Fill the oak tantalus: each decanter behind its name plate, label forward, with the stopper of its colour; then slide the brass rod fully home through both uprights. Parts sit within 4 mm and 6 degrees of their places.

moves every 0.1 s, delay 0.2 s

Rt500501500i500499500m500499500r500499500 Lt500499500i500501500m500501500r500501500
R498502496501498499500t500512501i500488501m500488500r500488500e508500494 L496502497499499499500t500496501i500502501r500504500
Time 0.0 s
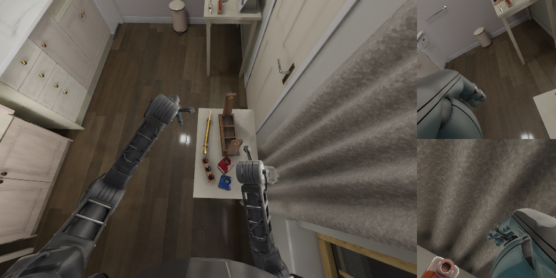C568 R556666276492599510599509493096t515488623i521606624m504606625r487607622e550645188 L467649343505600501520500402096t515512623i521394624m504394625r487393622e414632253 E502569

R494504489503496499500t500512501i500486501e515498484 L490504492497498497500t500484504i500510503m500507501
R490508479505492497500t500514501i500487500m500488500r500489500e520493469 L482508485494498494500t500498501i500502501m500503500
R485512472506489496500t500513500i500488500m500488500r500488500e523487458 L476511479493497491500
R482514466508487495500t500512500i500488500m500488500r500488500e536483455 L472514472491496488500
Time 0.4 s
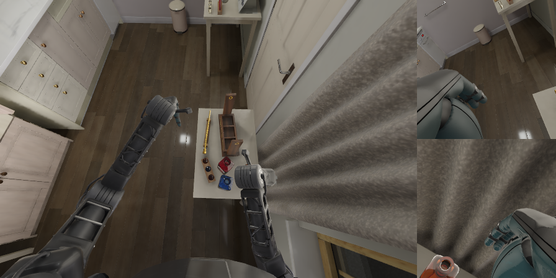C568 R554667273493599512600507497080t515499624i521593625m504595625r488596622e553645185 L465650341507600498521496402089t515503625i521400626m504398626r488397622e413632252 E502569

R480515461509485495500t500505500i500495500m500489500r500489500e543478456 L469517466490496486500t500503499
R480516459510484495500t500504500i500496500m500495500r500495500e544474459 L469519462490496485500
R479516458510484496500t500501500i500499500m500500499r500497500e540472465 L470521458490496484500
R481516459510484496500t500508500i500494500m500499500e538473473 L472522456491496484500
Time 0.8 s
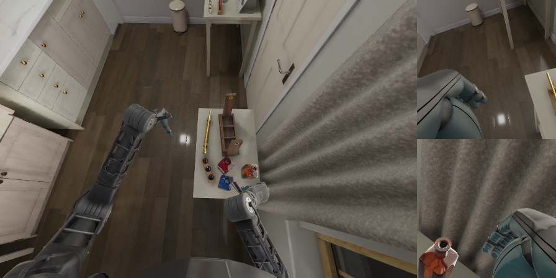C568 R547672260497597523599499517055t515511624i521581625m504581625r488582622e566638167 L453656329525596486524480405095t515508624i521398625m504398625r487397622e405635240 E502569

R482515459510484495500t500502500i500499500e535475480 L475522455492496483500
R482515459511485495500t500507499i500496499m500496500e531478487 L477521453492495483500
R482515459511485496500t500499500i500502500m500499500 L479521451493494482500e498498439
R483515459510484496500t500498500 L481521450495494483500e504497437
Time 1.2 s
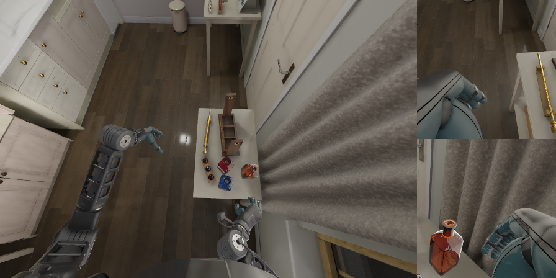C568 R539679243498593536592488538048t515516624i521578625m504580625r488580622e581627155 L443664310547585477523463410096t515509624i521398625m504397625r487397622e397636219 E502569

R485515459510484496500 L483521449495493483500
R485514459511484496500 L483519449496491483500
R486514459511484496500 L484518448497490484500
R487514459510484496500 L485517446497488485500
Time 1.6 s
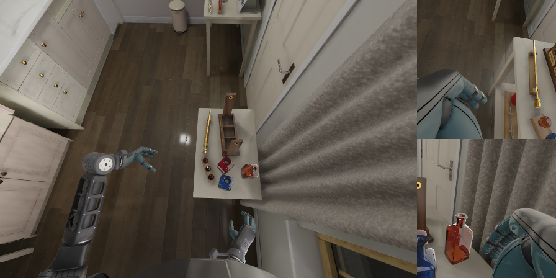C568 R531684227494587549580475554049t515515624i521579625m504579625r488580622e591621152 L436671290569569477520451415096t515509624i521398625m504397625r487397622e397635193 E502569

R488514459510484497500 L485516446498487486500
R489514460510484497500 L485513447498486487500
R490514459510484497500 L486511449498486489500
R492513462509484497500 L488509455499487491500e518472462
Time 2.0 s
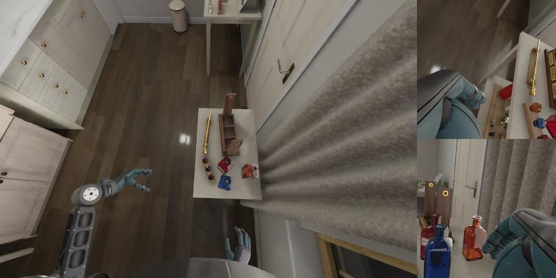C568 R525690210486580559564462566050t515515624i521579625m504579625r488580622e594619153 L429678268584552488524444421096t515509624i521398625m504397625r487397622e405628168 E502569

R493511467508486498500 L491507463499489493500e512473470
R495508475506489499500 L492504472499492496500
R496506481504492499500 L495502481500494497500
R499504489502495499500 L497501489500496498500
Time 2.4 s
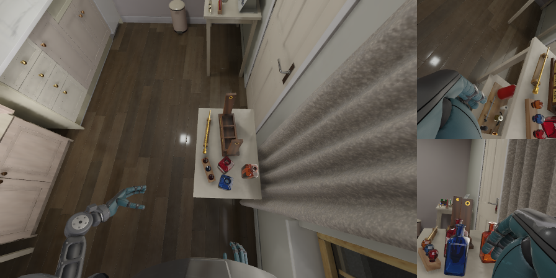C568 R521694195476572565548451573050t515514624i521579625m504579625r488580622e594620154 L425680251591542503530439427096t515509624i521398625m504397625r487397622e414617152 E502569

hold
hold
hold
R500500500
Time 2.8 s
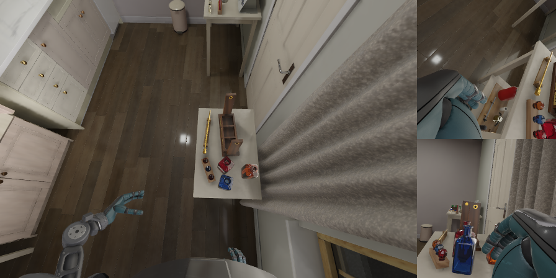C568 R521696191473571565543448574050t515514624i521579625m504579625r488580622e593621154 L423681247591540507532438428096t515509624i521398625m504397625r487397622e418614148 E502569

E503500
E521500
E552500
E584500
E605500
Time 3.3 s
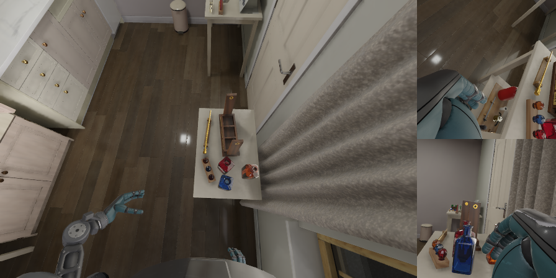C568 R520696191473571565543449574050t515514624i521579625m504579625r488580622e593621154 L423681248592540506532438428096t515509624i521398625m504397625r487397622e417614148 E503569

E606500
E585500
hold
hold
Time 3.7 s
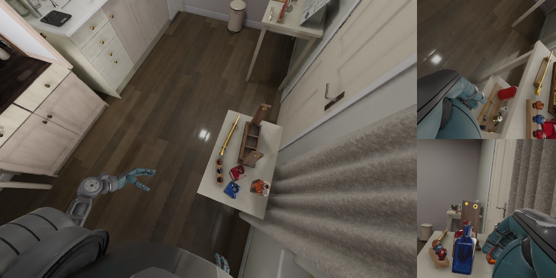C569 R501692187494571570563449558050t515514624i521579625m504579625r488580622e559617129 L425677270589540479509438422096t515509624i521398625m504397625r487397622e389610176 E524569

hold
hold
hold
hold
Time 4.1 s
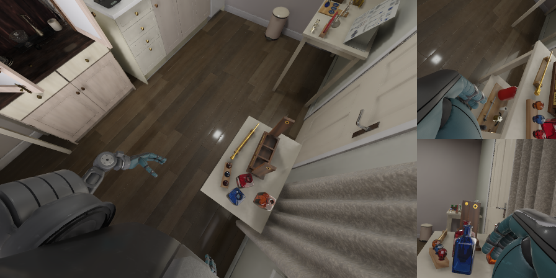C569 R493696187510571570575449541050t515514624i521579625m504579625r488580622e535621118 L439681286582540458490438422096t515509624i521398625m504397625r487397622e382614204 E534569

hold
B500500498
B502500491
B505500480
B509500468
B512500456
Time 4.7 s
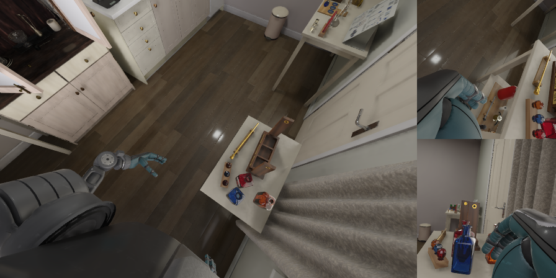C569 R493696187511571569576449540050t515514624i521579625m504579625r488580622e535621118 L440681286581540457489438422096t515509624i521398625m504397625r487397622e382614204 E534569

B515501445
L500500500 B518502436
B520502429
B521503423
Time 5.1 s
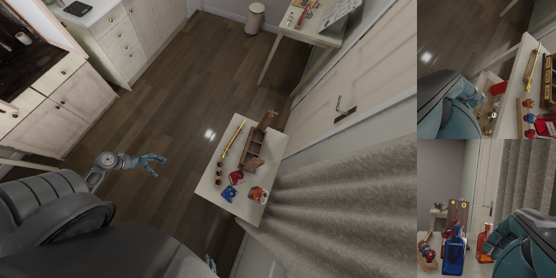C570 R492698182513571569577449538050t515514624i521579625m504579625r488580622e534623112 L442683282580540455488438422096t515509624i521398625m504397625r487397622e382616199 E534569

B522505419
B522507418
B522508419
B520509421
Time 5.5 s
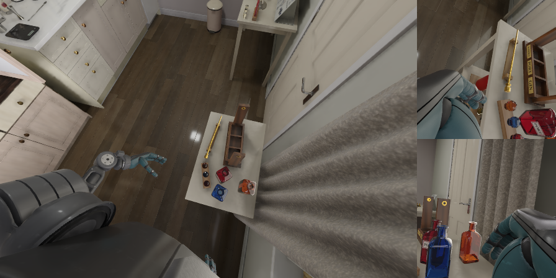C569 R493699187512571569576449539050t515514624i521579625m504579625r488580622e536624117 L441684286581540456488438422096t515509624i521398625m504397625r487397622e382617202 E534569

B519509425
B517509431
B514509438
B511508448
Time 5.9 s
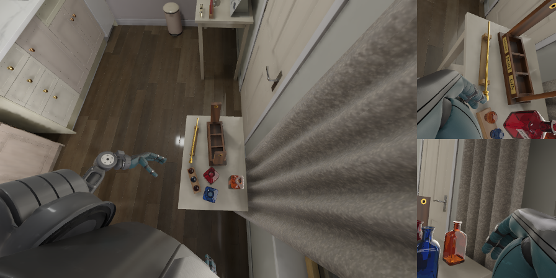C568 R494696188512571569577449539050t515514624i521579625m504579625r488580622e537621117 L443681288580540456488438422096t515509624i521398625m504397625r487397622e384614204 E534569

B508507459
B506505470
B504503482
hold
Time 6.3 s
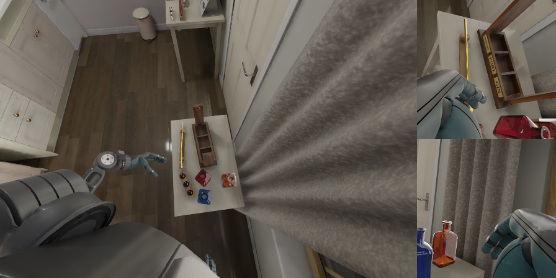C569 R495694184511571570576449540050t515514624i521579625m504579625r488580622e538619114 L442679283581540458490438422096t515509624i521398625m504397625r487397622e384612200 E534569

hold
hold
hold
hold
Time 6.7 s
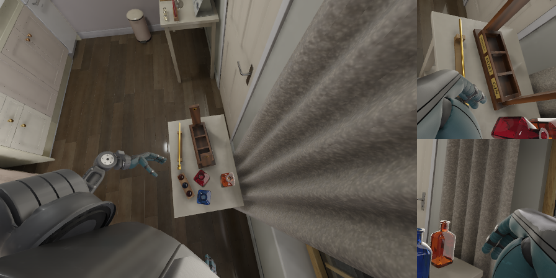C569 R494697185511571570575449541050t515514624i521579625m504579625r488580622e537622115 L440682283582540458490438422096t515509624i521398625m504397625r487397622e384615201 E534569

hold
L506501499501504504500t500498501i500501500r500503500
L514503497502507509500t500492502m500502500
L523504494503510513500t500497500i500502500m500503500
L529505491504512514500t500495501i500502501m500501500
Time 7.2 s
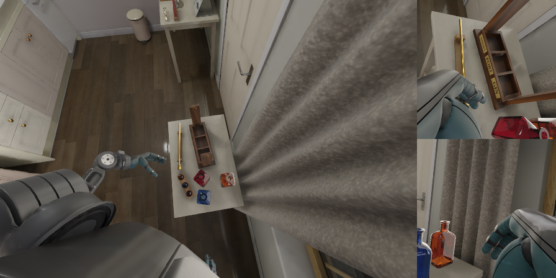C569 R494697185511571570575449541050t515514624i521579625m504579625r488580622e537622115 L441682283580541457490438422096t515509624i521398626m504397625r487398622e383615201 E534569

L534504489506513514500t500489502i500507502m500503501
L536502488507514514500t500501500i500501500m500501500
L535500488508513514500t500496501i500504500m500503500
L532499489509513514500t500491501i500506501m500504500
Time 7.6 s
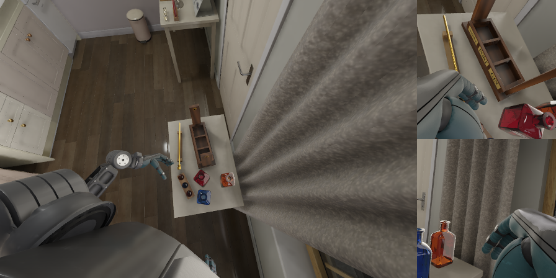C569 R494697185511571570575449541050t515514624i521579625m504579625r488580622e537622115 L452685279563558448489441420085t515501626i521402626m504400626r488400622e381616206 E534569

L528499490509512514500t500488501i500507501m500504500
L525498491510512514500t500509498i500496499m500499500
L523497493511511513500i500492498m500496500
L522496494511511513500
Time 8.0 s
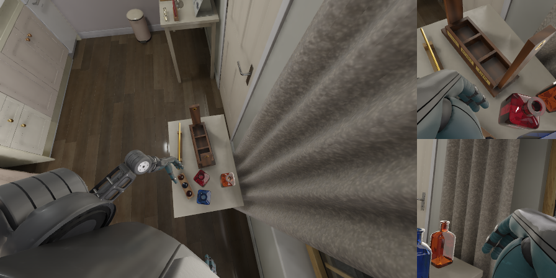C569 R494697185511571570575449541050t515514624i521579625m504579625r488580622e537622115 L464685274540574446485448416070t515491627i521409628m504404626r488400622e384622210 E534569

L521497494511511513500
L521497494512512512500
L520498494512512512500
L519499494512512512500
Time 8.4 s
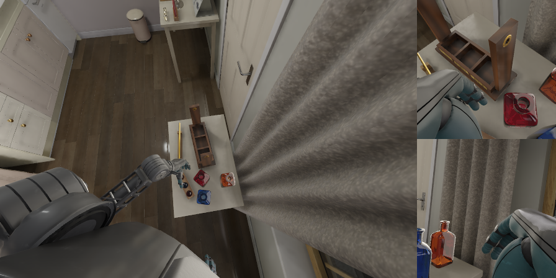C569 R494697185511571570575449541050t515514624i521579625m504579625r488580622e537622115 L473684272516587454480458412089t515505625i521401626m504401626r488400622e390628214 E534569

L520501494513511511500
L521502494513512510500
L521504494513512510500
L522507495513512510500
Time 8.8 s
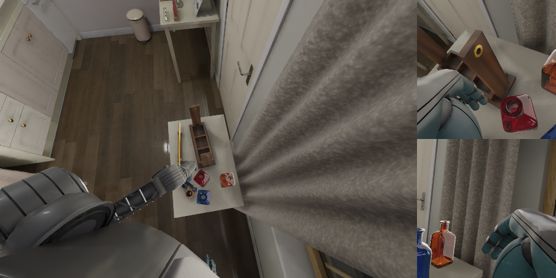C569 R494697185511571570575449541050t515514624i521579625m504579625r488580622e537622115 L480684270495595470471469409090t515505625i521401626m504401626r488400622e396634218 E534569

L523511494513512510500e518512514
L524515494513512509500e515513525
L522520496514512509500e514512526
L518525499514512509500
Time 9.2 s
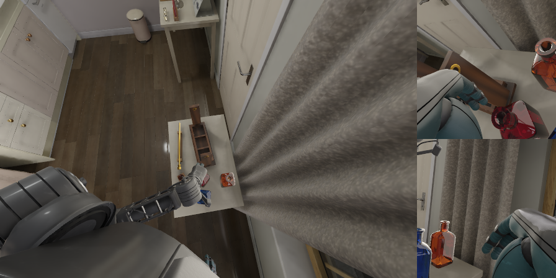C569 R494697185511571570575449541050t515514624i521579625m504579625r488580622e537622115 L488687268477597490459481411090t515505625i521401626m504400626r488400622e403639223 E534569

L512529500514511508500
L506530501513509506500
L500526503511506504500
L497520503508504503500
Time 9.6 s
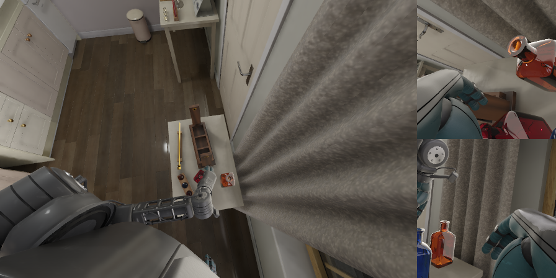C569 R494697185511571570575449541050t515514624i521579625m504579625r488580622e537622115 L496697269465592514447492416090t515505625i521401626m504400626r488400622e409644231 E534569

L497511502
hold
hold
L497506502500501500500
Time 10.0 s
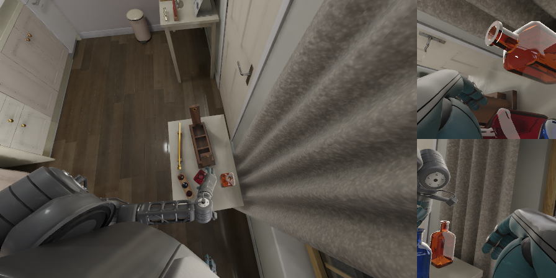C569 R494697185511571570575449541050t515514624i521579625m504579625r488580622e537622115 L495705270461588527441499419090t515505625i521401626m504400626r488400622e409644233 E534569

L494512504500503500500
L492516505
L493516505500501500500t500497500i500504500m500504500r500505500
L495515504
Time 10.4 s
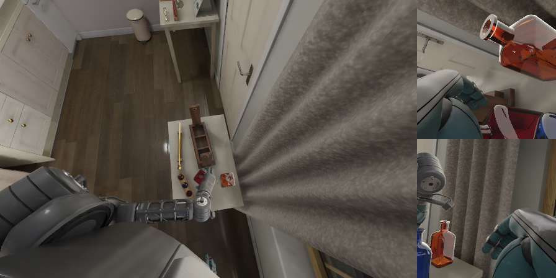C569 R494697185511571570575449541050t515514624i521579625m504579625r488580622e537622115 L493708271462588528439499421090t515505625i521401626m504400626r488400622e408644234 E534569

L495513504i500504500m500504500r500504500
L496508503t500501500i500499500m500500499
Lt500494501i500503501m500502500
Lt500498500i500501500m500501500
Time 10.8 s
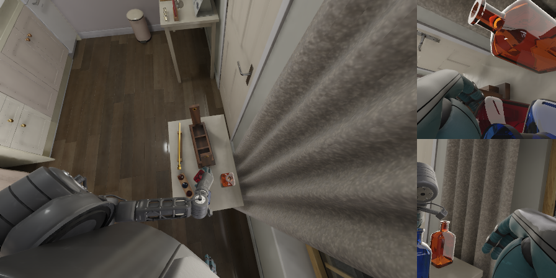C569 R494697185511571570575449541050t515514624i521579625m504579625r488580622e537622115 L491714273462588528439499421082t515502625i521406626m504405626r488405622e407644235 E534569

Lt500495500i500503500m500502500r500505500
Lt500501499i500501499m500504500
Lt500492499i500510499m500512500r500512500
Lt500492499i500510500m500512500r500511500
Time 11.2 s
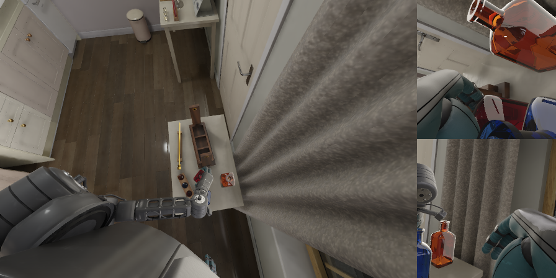C569 R494697185511571570575449541050t515514624i521579625m504579625r488580622e537622115 L491714273462588528439499421077t515498625i521407626m504406625r488408622e407644235 E534569

Lt500490500i500499500m500499500r500505500
Lt500490500i500505500m500501499
Lt501475499i500513500m500506499r500501500
Lt502463494i499523498m500513498r500506500
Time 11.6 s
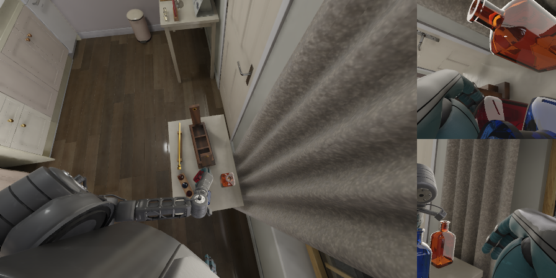C569 R494697185511571570575449541050t515514624i521579625m504579625r488580622e537622115 L491714273462588528439499421070t515496624i521411625m504411626r488417622e407644235 E534569

Lt502463494
Lt502461493i499523497m500513498r500506499
Li500524497
hold
hold
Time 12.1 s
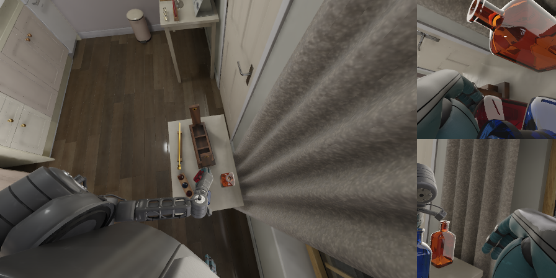C569 R494697185511571570575449541050t515514624i521579625m504579625r488580622e537622115 L491714273462588528439499421066t515494625i521413625m504412625r487418622e407644235 E534569

L499490499
L498479500500501500500
L492468502501504501500e482494506
L484461504501507502500
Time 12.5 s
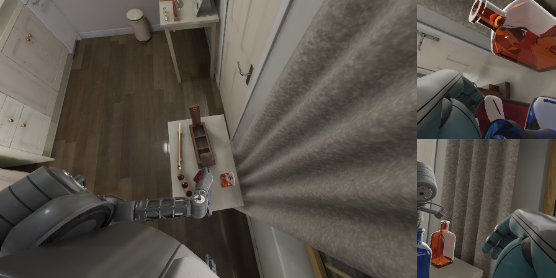C569 R494697185511571570575449541050t515514624i521579625m504579625r488580622e537622115 L490712273462588528439499421066t517494625i521413625m504413625r487418621e407643235 E534569

L471459507501510502500
L463461512500512503500t499461492r501505500
L459466520501513503500
L462470528501514503500
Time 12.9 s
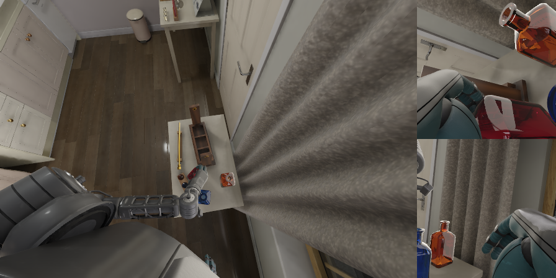C569 R494697184510571570575449541050t515514624i521579625m504579625r488580622e537622115 L482697275464587533431498428066t517494625i521413625m504413625r487419621e396639239 E534569

L470478537501514504500t498461492e462464546
L480486546502514504500
L494494552502513504500
L505500554502512503500
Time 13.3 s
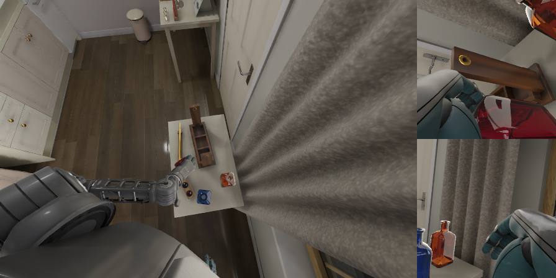C569 R494697185510571570575449541050t515514624i521579625m504579625r488580622e537622115 L468687288467585541418495443066t516494625i521413625m504413625r487419622e377625253 E534569

L516505553502510503500
L522507552502508503500
L530508547502508503500
L534510543502508502500
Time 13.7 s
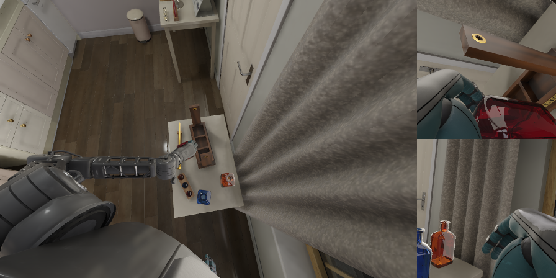C569 R494697185510571570575449541050t515514624i521579625m504579625r488580622e537622115 L471688310470582548410492457066t516494624i522413625m504413625r487419622e375620268 E534569

L534512536502507502500e531517519
L530514530502507502500t498461492r501505499
L521514519502508502500
L512514510501507501500
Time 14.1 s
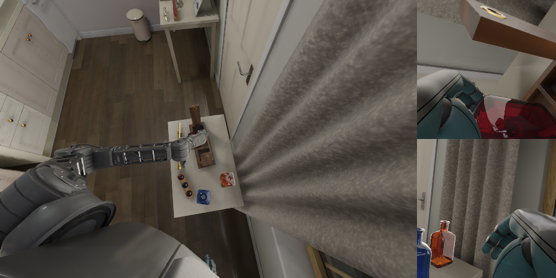C569 R494697185511571570575449541050t515514624i521579625m504579625r488580622e537622115 L484693327472580553406490466066t516494624i522413625m504413625r487419622e387626277 E534569

L505509503500504500500
L501502501500502500500
hold
hold
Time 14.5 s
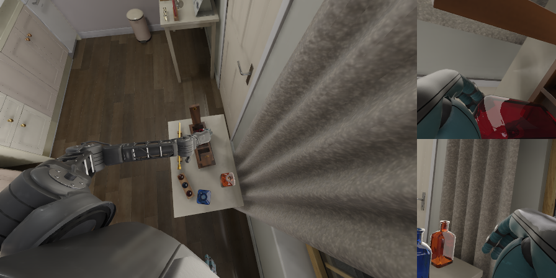C569 R494697184511571570575449541050t515514624i521579625m504579625r488580622e537622115 L489698331475579556404489474066t516494624i522413625m504413625r488419621e393629280 E534569

hold
L501498500
L502500500501500500500
L506505501
L507507501501501500500
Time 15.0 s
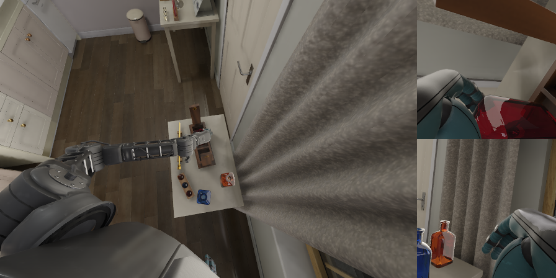C569 R494697185511571570575449541050t515514624i521579625m504579625r488580622e537622115 L489698331476579556404489474066t516494624i522413625m504413625r488419621e393629280 E534569

L506506500
L504503498
L507502494t497461493m501513498
L509501493
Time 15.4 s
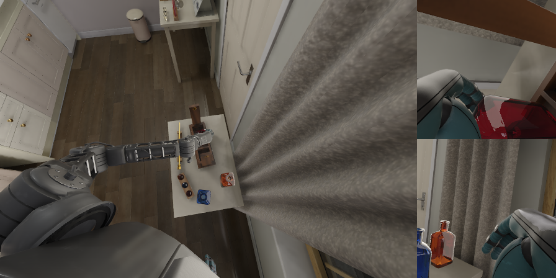C569 R494697185511571570575449541050t515514624i521579625m504579625r488580622e537622115 L491701332476578557404489475066t516494624i522413625m504413625r488419621e395631279 E534569

L505501497500500499500
L498503502498500497500
L494504505495500494500t501461493i498522497m499513498
L494504505495500494500
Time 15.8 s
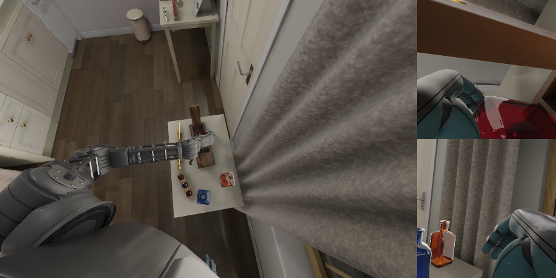C569 R494697184511571570575449541050t515514624i521579625m504579625r488580622e537622115 L493702330476578557404490475066t513494624i522413625m505413625r488418621e397632278 E534569

L496501503
L499499500499500499500
hold
hold
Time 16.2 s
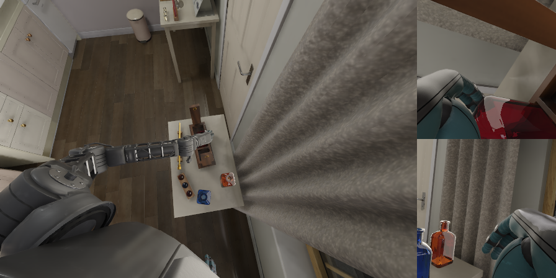C569 R494697185510571570575449541050t515514624i521579625m504579625r488580622e537622115 L491704331482583553403495475066t514494624i521413625m505413625r488419621e395631278 E534569

L498504502497500497500
L495510504495500495500
L493511504495500495500t502460493r501505500
L496508502497500496500
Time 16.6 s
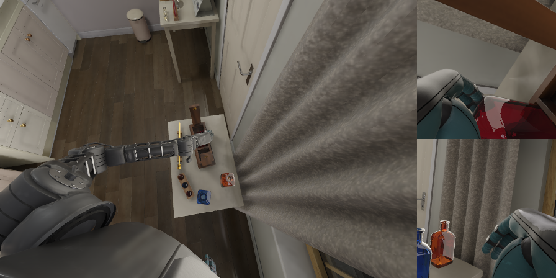C569 R494697184511571570575449541050t515514624i521579625m504579625r488580622e537622115 L491705331483584552403496475066t514494624i521414625m504413625r488419621e394630279 E534569

L499504501498500497500
hold
hold
hold
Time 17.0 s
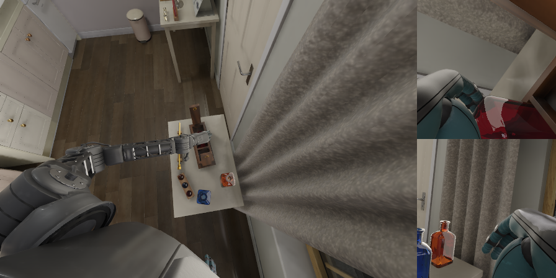C569 R494697185511571570575449541050t515514624i521579625m504579625r488580622e537622115 L489709332488587547403500475066t514495624i521414625m504413625r488419621e393629279 E534569

L500501500t501480499i499511500m500506500r500503500
L500500500t501500500i500500501m500501500r500501500
L500499500t500502500i500498500m500498500r500498500
L500498499
L501492496t499502500i500497500m500496500r500495500
L502485492t500499500i500505500m500505500r500502500
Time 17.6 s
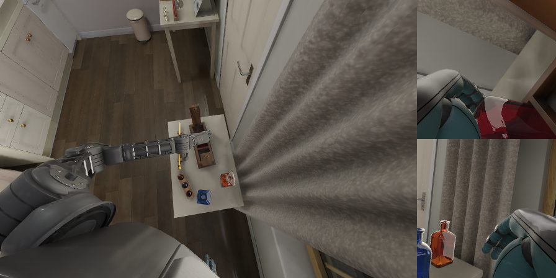C569 R494697185511571570575449541050t515514624i521579625m504579625r488580622e537622115 L489709332488587547403500475070t515497624i521412626m504412626r487419621e393629279 E534569

L503478489498500500500t501500500
L503473487496499499500t501493500i500502500m500502499r500499500
L504465485493499498500t501476499i500509500m500505499r500499500
L506459482490499497500t500490500i500505500m500505500r500502500
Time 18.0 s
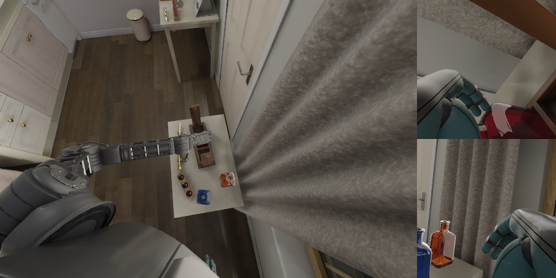C569 R494697185511571570575449541050t515514624i521579625m504579625r488580622e537622115 L490704329489588546403500475068t515498624i521415626m504414626r487418621e391628279 E534569

L508454479487499497500t500496500
L509453477485498496500
L509454473483498495500
L508458469482499494500e493483512
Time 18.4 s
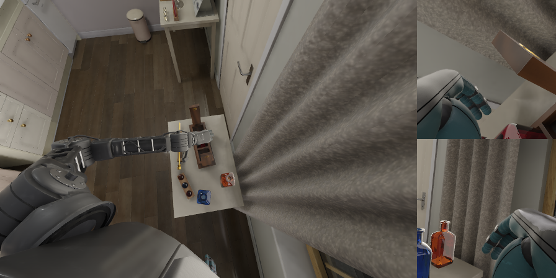C569 R494697185510571570575449541050t515514624i521579625m504579625r488580622e537622115 L493688322491593534403501474049t515484624i521421626m504419625r487419621e387622283 E534569

L506466462482499494500
L505474457482499494500
L503486450482499494500
L501495449482499495500
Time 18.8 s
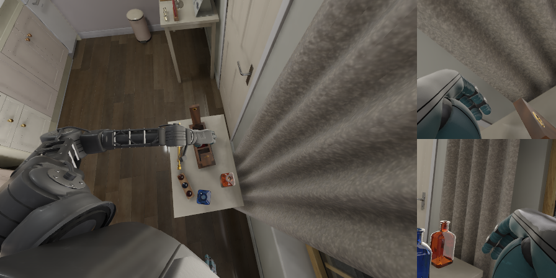C569 R494697185510571570575449541050t515514624i521579625m504579625r488580622e537622115 L496671308499599511404502472050t515485625i521420626m504420625r487420621e384616288 E534569

L498507449483500495500
L496515451484500495500
L493524453484499496500
L492530456484499496500
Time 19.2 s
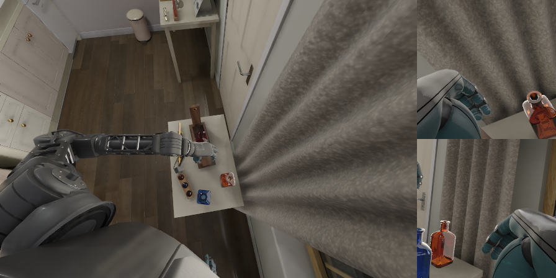C569 R494697185511571570575449541050t515514624i521579625m504579625r488580622e537622115 L497668287507599486405502470050t515485625i521420626m504420625r487420621e380615284 E534569

L492535460485499496500
L492537463485499496500
L494535469486499497500
L495531475488499497500
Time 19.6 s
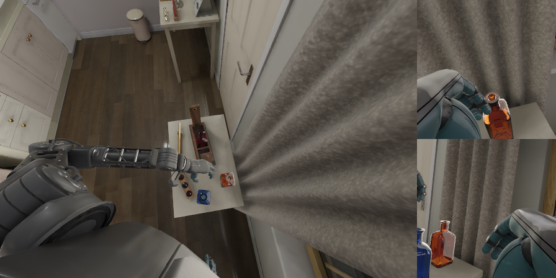C569 R494697185511571570575449541050t515514624i521579625m504579625r488580622e537622115 L495679267513593465405501469050t515485625i521420626m504420625r487420621e377617277 E534569

L498524483490499497500
L499518488492499497500
L501509495
hold
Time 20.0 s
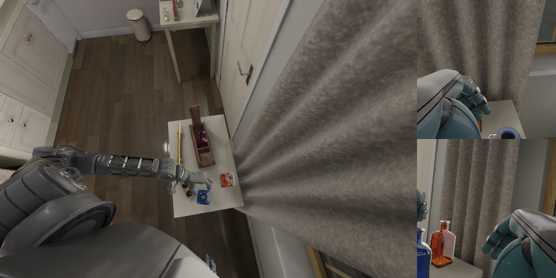C569 R494697185511571570575449541050t515514624i521579625m504579625r488580622e537622115 L493692256518585450406500467050t515485625i521420626m504420625r487420621e377619274 E534569

L500500500
hold
L500502499
L502508494
L503516488499501500500t500496500i500505500m500505500r500505500
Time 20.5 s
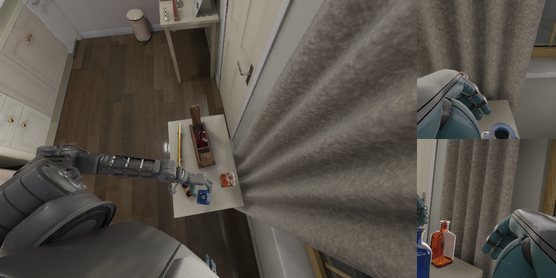C569 R494697185511571570575449541050t515514624i521579625m504579625r488580622e537622115 L493694254519582447406500466050t515485625i521420626m504420625r487420621e378620275 E534569

L504519486
L504518489500500500500t500501500i500501500m500501500
L503511493t500494499i500504499m500502499
Lt499500500i500501500m499500500
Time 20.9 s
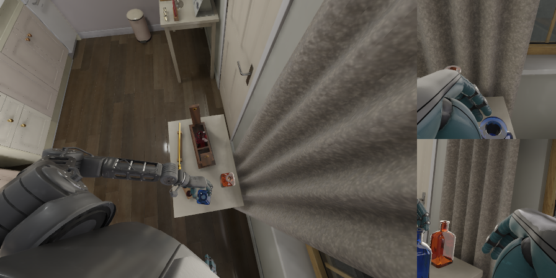C569 R494697185511571570575449541050t515514624i521579625m504579625r488580622e537622115 L494700251519582446405500467044t515483625i521424626m504424625r487424621e381623273 E534569

Lt500494500i500504500m500502500
Li500504500m500504500r500504500
Lt500488500i500512500m500512500r500512500
Lt500489500i500512500m500512500
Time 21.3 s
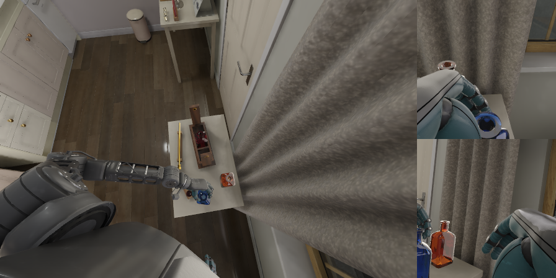C569 R494697185511571570575449541050t515514624i521579625m504579625r488580622e537622115 L495702249519582446406500467040t515480624i521426625m504425625r487425621e382625271 E534569

Lt500489500i500512500m500512500r500512500
Lt500498499i500501499m500501499r500506500
Lt501485495i500507497m500503498
Lt503472489i499514494m500506496
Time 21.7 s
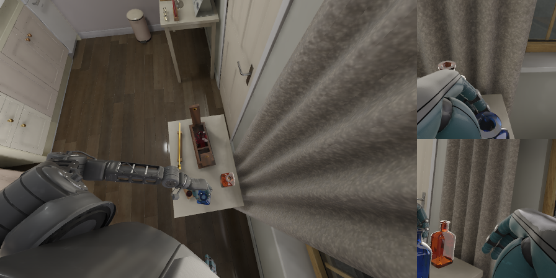C569 R494697185511571570575449541050t515514624i521579625m504579625r488580622e537622115 L495702249519582446406500467022t515473625i521437626m504435626r487437621e382625271 E534569

Lt504466486i499519493m500510496
Lt503468487m501511496
Lt502476491i499515495m501510497r500501500
Lt502478492i499514495m501509497
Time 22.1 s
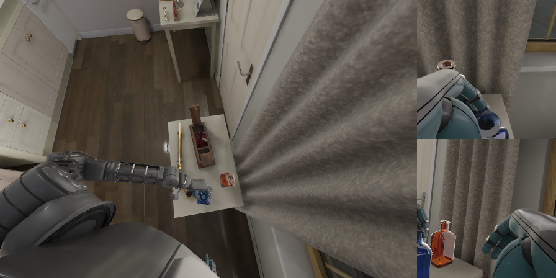C569 R494697185511571570575449541050t515514624i521579625m504579625r488580622e537622115 L495703249519582446406500467019t515470624i521437625m503434625r487440621e382625271 E534569

hold
Li499514496
L500498500
L500490501
L500479501499499501500
L500466504498498501500t504475490i499516494m500510496
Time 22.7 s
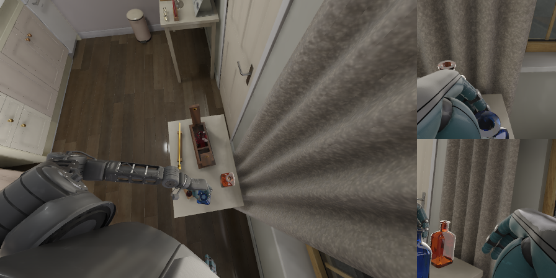C569 R494697185511571570575449541050t515514624i521579625m504579625r488580622e537622115 L495702249519582446406500467020t515470624i521437626m504434625r487441621e382625271 E534569

L498457509498496502500t504471489i499518494m500511496
L494453518497496503500t505469486i499519492m500512495
L489454527497496503500t505469487
L482463537497496503500
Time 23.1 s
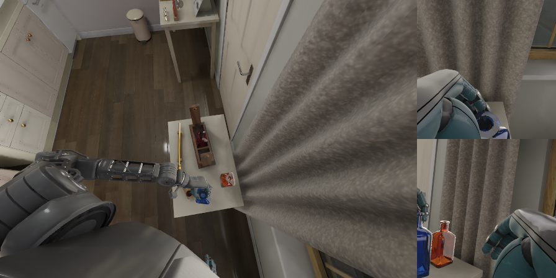C569 R494697185510571570575449541050t515514624i521579625m504579625r488580622e537622115 L494689251519581445407497463020t514470624i521437625m504434625r487441621e378621271 E534569

L476473542497495503500
L472484546497495503500
L471492548497495502500
L472499550497494502500t506469487r501504498
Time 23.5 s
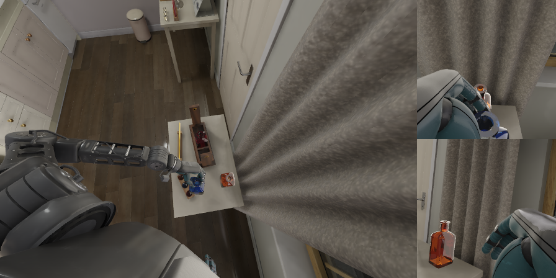C569 R494697185510571570575449541050t515514624i521579625m504579625r488580622e537622115 L486675265519580443410491458019t514470624i521437625m503434625r487441621e371606281 E534569

L474503550498494502500
L478505551498494502500
L484507552498493501500
L496507550498493501500r500502499
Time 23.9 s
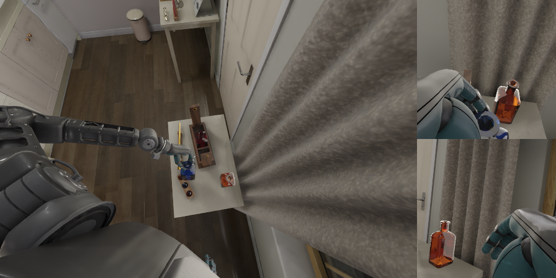C569 R494697185510571570575449541050t515514624i521579625m504579625r488580622e537622115 L475675285522579442413488451019t515470624i521437625m503434625r488442621e369588290 E534569

L508508544498494501500
L526507537498494501500
L538507531499494501500
L544507524499495501500
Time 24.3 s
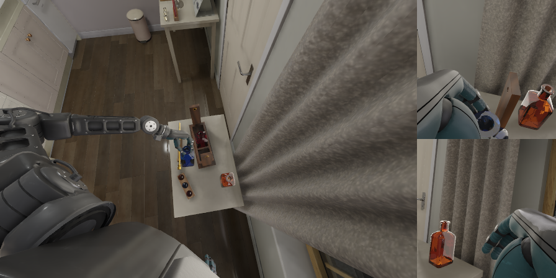C569 R494697185511571570575449541050t515514624i521579625m504579625r488580622e537622115 L475679305526577442418485444019t515470624i521437625m503434625r488442621e370592290 E534569

L541509517499496501500
L531511509499497501500
L520512505500497500500
L509508502500498500500
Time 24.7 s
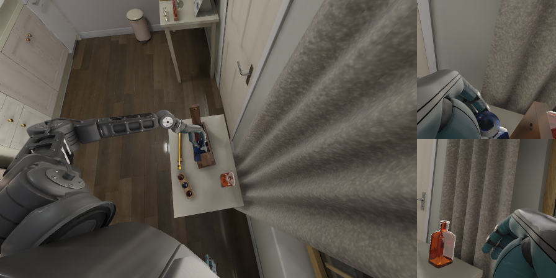C569 R494697185511571570575449541050t515514624i521579625m504579625r488580622e537622115 L492683314529576442422483439019t514470624i521437625m503434625r488442621e381609291 E534569

hold
hold
hold
hold
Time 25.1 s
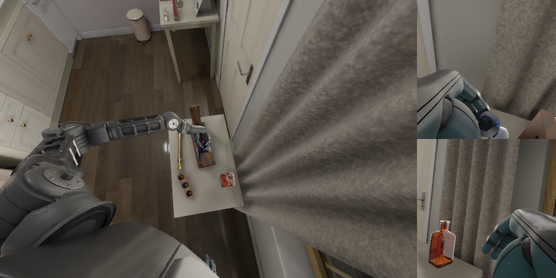C569 R494697185511571570575449541050t515514624i521579625m504579625r488580622e537622115 L495686314530576443424484438019t514470624i521437625m503434625r488442620e386615291 E534569

hold
L499497502
hold
Lm502513495r500501500
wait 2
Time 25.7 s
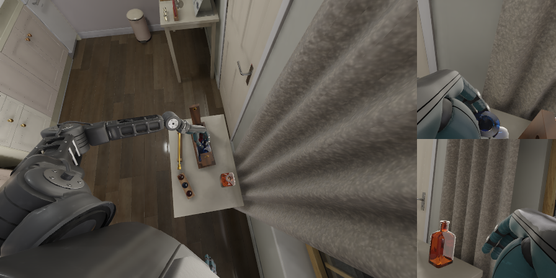C569 R494697185511571570575449541050t515514624i521579625m504579625r488580622e537622115 L495686314530576443424484437019t514470624i521437625m503434625r488442620e385614291 E534569

L500503499501500501500
L501508497503501501500
L501509497503502500500
L501506501501502500500
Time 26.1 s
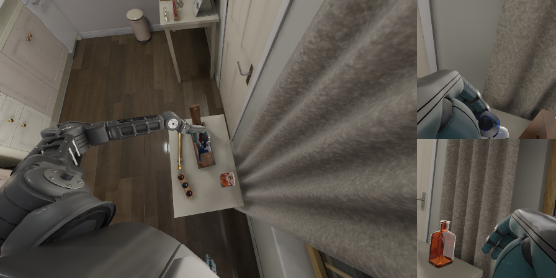C569 R494697185511571570575449541050t515514624i521579625m504579625r488580622e537622115 L495687314530577443424484437019t514470624i521437625m505434625r488442621e386614291 E534569

L503502507500502500500
L507499512
L508499513t506469487i499519493r500502499
L507499511
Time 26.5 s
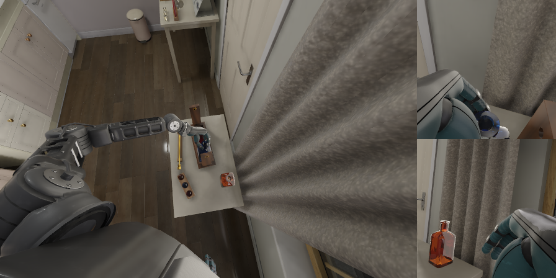C569 R494697185511571570575449541050t515514624i521579625m504579625r488580622e537622115 L496690314529578445422485439019t515470624i521437625m505434625r488443621e387617291 E534569

L503501507500499500500
L501503503500497500500
L499503500501494501500
L498502497503493500500
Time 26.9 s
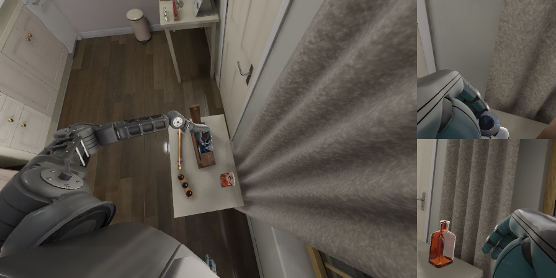C569 R494697185511571570575449541050t515514624i521579625m504579625r488580622e537622115 L498691318528578445422485439019t516470624i520437625m505434625r488444620e391619292 E534569

L495502494505497498500
L494503491506502496500
L496502494504503497500
hold
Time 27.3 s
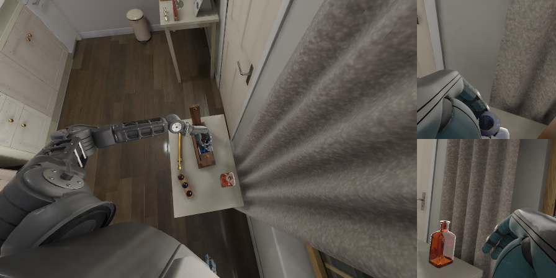C569 R494697185511571570575449541050t515514624i521579625m504579625r488580622e537622115 L497693317532580449426488433019t516470624i520437625m505434625r487444620e388618290 E534569

hold
hold
L497503496504500498500
L494508491508500496500
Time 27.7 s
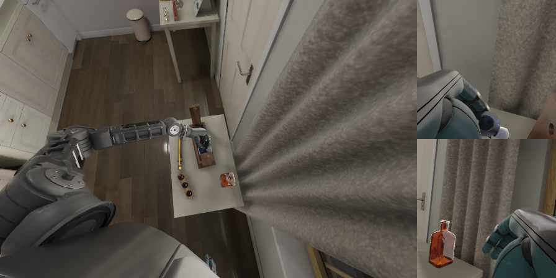C569 R494697185511571570575449541050t515514624i521579625m504579625r488580622e537622115 L496694315533581452424492435019t516470624i520437625m505434625r487444620e387618289 E534569

L493510490507500496500t503469487m500512495
L496507495505500497500
L499503499
hold
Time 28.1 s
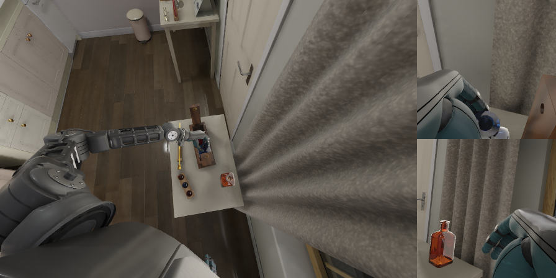C569 R494697184510571570575449541050t515514624i521579625m504579625r488580622e537622115 L495697313536583458424500435019t516470624i520437625m504434625r487444620e385618286 E534569

hold
hold
L500502500t501484495i500510497m500506498
L500501501t499500500i500501500m500501500
Lt500502500i500498500m500498500r500498500
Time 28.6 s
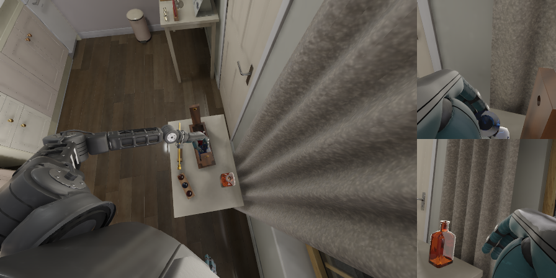C569 R494697185511571570575449541050t515514624i521579625m504579625r488580622e537622115 L495698312537584460424502435019t516470624i520437625m504434625r488444620e384618285 E534569

L499499502t500499500i500499500m500499500
L496493504t500501500i500497500m500497500r500497500
L494485508t499499499i500498500m500498500
L497479511501501501500t499513499i500486500m500487500r500486501
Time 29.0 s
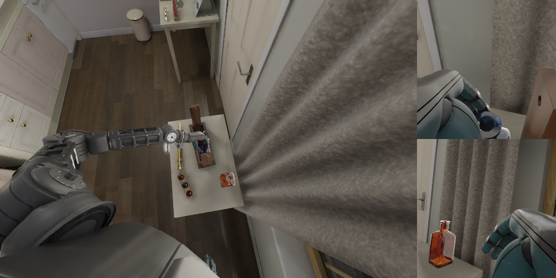C569 R494697185511571570575449541050t515514624i521579625m504579625r488580622e537622115 L494698312537584460424502435024t516473625i521436625m504433625r488443620e384618285 E534569

L505475512500502502500t499516499i500484499m500489500r500480502
L520474511500502503500i500485499
L534476508500501503500t500504500i500496500r500490501
L546479500500501504500t500498500i500502500r500496500
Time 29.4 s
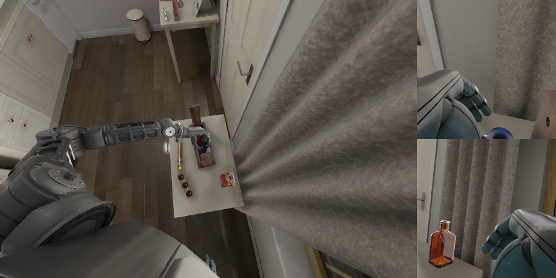C569 R494697185510571570575449541050t515514624i521579625m504579625r488580622e537622115 L495689317535584459423501436051t515487624i521420625m504422625r487426621e382614288 E534569

L550482493500501504500t500497501i500504500
L547488483500501503500
L540496472501502503500
L529503459502505502500
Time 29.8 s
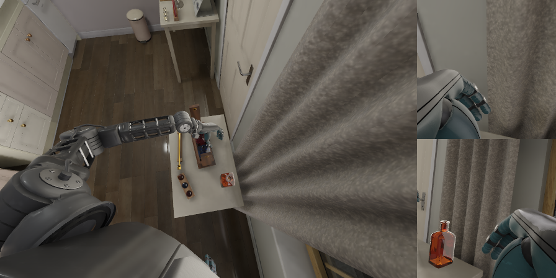C569 R494697185511571570575449541050t515514624i521579625m504579625r488580622e537622115 L513681316530586459422497437052t515487624i521420625m504421625r487420622e393621291 E534569

L521508450503506500500
L512513446503507499500
L507515445503507499500
L503516451503506499500
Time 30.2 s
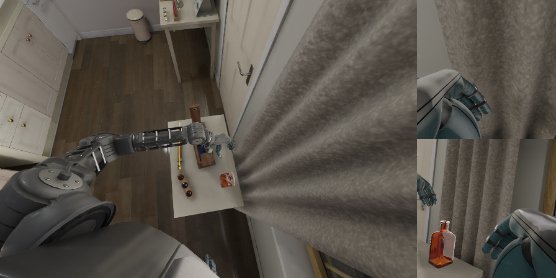C569 R494697185511571570575449541050t515514624i521579625m504579625r488580622e537622115 L524683299525588459418497442051t515486625i521420625m504421625r487420622e403629288 E534569

L502518457502506500500
L502518468502504500500
L503516479501503500500
L501510489
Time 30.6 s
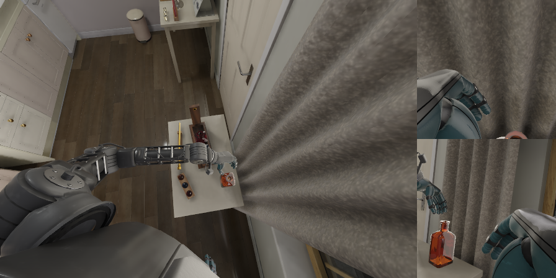C569 R494697185511571570575449541050t515514624i521579625m504579625r488580622e537622115 L525690280522589460413499450051t515486625i521420625m504421625r487420622e404634280 E534569

hold
hold
hold
L502509496
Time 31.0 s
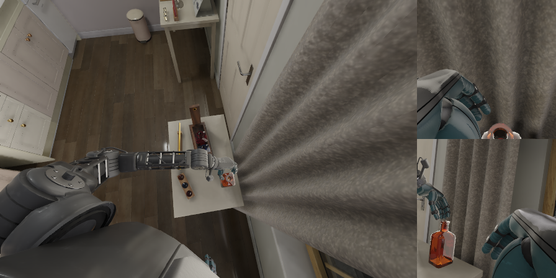C569 R494697185511571570575449541050t515514624i521579625m504579625r488580622e537622115 L526693276522589461413500451051t515486625i521420625m504421625r487420622e405636277 E534569

L504518492t500495500i500505500m500504500r500505500
L506522489
L505519491t500499500i500500501m501500500
L503512494t501493499i500503500m500502500
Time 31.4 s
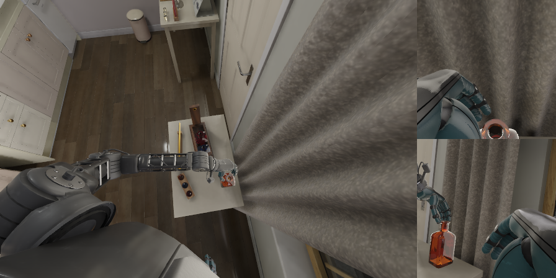C569 R494697185511571570575449541050t515514624i521579625m504579625r488580622e537622115 L527698274522589461413500451046t515484625i521423625m504423625r487423622e406638275 E534569

Lt500500499i501500500m501500500
Lt500494499i500505499m500503500
Lt500497500i500505500m500504500r500505500
Lt500490500i500511500m500512500r500512500
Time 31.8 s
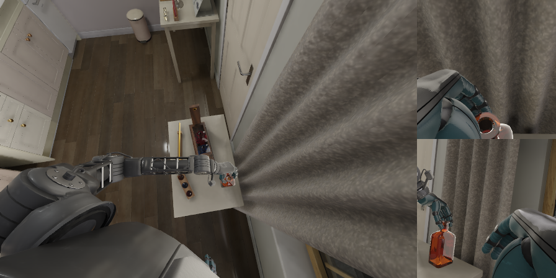C569 R494697185511571570575449541050t515514624i521579625m504579625r488580622e537622115 L528702272522589461413500451040t515480624i521425625m504424625r487425622e408639273 E534569

Lt500491500i500511500m500512500r500512500
L500500500t500491500i500512500m500512500r500512500
Lt500496499i500501499m500500499r500503500
Lt501483494i499507497m500503497
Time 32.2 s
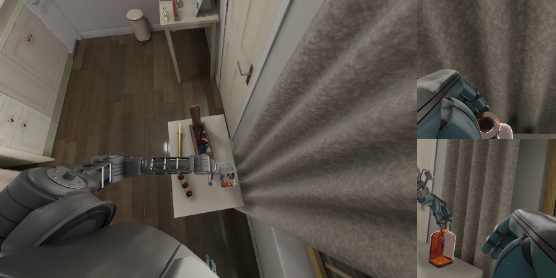C569 R494697185511571570575449541050t515514624i521579625m504579625r488580622e537622115 L528702272522589461413500451023t515473624i521436626m504434626r487436622e408639273 E534569

Lt503470488i499513494m500506496
Lt503471488i499516494m500509496
Lt503475490m500511496r500502500
Lt502482494i500513496m501510497
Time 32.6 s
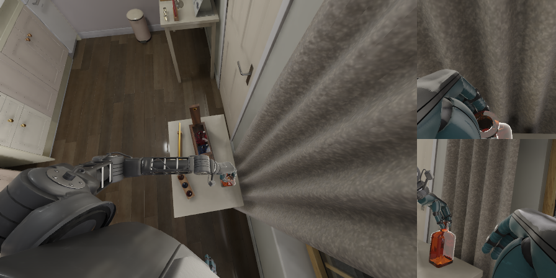C569 R494697185511571570575449541050t515514624i521579625m504579625r488580622e537622115 L528702272522589461413500451020t515469623i521436625m504433625r487438622e408639273 E534569

Lt503479493i500515496
Lt502480493i499514496
Lt502481494i499513496m500509497
Li499512496
hold
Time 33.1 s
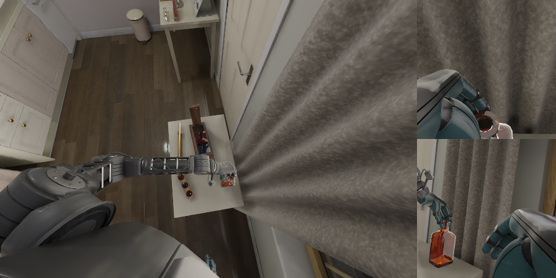C569 R494697185511571570575449541050t515514624i521579625m504579625r488580622e537622115 L528702272522589461413500451020t515470623i522436625m505434625r487440622e408639273 E534569

L500495500500501500500
L500486501500502500500
L501477506500507500500t503478493i499513496
L501472513500513500500t504475491i499515494m501510496
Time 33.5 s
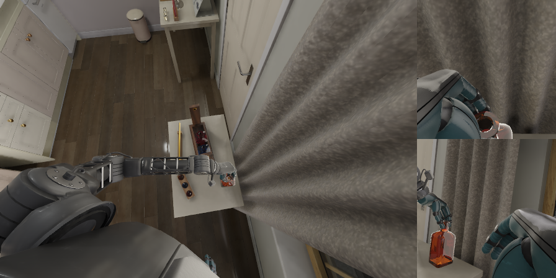C569 R494697185511571570575449541050t515514624i521579625m504579625r488580622e537622115 L528702272522589461413500452020t515470623i521437625m504434625r487440622e408639273 E534569

L500468522499517501500t504472489i499517493m501511495
L498465527499519501500t504471488i499518493m500512495
L498463531499520501500
L497464533499521500500
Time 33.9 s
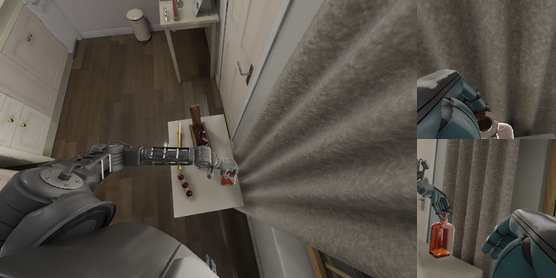C569 R494697185511571570575449541050t515514624i521579625m504579625r488580622e537622115 L528692276515589458406499466020t515470623i521437625m504434625r487440622e409634285 E534569

L497466533499521501500
L497468533499520501500
L497470532499520501500
L497471531499520501500
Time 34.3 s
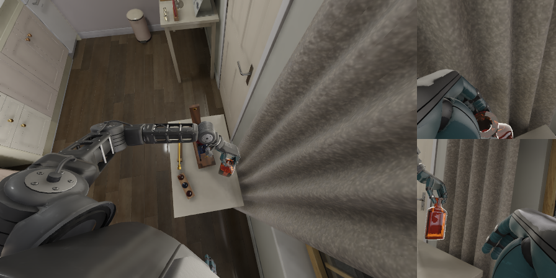C569 R494697185510571570575449541050t515514624i521579625m504579625r488580622e537622115 L526678288501589454400498494019t515470623i521437625m503434625r487440622e413624300 E534569

L496473530500520501500
L496475529500520501500
L496478527500520501500
L496479526499520502500
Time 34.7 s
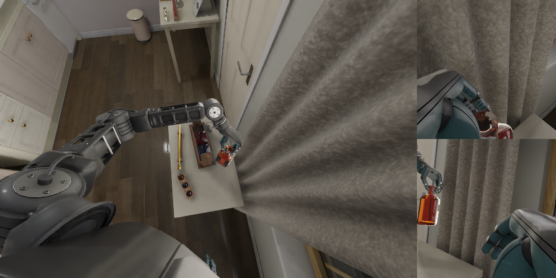C569 R494697185511571570575449541050t515514624i521579625m504579625r488580622e537622115 L524667301487589455403497522019t515469623i521437625m503434625r487440622e421618307 E534569

L495481524500520502500
L494483523500521502500
L494485522500520501500
L494486521500520501500
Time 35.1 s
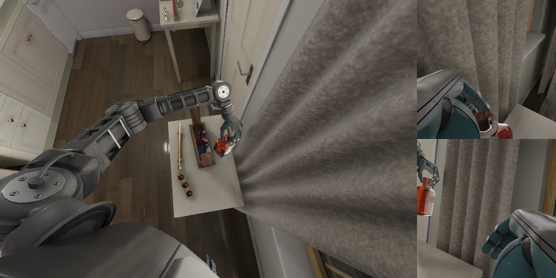C569 R494697185511571570575449541050t515514624i521579625m504579625r488580622e537622115 L521659312474588460413496549019t515469623i521437625m503434625r487440622e432613312 E534569

L494487520501520502500
L493488519501520502500
L493489518501520501500e523482506
L492491517501520501500e521479507
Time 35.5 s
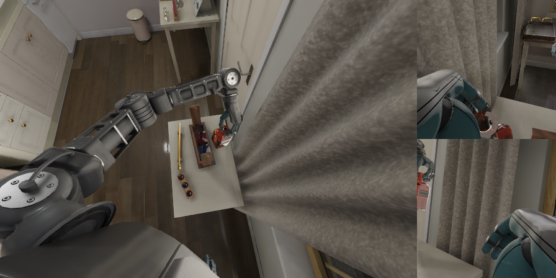C569 R494697185511571570575449541050t515514624i521579625m504579625r488580622e537622115 L518653320462588470431495572019t515469623i521437625m503434625r487440622e443607315 E534569

L492492517501520502500e520475507
L492493516501520502500e518474506
L492494515501520501500e516475505
L491495515501520501500e514477504
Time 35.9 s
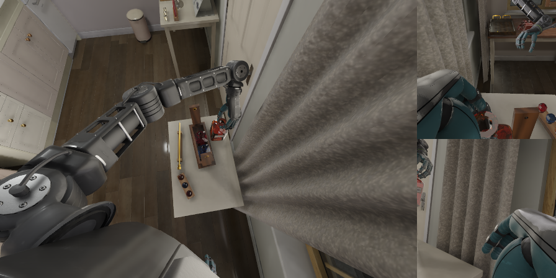C569 R494697185511571570575449541050t515514624i521579625m504579625r488580622e537622115 L514650328454587483454493588019t515469623i521437625m503434625r487440622e451599317 E534569

L490496514501520501500e511478503
L490496514502520501500e510479503
L489497513502520501500e507481503
L488499512501520501500e505480503
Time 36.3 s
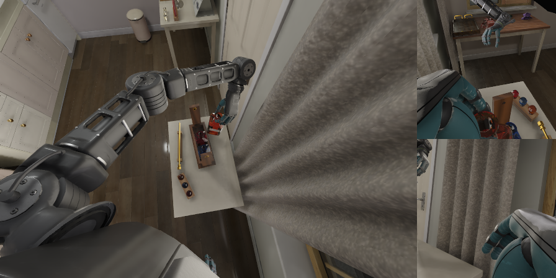C569 R494697185511571570575449541050t515514624i521579625m504579625r488580622e537622115 L510648334450587498481492598019t515469623i521437625m503434625r487440622e457589319 E534569

L488500511501520501500e503480503
L487501511501520501500e501481503
L486502511502520501500e498487504
L485504510502520501500e495487504
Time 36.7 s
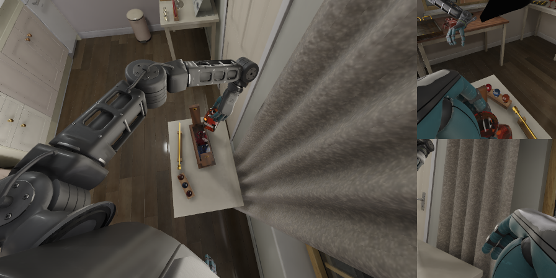C569 R494697185511571570575449541050t515514624i521579625m504579625r488580622e537622115 L505649340451586514510490599019t514469623i521437625m503434625r487440622e459582321 E534569

L484505509502520500500t505472489m502513495e492487505
L483507509501520500500e490489505
L482510508501520500500e487494505
L482514507502520500500e486497505
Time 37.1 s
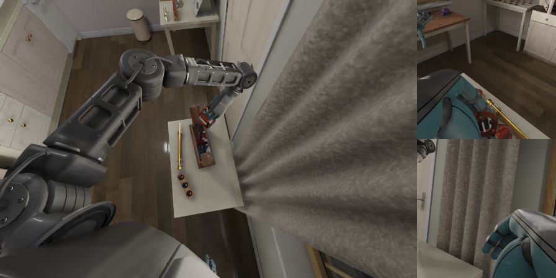C569 R494697184510571570575449541050t515514624i521579625m504579625r488580622e537622115 L499651344457585529538488592019t514469623i521437625m504434625r487440622e457576322 E534569

L480518507502520500500e483498504
L479523507502520500500e485502504
L479532506502519500500
L480543504502517499500
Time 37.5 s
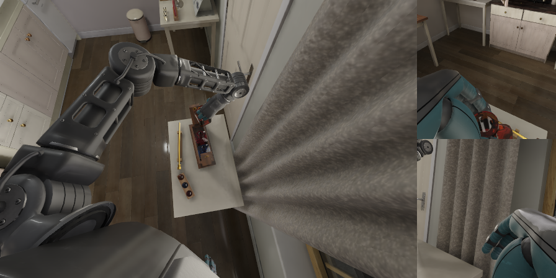C569 R494696185511571570575449541050t515514624i521579625m504579625r488580622e537621115 L492656348467585542562486577019t515470623i522437625m505434625r487440622e451574324 E534569

L484546503501513499500
L489544502501509500500
L495536501501505500500
L498527500
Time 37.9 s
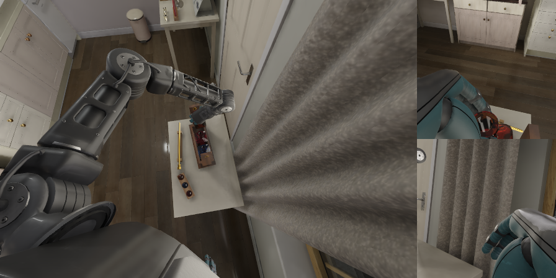C569 R494696184510571570575449541050t515514624i521579625m504579625r488580622e537622115 L484673350479584550579484560019t515470623i522437625m505434625r487440622e447579324 E534569

L499516501
L500506501t506472489
hold
hold
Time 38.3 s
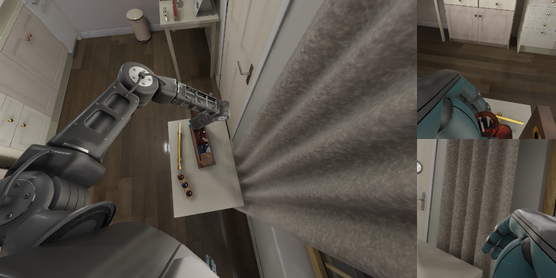C569 R494696184511571570575449541050t515514624i521579625m504579625r488580622e537622115 L483685350481583552581484556019t515470623i522437625m505434625r487440622e449587322 E534569

L501498500498498499500
L502498500497496499500
L502498501496495499500
L502498501496496499500
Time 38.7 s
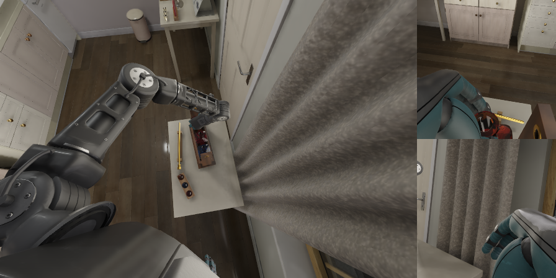C569 R494696184511571570575449541050t515514624i521579625m504579625r488580622e537622115 L483686350481584551581484557019t516470623i522437625m505434625r487440622e449587322 E534569

L501498501498497499500
hold
hold
L500503501499501501500
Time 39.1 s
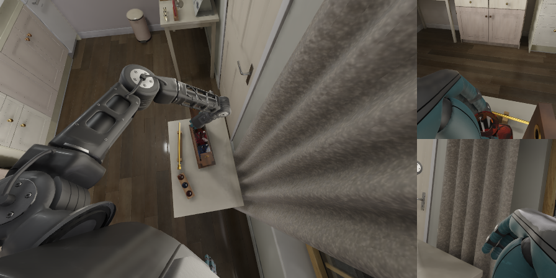C569 R494696185511571570575449541050t515514624i521579625m504579625r488580622e537622115 L483686351479587545577486562019t516470623i522437625m505434625r487440622e449588322 E534569

L500508503499502501500
L500510502499503501500
L500507500500503500500
L497502495
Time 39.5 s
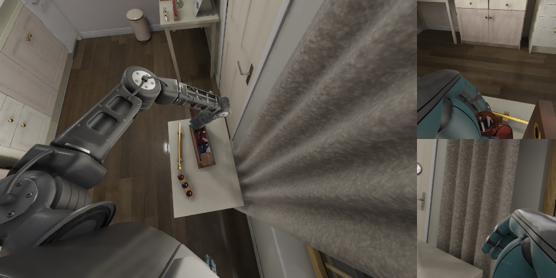C569 R494696185511571570575449541050t515514624i521579625m504579625r488580622e537622115 L483688351479587544578487562019t516470623i522437625m505434625r487440622e450590321 E534569

L493500490501501500500
L492499488
L494500489
L497501494500499499500
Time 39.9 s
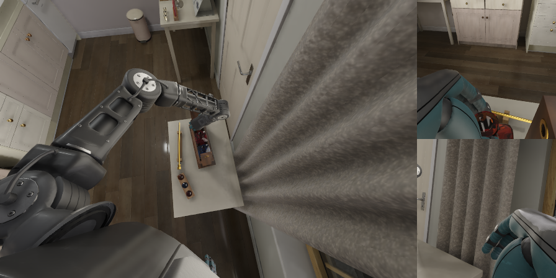C569 R494696185511571570575449541050t515514624i521579625m504579625r488580622e537622115 L482690349480587545579488560019t516470623i522437625m505434625r487440622e449590321 E534569

L498503498499497499500
L500503501498494500500
L502503504497493500500
L505504507495497502500
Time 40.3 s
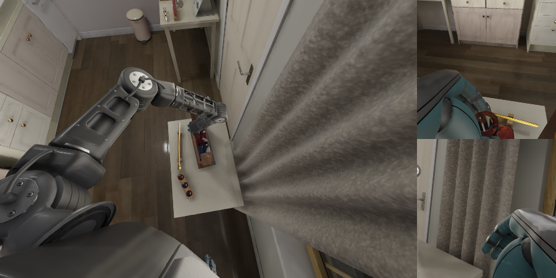C569 R494696185511571570575449541050t515514624i521579625m504579625r488580622e537622115 L480691346480587545579487561019t517470623i522437625m505434625r487440622e447591322 E534569

L506504509494502504500
L505503506495503503500
hold
hold
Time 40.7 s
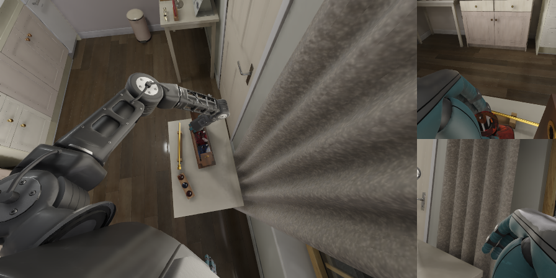C569 R494696185511571570575449541050t515514624i521579625m504579625r488580622e537622115 L482693349476589539576493564019t516470623i522437625m505434625r487440622e452594319 E534569

L500498501
L500499502500500501500
L503503506496500503500
L505508510493500504500
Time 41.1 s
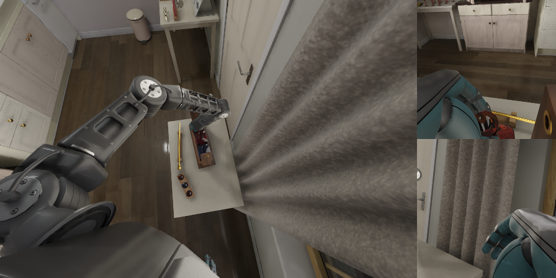C569 R494696185511571570575449541050t515514624i521579625m504579625r488580622e537622115 L482694349476590537577494563019t517470623i522437625m505434625r487440622e453595319 E534569

L506510508492500504500
L504508505495500503500
L502504502497500501500
hold
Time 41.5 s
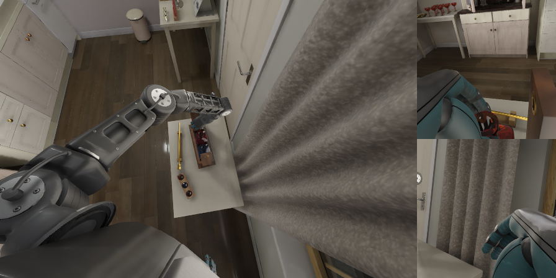C569 R494696185511571570575449541050t515514624i521579625m504579625r488580622e537622115 L483697352472591530577503563019t517470623i522437625m505435625r487440622e461600314 E534569

L500501499500500500500t502472489
hold
L500502499t501479492i499514495m500509496
L500501499t500493498i499505499m500503499
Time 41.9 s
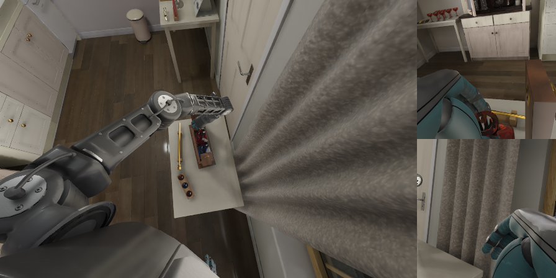C569 R494696185511571570575449541050t515514624i521579625m504579625r488580622e537622115 L484698353471592528577505563019t517470624i522437625m505435625r487440622e463603311 E534569

Lt500501500i500499500m500499500r500499500
L501500498t500503500i500497500m500497500r500496500
L502498498t500499500i500499500m500499500r500499500
L503492497t500501500i500498500m500498500r500497500
L504484495t499507500i500493500m500493500r500490500e493484509
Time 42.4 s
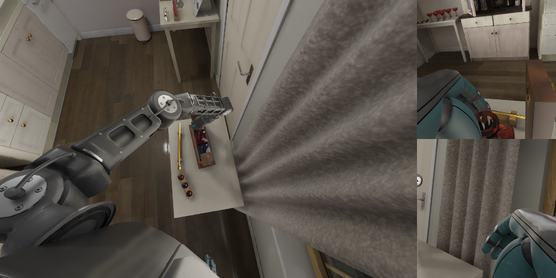C569 R494696185511571570575449541050t515514624i521579625m504579625r488580622e537622115 L484698352471592528577505563024t518472624i522435625m505433625r487439622e463603311 E534569

L501477491501501501500t498517500i499484499m500487500r500483500e487477515
L496474485502502501500t498517500i499484499m499489500
L485476475503503502500t498509500i499490500r500490500
L477477466504503502500t499501500i500499500
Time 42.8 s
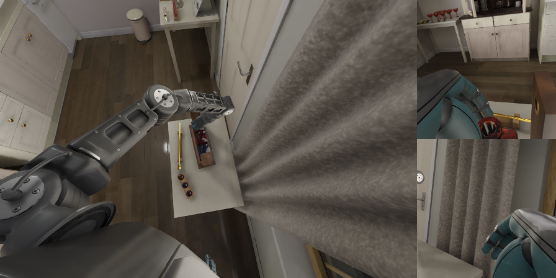C569 R494697185510571570575449541050t515514624i521579625m504579625r488580622e537622115 L485692350471591529578505563039t517480624i522426625m505426625r487428622e461597315 E534569

L474481457504503502500i500503501
L475485451504504502500e472484509
L480492446504504502500e483490505
L486497444503504501500e491497502
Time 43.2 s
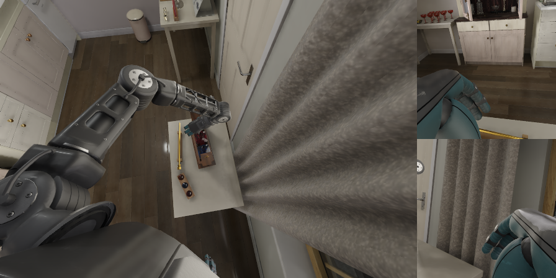C569 R494697185510571570575449541050t515514624i521579625m504579625r488580622e537622115 L478683338471589535580503560055t515488624i521418625m504419625r487419622e446588322 E534569

L492504443503504500500e502508498
L495510444502504500500e509514495
L498517444502504499500e514518493
L499521445502504498500
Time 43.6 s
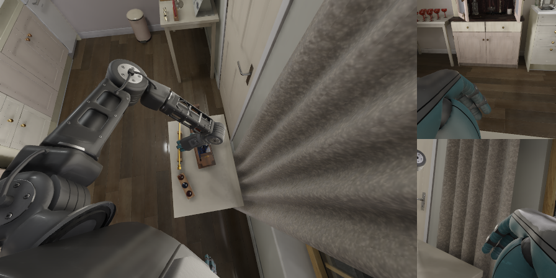C569 R494697185510571570575449541050t515514624i521579625m504579625r488580622e537622115 L471681316472586542584500554054t515488624i521419626m504419625r487419622e442586323 E534569

L499525447502504498500
L498528450501504498500
L497531451502504497500
L496532453502504497500
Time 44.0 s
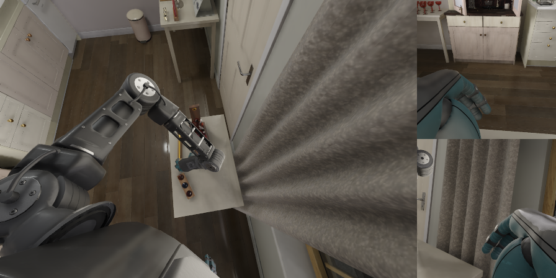C569 R494697185511571570575449541050t515514624i521579625m504579625r488580622e537622115 L471689293476585547587497549054t515488624i521419626m504419625r487419622e449595320 E534569

L496534454502504497500
L496536456502504497500
L495535459502504497500e504538470
L495533465502504496500e490541469
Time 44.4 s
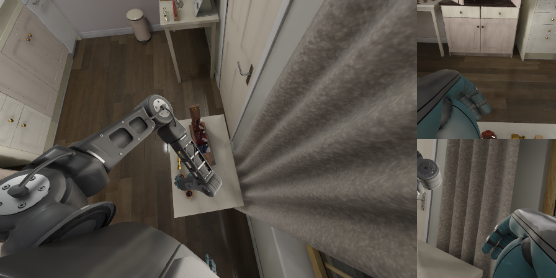C569 R494697185511571570575449541050t515514624i521579625m504579625r488580622e537622115 L470702274482584551589492544054t515488624i521419626m504419625r487419622e456609311 E534569

L495528475502504497500e484535473
L497522485502503497500e487524479
L499512494502502498500e493512489
hold
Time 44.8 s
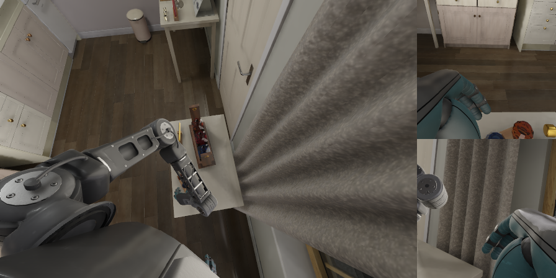C569 R494697185511571570575449541050t515514624i521579625m504579625r488580622e537622115 L468716259488583554591487539054t515488624i521419626m504419625r487419622e455624298 E534569

hold
hold
L499509506
L497517512t500495501i500505500m500505500r500505500
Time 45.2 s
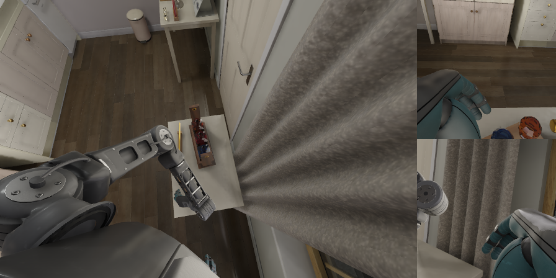C569 R494697185511571570575449541050t515514624i521579625m504579625r488580622e537622115 L468719258491582556592485537054t515488624i521419626m504419625r487419622e453628295 E534569

L497521515
L497518513t500497500i500501500m500501500
L499511508t500492499i500504499m500502499
Lt500498500i500503500m500501500
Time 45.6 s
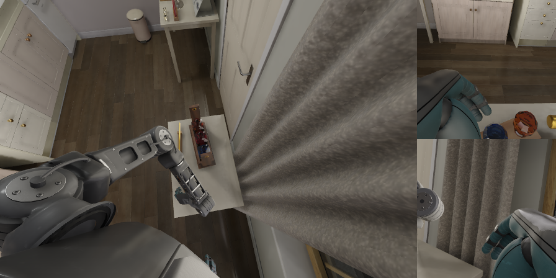C569 R494697185511571570575449541050t515514624i521579625m504579625r488580622e537622115 L467724262491582556592485537046t515484625i521423626m504423625r487422622e453628295 E534569

Lt500495499i500505499m500503499
L500500500t500497500i500505500m500505500r500506500
Lt500496500i500505500m500510500
Li500504500m500504500r500506500
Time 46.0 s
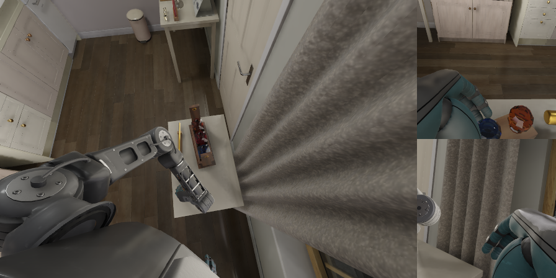C569 R494697185511571570575449541050t515514624i521579625m504579625r488580622e537622115 L467727264491582556592485537039t515480624i521427625m504425625r487423622e452629294 E534569

Lt500501500i500505500m500501500r500506500
Lt500496499i500501500m500499500r500502499
Lt500491498i500503499m500501499r500502499
Li500502499
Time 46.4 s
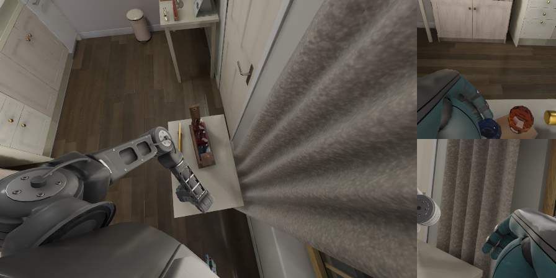C569 R494697185511571570575449541050t515514624i521579625m504579625r488580622e537622115 L466727264491582556592485537033t515478624i521431625m504430625r487429622e452629294 E534569

Li500504499m500503500
Lt501494499m500503500
hold
Li500505499
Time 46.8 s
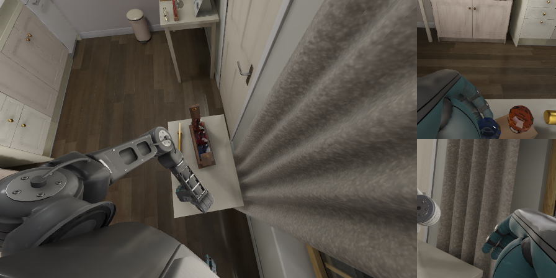C569 R494697185511571570575449541050t515514624i521579625m504579625r488580622e537622115 L467727264491582556592485537031t515476624i521431625m504430625r487431621e452629294 E534569

hold
hold
L500500499
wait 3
L500490500
L501480500
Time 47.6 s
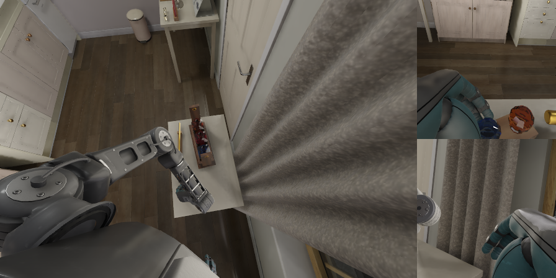C569 R494697185511571570575449541050t515514624i521579625m504579625r488580622e537622115 L467727264491582556592485537030t515476624i521431625m504430625r487431621e452629294 E534569

L502473504500501500500
L504470510500503500500
L508466520500506500500t501492499i499505499m500503499r500501500
L512463530500508501500t502491499i499506499m500504499
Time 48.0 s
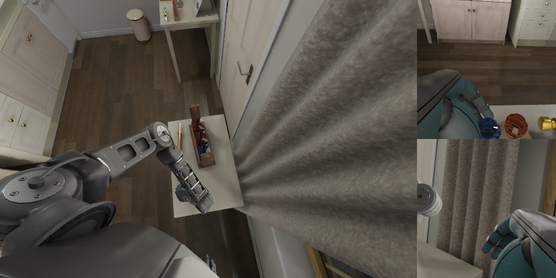C569 R494697185511571570575449541050t515514624i521579625m504579625r488580622e537622115 L467719265492582556592485536030t515476624i521431625m504430625r487431621e451626298 E534569

L512462538500509501500t502489498
L510462542500509500500r500501500
L506462544501509500500t501490498
L503462545501509500500i500507498
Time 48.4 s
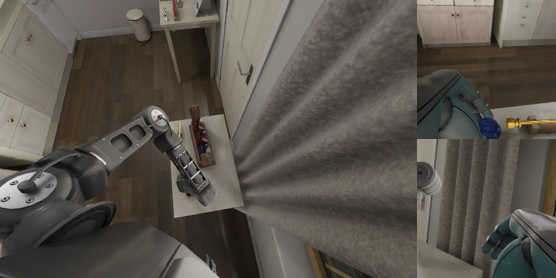C569 R494697185511571570575449541050t515514624i521579625m504579625r488580622e537622115 L472704277498583556596485525030t516476624i521431625m504430625r487432621e450616308 E534569

L504463545500509500500
L508464545500510500500
L517469541501511500500
L527475534501511500500
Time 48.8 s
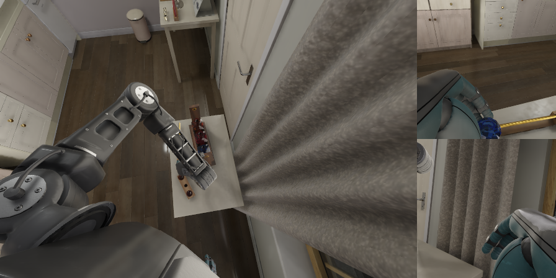C569 R494697185510571570575449541050t515514624i521579625m504579625r488580622e537622115 L474689296506583556598485512030t516475624i521431625m504430625r487433621e444601318 E534569

L535483525500511500500
L539490517500512500500
L533498510500511500500
L524503505501509500500
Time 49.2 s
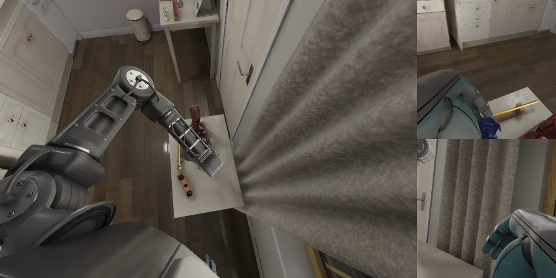C569 R494697185511571570575449541050t515514624i521579625m504579625r488580622e537622115 L486679309515583555599485497030t516475624i521431625m504430625r487433621e444590322 E534569

L511503502501505500500
L504501500500502500500
Lt500490498r500501500
hold
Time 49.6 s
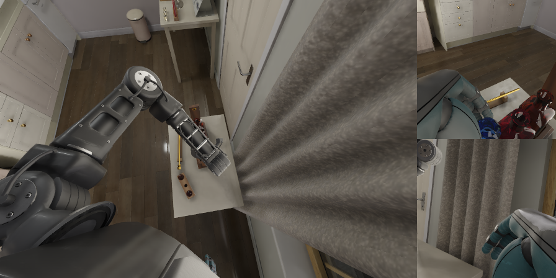C569 R494697185511571570575449541050t515514624i521579625m504579625r488580622e537622115 L494680311520582553598485486030t516475624i521432625m504430625r487433621e451589321 E534569

hold
L499503501
L499506501
L500508501
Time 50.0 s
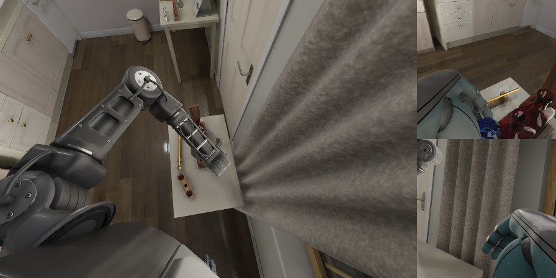C569 R494697185511571570575449541050t515514624i521579625m504579625r488580622e537622115 L494680311521582553598485486030t515475624i521432625m504430625r487434621e451589321 E534569

L500510500
L500511499
L499511499
L500509500
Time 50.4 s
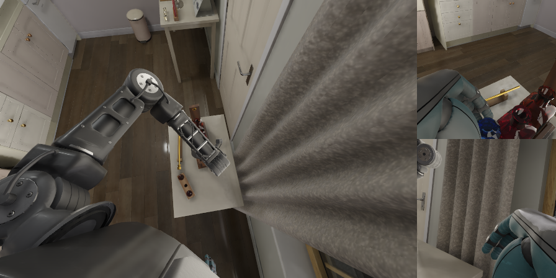C569 R494697185511571570575449541050t515514624i521579625m504579625r488580622e537622115 L494684311520582553598485486030t515475624i521432625m504430625r487434621e451590321 E534569

L500507500
L500504500
hold
hold
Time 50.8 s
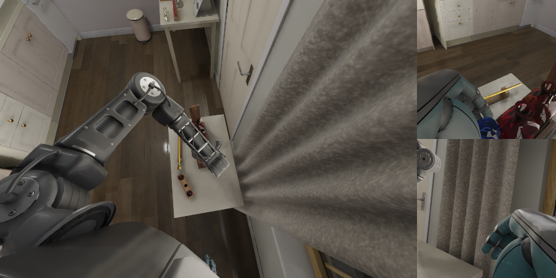C569 R494697185511571570575449541050t515514624i521579625m504579625r488580622e537622115 L494687311520582553598485486030t515475624i521432625m504430625r487434621e452593320 E534569

Lt500495499i500503499m500502499
L499499498t499500500i500500501m500500501e503497500
L498493494t500502500i500498500m500498500r500498500
L495486491t500504500i500496500m500496500r500495500
L488484491500498500500t500510500i500489499m500490499r500488500
L481485492501496500500i500490500r500488500
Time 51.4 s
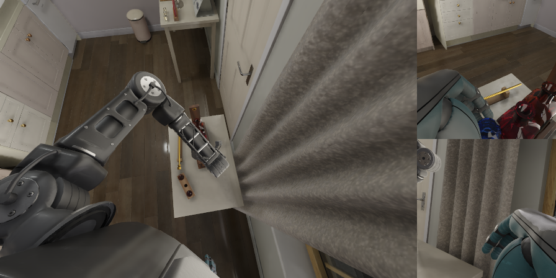C569 R494697185511571570575449541050t515514624i521579625m504579625r488580622e537622115 L494686310521582553598485486032t515477624i521430626m504429626r487433621e453592320 E534569

L470492492r500491500
L461499490501498500500
L461509485501498501500
L468519479501496502500
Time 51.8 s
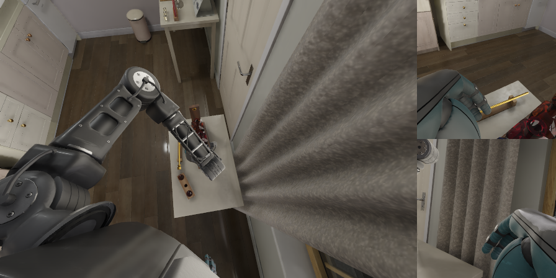C569 R494697185511571570575449541050t515514624i521579625m504579625r488580622e537622115 L486681306519582554598485489052t515486624i521420625m504420625r487421621e448589322 E534569

L477530471500495503500
L482536466500494504500
L485538462500493504500
L487537461500492505500
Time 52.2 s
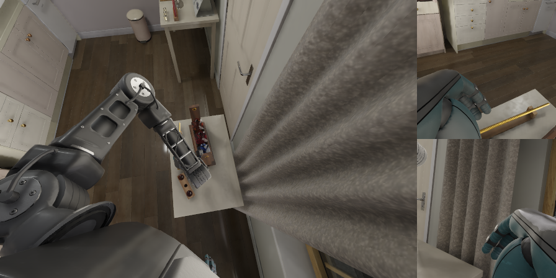C569 R494697185511571570575449541050t515514624i521579625m504579625r488580622e537622115 L473688298514582556599487494053t515487624i521420625m504419625r487419621e444596320 E534569

L488537461500492505500
L488536462500492505500
L488535465499492504500
L490532471499493503500
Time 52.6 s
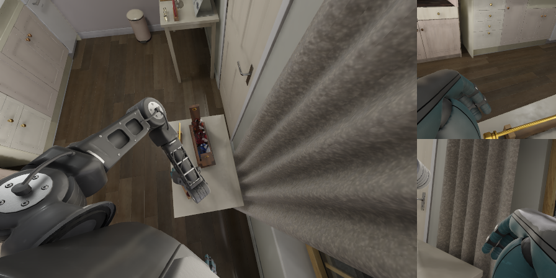C569 R494697185511571570575449541050t515514624i521579625m504579625r488580622e537622115 L466703283503582557600494504053t515487624i521420625m504419625r487419621e449612311 E534569

L492527481499494503500
L494521490499496502500
L497512497
L499504499500499500500
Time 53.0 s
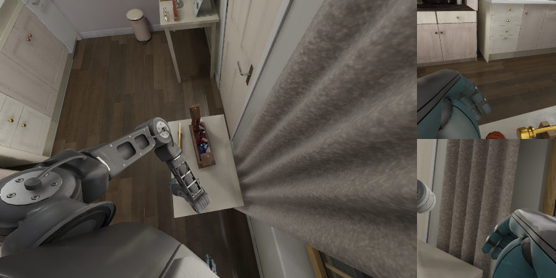C569 R494697185511571570575449541050t515514624i521579625m504579625r488580622e537622115 L462716270492582556599499514053t515487624i521420625m504419625r487419621e451624300 E534569

hold
hold
L500508506
L499517512t500495500i500505500m500505500r500505500
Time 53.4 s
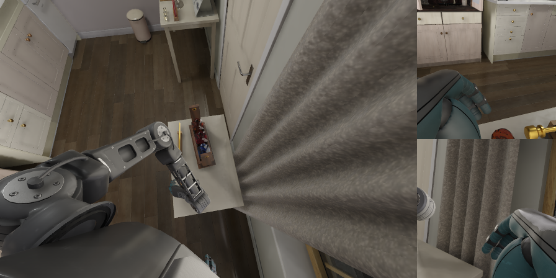C569 R494697185511571570575449541050t515514624i521579625m504579625r488580622e537622115 L461720269490582556599500517053t515487624i521420625m504419625r487419621e451626298 E534569

L498520514
L498518512t500498500i500501500m501500500
L499511507t500494500i500502500m501500500
L499504503t500501500i499500500
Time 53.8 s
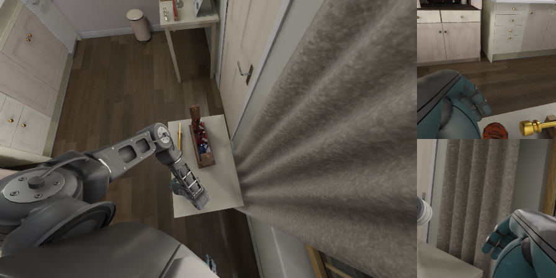C569 R494697185511571570575449541050t515514624i521579625m504579625r488580622e537622115 L460725273490582556599500517046t515484624i521423625m504423625r487423621e451627297 E534569

Lt500497500i500503500m500502500
Lt500496500i500504500m500504500r500504500
Lt500496500i500505500m499505500r500505500
Lt500495499i500502500m500501500r500505500
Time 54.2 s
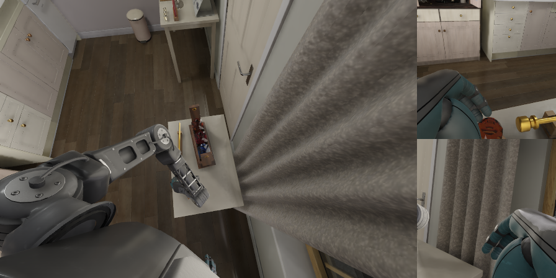C569 R494697185511571570575449541050t515514624i521579625m504579625r488580622e537622115 L460728275490582556599500517043t515482624i521424625m504423625r487424621e451627297 E534569

Lt500496500i500504500m500504500r500504500
Li500505500m500504500r500505500
Lt500501500
Lt500502500i500499500m500505500
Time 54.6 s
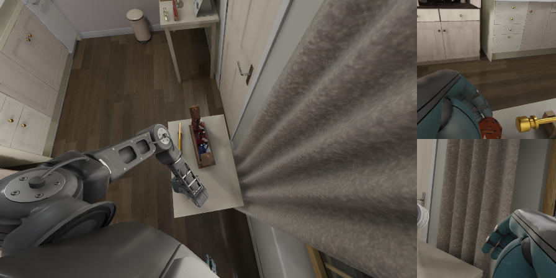C569 R494697185511571570575449541050t515514624i521579625m504579625r488580622e537622115 L460728275490582556599500517034t515476624i521429625m504427625r487430621e451627297 E534569

Lt500497500i500501500m500499500r500503500
Lt501491499i500503499m500500499
Lt501489498i500506499
Lt500493499i500505499m500502500
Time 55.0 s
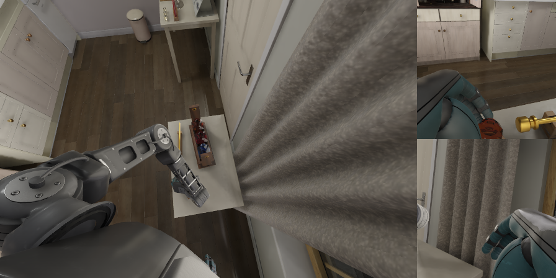C569 R494697185511571570575449541050t515514624i521579625m504579625r488580622e537622115 L460728275490582556599500517033t515478625i521430626m504431625r487434621e451627297 E534569

Lt500493499i500506499m500503500
hold
Lt500491498i499507499m500504499r500501500
Lm500503499
L500499500
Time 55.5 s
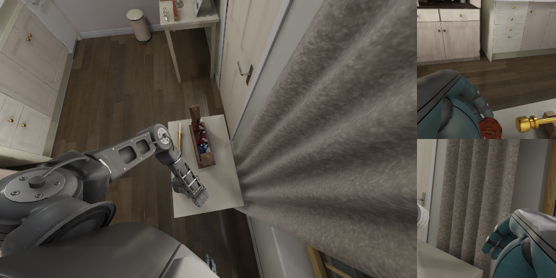C569 R494697185511571570575449541050t515514624i521579625m504579625r488580622e537622115 L460728275490582556599500517030t515476625i521431626m504431625r487436621e451627297 E534569

L500490500t501490498
L501480501i500507498
L502474508
L502472517t501489497m500503499
L503469528t501488497i500507498m500504499
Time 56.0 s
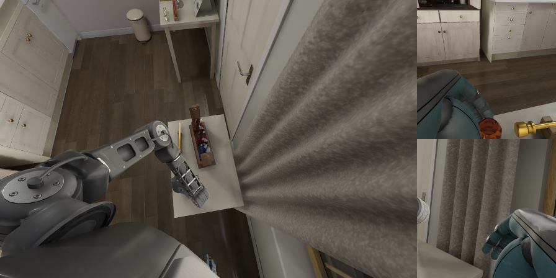C569 R494697185511571570575449541050t515514624i521579625m504579625r488580622e537622115 L460722275491582556599500517030t515476625i521432626m504431625r487437621e450626299 E534569

L505465537e492469528
L507462542i500508498
L508461543
L508460543
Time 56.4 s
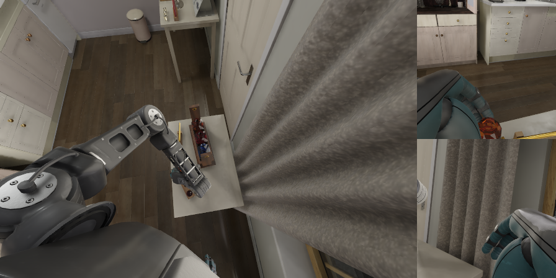C569 R494697185510571570575449541050t515514624i521579625m504579625r488580622e537622115 L462709287491582556599500517029t515475624i521432625m504431625r487437621e447616309 E534569

L510461543
L514466546
L518472548
L521478551
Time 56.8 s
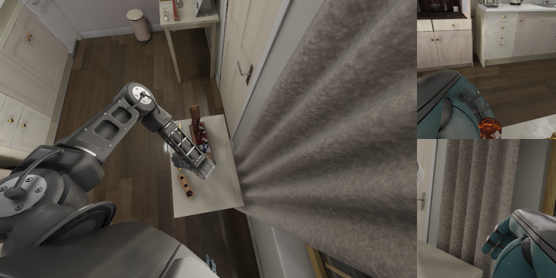C569 R494697185510571570575449541050t515514624i521579625m504579625r488580622e537622115 L466693305491583556599500517029t515475624i521432625m504431625r487437621e441601318 E534569

L522483553
L522485554
L521486553
L520488550e511488502
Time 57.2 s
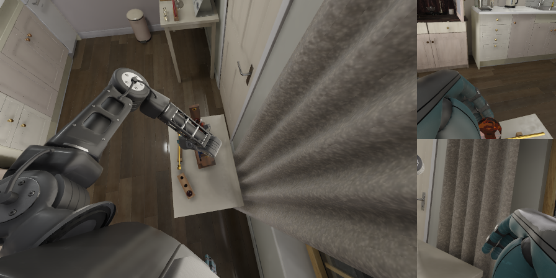C569 R494697185511571570575449541050t515514624i521579625m504579625r488580622e537622115 L474685327491583556599500517029t515475624i521432625m504431625r487437621e440591322 E534569

L519491546e512490501
L515494538
L511498527
L505499514
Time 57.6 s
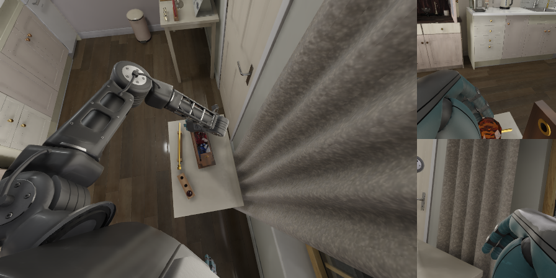C569 R494697185511571570575449541050t515514624i521579625m504579625r488580622e537622115 L482680347491583556599500517029t515475624i521432625m504431625r487437621e444586323 E534569

L502500505
hold
hold
L500502499t502488498m501504499
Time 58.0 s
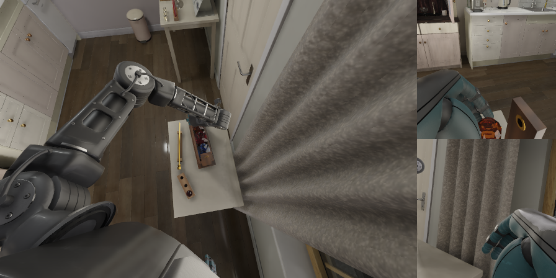C569 R494697185511571570575449541050t515514624i521579625m504579625r488580622e537622115 L484680352491582556599500517029t515475624i521432625m504431625r487437621e446586323 E534569

L499505499
L499509499
L500510500
L500511500
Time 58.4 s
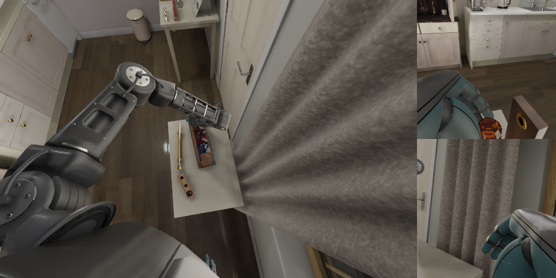C569 R494697185511571570575449541050t515514624i521579625m504579625r488580622e537622115 L484681352491582556599500517029t515475625i522432625m504431625r487437621e446587323 E534569

L500510500
L500509500
L500507500
hold
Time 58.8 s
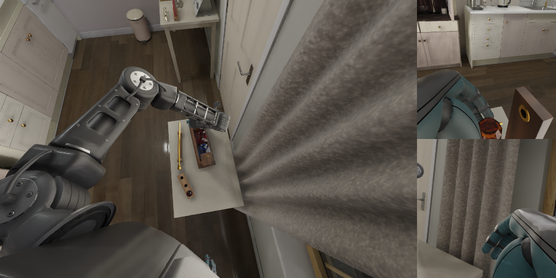C569 R494697185511571570575449541050t515514624i521579625m504579625r488580622e537622115 L484686352491582556599500516029t515475625i522432625m504431625r487437621e448590322 E534569

L500501500
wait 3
Lt501491498i499506499m500503499
L500499498t500497500i500502500m500501500
L501492494t500501500i500499500m500499500r500499500
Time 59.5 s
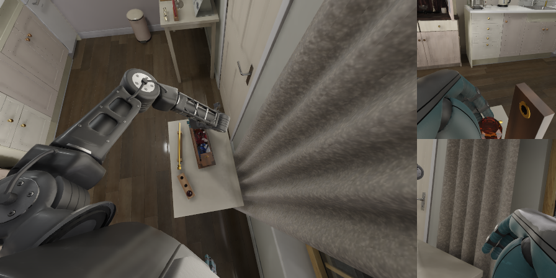C569 R494697185511571570575449541050t515514624i521579625m504579625r488580622e537622115 L484687352491582556599500516029t516475625i522432625m504431625r487437621e448591321 E534569

L501486489t500503500i500497500m500497500r500496500
L499487483498498498500t500505500i500495500m500495500r500494500
L495494477495495496500t500511500i500489500m500489500r500485500
L489501469491494493500t499509500m500492500r500488500
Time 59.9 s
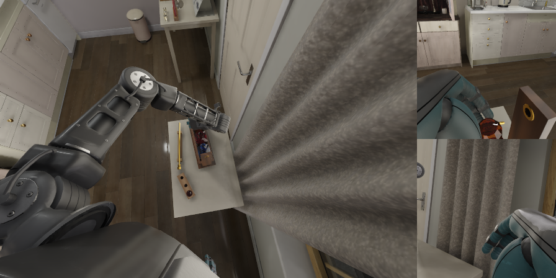C569 R494697185511571570575449541050t515514624i521579625m504579625r488580622e537622115 L484684350491582556599500516033t516477625i522430626m504429625r487435621e447589322 E534569

L486505461489493491500r500490500e473496504
L483508455487493489500
L482509451486492488500
L480511450486492488500
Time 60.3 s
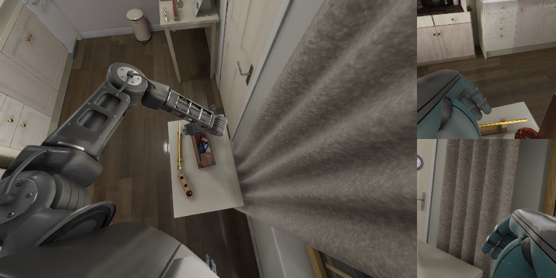C569 R494697185510571570575449541050t515514624i521579625m504579625r488580622e537622115 L480684337495588546597493524052t515487625i522420626m504420625r487421621e439588323 E534569

L481511451486492488500
L483513453486492488500
L484514454486491488500
L485517454485490489500t500499500e472506492
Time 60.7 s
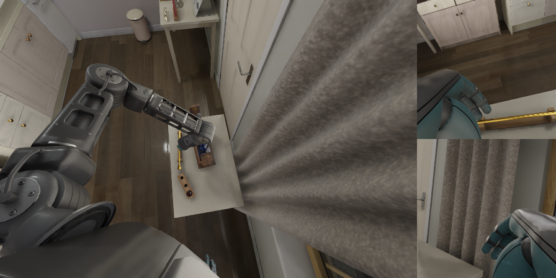C569 R494697185510571570575449541050t515514624i521579625m504579625r488580622e537622115 L474688316507595529591482537053t515488625i522419626m504420625r487419621e424589323 E534569

L488519455485490490500
L491522456485490491500
L493525456485489491500
L495527454485489491500
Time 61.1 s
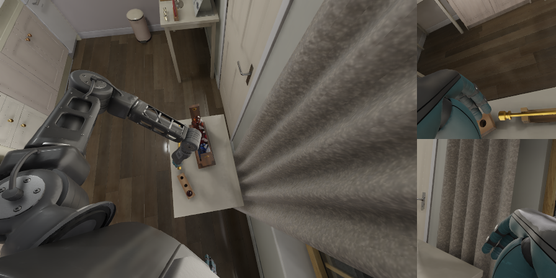C569 R494697185510571570575449541050t515514624i521579625m504579625r488580622e537622115 L468695297519597511582478553053t515487625i522419626m504420625r487419621e412592320 E534569

L496528454485490491500
L497529454486491490500
L498529455486491489500
L498526459487491489500e493517488
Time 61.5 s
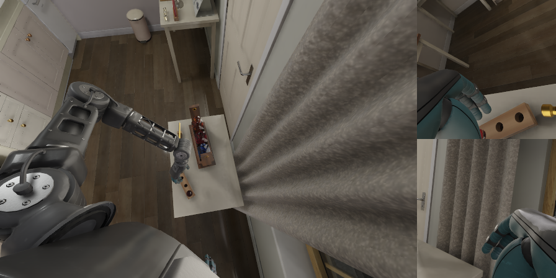C569 R494697185511571570575449541050t515514624i521579625m504579625r488580622e537622115 L467706277531595495570481569052t515487625i522419626m504420625r487419621e406599315 E534569

L499523466489493489500
L500518476491495490500
L500513484493496491500
L501507493
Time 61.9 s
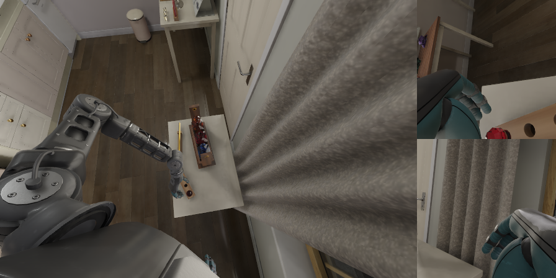C569 R494697185511571570575449541050t515514624i521579625m504579625r488580622e537622115 L467716260546587484558484580052t515487625i522419626m504420625r487419621e403606310 E534569

L500502498499499498500
hold
hold
L505509498
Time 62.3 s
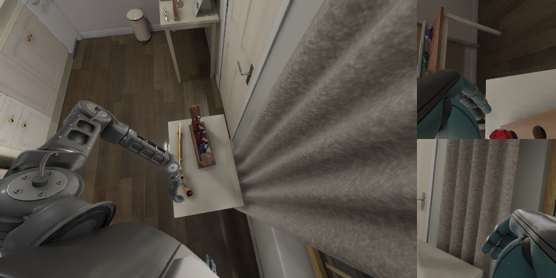C569 R494697185511571570575449541050t515514624i521579625m504579625r488580622e537622115 L467720256554582480554485583052t515487625i522419626m504420625r487419621e402609307 E534569

L511517496t500495500i499505500m500505500r500505500
L515520494
L513518495t500498500i500501500m500501500
L507511497t500493499i500503500m500502500r500501500
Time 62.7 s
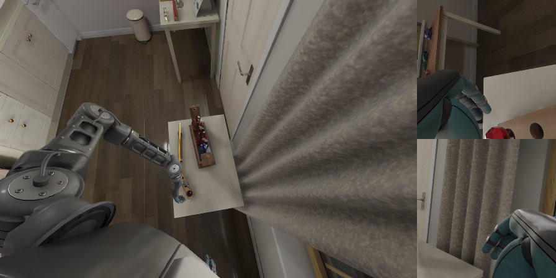C569 R494697185511571570575449541050t515514624i521579625m504579625r488580622e537622115 L469723255554582480554485583050t515486625i521420626m504421625r487420621e404612306 E534569

Lt500499500i500501500m500501500
L500500501m500501500
Lt500496500i500506500m500505500r500506500
Lr500510500
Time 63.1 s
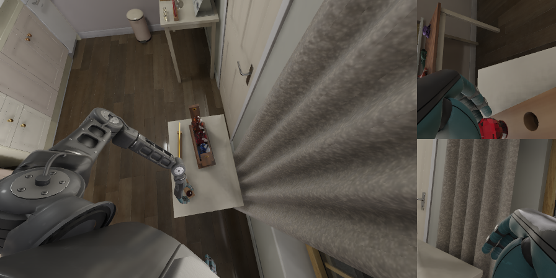C569 R494697185511571570575449541050t515514624i521579625m504579625r488580622e537622115 L473728254554582480554485583040t515480625i521424626m504425625r487424621e408616305 E534569

Lt500494500i500506500m500505500r500505500
Lt500495500i500506500m500505500r500505500
Lt500499500i500502500m500502500r500503500
Lt500495499i500504499r500504500
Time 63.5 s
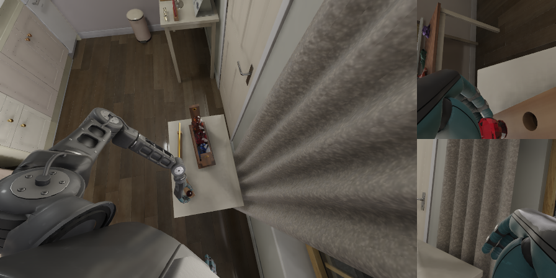C569 R494697185511571570575449541050t515514624i521579625m504579625r488580622e537622115 L473728254554582480554485583032t515477625i521430626m504429625r487432622e408616305 E534569

Lt501490497i500505498m500501499
Lt501488497i500506498
Lt501488497i500508498m500504499r500502500
Lt500489498
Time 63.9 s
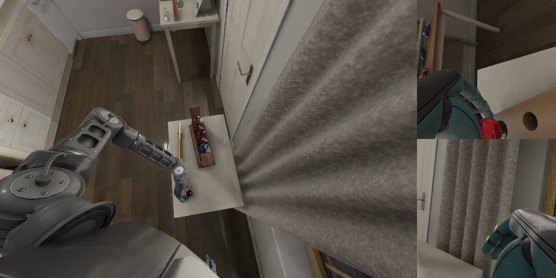C569 R494697185511571570575449541050t515514624i521579625m504579625r488580622e537622115 L473728254554582480554485583030t515476625i521431626m504430625r487435622e408616305 E534569

hold
hold
Lt501488497
L500498500
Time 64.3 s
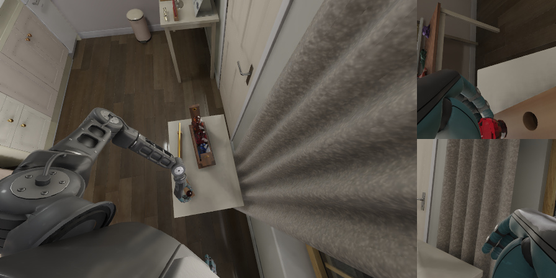C569 R494697185511571570575449541050t515514624i521579625m504579625r488580622e537622115 L473728254554582480554485583029t515475624i522431625m504431625r487437622e408616305 E534569

L500491500
L500482501
L501477505500499500500e492485508
L501475511500497500500e490483508
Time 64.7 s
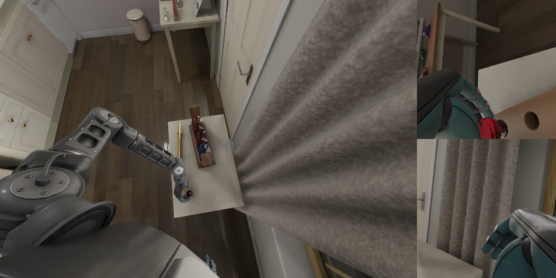C569 R494697185511571570575449541050t515514624i521579625m504579625r488580622e537622115 L473727254554582480554485583029t515475624i522431625m504431625r487437622e408615305 E534569

L503473521500495500500e487480508
L504470530500495500500e484477507
L504467538500495500500e483475506
L503465541499494500500e481474505
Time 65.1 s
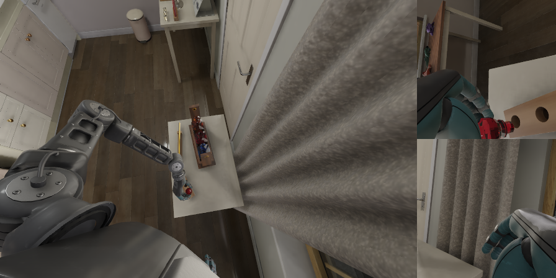C569 R494697185510571570575449541050t515514624i521579625m504579625r488580622e537622115 L473716259555582483550484585029t515475624i522431625m504431625r487437622e404608308 E534569

L501465542499493500500
L499465542500492500500
L496467542500492500500
L495468543500491500500
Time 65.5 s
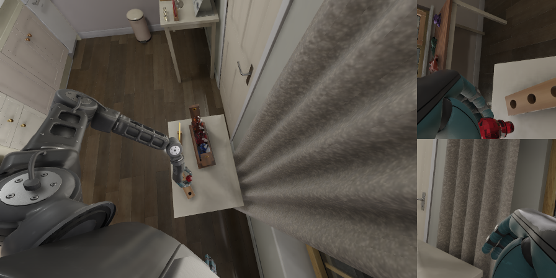C569 R494697185511571570575449541050t515514624i521579625m504579625r488580622e537622115 L475702275556582487543485589029t515475624i522431625m504431625r487437622e396598310 E534569

L497471545500491499500
L501474547500491499500
L507479548500492500500
L514483549500493500500e510495508
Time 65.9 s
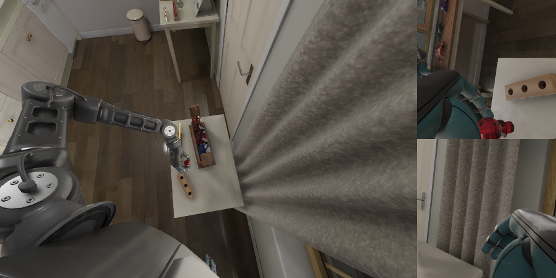C569 R494697185510571570575449541050t515514624i521579625m504579625r488580622e537622115 L473689293557582494532485594029t515475624i522431625m504431625r487437622e388589309 E534569

L519487549500493500500
L522490548501494500500
L523493544500495500500
L522496539500496500500
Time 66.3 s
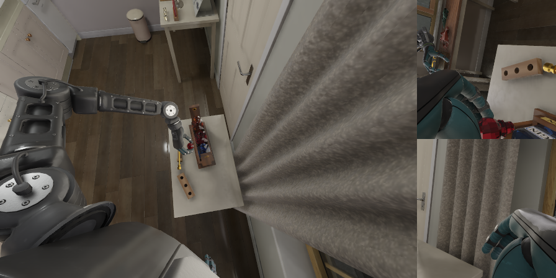C569 R494697185511571570575449541050t515514624i521579625m504579625r488580622e537622115 L477682313558581500521485596029t515475624i522431625m504431625r487437622e390586311 E534569

L518499530500496500500
L513501521501497500500e516502507
L507502511501498500500
L503500505
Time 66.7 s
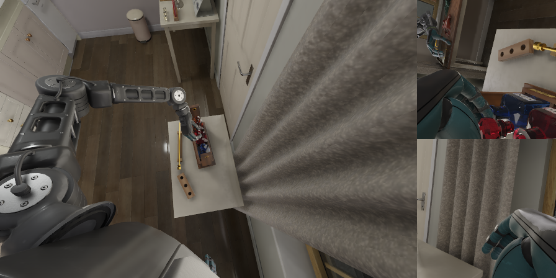C569 R494697185511571570575449541050t515514624i521579625m504579625r488580622e537622115 L486680330558581503515485598029t515475624i522431625m504431625r487437622e399590315 E534569

hold
hold
L500503500
L501506501t502488497i499508498m500505498
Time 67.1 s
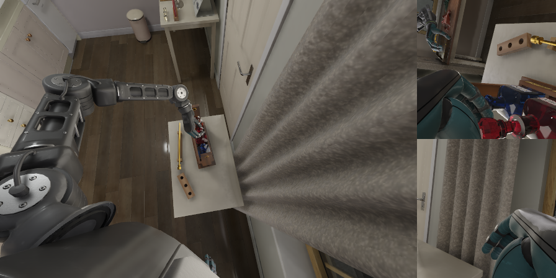C569 R494697185511571570575449541050t515514624i521579625m504579625r488580622e537622115 L488680333558581505514485598029t515475624i522431625m504431625r487437622e401590316 E534569

L501509500
L500510500
L499511500
L500511500
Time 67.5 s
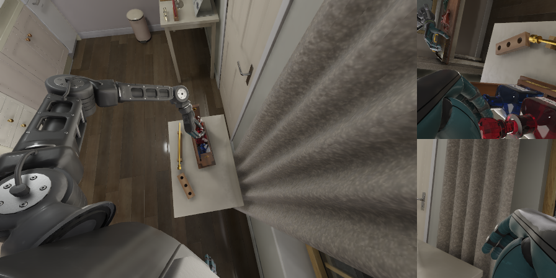C569 R494697185511571570575449541050t515514624i521579625m504579625r488580622e537622115 L488682333558581505514484598029t516475624i521431625m504431625r487437622e402591316 E534569

L500509500
L500507500
Lt499488498
hold
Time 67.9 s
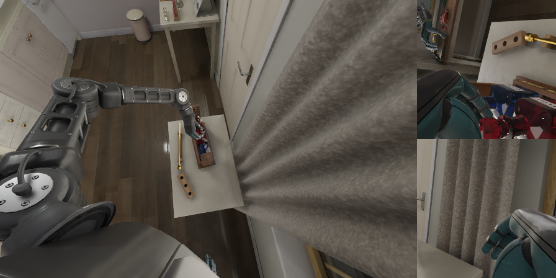C569 R494697185511571570575449541050t515514624i521579625m504579625r488580622e537622115 L488687333558581505514485598029t517475624i521431625m504431625r487437622e404593316 E534569

hold
hold
R504497503503497496500t500505500i500495500m500495500r500495500 Lt501490498i499505499m500503499
R508495505507494492500 L499498500t501497500i500502500m500501500
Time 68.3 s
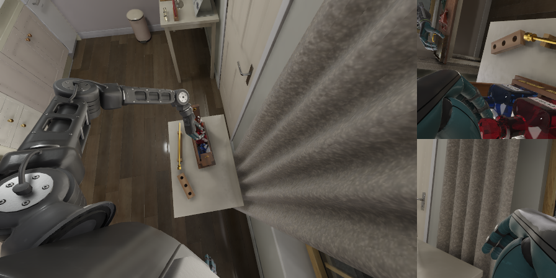C569 R494697185511571570575449541050t515514624i521579625m504579625r488580622e537622115 L488688333558581505514484598029t515475625i521432625m504431625r487437622e404594316 E534569

R510495506510491489500t500505500i500495500m500495500r500495500 L495492499t500501500i500499500m500499500r500499500
R509495505512490488500t500501500i500499500m500499500r500496500 L490486499500499500500t500503500i500497500m500497500r500496500
R508496505513490488500t500507499i500496499m500498499 L489487499500494501500t500505500i500495500m500495500r500494500
R509496505513490488500t500502500i500498500m500498500 L491492498500488502500t500511499i500489500m500490500r500489500
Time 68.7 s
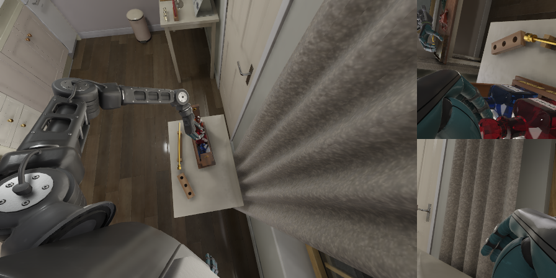C569 R497695186512564576567439542040t515519624i521575625m504574625r488575622e539623117 L487687333558581505514484598031t515476625i521431626m504431625r487437622e403593316 E534569

R510495506513490488500t500506499i500496500m500498500 L492498495501484504500t500508499i500492500m500493500r500488500
R511495506513490488500t500498500i500501500m500501500 L490500494501483505500t500492499i500506500m500505500r500502500
R510496506512490488500i500501500m500500501 L489502494501482507500t500492500i500512500m500511500r500505500
R510497505512489488500 L488504495500482508500t500493500i500506500m500507500r500505500e488490496
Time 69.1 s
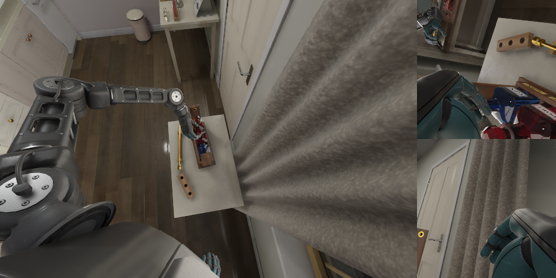C569 R501693189510547588549421537034t515523624i521572625m504572625r488573622e544627121 L483683332554583514500484599049t515485624i521421626m504422625r487426622e396589314 E534569

R509496505513489488500m500499500 L487506494500483509500t500496500i500504500m500504500r500502500e491491497
R509497505513490488500 L486507494499483509500i500503499m500500499r500502500e492493497
R508497505512492490500 L485509492499483509500t500497500i500502500m500502500
R508497505509493493500 L485511492498483509500t500497499i500503499
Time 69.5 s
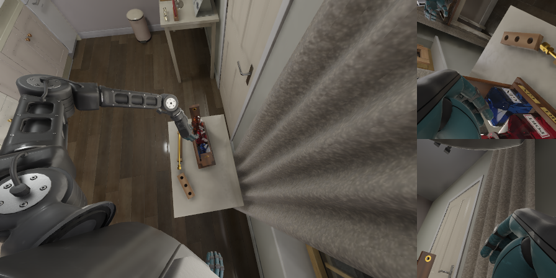C569 R504690192502529596529408528036t515521624i521572625m504572626r488573622e550629125 L478684330540588526477482596031t515477624i521430626m504431625r487431622e390585312 E534569

R506497503505496496500 L485512492498483508500t500501500i500499500m500499501
L484514493497482507500t499500500m500501500
R499500500501500500500 L484517492497482506500t500500501i500499500
L485519492497481506500m500501500
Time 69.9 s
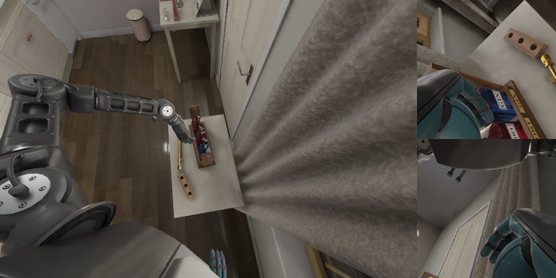C569 R507688194495517598516403517036t515521624i521573625m504572625r488573622e554631129 L471689327521593531457480588025t515473624i521434625m504432625r487432622e388584310 E534569

L488520492498481505500
L490519493498481504500
L491520493498481504500
L492519494498481504500
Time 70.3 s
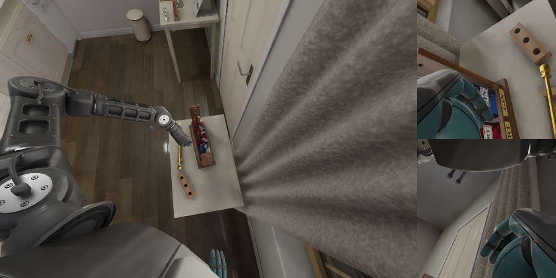C569 R507688194495516599516403516036t515521624i521573625m504572625r488573622e554632129 L464696324505595531437479574026t515474625i521433625m504433625r487432622e386585309 E534569

L494518494497481503500e506504503
L495518495496481503500
L497517496496481503500
L497517496496481503500
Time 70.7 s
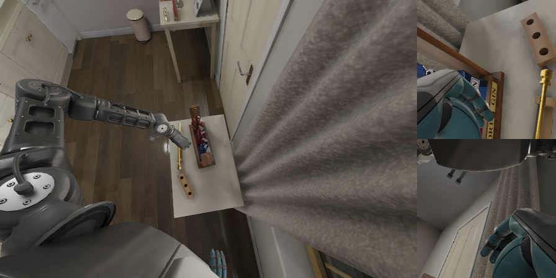C569 R507688194495516599517403517036t515521624i521573625m504572625r488573622e554632129 L460704321492596527420478556026t515473625i521433625m504433625r487432622e387587309 E534569

L498516496496482503500
L498516497496482503500
L498516498496481503500
L497516497496481502500
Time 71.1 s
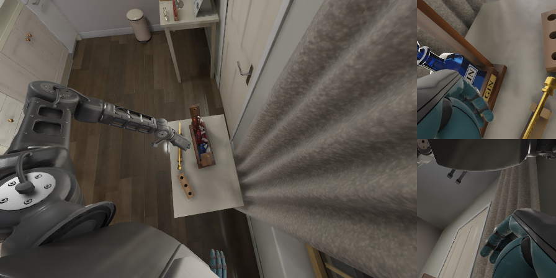C569 R507688194495516599517403517036t515521624i521573625m504572625r488573622e554632129 L459711319482597518409477534026t515473625i521433625m504433625r487432622e390591310 E534569

L497516498496481501500
L497516498496481501500
L498513500497483501500
L498510500498487501500
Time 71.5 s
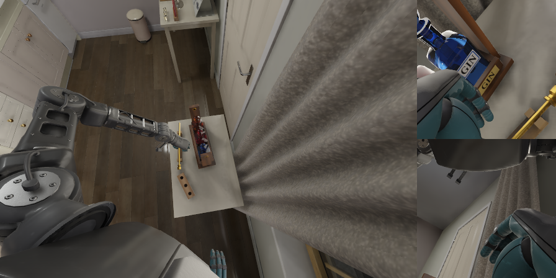C569 R507688194495516599517403517036t515521624i521573625m504572625r488573622e554632129 L458718318476597507404475510026t515473625i521433625m504433625r487432622e391595309 E534569

L498506500499493500500
hold
hold
hold
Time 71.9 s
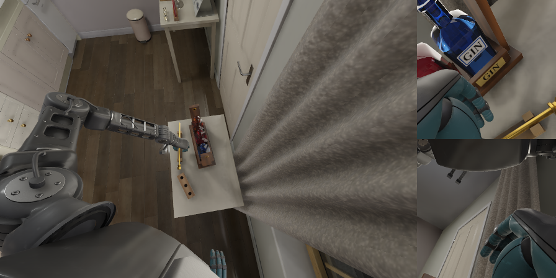C569 R507688194495516599517403517036t515521624i521573625m504572625r488573622e554632129 L457723317474597498404474493026t515473625i521433625m504433625r487432622e392599307 E534569

L497507503t500497500i500503501m500503500r500503500
L494514505t500494499i500501500m500501500
L493518503t500497500i500503500m500503500
L494518501
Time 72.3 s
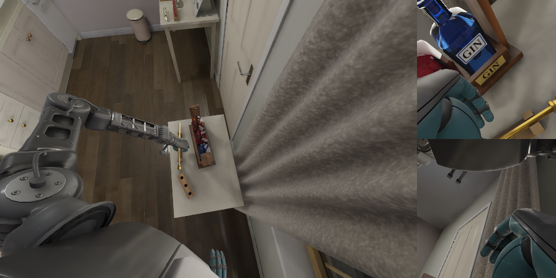C569 R507688194495516599517403517036t515521624i521573625m504572625r488573622e554632129 L456724318475597498404475493023t515472625i521434626m504434625r487434622e392599307 E534569

L495517500t500501500
L496515500t500495500i500505500m500505500r500505500
L497510499m500505500
L499504498t500495500i500505500m500505500r500505500
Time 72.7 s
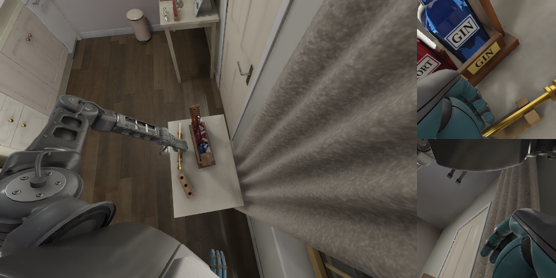C569 R507688194495516599516403517036t515521624i521573625m504572625r488573622e554632129 L454732319475597498404475493019t515470625i521436625m504436625r487435622e395603308 E534569

Lt500495500i500505500m500505500r500505500
L500500499t500495500i500505500m500505500r500505500
L500500499t500495500i500505500m500506500r500505500
L500500498t500494500i500505500m500506500r500505500
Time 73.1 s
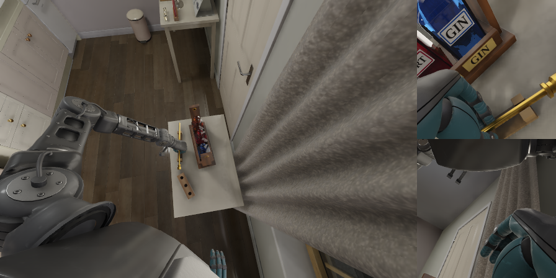C569 R507688194495516599517403517036t515521624i521573625m504572625r488573622e554632129 L453733318475597498404475493005t515463625i521443626m504443626r487442622e397604307 E534569

L500500498t500496498i500502499m500501499r500501499
L500500498t501491496i500504498m500501498r501503499
Lt502486494i499506497m500502498
hold
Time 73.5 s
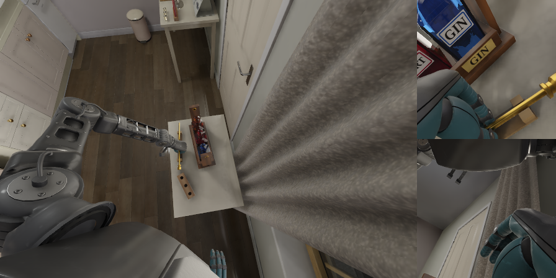C569 R507688194495516599516403517036t515521624i521573625m504572625r488573622e554632129 L453733317475597499404475493000t515461625i521446626m504447626r487445622e396604307 E534569

Li499507497r500504498
hold
Lt500490497
hold
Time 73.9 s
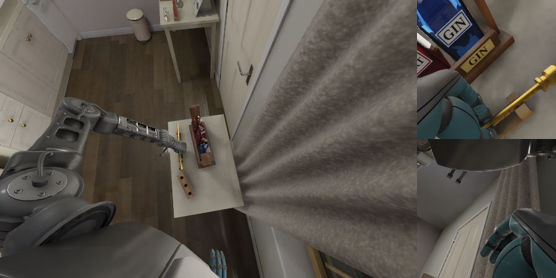C569 R507688194495516599517403517036t515521624i521573625m504572625r488573622e554632129 L453734317475597498404475493000t516458623i521446625m504447625r487446622e396605307 E534569

hold
L500498501
hold
hold
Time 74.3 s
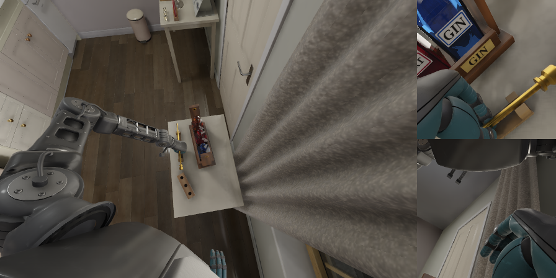C569 R507688194495516599516403517036t515521624i521573625m504572625r488573622e554632129 L453733317475597498404475493000t515458624i521446625m504447625r487446622e396605307 E534569

hold
L500489500
L500478499
L501467495
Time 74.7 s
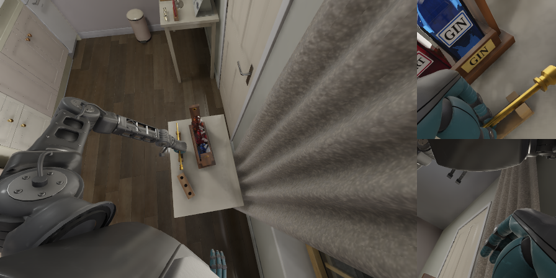C569 R507688194495516599516403517036t515521624i521573625m504572625r488573622e554632129 L453733317475597498404475493000t515458624i521446625m504447625r487446621e396604307 E534569

L503463487500499500500
L508467472
L512476459500499500500
L517487449500499500500
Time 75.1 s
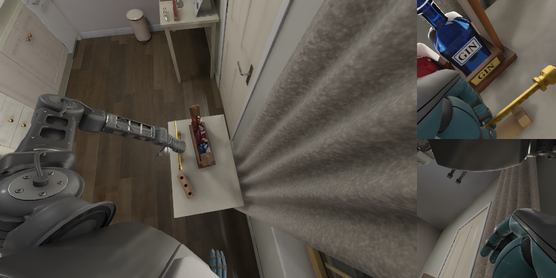C569 R507688194495516599516403517036t515521624i521573625m504572625r488573622e554632129 L454720314475597499404475492000t515458624i521445625m504447625r487446621e388598305 E534569

L520495446500498500500
L522501445500498500500i500509497m501503499r501501500e506523491
L523504445500498500500e510527491
L525506446500498500500e513531489
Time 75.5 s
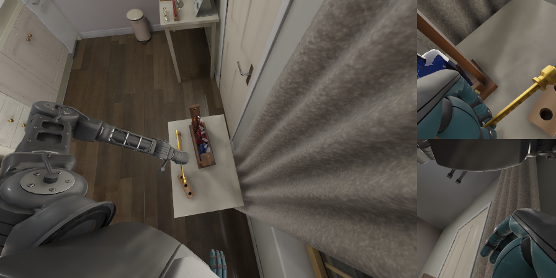C569 R507688194495516599517403517036t515521624i521573625m504572625r488573622e554632129 L461715293474597498404474491000t515458624i521445625m504447625r487447621e384600301 E534569

L526507446500498500500e515533486
L527506447500498500500r500503499
L528505448500498500500
L529503449500498500500
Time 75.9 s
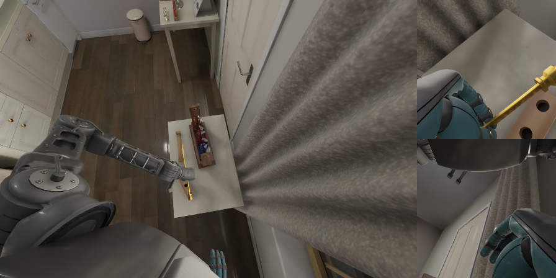C569 R507688194495516599516403517036t515521624i521573625m504572625r488573622e554631129 L471718271474597497404474488000t515458624i521446625m505448625r488446622e389612296 E534569

L531501450500498499500
L534496452500498499500e528531478
L536489455500498500500e531529479
L539479464500498500500e531524483
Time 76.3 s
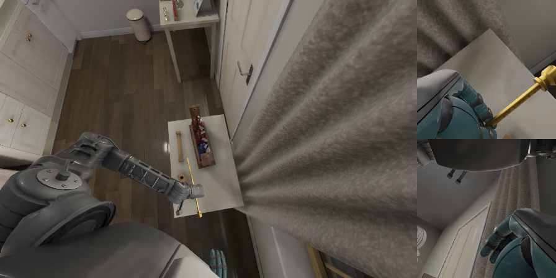C569 R507688194495516599517403517036t515521624i521573625m504572625r488573622e554632129 L484720250474597497405474485000t516458624i521446625m505448625r488446622e398627287 E534569

L538469473500498500500e530518487
L536459487500498500500e528511494
L534453497500498500500e526506500
L529452506e523503505
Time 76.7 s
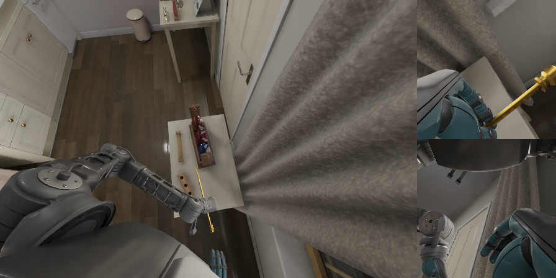C569 R507688194495516599516403517036t515521624i521573625m504572625r488573622e554631129 L499710236474597496405474482000t516458624i521446625m505448625r488446622e410637280 E534569

L524454509500499500500e521501507
L518462509e517500507
L513472506
L507485503
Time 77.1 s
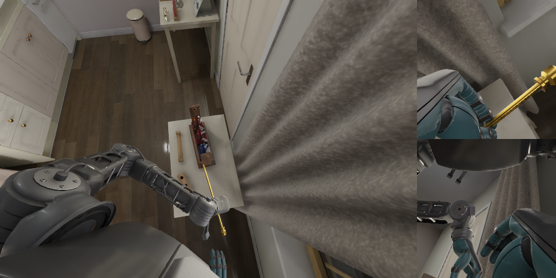C569 R507688194495516599517403517036t515521624i521573625m504572625r488573622e554632129 L510691238475597495406474480000t516458624i521446625m505448625r488446622e420639281 E534569

hold
hold
hold
hold
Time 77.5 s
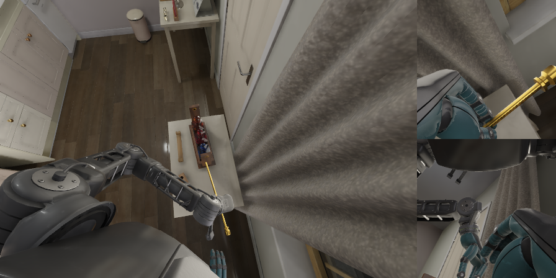C569 R507688194495516599517403517036t515521624i521573625m504572625r488573622e554632129 L513686239474597495406474480000t516458624i521446625m505448625r488446622e423639283 E534569

hold
L500500500
Lt500491497m500502499r500503498
L500500500
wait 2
R508500505t500499500i500501500m500502500r500502500 L503500504
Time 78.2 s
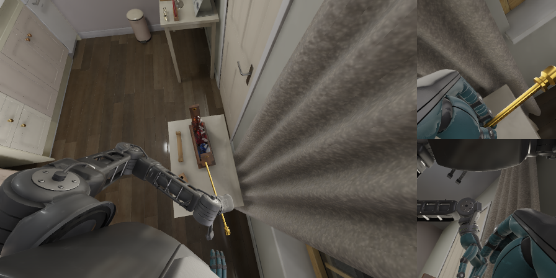C569 R507688194495516599517403517036t515521624i521573625m504572625r488573622e554632129 L513686239474597495406474480000t516459624i521446625m505448625r487447621e423639283 E534569

R516500510 L505500509t500489496i499510496r501501500
R526501516 L507500511
R530501520 L505500510i499511496
R533501526 L503500506r500503499
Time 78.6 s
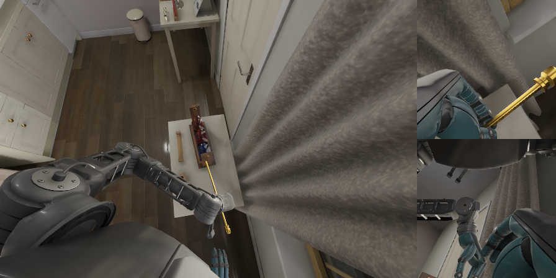C569 R510688196495516599516403517038t515521624i521573625m504573625r488574622e556631129 L514687241474597495406474480000t516459624i521446625m505448625r487447621e424638283 E534569

R530501531 Li499510496
R520500531
R509499528r500497500e509504512 L500499500
R500499524t500504500i500498500m500499500e505505511
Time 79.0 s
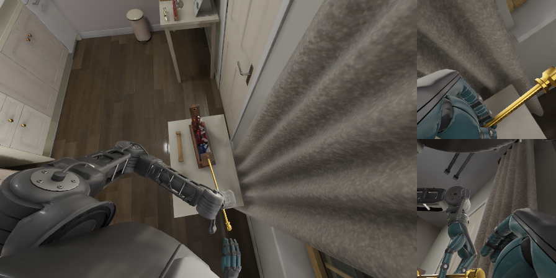C569 R522689206495516599516403517038t515520624i521573625m504574625r488574622e563631132 L515687244474597495406474480000t516459624i521446625m505448625r487446622e424638284 E534569

R496499520t500502500i500497500m500497500
R496499511t500504500m500498500
Rt500499500i500501500m500501500
Rt500504500i500498500m500499500
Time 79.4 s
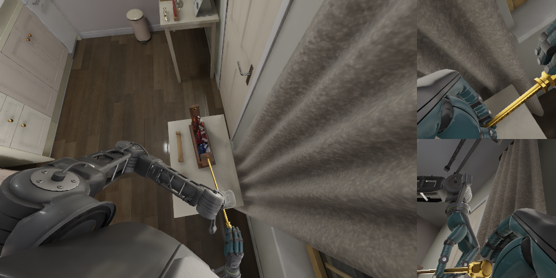C569 R524688216495516599517403517034t515523624i521572625m504573625r488572622e565632136 L515687244474597495406474480000t515459624i521446625m505448625r487447622e424638284 E534569

Rt500503500i500496500m500495500r500495500
Rt500510500i500488500m500488500r500488500
Rt500509500m500488500
Rt500503499i500499499m500501499r500496500
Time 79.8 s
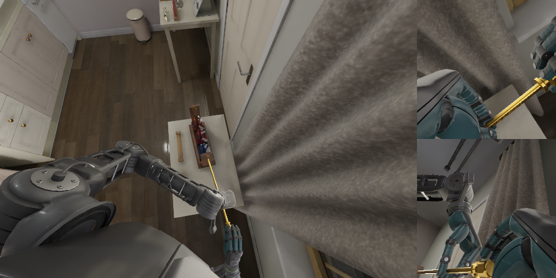C569 R524688217495516599517403517029t515525624i521569625m504571625r488570622e565632137 L515687244474597495406474480000t515459624i521446625m505448625r487447622e424638284 E534569

Rt501508498i500497498m500501499r500499500
Rt501513496i499494498m500499499
Rt501511497m500497499
Rt501510497i499491498m500496499r500498500
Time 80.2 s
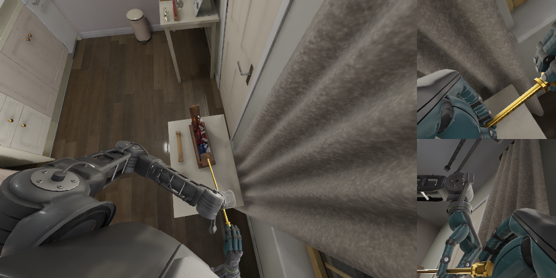C569 R524688217495516599517403517018t515531624i521564625m504565625r488561622e565632137 L515687244474597495406474480000t516459624i521446625m505448625r487447621e424638284 E534569

Ri500490497
hold
Rt500511497
hold
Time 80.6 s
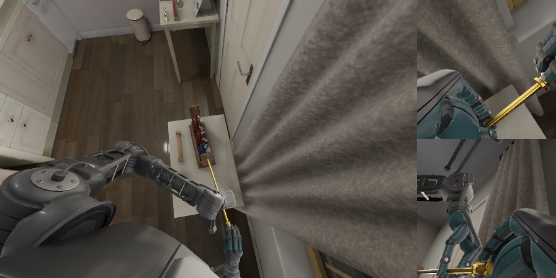C569 R524688217495516599517403517016t515533623i521564625m504564625r488560622e565632137 L515687244474597495406474480000t516459624i521446625m505448625r487447621e424638284 E534569

R498498501 L499498501
R497497502 L498496502
R496496502 L497495503
R497496502 L498495503
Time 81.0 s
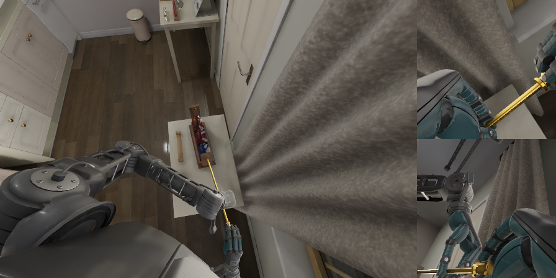C569 R523688217495516599517403517016t515532624i521563625m504564625r488559622e565632137 L515687244475597495406474480000t516459624i521446625m505448625r487447621e424638284 E534569

R498496503 L498496504
R498498505 L498498505
R498499506 L498499506
R498500506 L499499507
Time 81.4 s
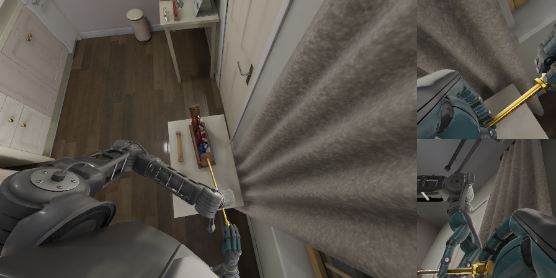C569 R522686218495516599517403517016t515532624i521563625m504564625r488559622e565632136 L514685245475597495406474480000t516459624i521446625m505448625r487447622e423637285 E534569

R499500506 L499499506
R499500506 L499500507
R499500505
Rt502511497i499492498m500496499
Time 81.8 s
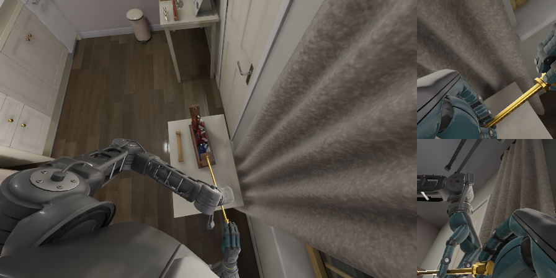C569 R521686220495516599517403517016t514532624i521563625m504564625r488559622e565633137 L513685247475597495406474480000t516459624i521446625m505448625r487447622e421636286 E534569

L500499502
hold
L500500502t499492497i500508497
R499500502 L500499502t500497499i500503499m500501500r500501500
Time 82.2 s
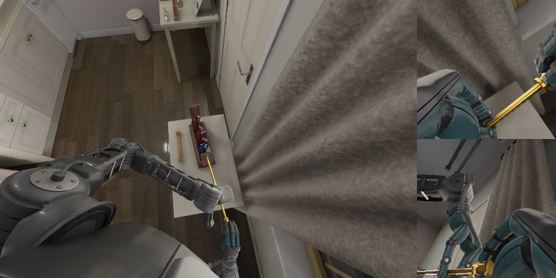C569 R521686221495516599517403517016t515532624i521563625m504563625r488559622e565633138 L513685248475597495406474480000t516459624i521446625m505448625r487447622e421636287 E534569

R499500503 L500497503t500501500i500499500m500499500r500499500
R497500506 L501490506t500503500i499497500m500496500r500496500
R496500510 L503483510t499500500i499500500m500499500r500499500
R494500514 L504477516499500500500t500501499i500499499m500499499r500499500
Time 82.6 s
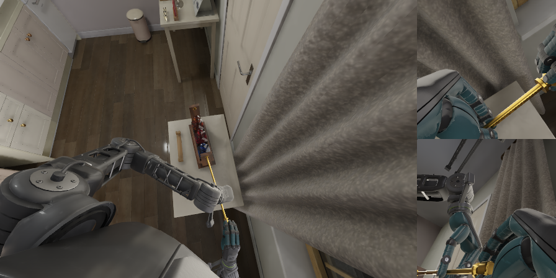C569 R521686222495516599517403517016t515532624i521563625m504563625r488559622e565633138 L513685248474597495406474480000t516461624i521444626m505447625r487446622e421636287 E534569

R493500517e499505510 L504476521497501500500t500507499i500493499m500491499r500491500
R491499520e501507515 L503480530494502500500t500511500i500490500m500489500r500489500
R490498524e499508515 L503483540491504499500
R489498527e495508514 L500486550489505497500
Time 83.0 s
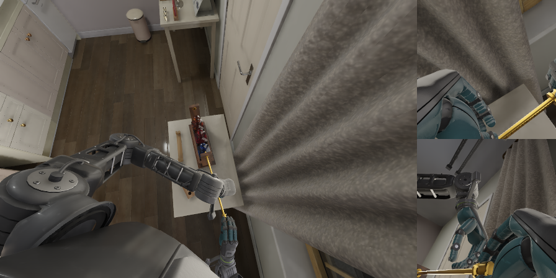C569 R519686226495516599516403517015t514532624i521562625m504563625r488559622e564635140 L515676255475596493405474481012t516466624i521439625m505440625r487439622e421633291 E534569

R487498528 L498486555488505495500
R487498529t503513496i500494498 L495487557489504493500
R489498530 L492488557491503490500
R491498530 L486490555495502487500
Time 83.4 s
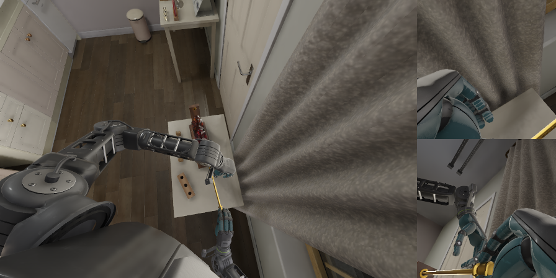C569 R514686235495516599517403517015t514532624i521562625m504563625r488559622e562638145 L515670275479596480403477492024t515473624i521434625m505434625r487433622e414624300 E534569

R491498531 L482492554498501485500
R492498531 L478495553501499483500
R493498531 L475498552503497482500
R493497531 L472501550506496483500
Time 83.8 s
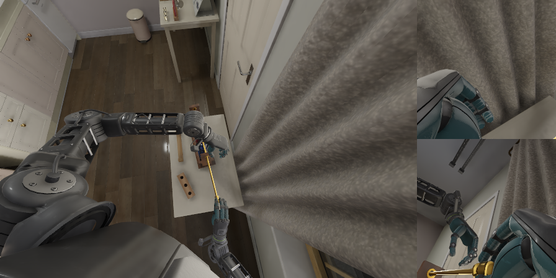C569 R511686246495516599517403517015t515532624i521562625m504562624r488559622e559641151 L510666297497597474400495495024t515473624i521434625m505434625r487433622e400614303 E534569

R492497531 L471504548509495484500
R492498531 L471507547512493486500
R492498531 L471511544513492489500
R493498530 L474513539513492492500
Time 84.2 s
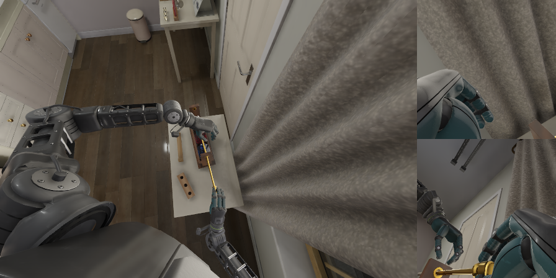C569 R508685257495516599517403517015t515532624i521562625m504563624r488559622e556644157 L499667317521597485402520490024t515473624i521434625m505434625r487433622e384603300 E534569

R494497530 L477513533512493494500
R494498526 L483512525509495496500
R495498520 L488511518507496498500
R497498512 L495507510e499500499
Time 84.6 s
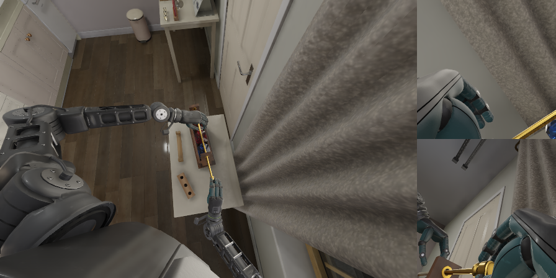C569 R505684267495516599517403517015t515532624i521562625m504563625r488559622e553646164 L489671333532595504407532484024t515473624i521434625m505434625r487433622e377597296 E534569

hold
hold
Rt501511497 L499500500500500500500
hold
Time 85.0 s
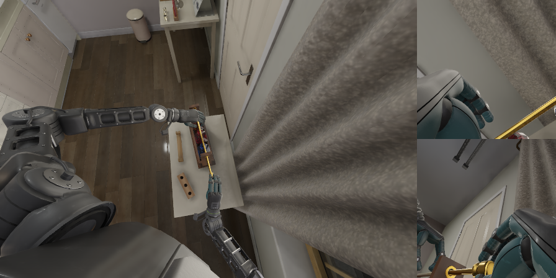C569 R504684270495516599517403517015t515532624i521563625m504563625r488559622e552646167 L487674337533594509408534483024t515473624i521434625m505434625r487433622e376598295 E534569

hold
hold
hold
L501499501
L501498501
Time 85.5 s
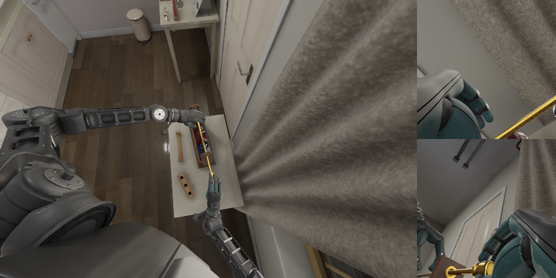C569 R504684270495516599517403517015t515532624i521563625m504563625r488559622e552646167 L487674337533594509408534483024t515473624i521434625m505434625r487433622e376598295 E534569

hold
hold
hold
R498500507 L500509502t500499500i500501500r500501500
R497499511 L500518505r500502500
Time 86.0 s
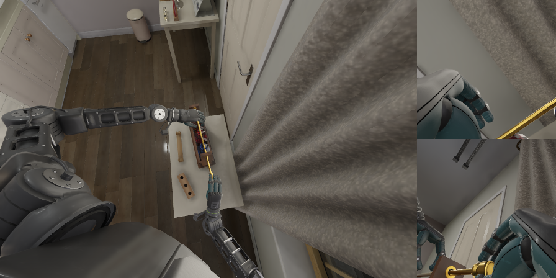C569 R504684270495516599517403517015t515532624i521563625m504563625r488559622e552646167 L487673337533594509408534483024t515473624i521434625m505434625r487433622e376598295 E534569

R495498517 L501523505t500495499i500503499m500502499
R495498521 L502519506t499496500i501505500m499505500r500505500
R494497525 L501512504t499496500r500506500
R494497526 L500504504i500504500m500504500r500506500
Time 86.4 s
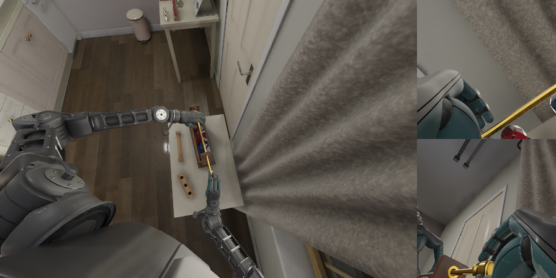C569 R504684273495516599517403517015t515532624i521562625m504563625r488559622e550647169 L487679338533594509408534483021t516471624i520435625m505435625r487435622e378603293 E534569

R494498524e489502514 L499500503t500497500i500505500m500505500r500506500
R495499521m501496498 L499500503t500496500i500505500m500505500r500506500
R496499516 L500500503t500496500i500505500m500505500r500506500
R497499512 L500499503t500496500i500505500m500505500r500505499
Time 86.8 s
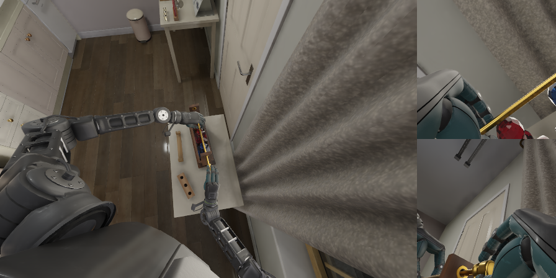C569 R501683282495516599517403516015t515532624i521563625m504563625r488559622e547648175 L488683339533594509408534483011t515467624i521441625m504441625r487442622e380607292 E534569

R498500509 Lt500496500i500505500m500505500
L500499502t501498499i500501499m500500499
Lt502493497i499503498m500500499r501502499
Lt502487495i499505497m500501498
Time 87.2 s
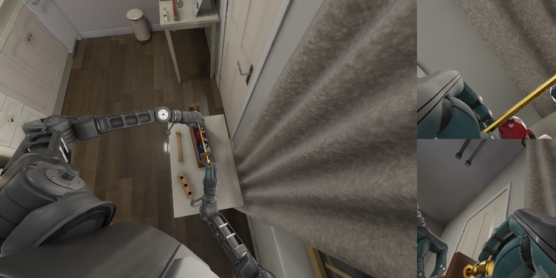C569 R500683286495516599517403517015t514533623i521563625m504564624r488559622e545648178 L488683340533594509408534483002t514464625i521447626m504447626r487447622e380607292 E534569

Lt502487496i499506498r501503499
Lm500502499
hold
R499499505 L499500502i500506498m501502500
R499499507 L498500503
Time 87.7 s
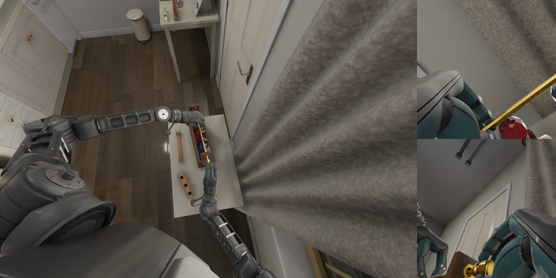C569 R500683286495516599517403517015t514532624i521563625m504563624r488559622e545648178 L488683340533594509408534483000t514461623i520448625m504448624r488448622e380607292 E534569

R499499508 L498500505t502489496m500503499
R498500509 L498499506
R498500510 L499499507t502488496
R498499510t503511497
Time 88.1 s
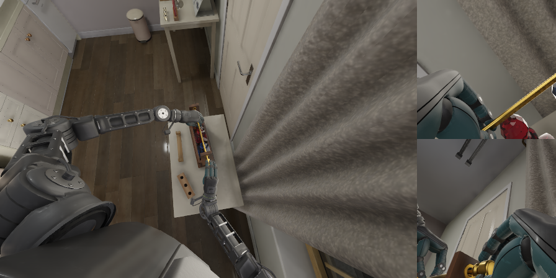C569 R500683287495516599517403517015t514533623i521563625m504563624r488559622e545648179 L487683341533594509408534483000t514461623i521448625m504448624r488448622e380608292 E534569

R498499509 L499500503t502491497i500505498m500501499
R498500509 L499499501t501496499i500502499m500501500r500501500
R498500510 Lt500501500i500499500m500499500r500499500
R498499510 L500498499t500503500i500497500m500497500r500497500
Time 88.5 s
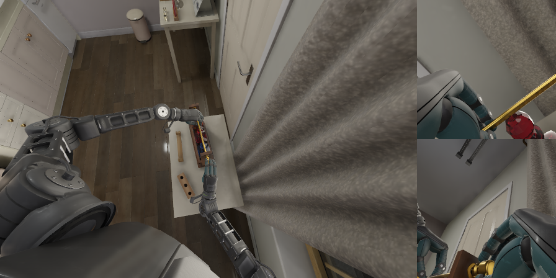C569 R499683289495516599517403517015t515533623i521563625m504563624r488559622e544648181 L487683343533594509408534483000t514461623i521448625m504449624r488448622e381608292 E534569

R498499510 L500498498t501505500i500495500m500495500r500495500
R498499508 L498497500t502510500i500488500m500488501r500490500
R499500507 L498496501t502511500r500492499
R499500505 Lt501505501m500493501r500492500
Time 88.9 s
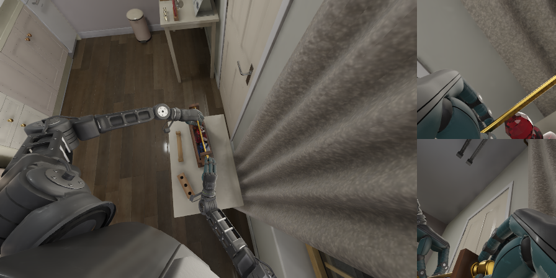C569 R499683292495516599517403517015t515533623i521563625m504564624r488559622e543648183 L487682343533594509408534483005t513465624i521445625m504446624r488445622e381608292 E534569

Lm500497500
Lt500498500
Lr500499500
Lt500499500
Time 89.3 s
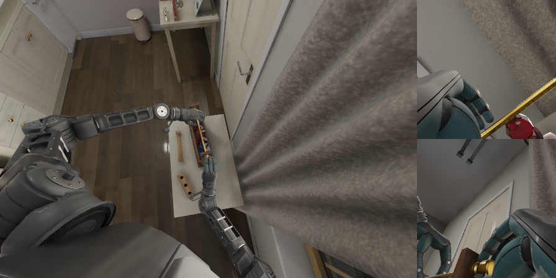C569 R499683292495516599517403517015t515533623i521563625m504564624r488559622e542648184 L486681343533594509408534483023t515473625i521435625m504436625r488435622e380607292 E534569

hold
hold
L499499502
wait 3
Rt503508498i499494498m500496499 L496492500t500502500i500498501m500498501r500498500
R500499503t501503499i500498499m500498499 L494485500
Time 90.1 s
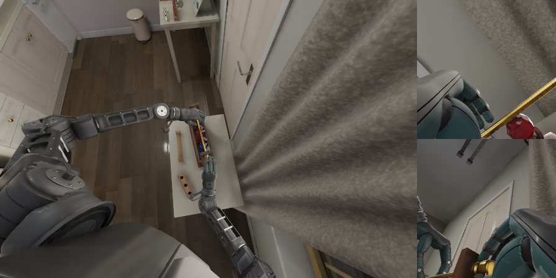C569 R499683292495516599517403517015t515533623i521563625m504564624r488559622e542648184 L486681343533594509408534483022t515472624i521435625m504435625r487434622e380607292 E534569

Rt500499500i500501500m500501500r500501500 L495486500m500498500e493493498
Rt500497500i500503500m500503500r500503500 Le497507491
Rt500496500i500505500m500505500r500506500 Le501518486
R500500501t500490500i500509500m500510500r500513500 L500500501e502521483
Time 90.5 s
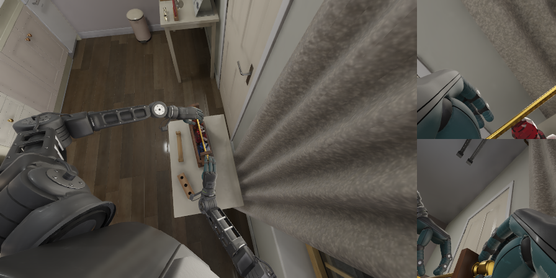C569 R499683292495516599517403517017t515531623i521563625m504564624r488559622e543648183 L485677343533594509408534483026t515473625i521433626m504433626r487432622e378604292 E534569

Rt500491501m500506501r500512500 Le504523482
Ri500508501m500504501 Le506525480
Le508526478
Ri500501500 L501500500e511527478
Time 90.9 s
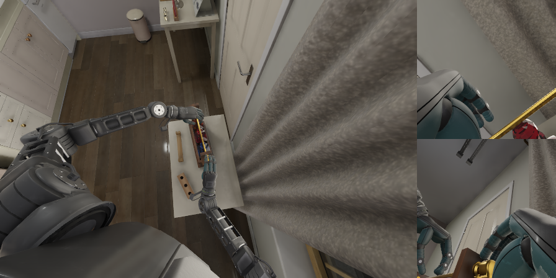C569 R499682293495516599517403517034t515523624i521571625m504572624r488571622e542648184 L485677343533594509408534483026t515474624i521433626m504433625r487432622e378612286 E534569

Ri500499500 L501499500t500504500i500496500m500496500r500496500e512526478
R501500497 L497491498t500507500i500493500m500493500r500493500e503513484
R502499493 L492481495
R503499486 L487475485
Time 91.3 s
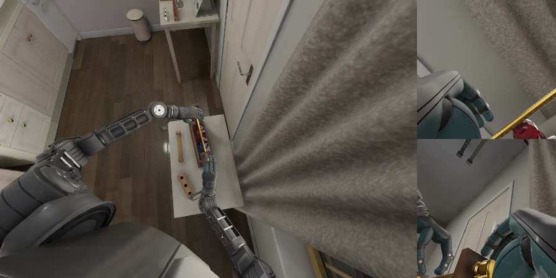C569 R499683293495516599517403517038t515520625i521574625m504573625r488574622e542648184 L485677343533594509408534483028t515474625i521432626m504432625r487431622e382622277 E534569

R504498479 L485474474
R507498471 L485479463
R508498468 L486484459
R509498467 L489489461
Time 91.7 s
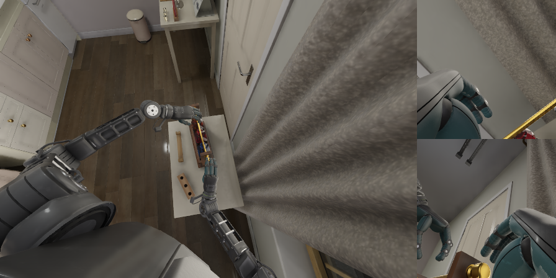C569 R500682288495516599517403517038t515520625i521574626m504573625r488574622e545648179 L480668337533594509407534483039t515480624i521426626m504426625r487425622e375618272 E534569

R508497468 L491493467
R507497472 L494496476
R505498479 L495498483
R503499489 L497499491
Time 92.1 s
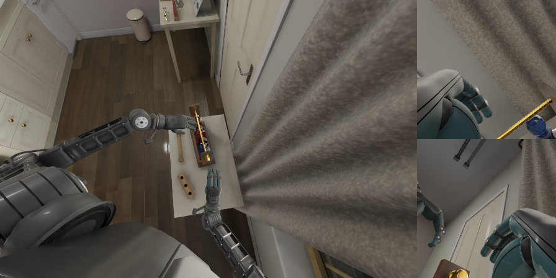C569 R503681274495516599517403517038t515520625i521574626m504573625r488574622e552647168 L475663321533594509407534483040t515480624i521426626m504426625r487425622e366611262 E534569

R501500496
hold
hold
hold
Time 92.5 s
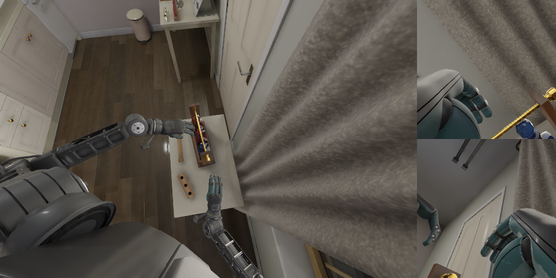C569 R505680269495516599517403517038t515520625i521574626m504573625r488574622e554646164 L474662317533594509407534483040t515480624i521426626m504426625r487425622e365609258 E534569

hold
L501501499
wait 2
L500500500
hold
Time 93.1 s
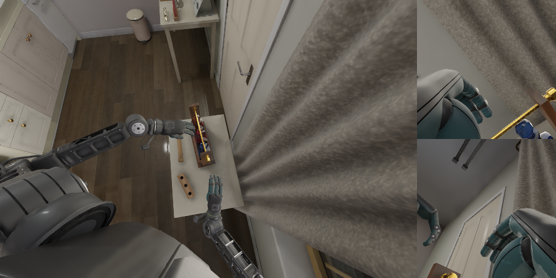C569 R505681269495516599517403517038t515520625i521574626m504573625r488574622e554646164 L474662316533594509407534483040t515480624i521426626m504426625r487425622e365610258 E534569

hold
hold
hold
hold
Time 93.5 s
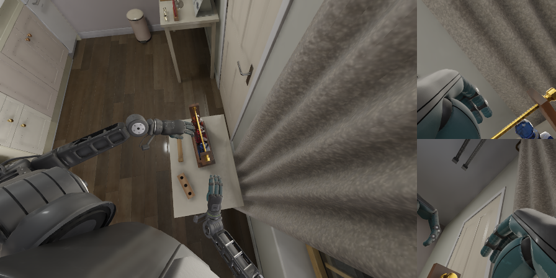C569 R505681269495516599517403517038t515520625i521574626m504573625r488574622e554646164 L474662316533594509407534483040t515480624i521426626m504426625r487425622e365610258 E534569

hold
hold
hold
hold
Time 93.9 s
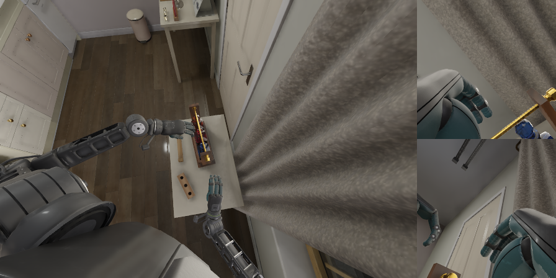C569 R505681269495516599517403517038t515520625i521574626m504573625r488574622e554646164 L474662316533594509407534483040t515480624i521426626m504426625r487425622e365610258 E534569

done
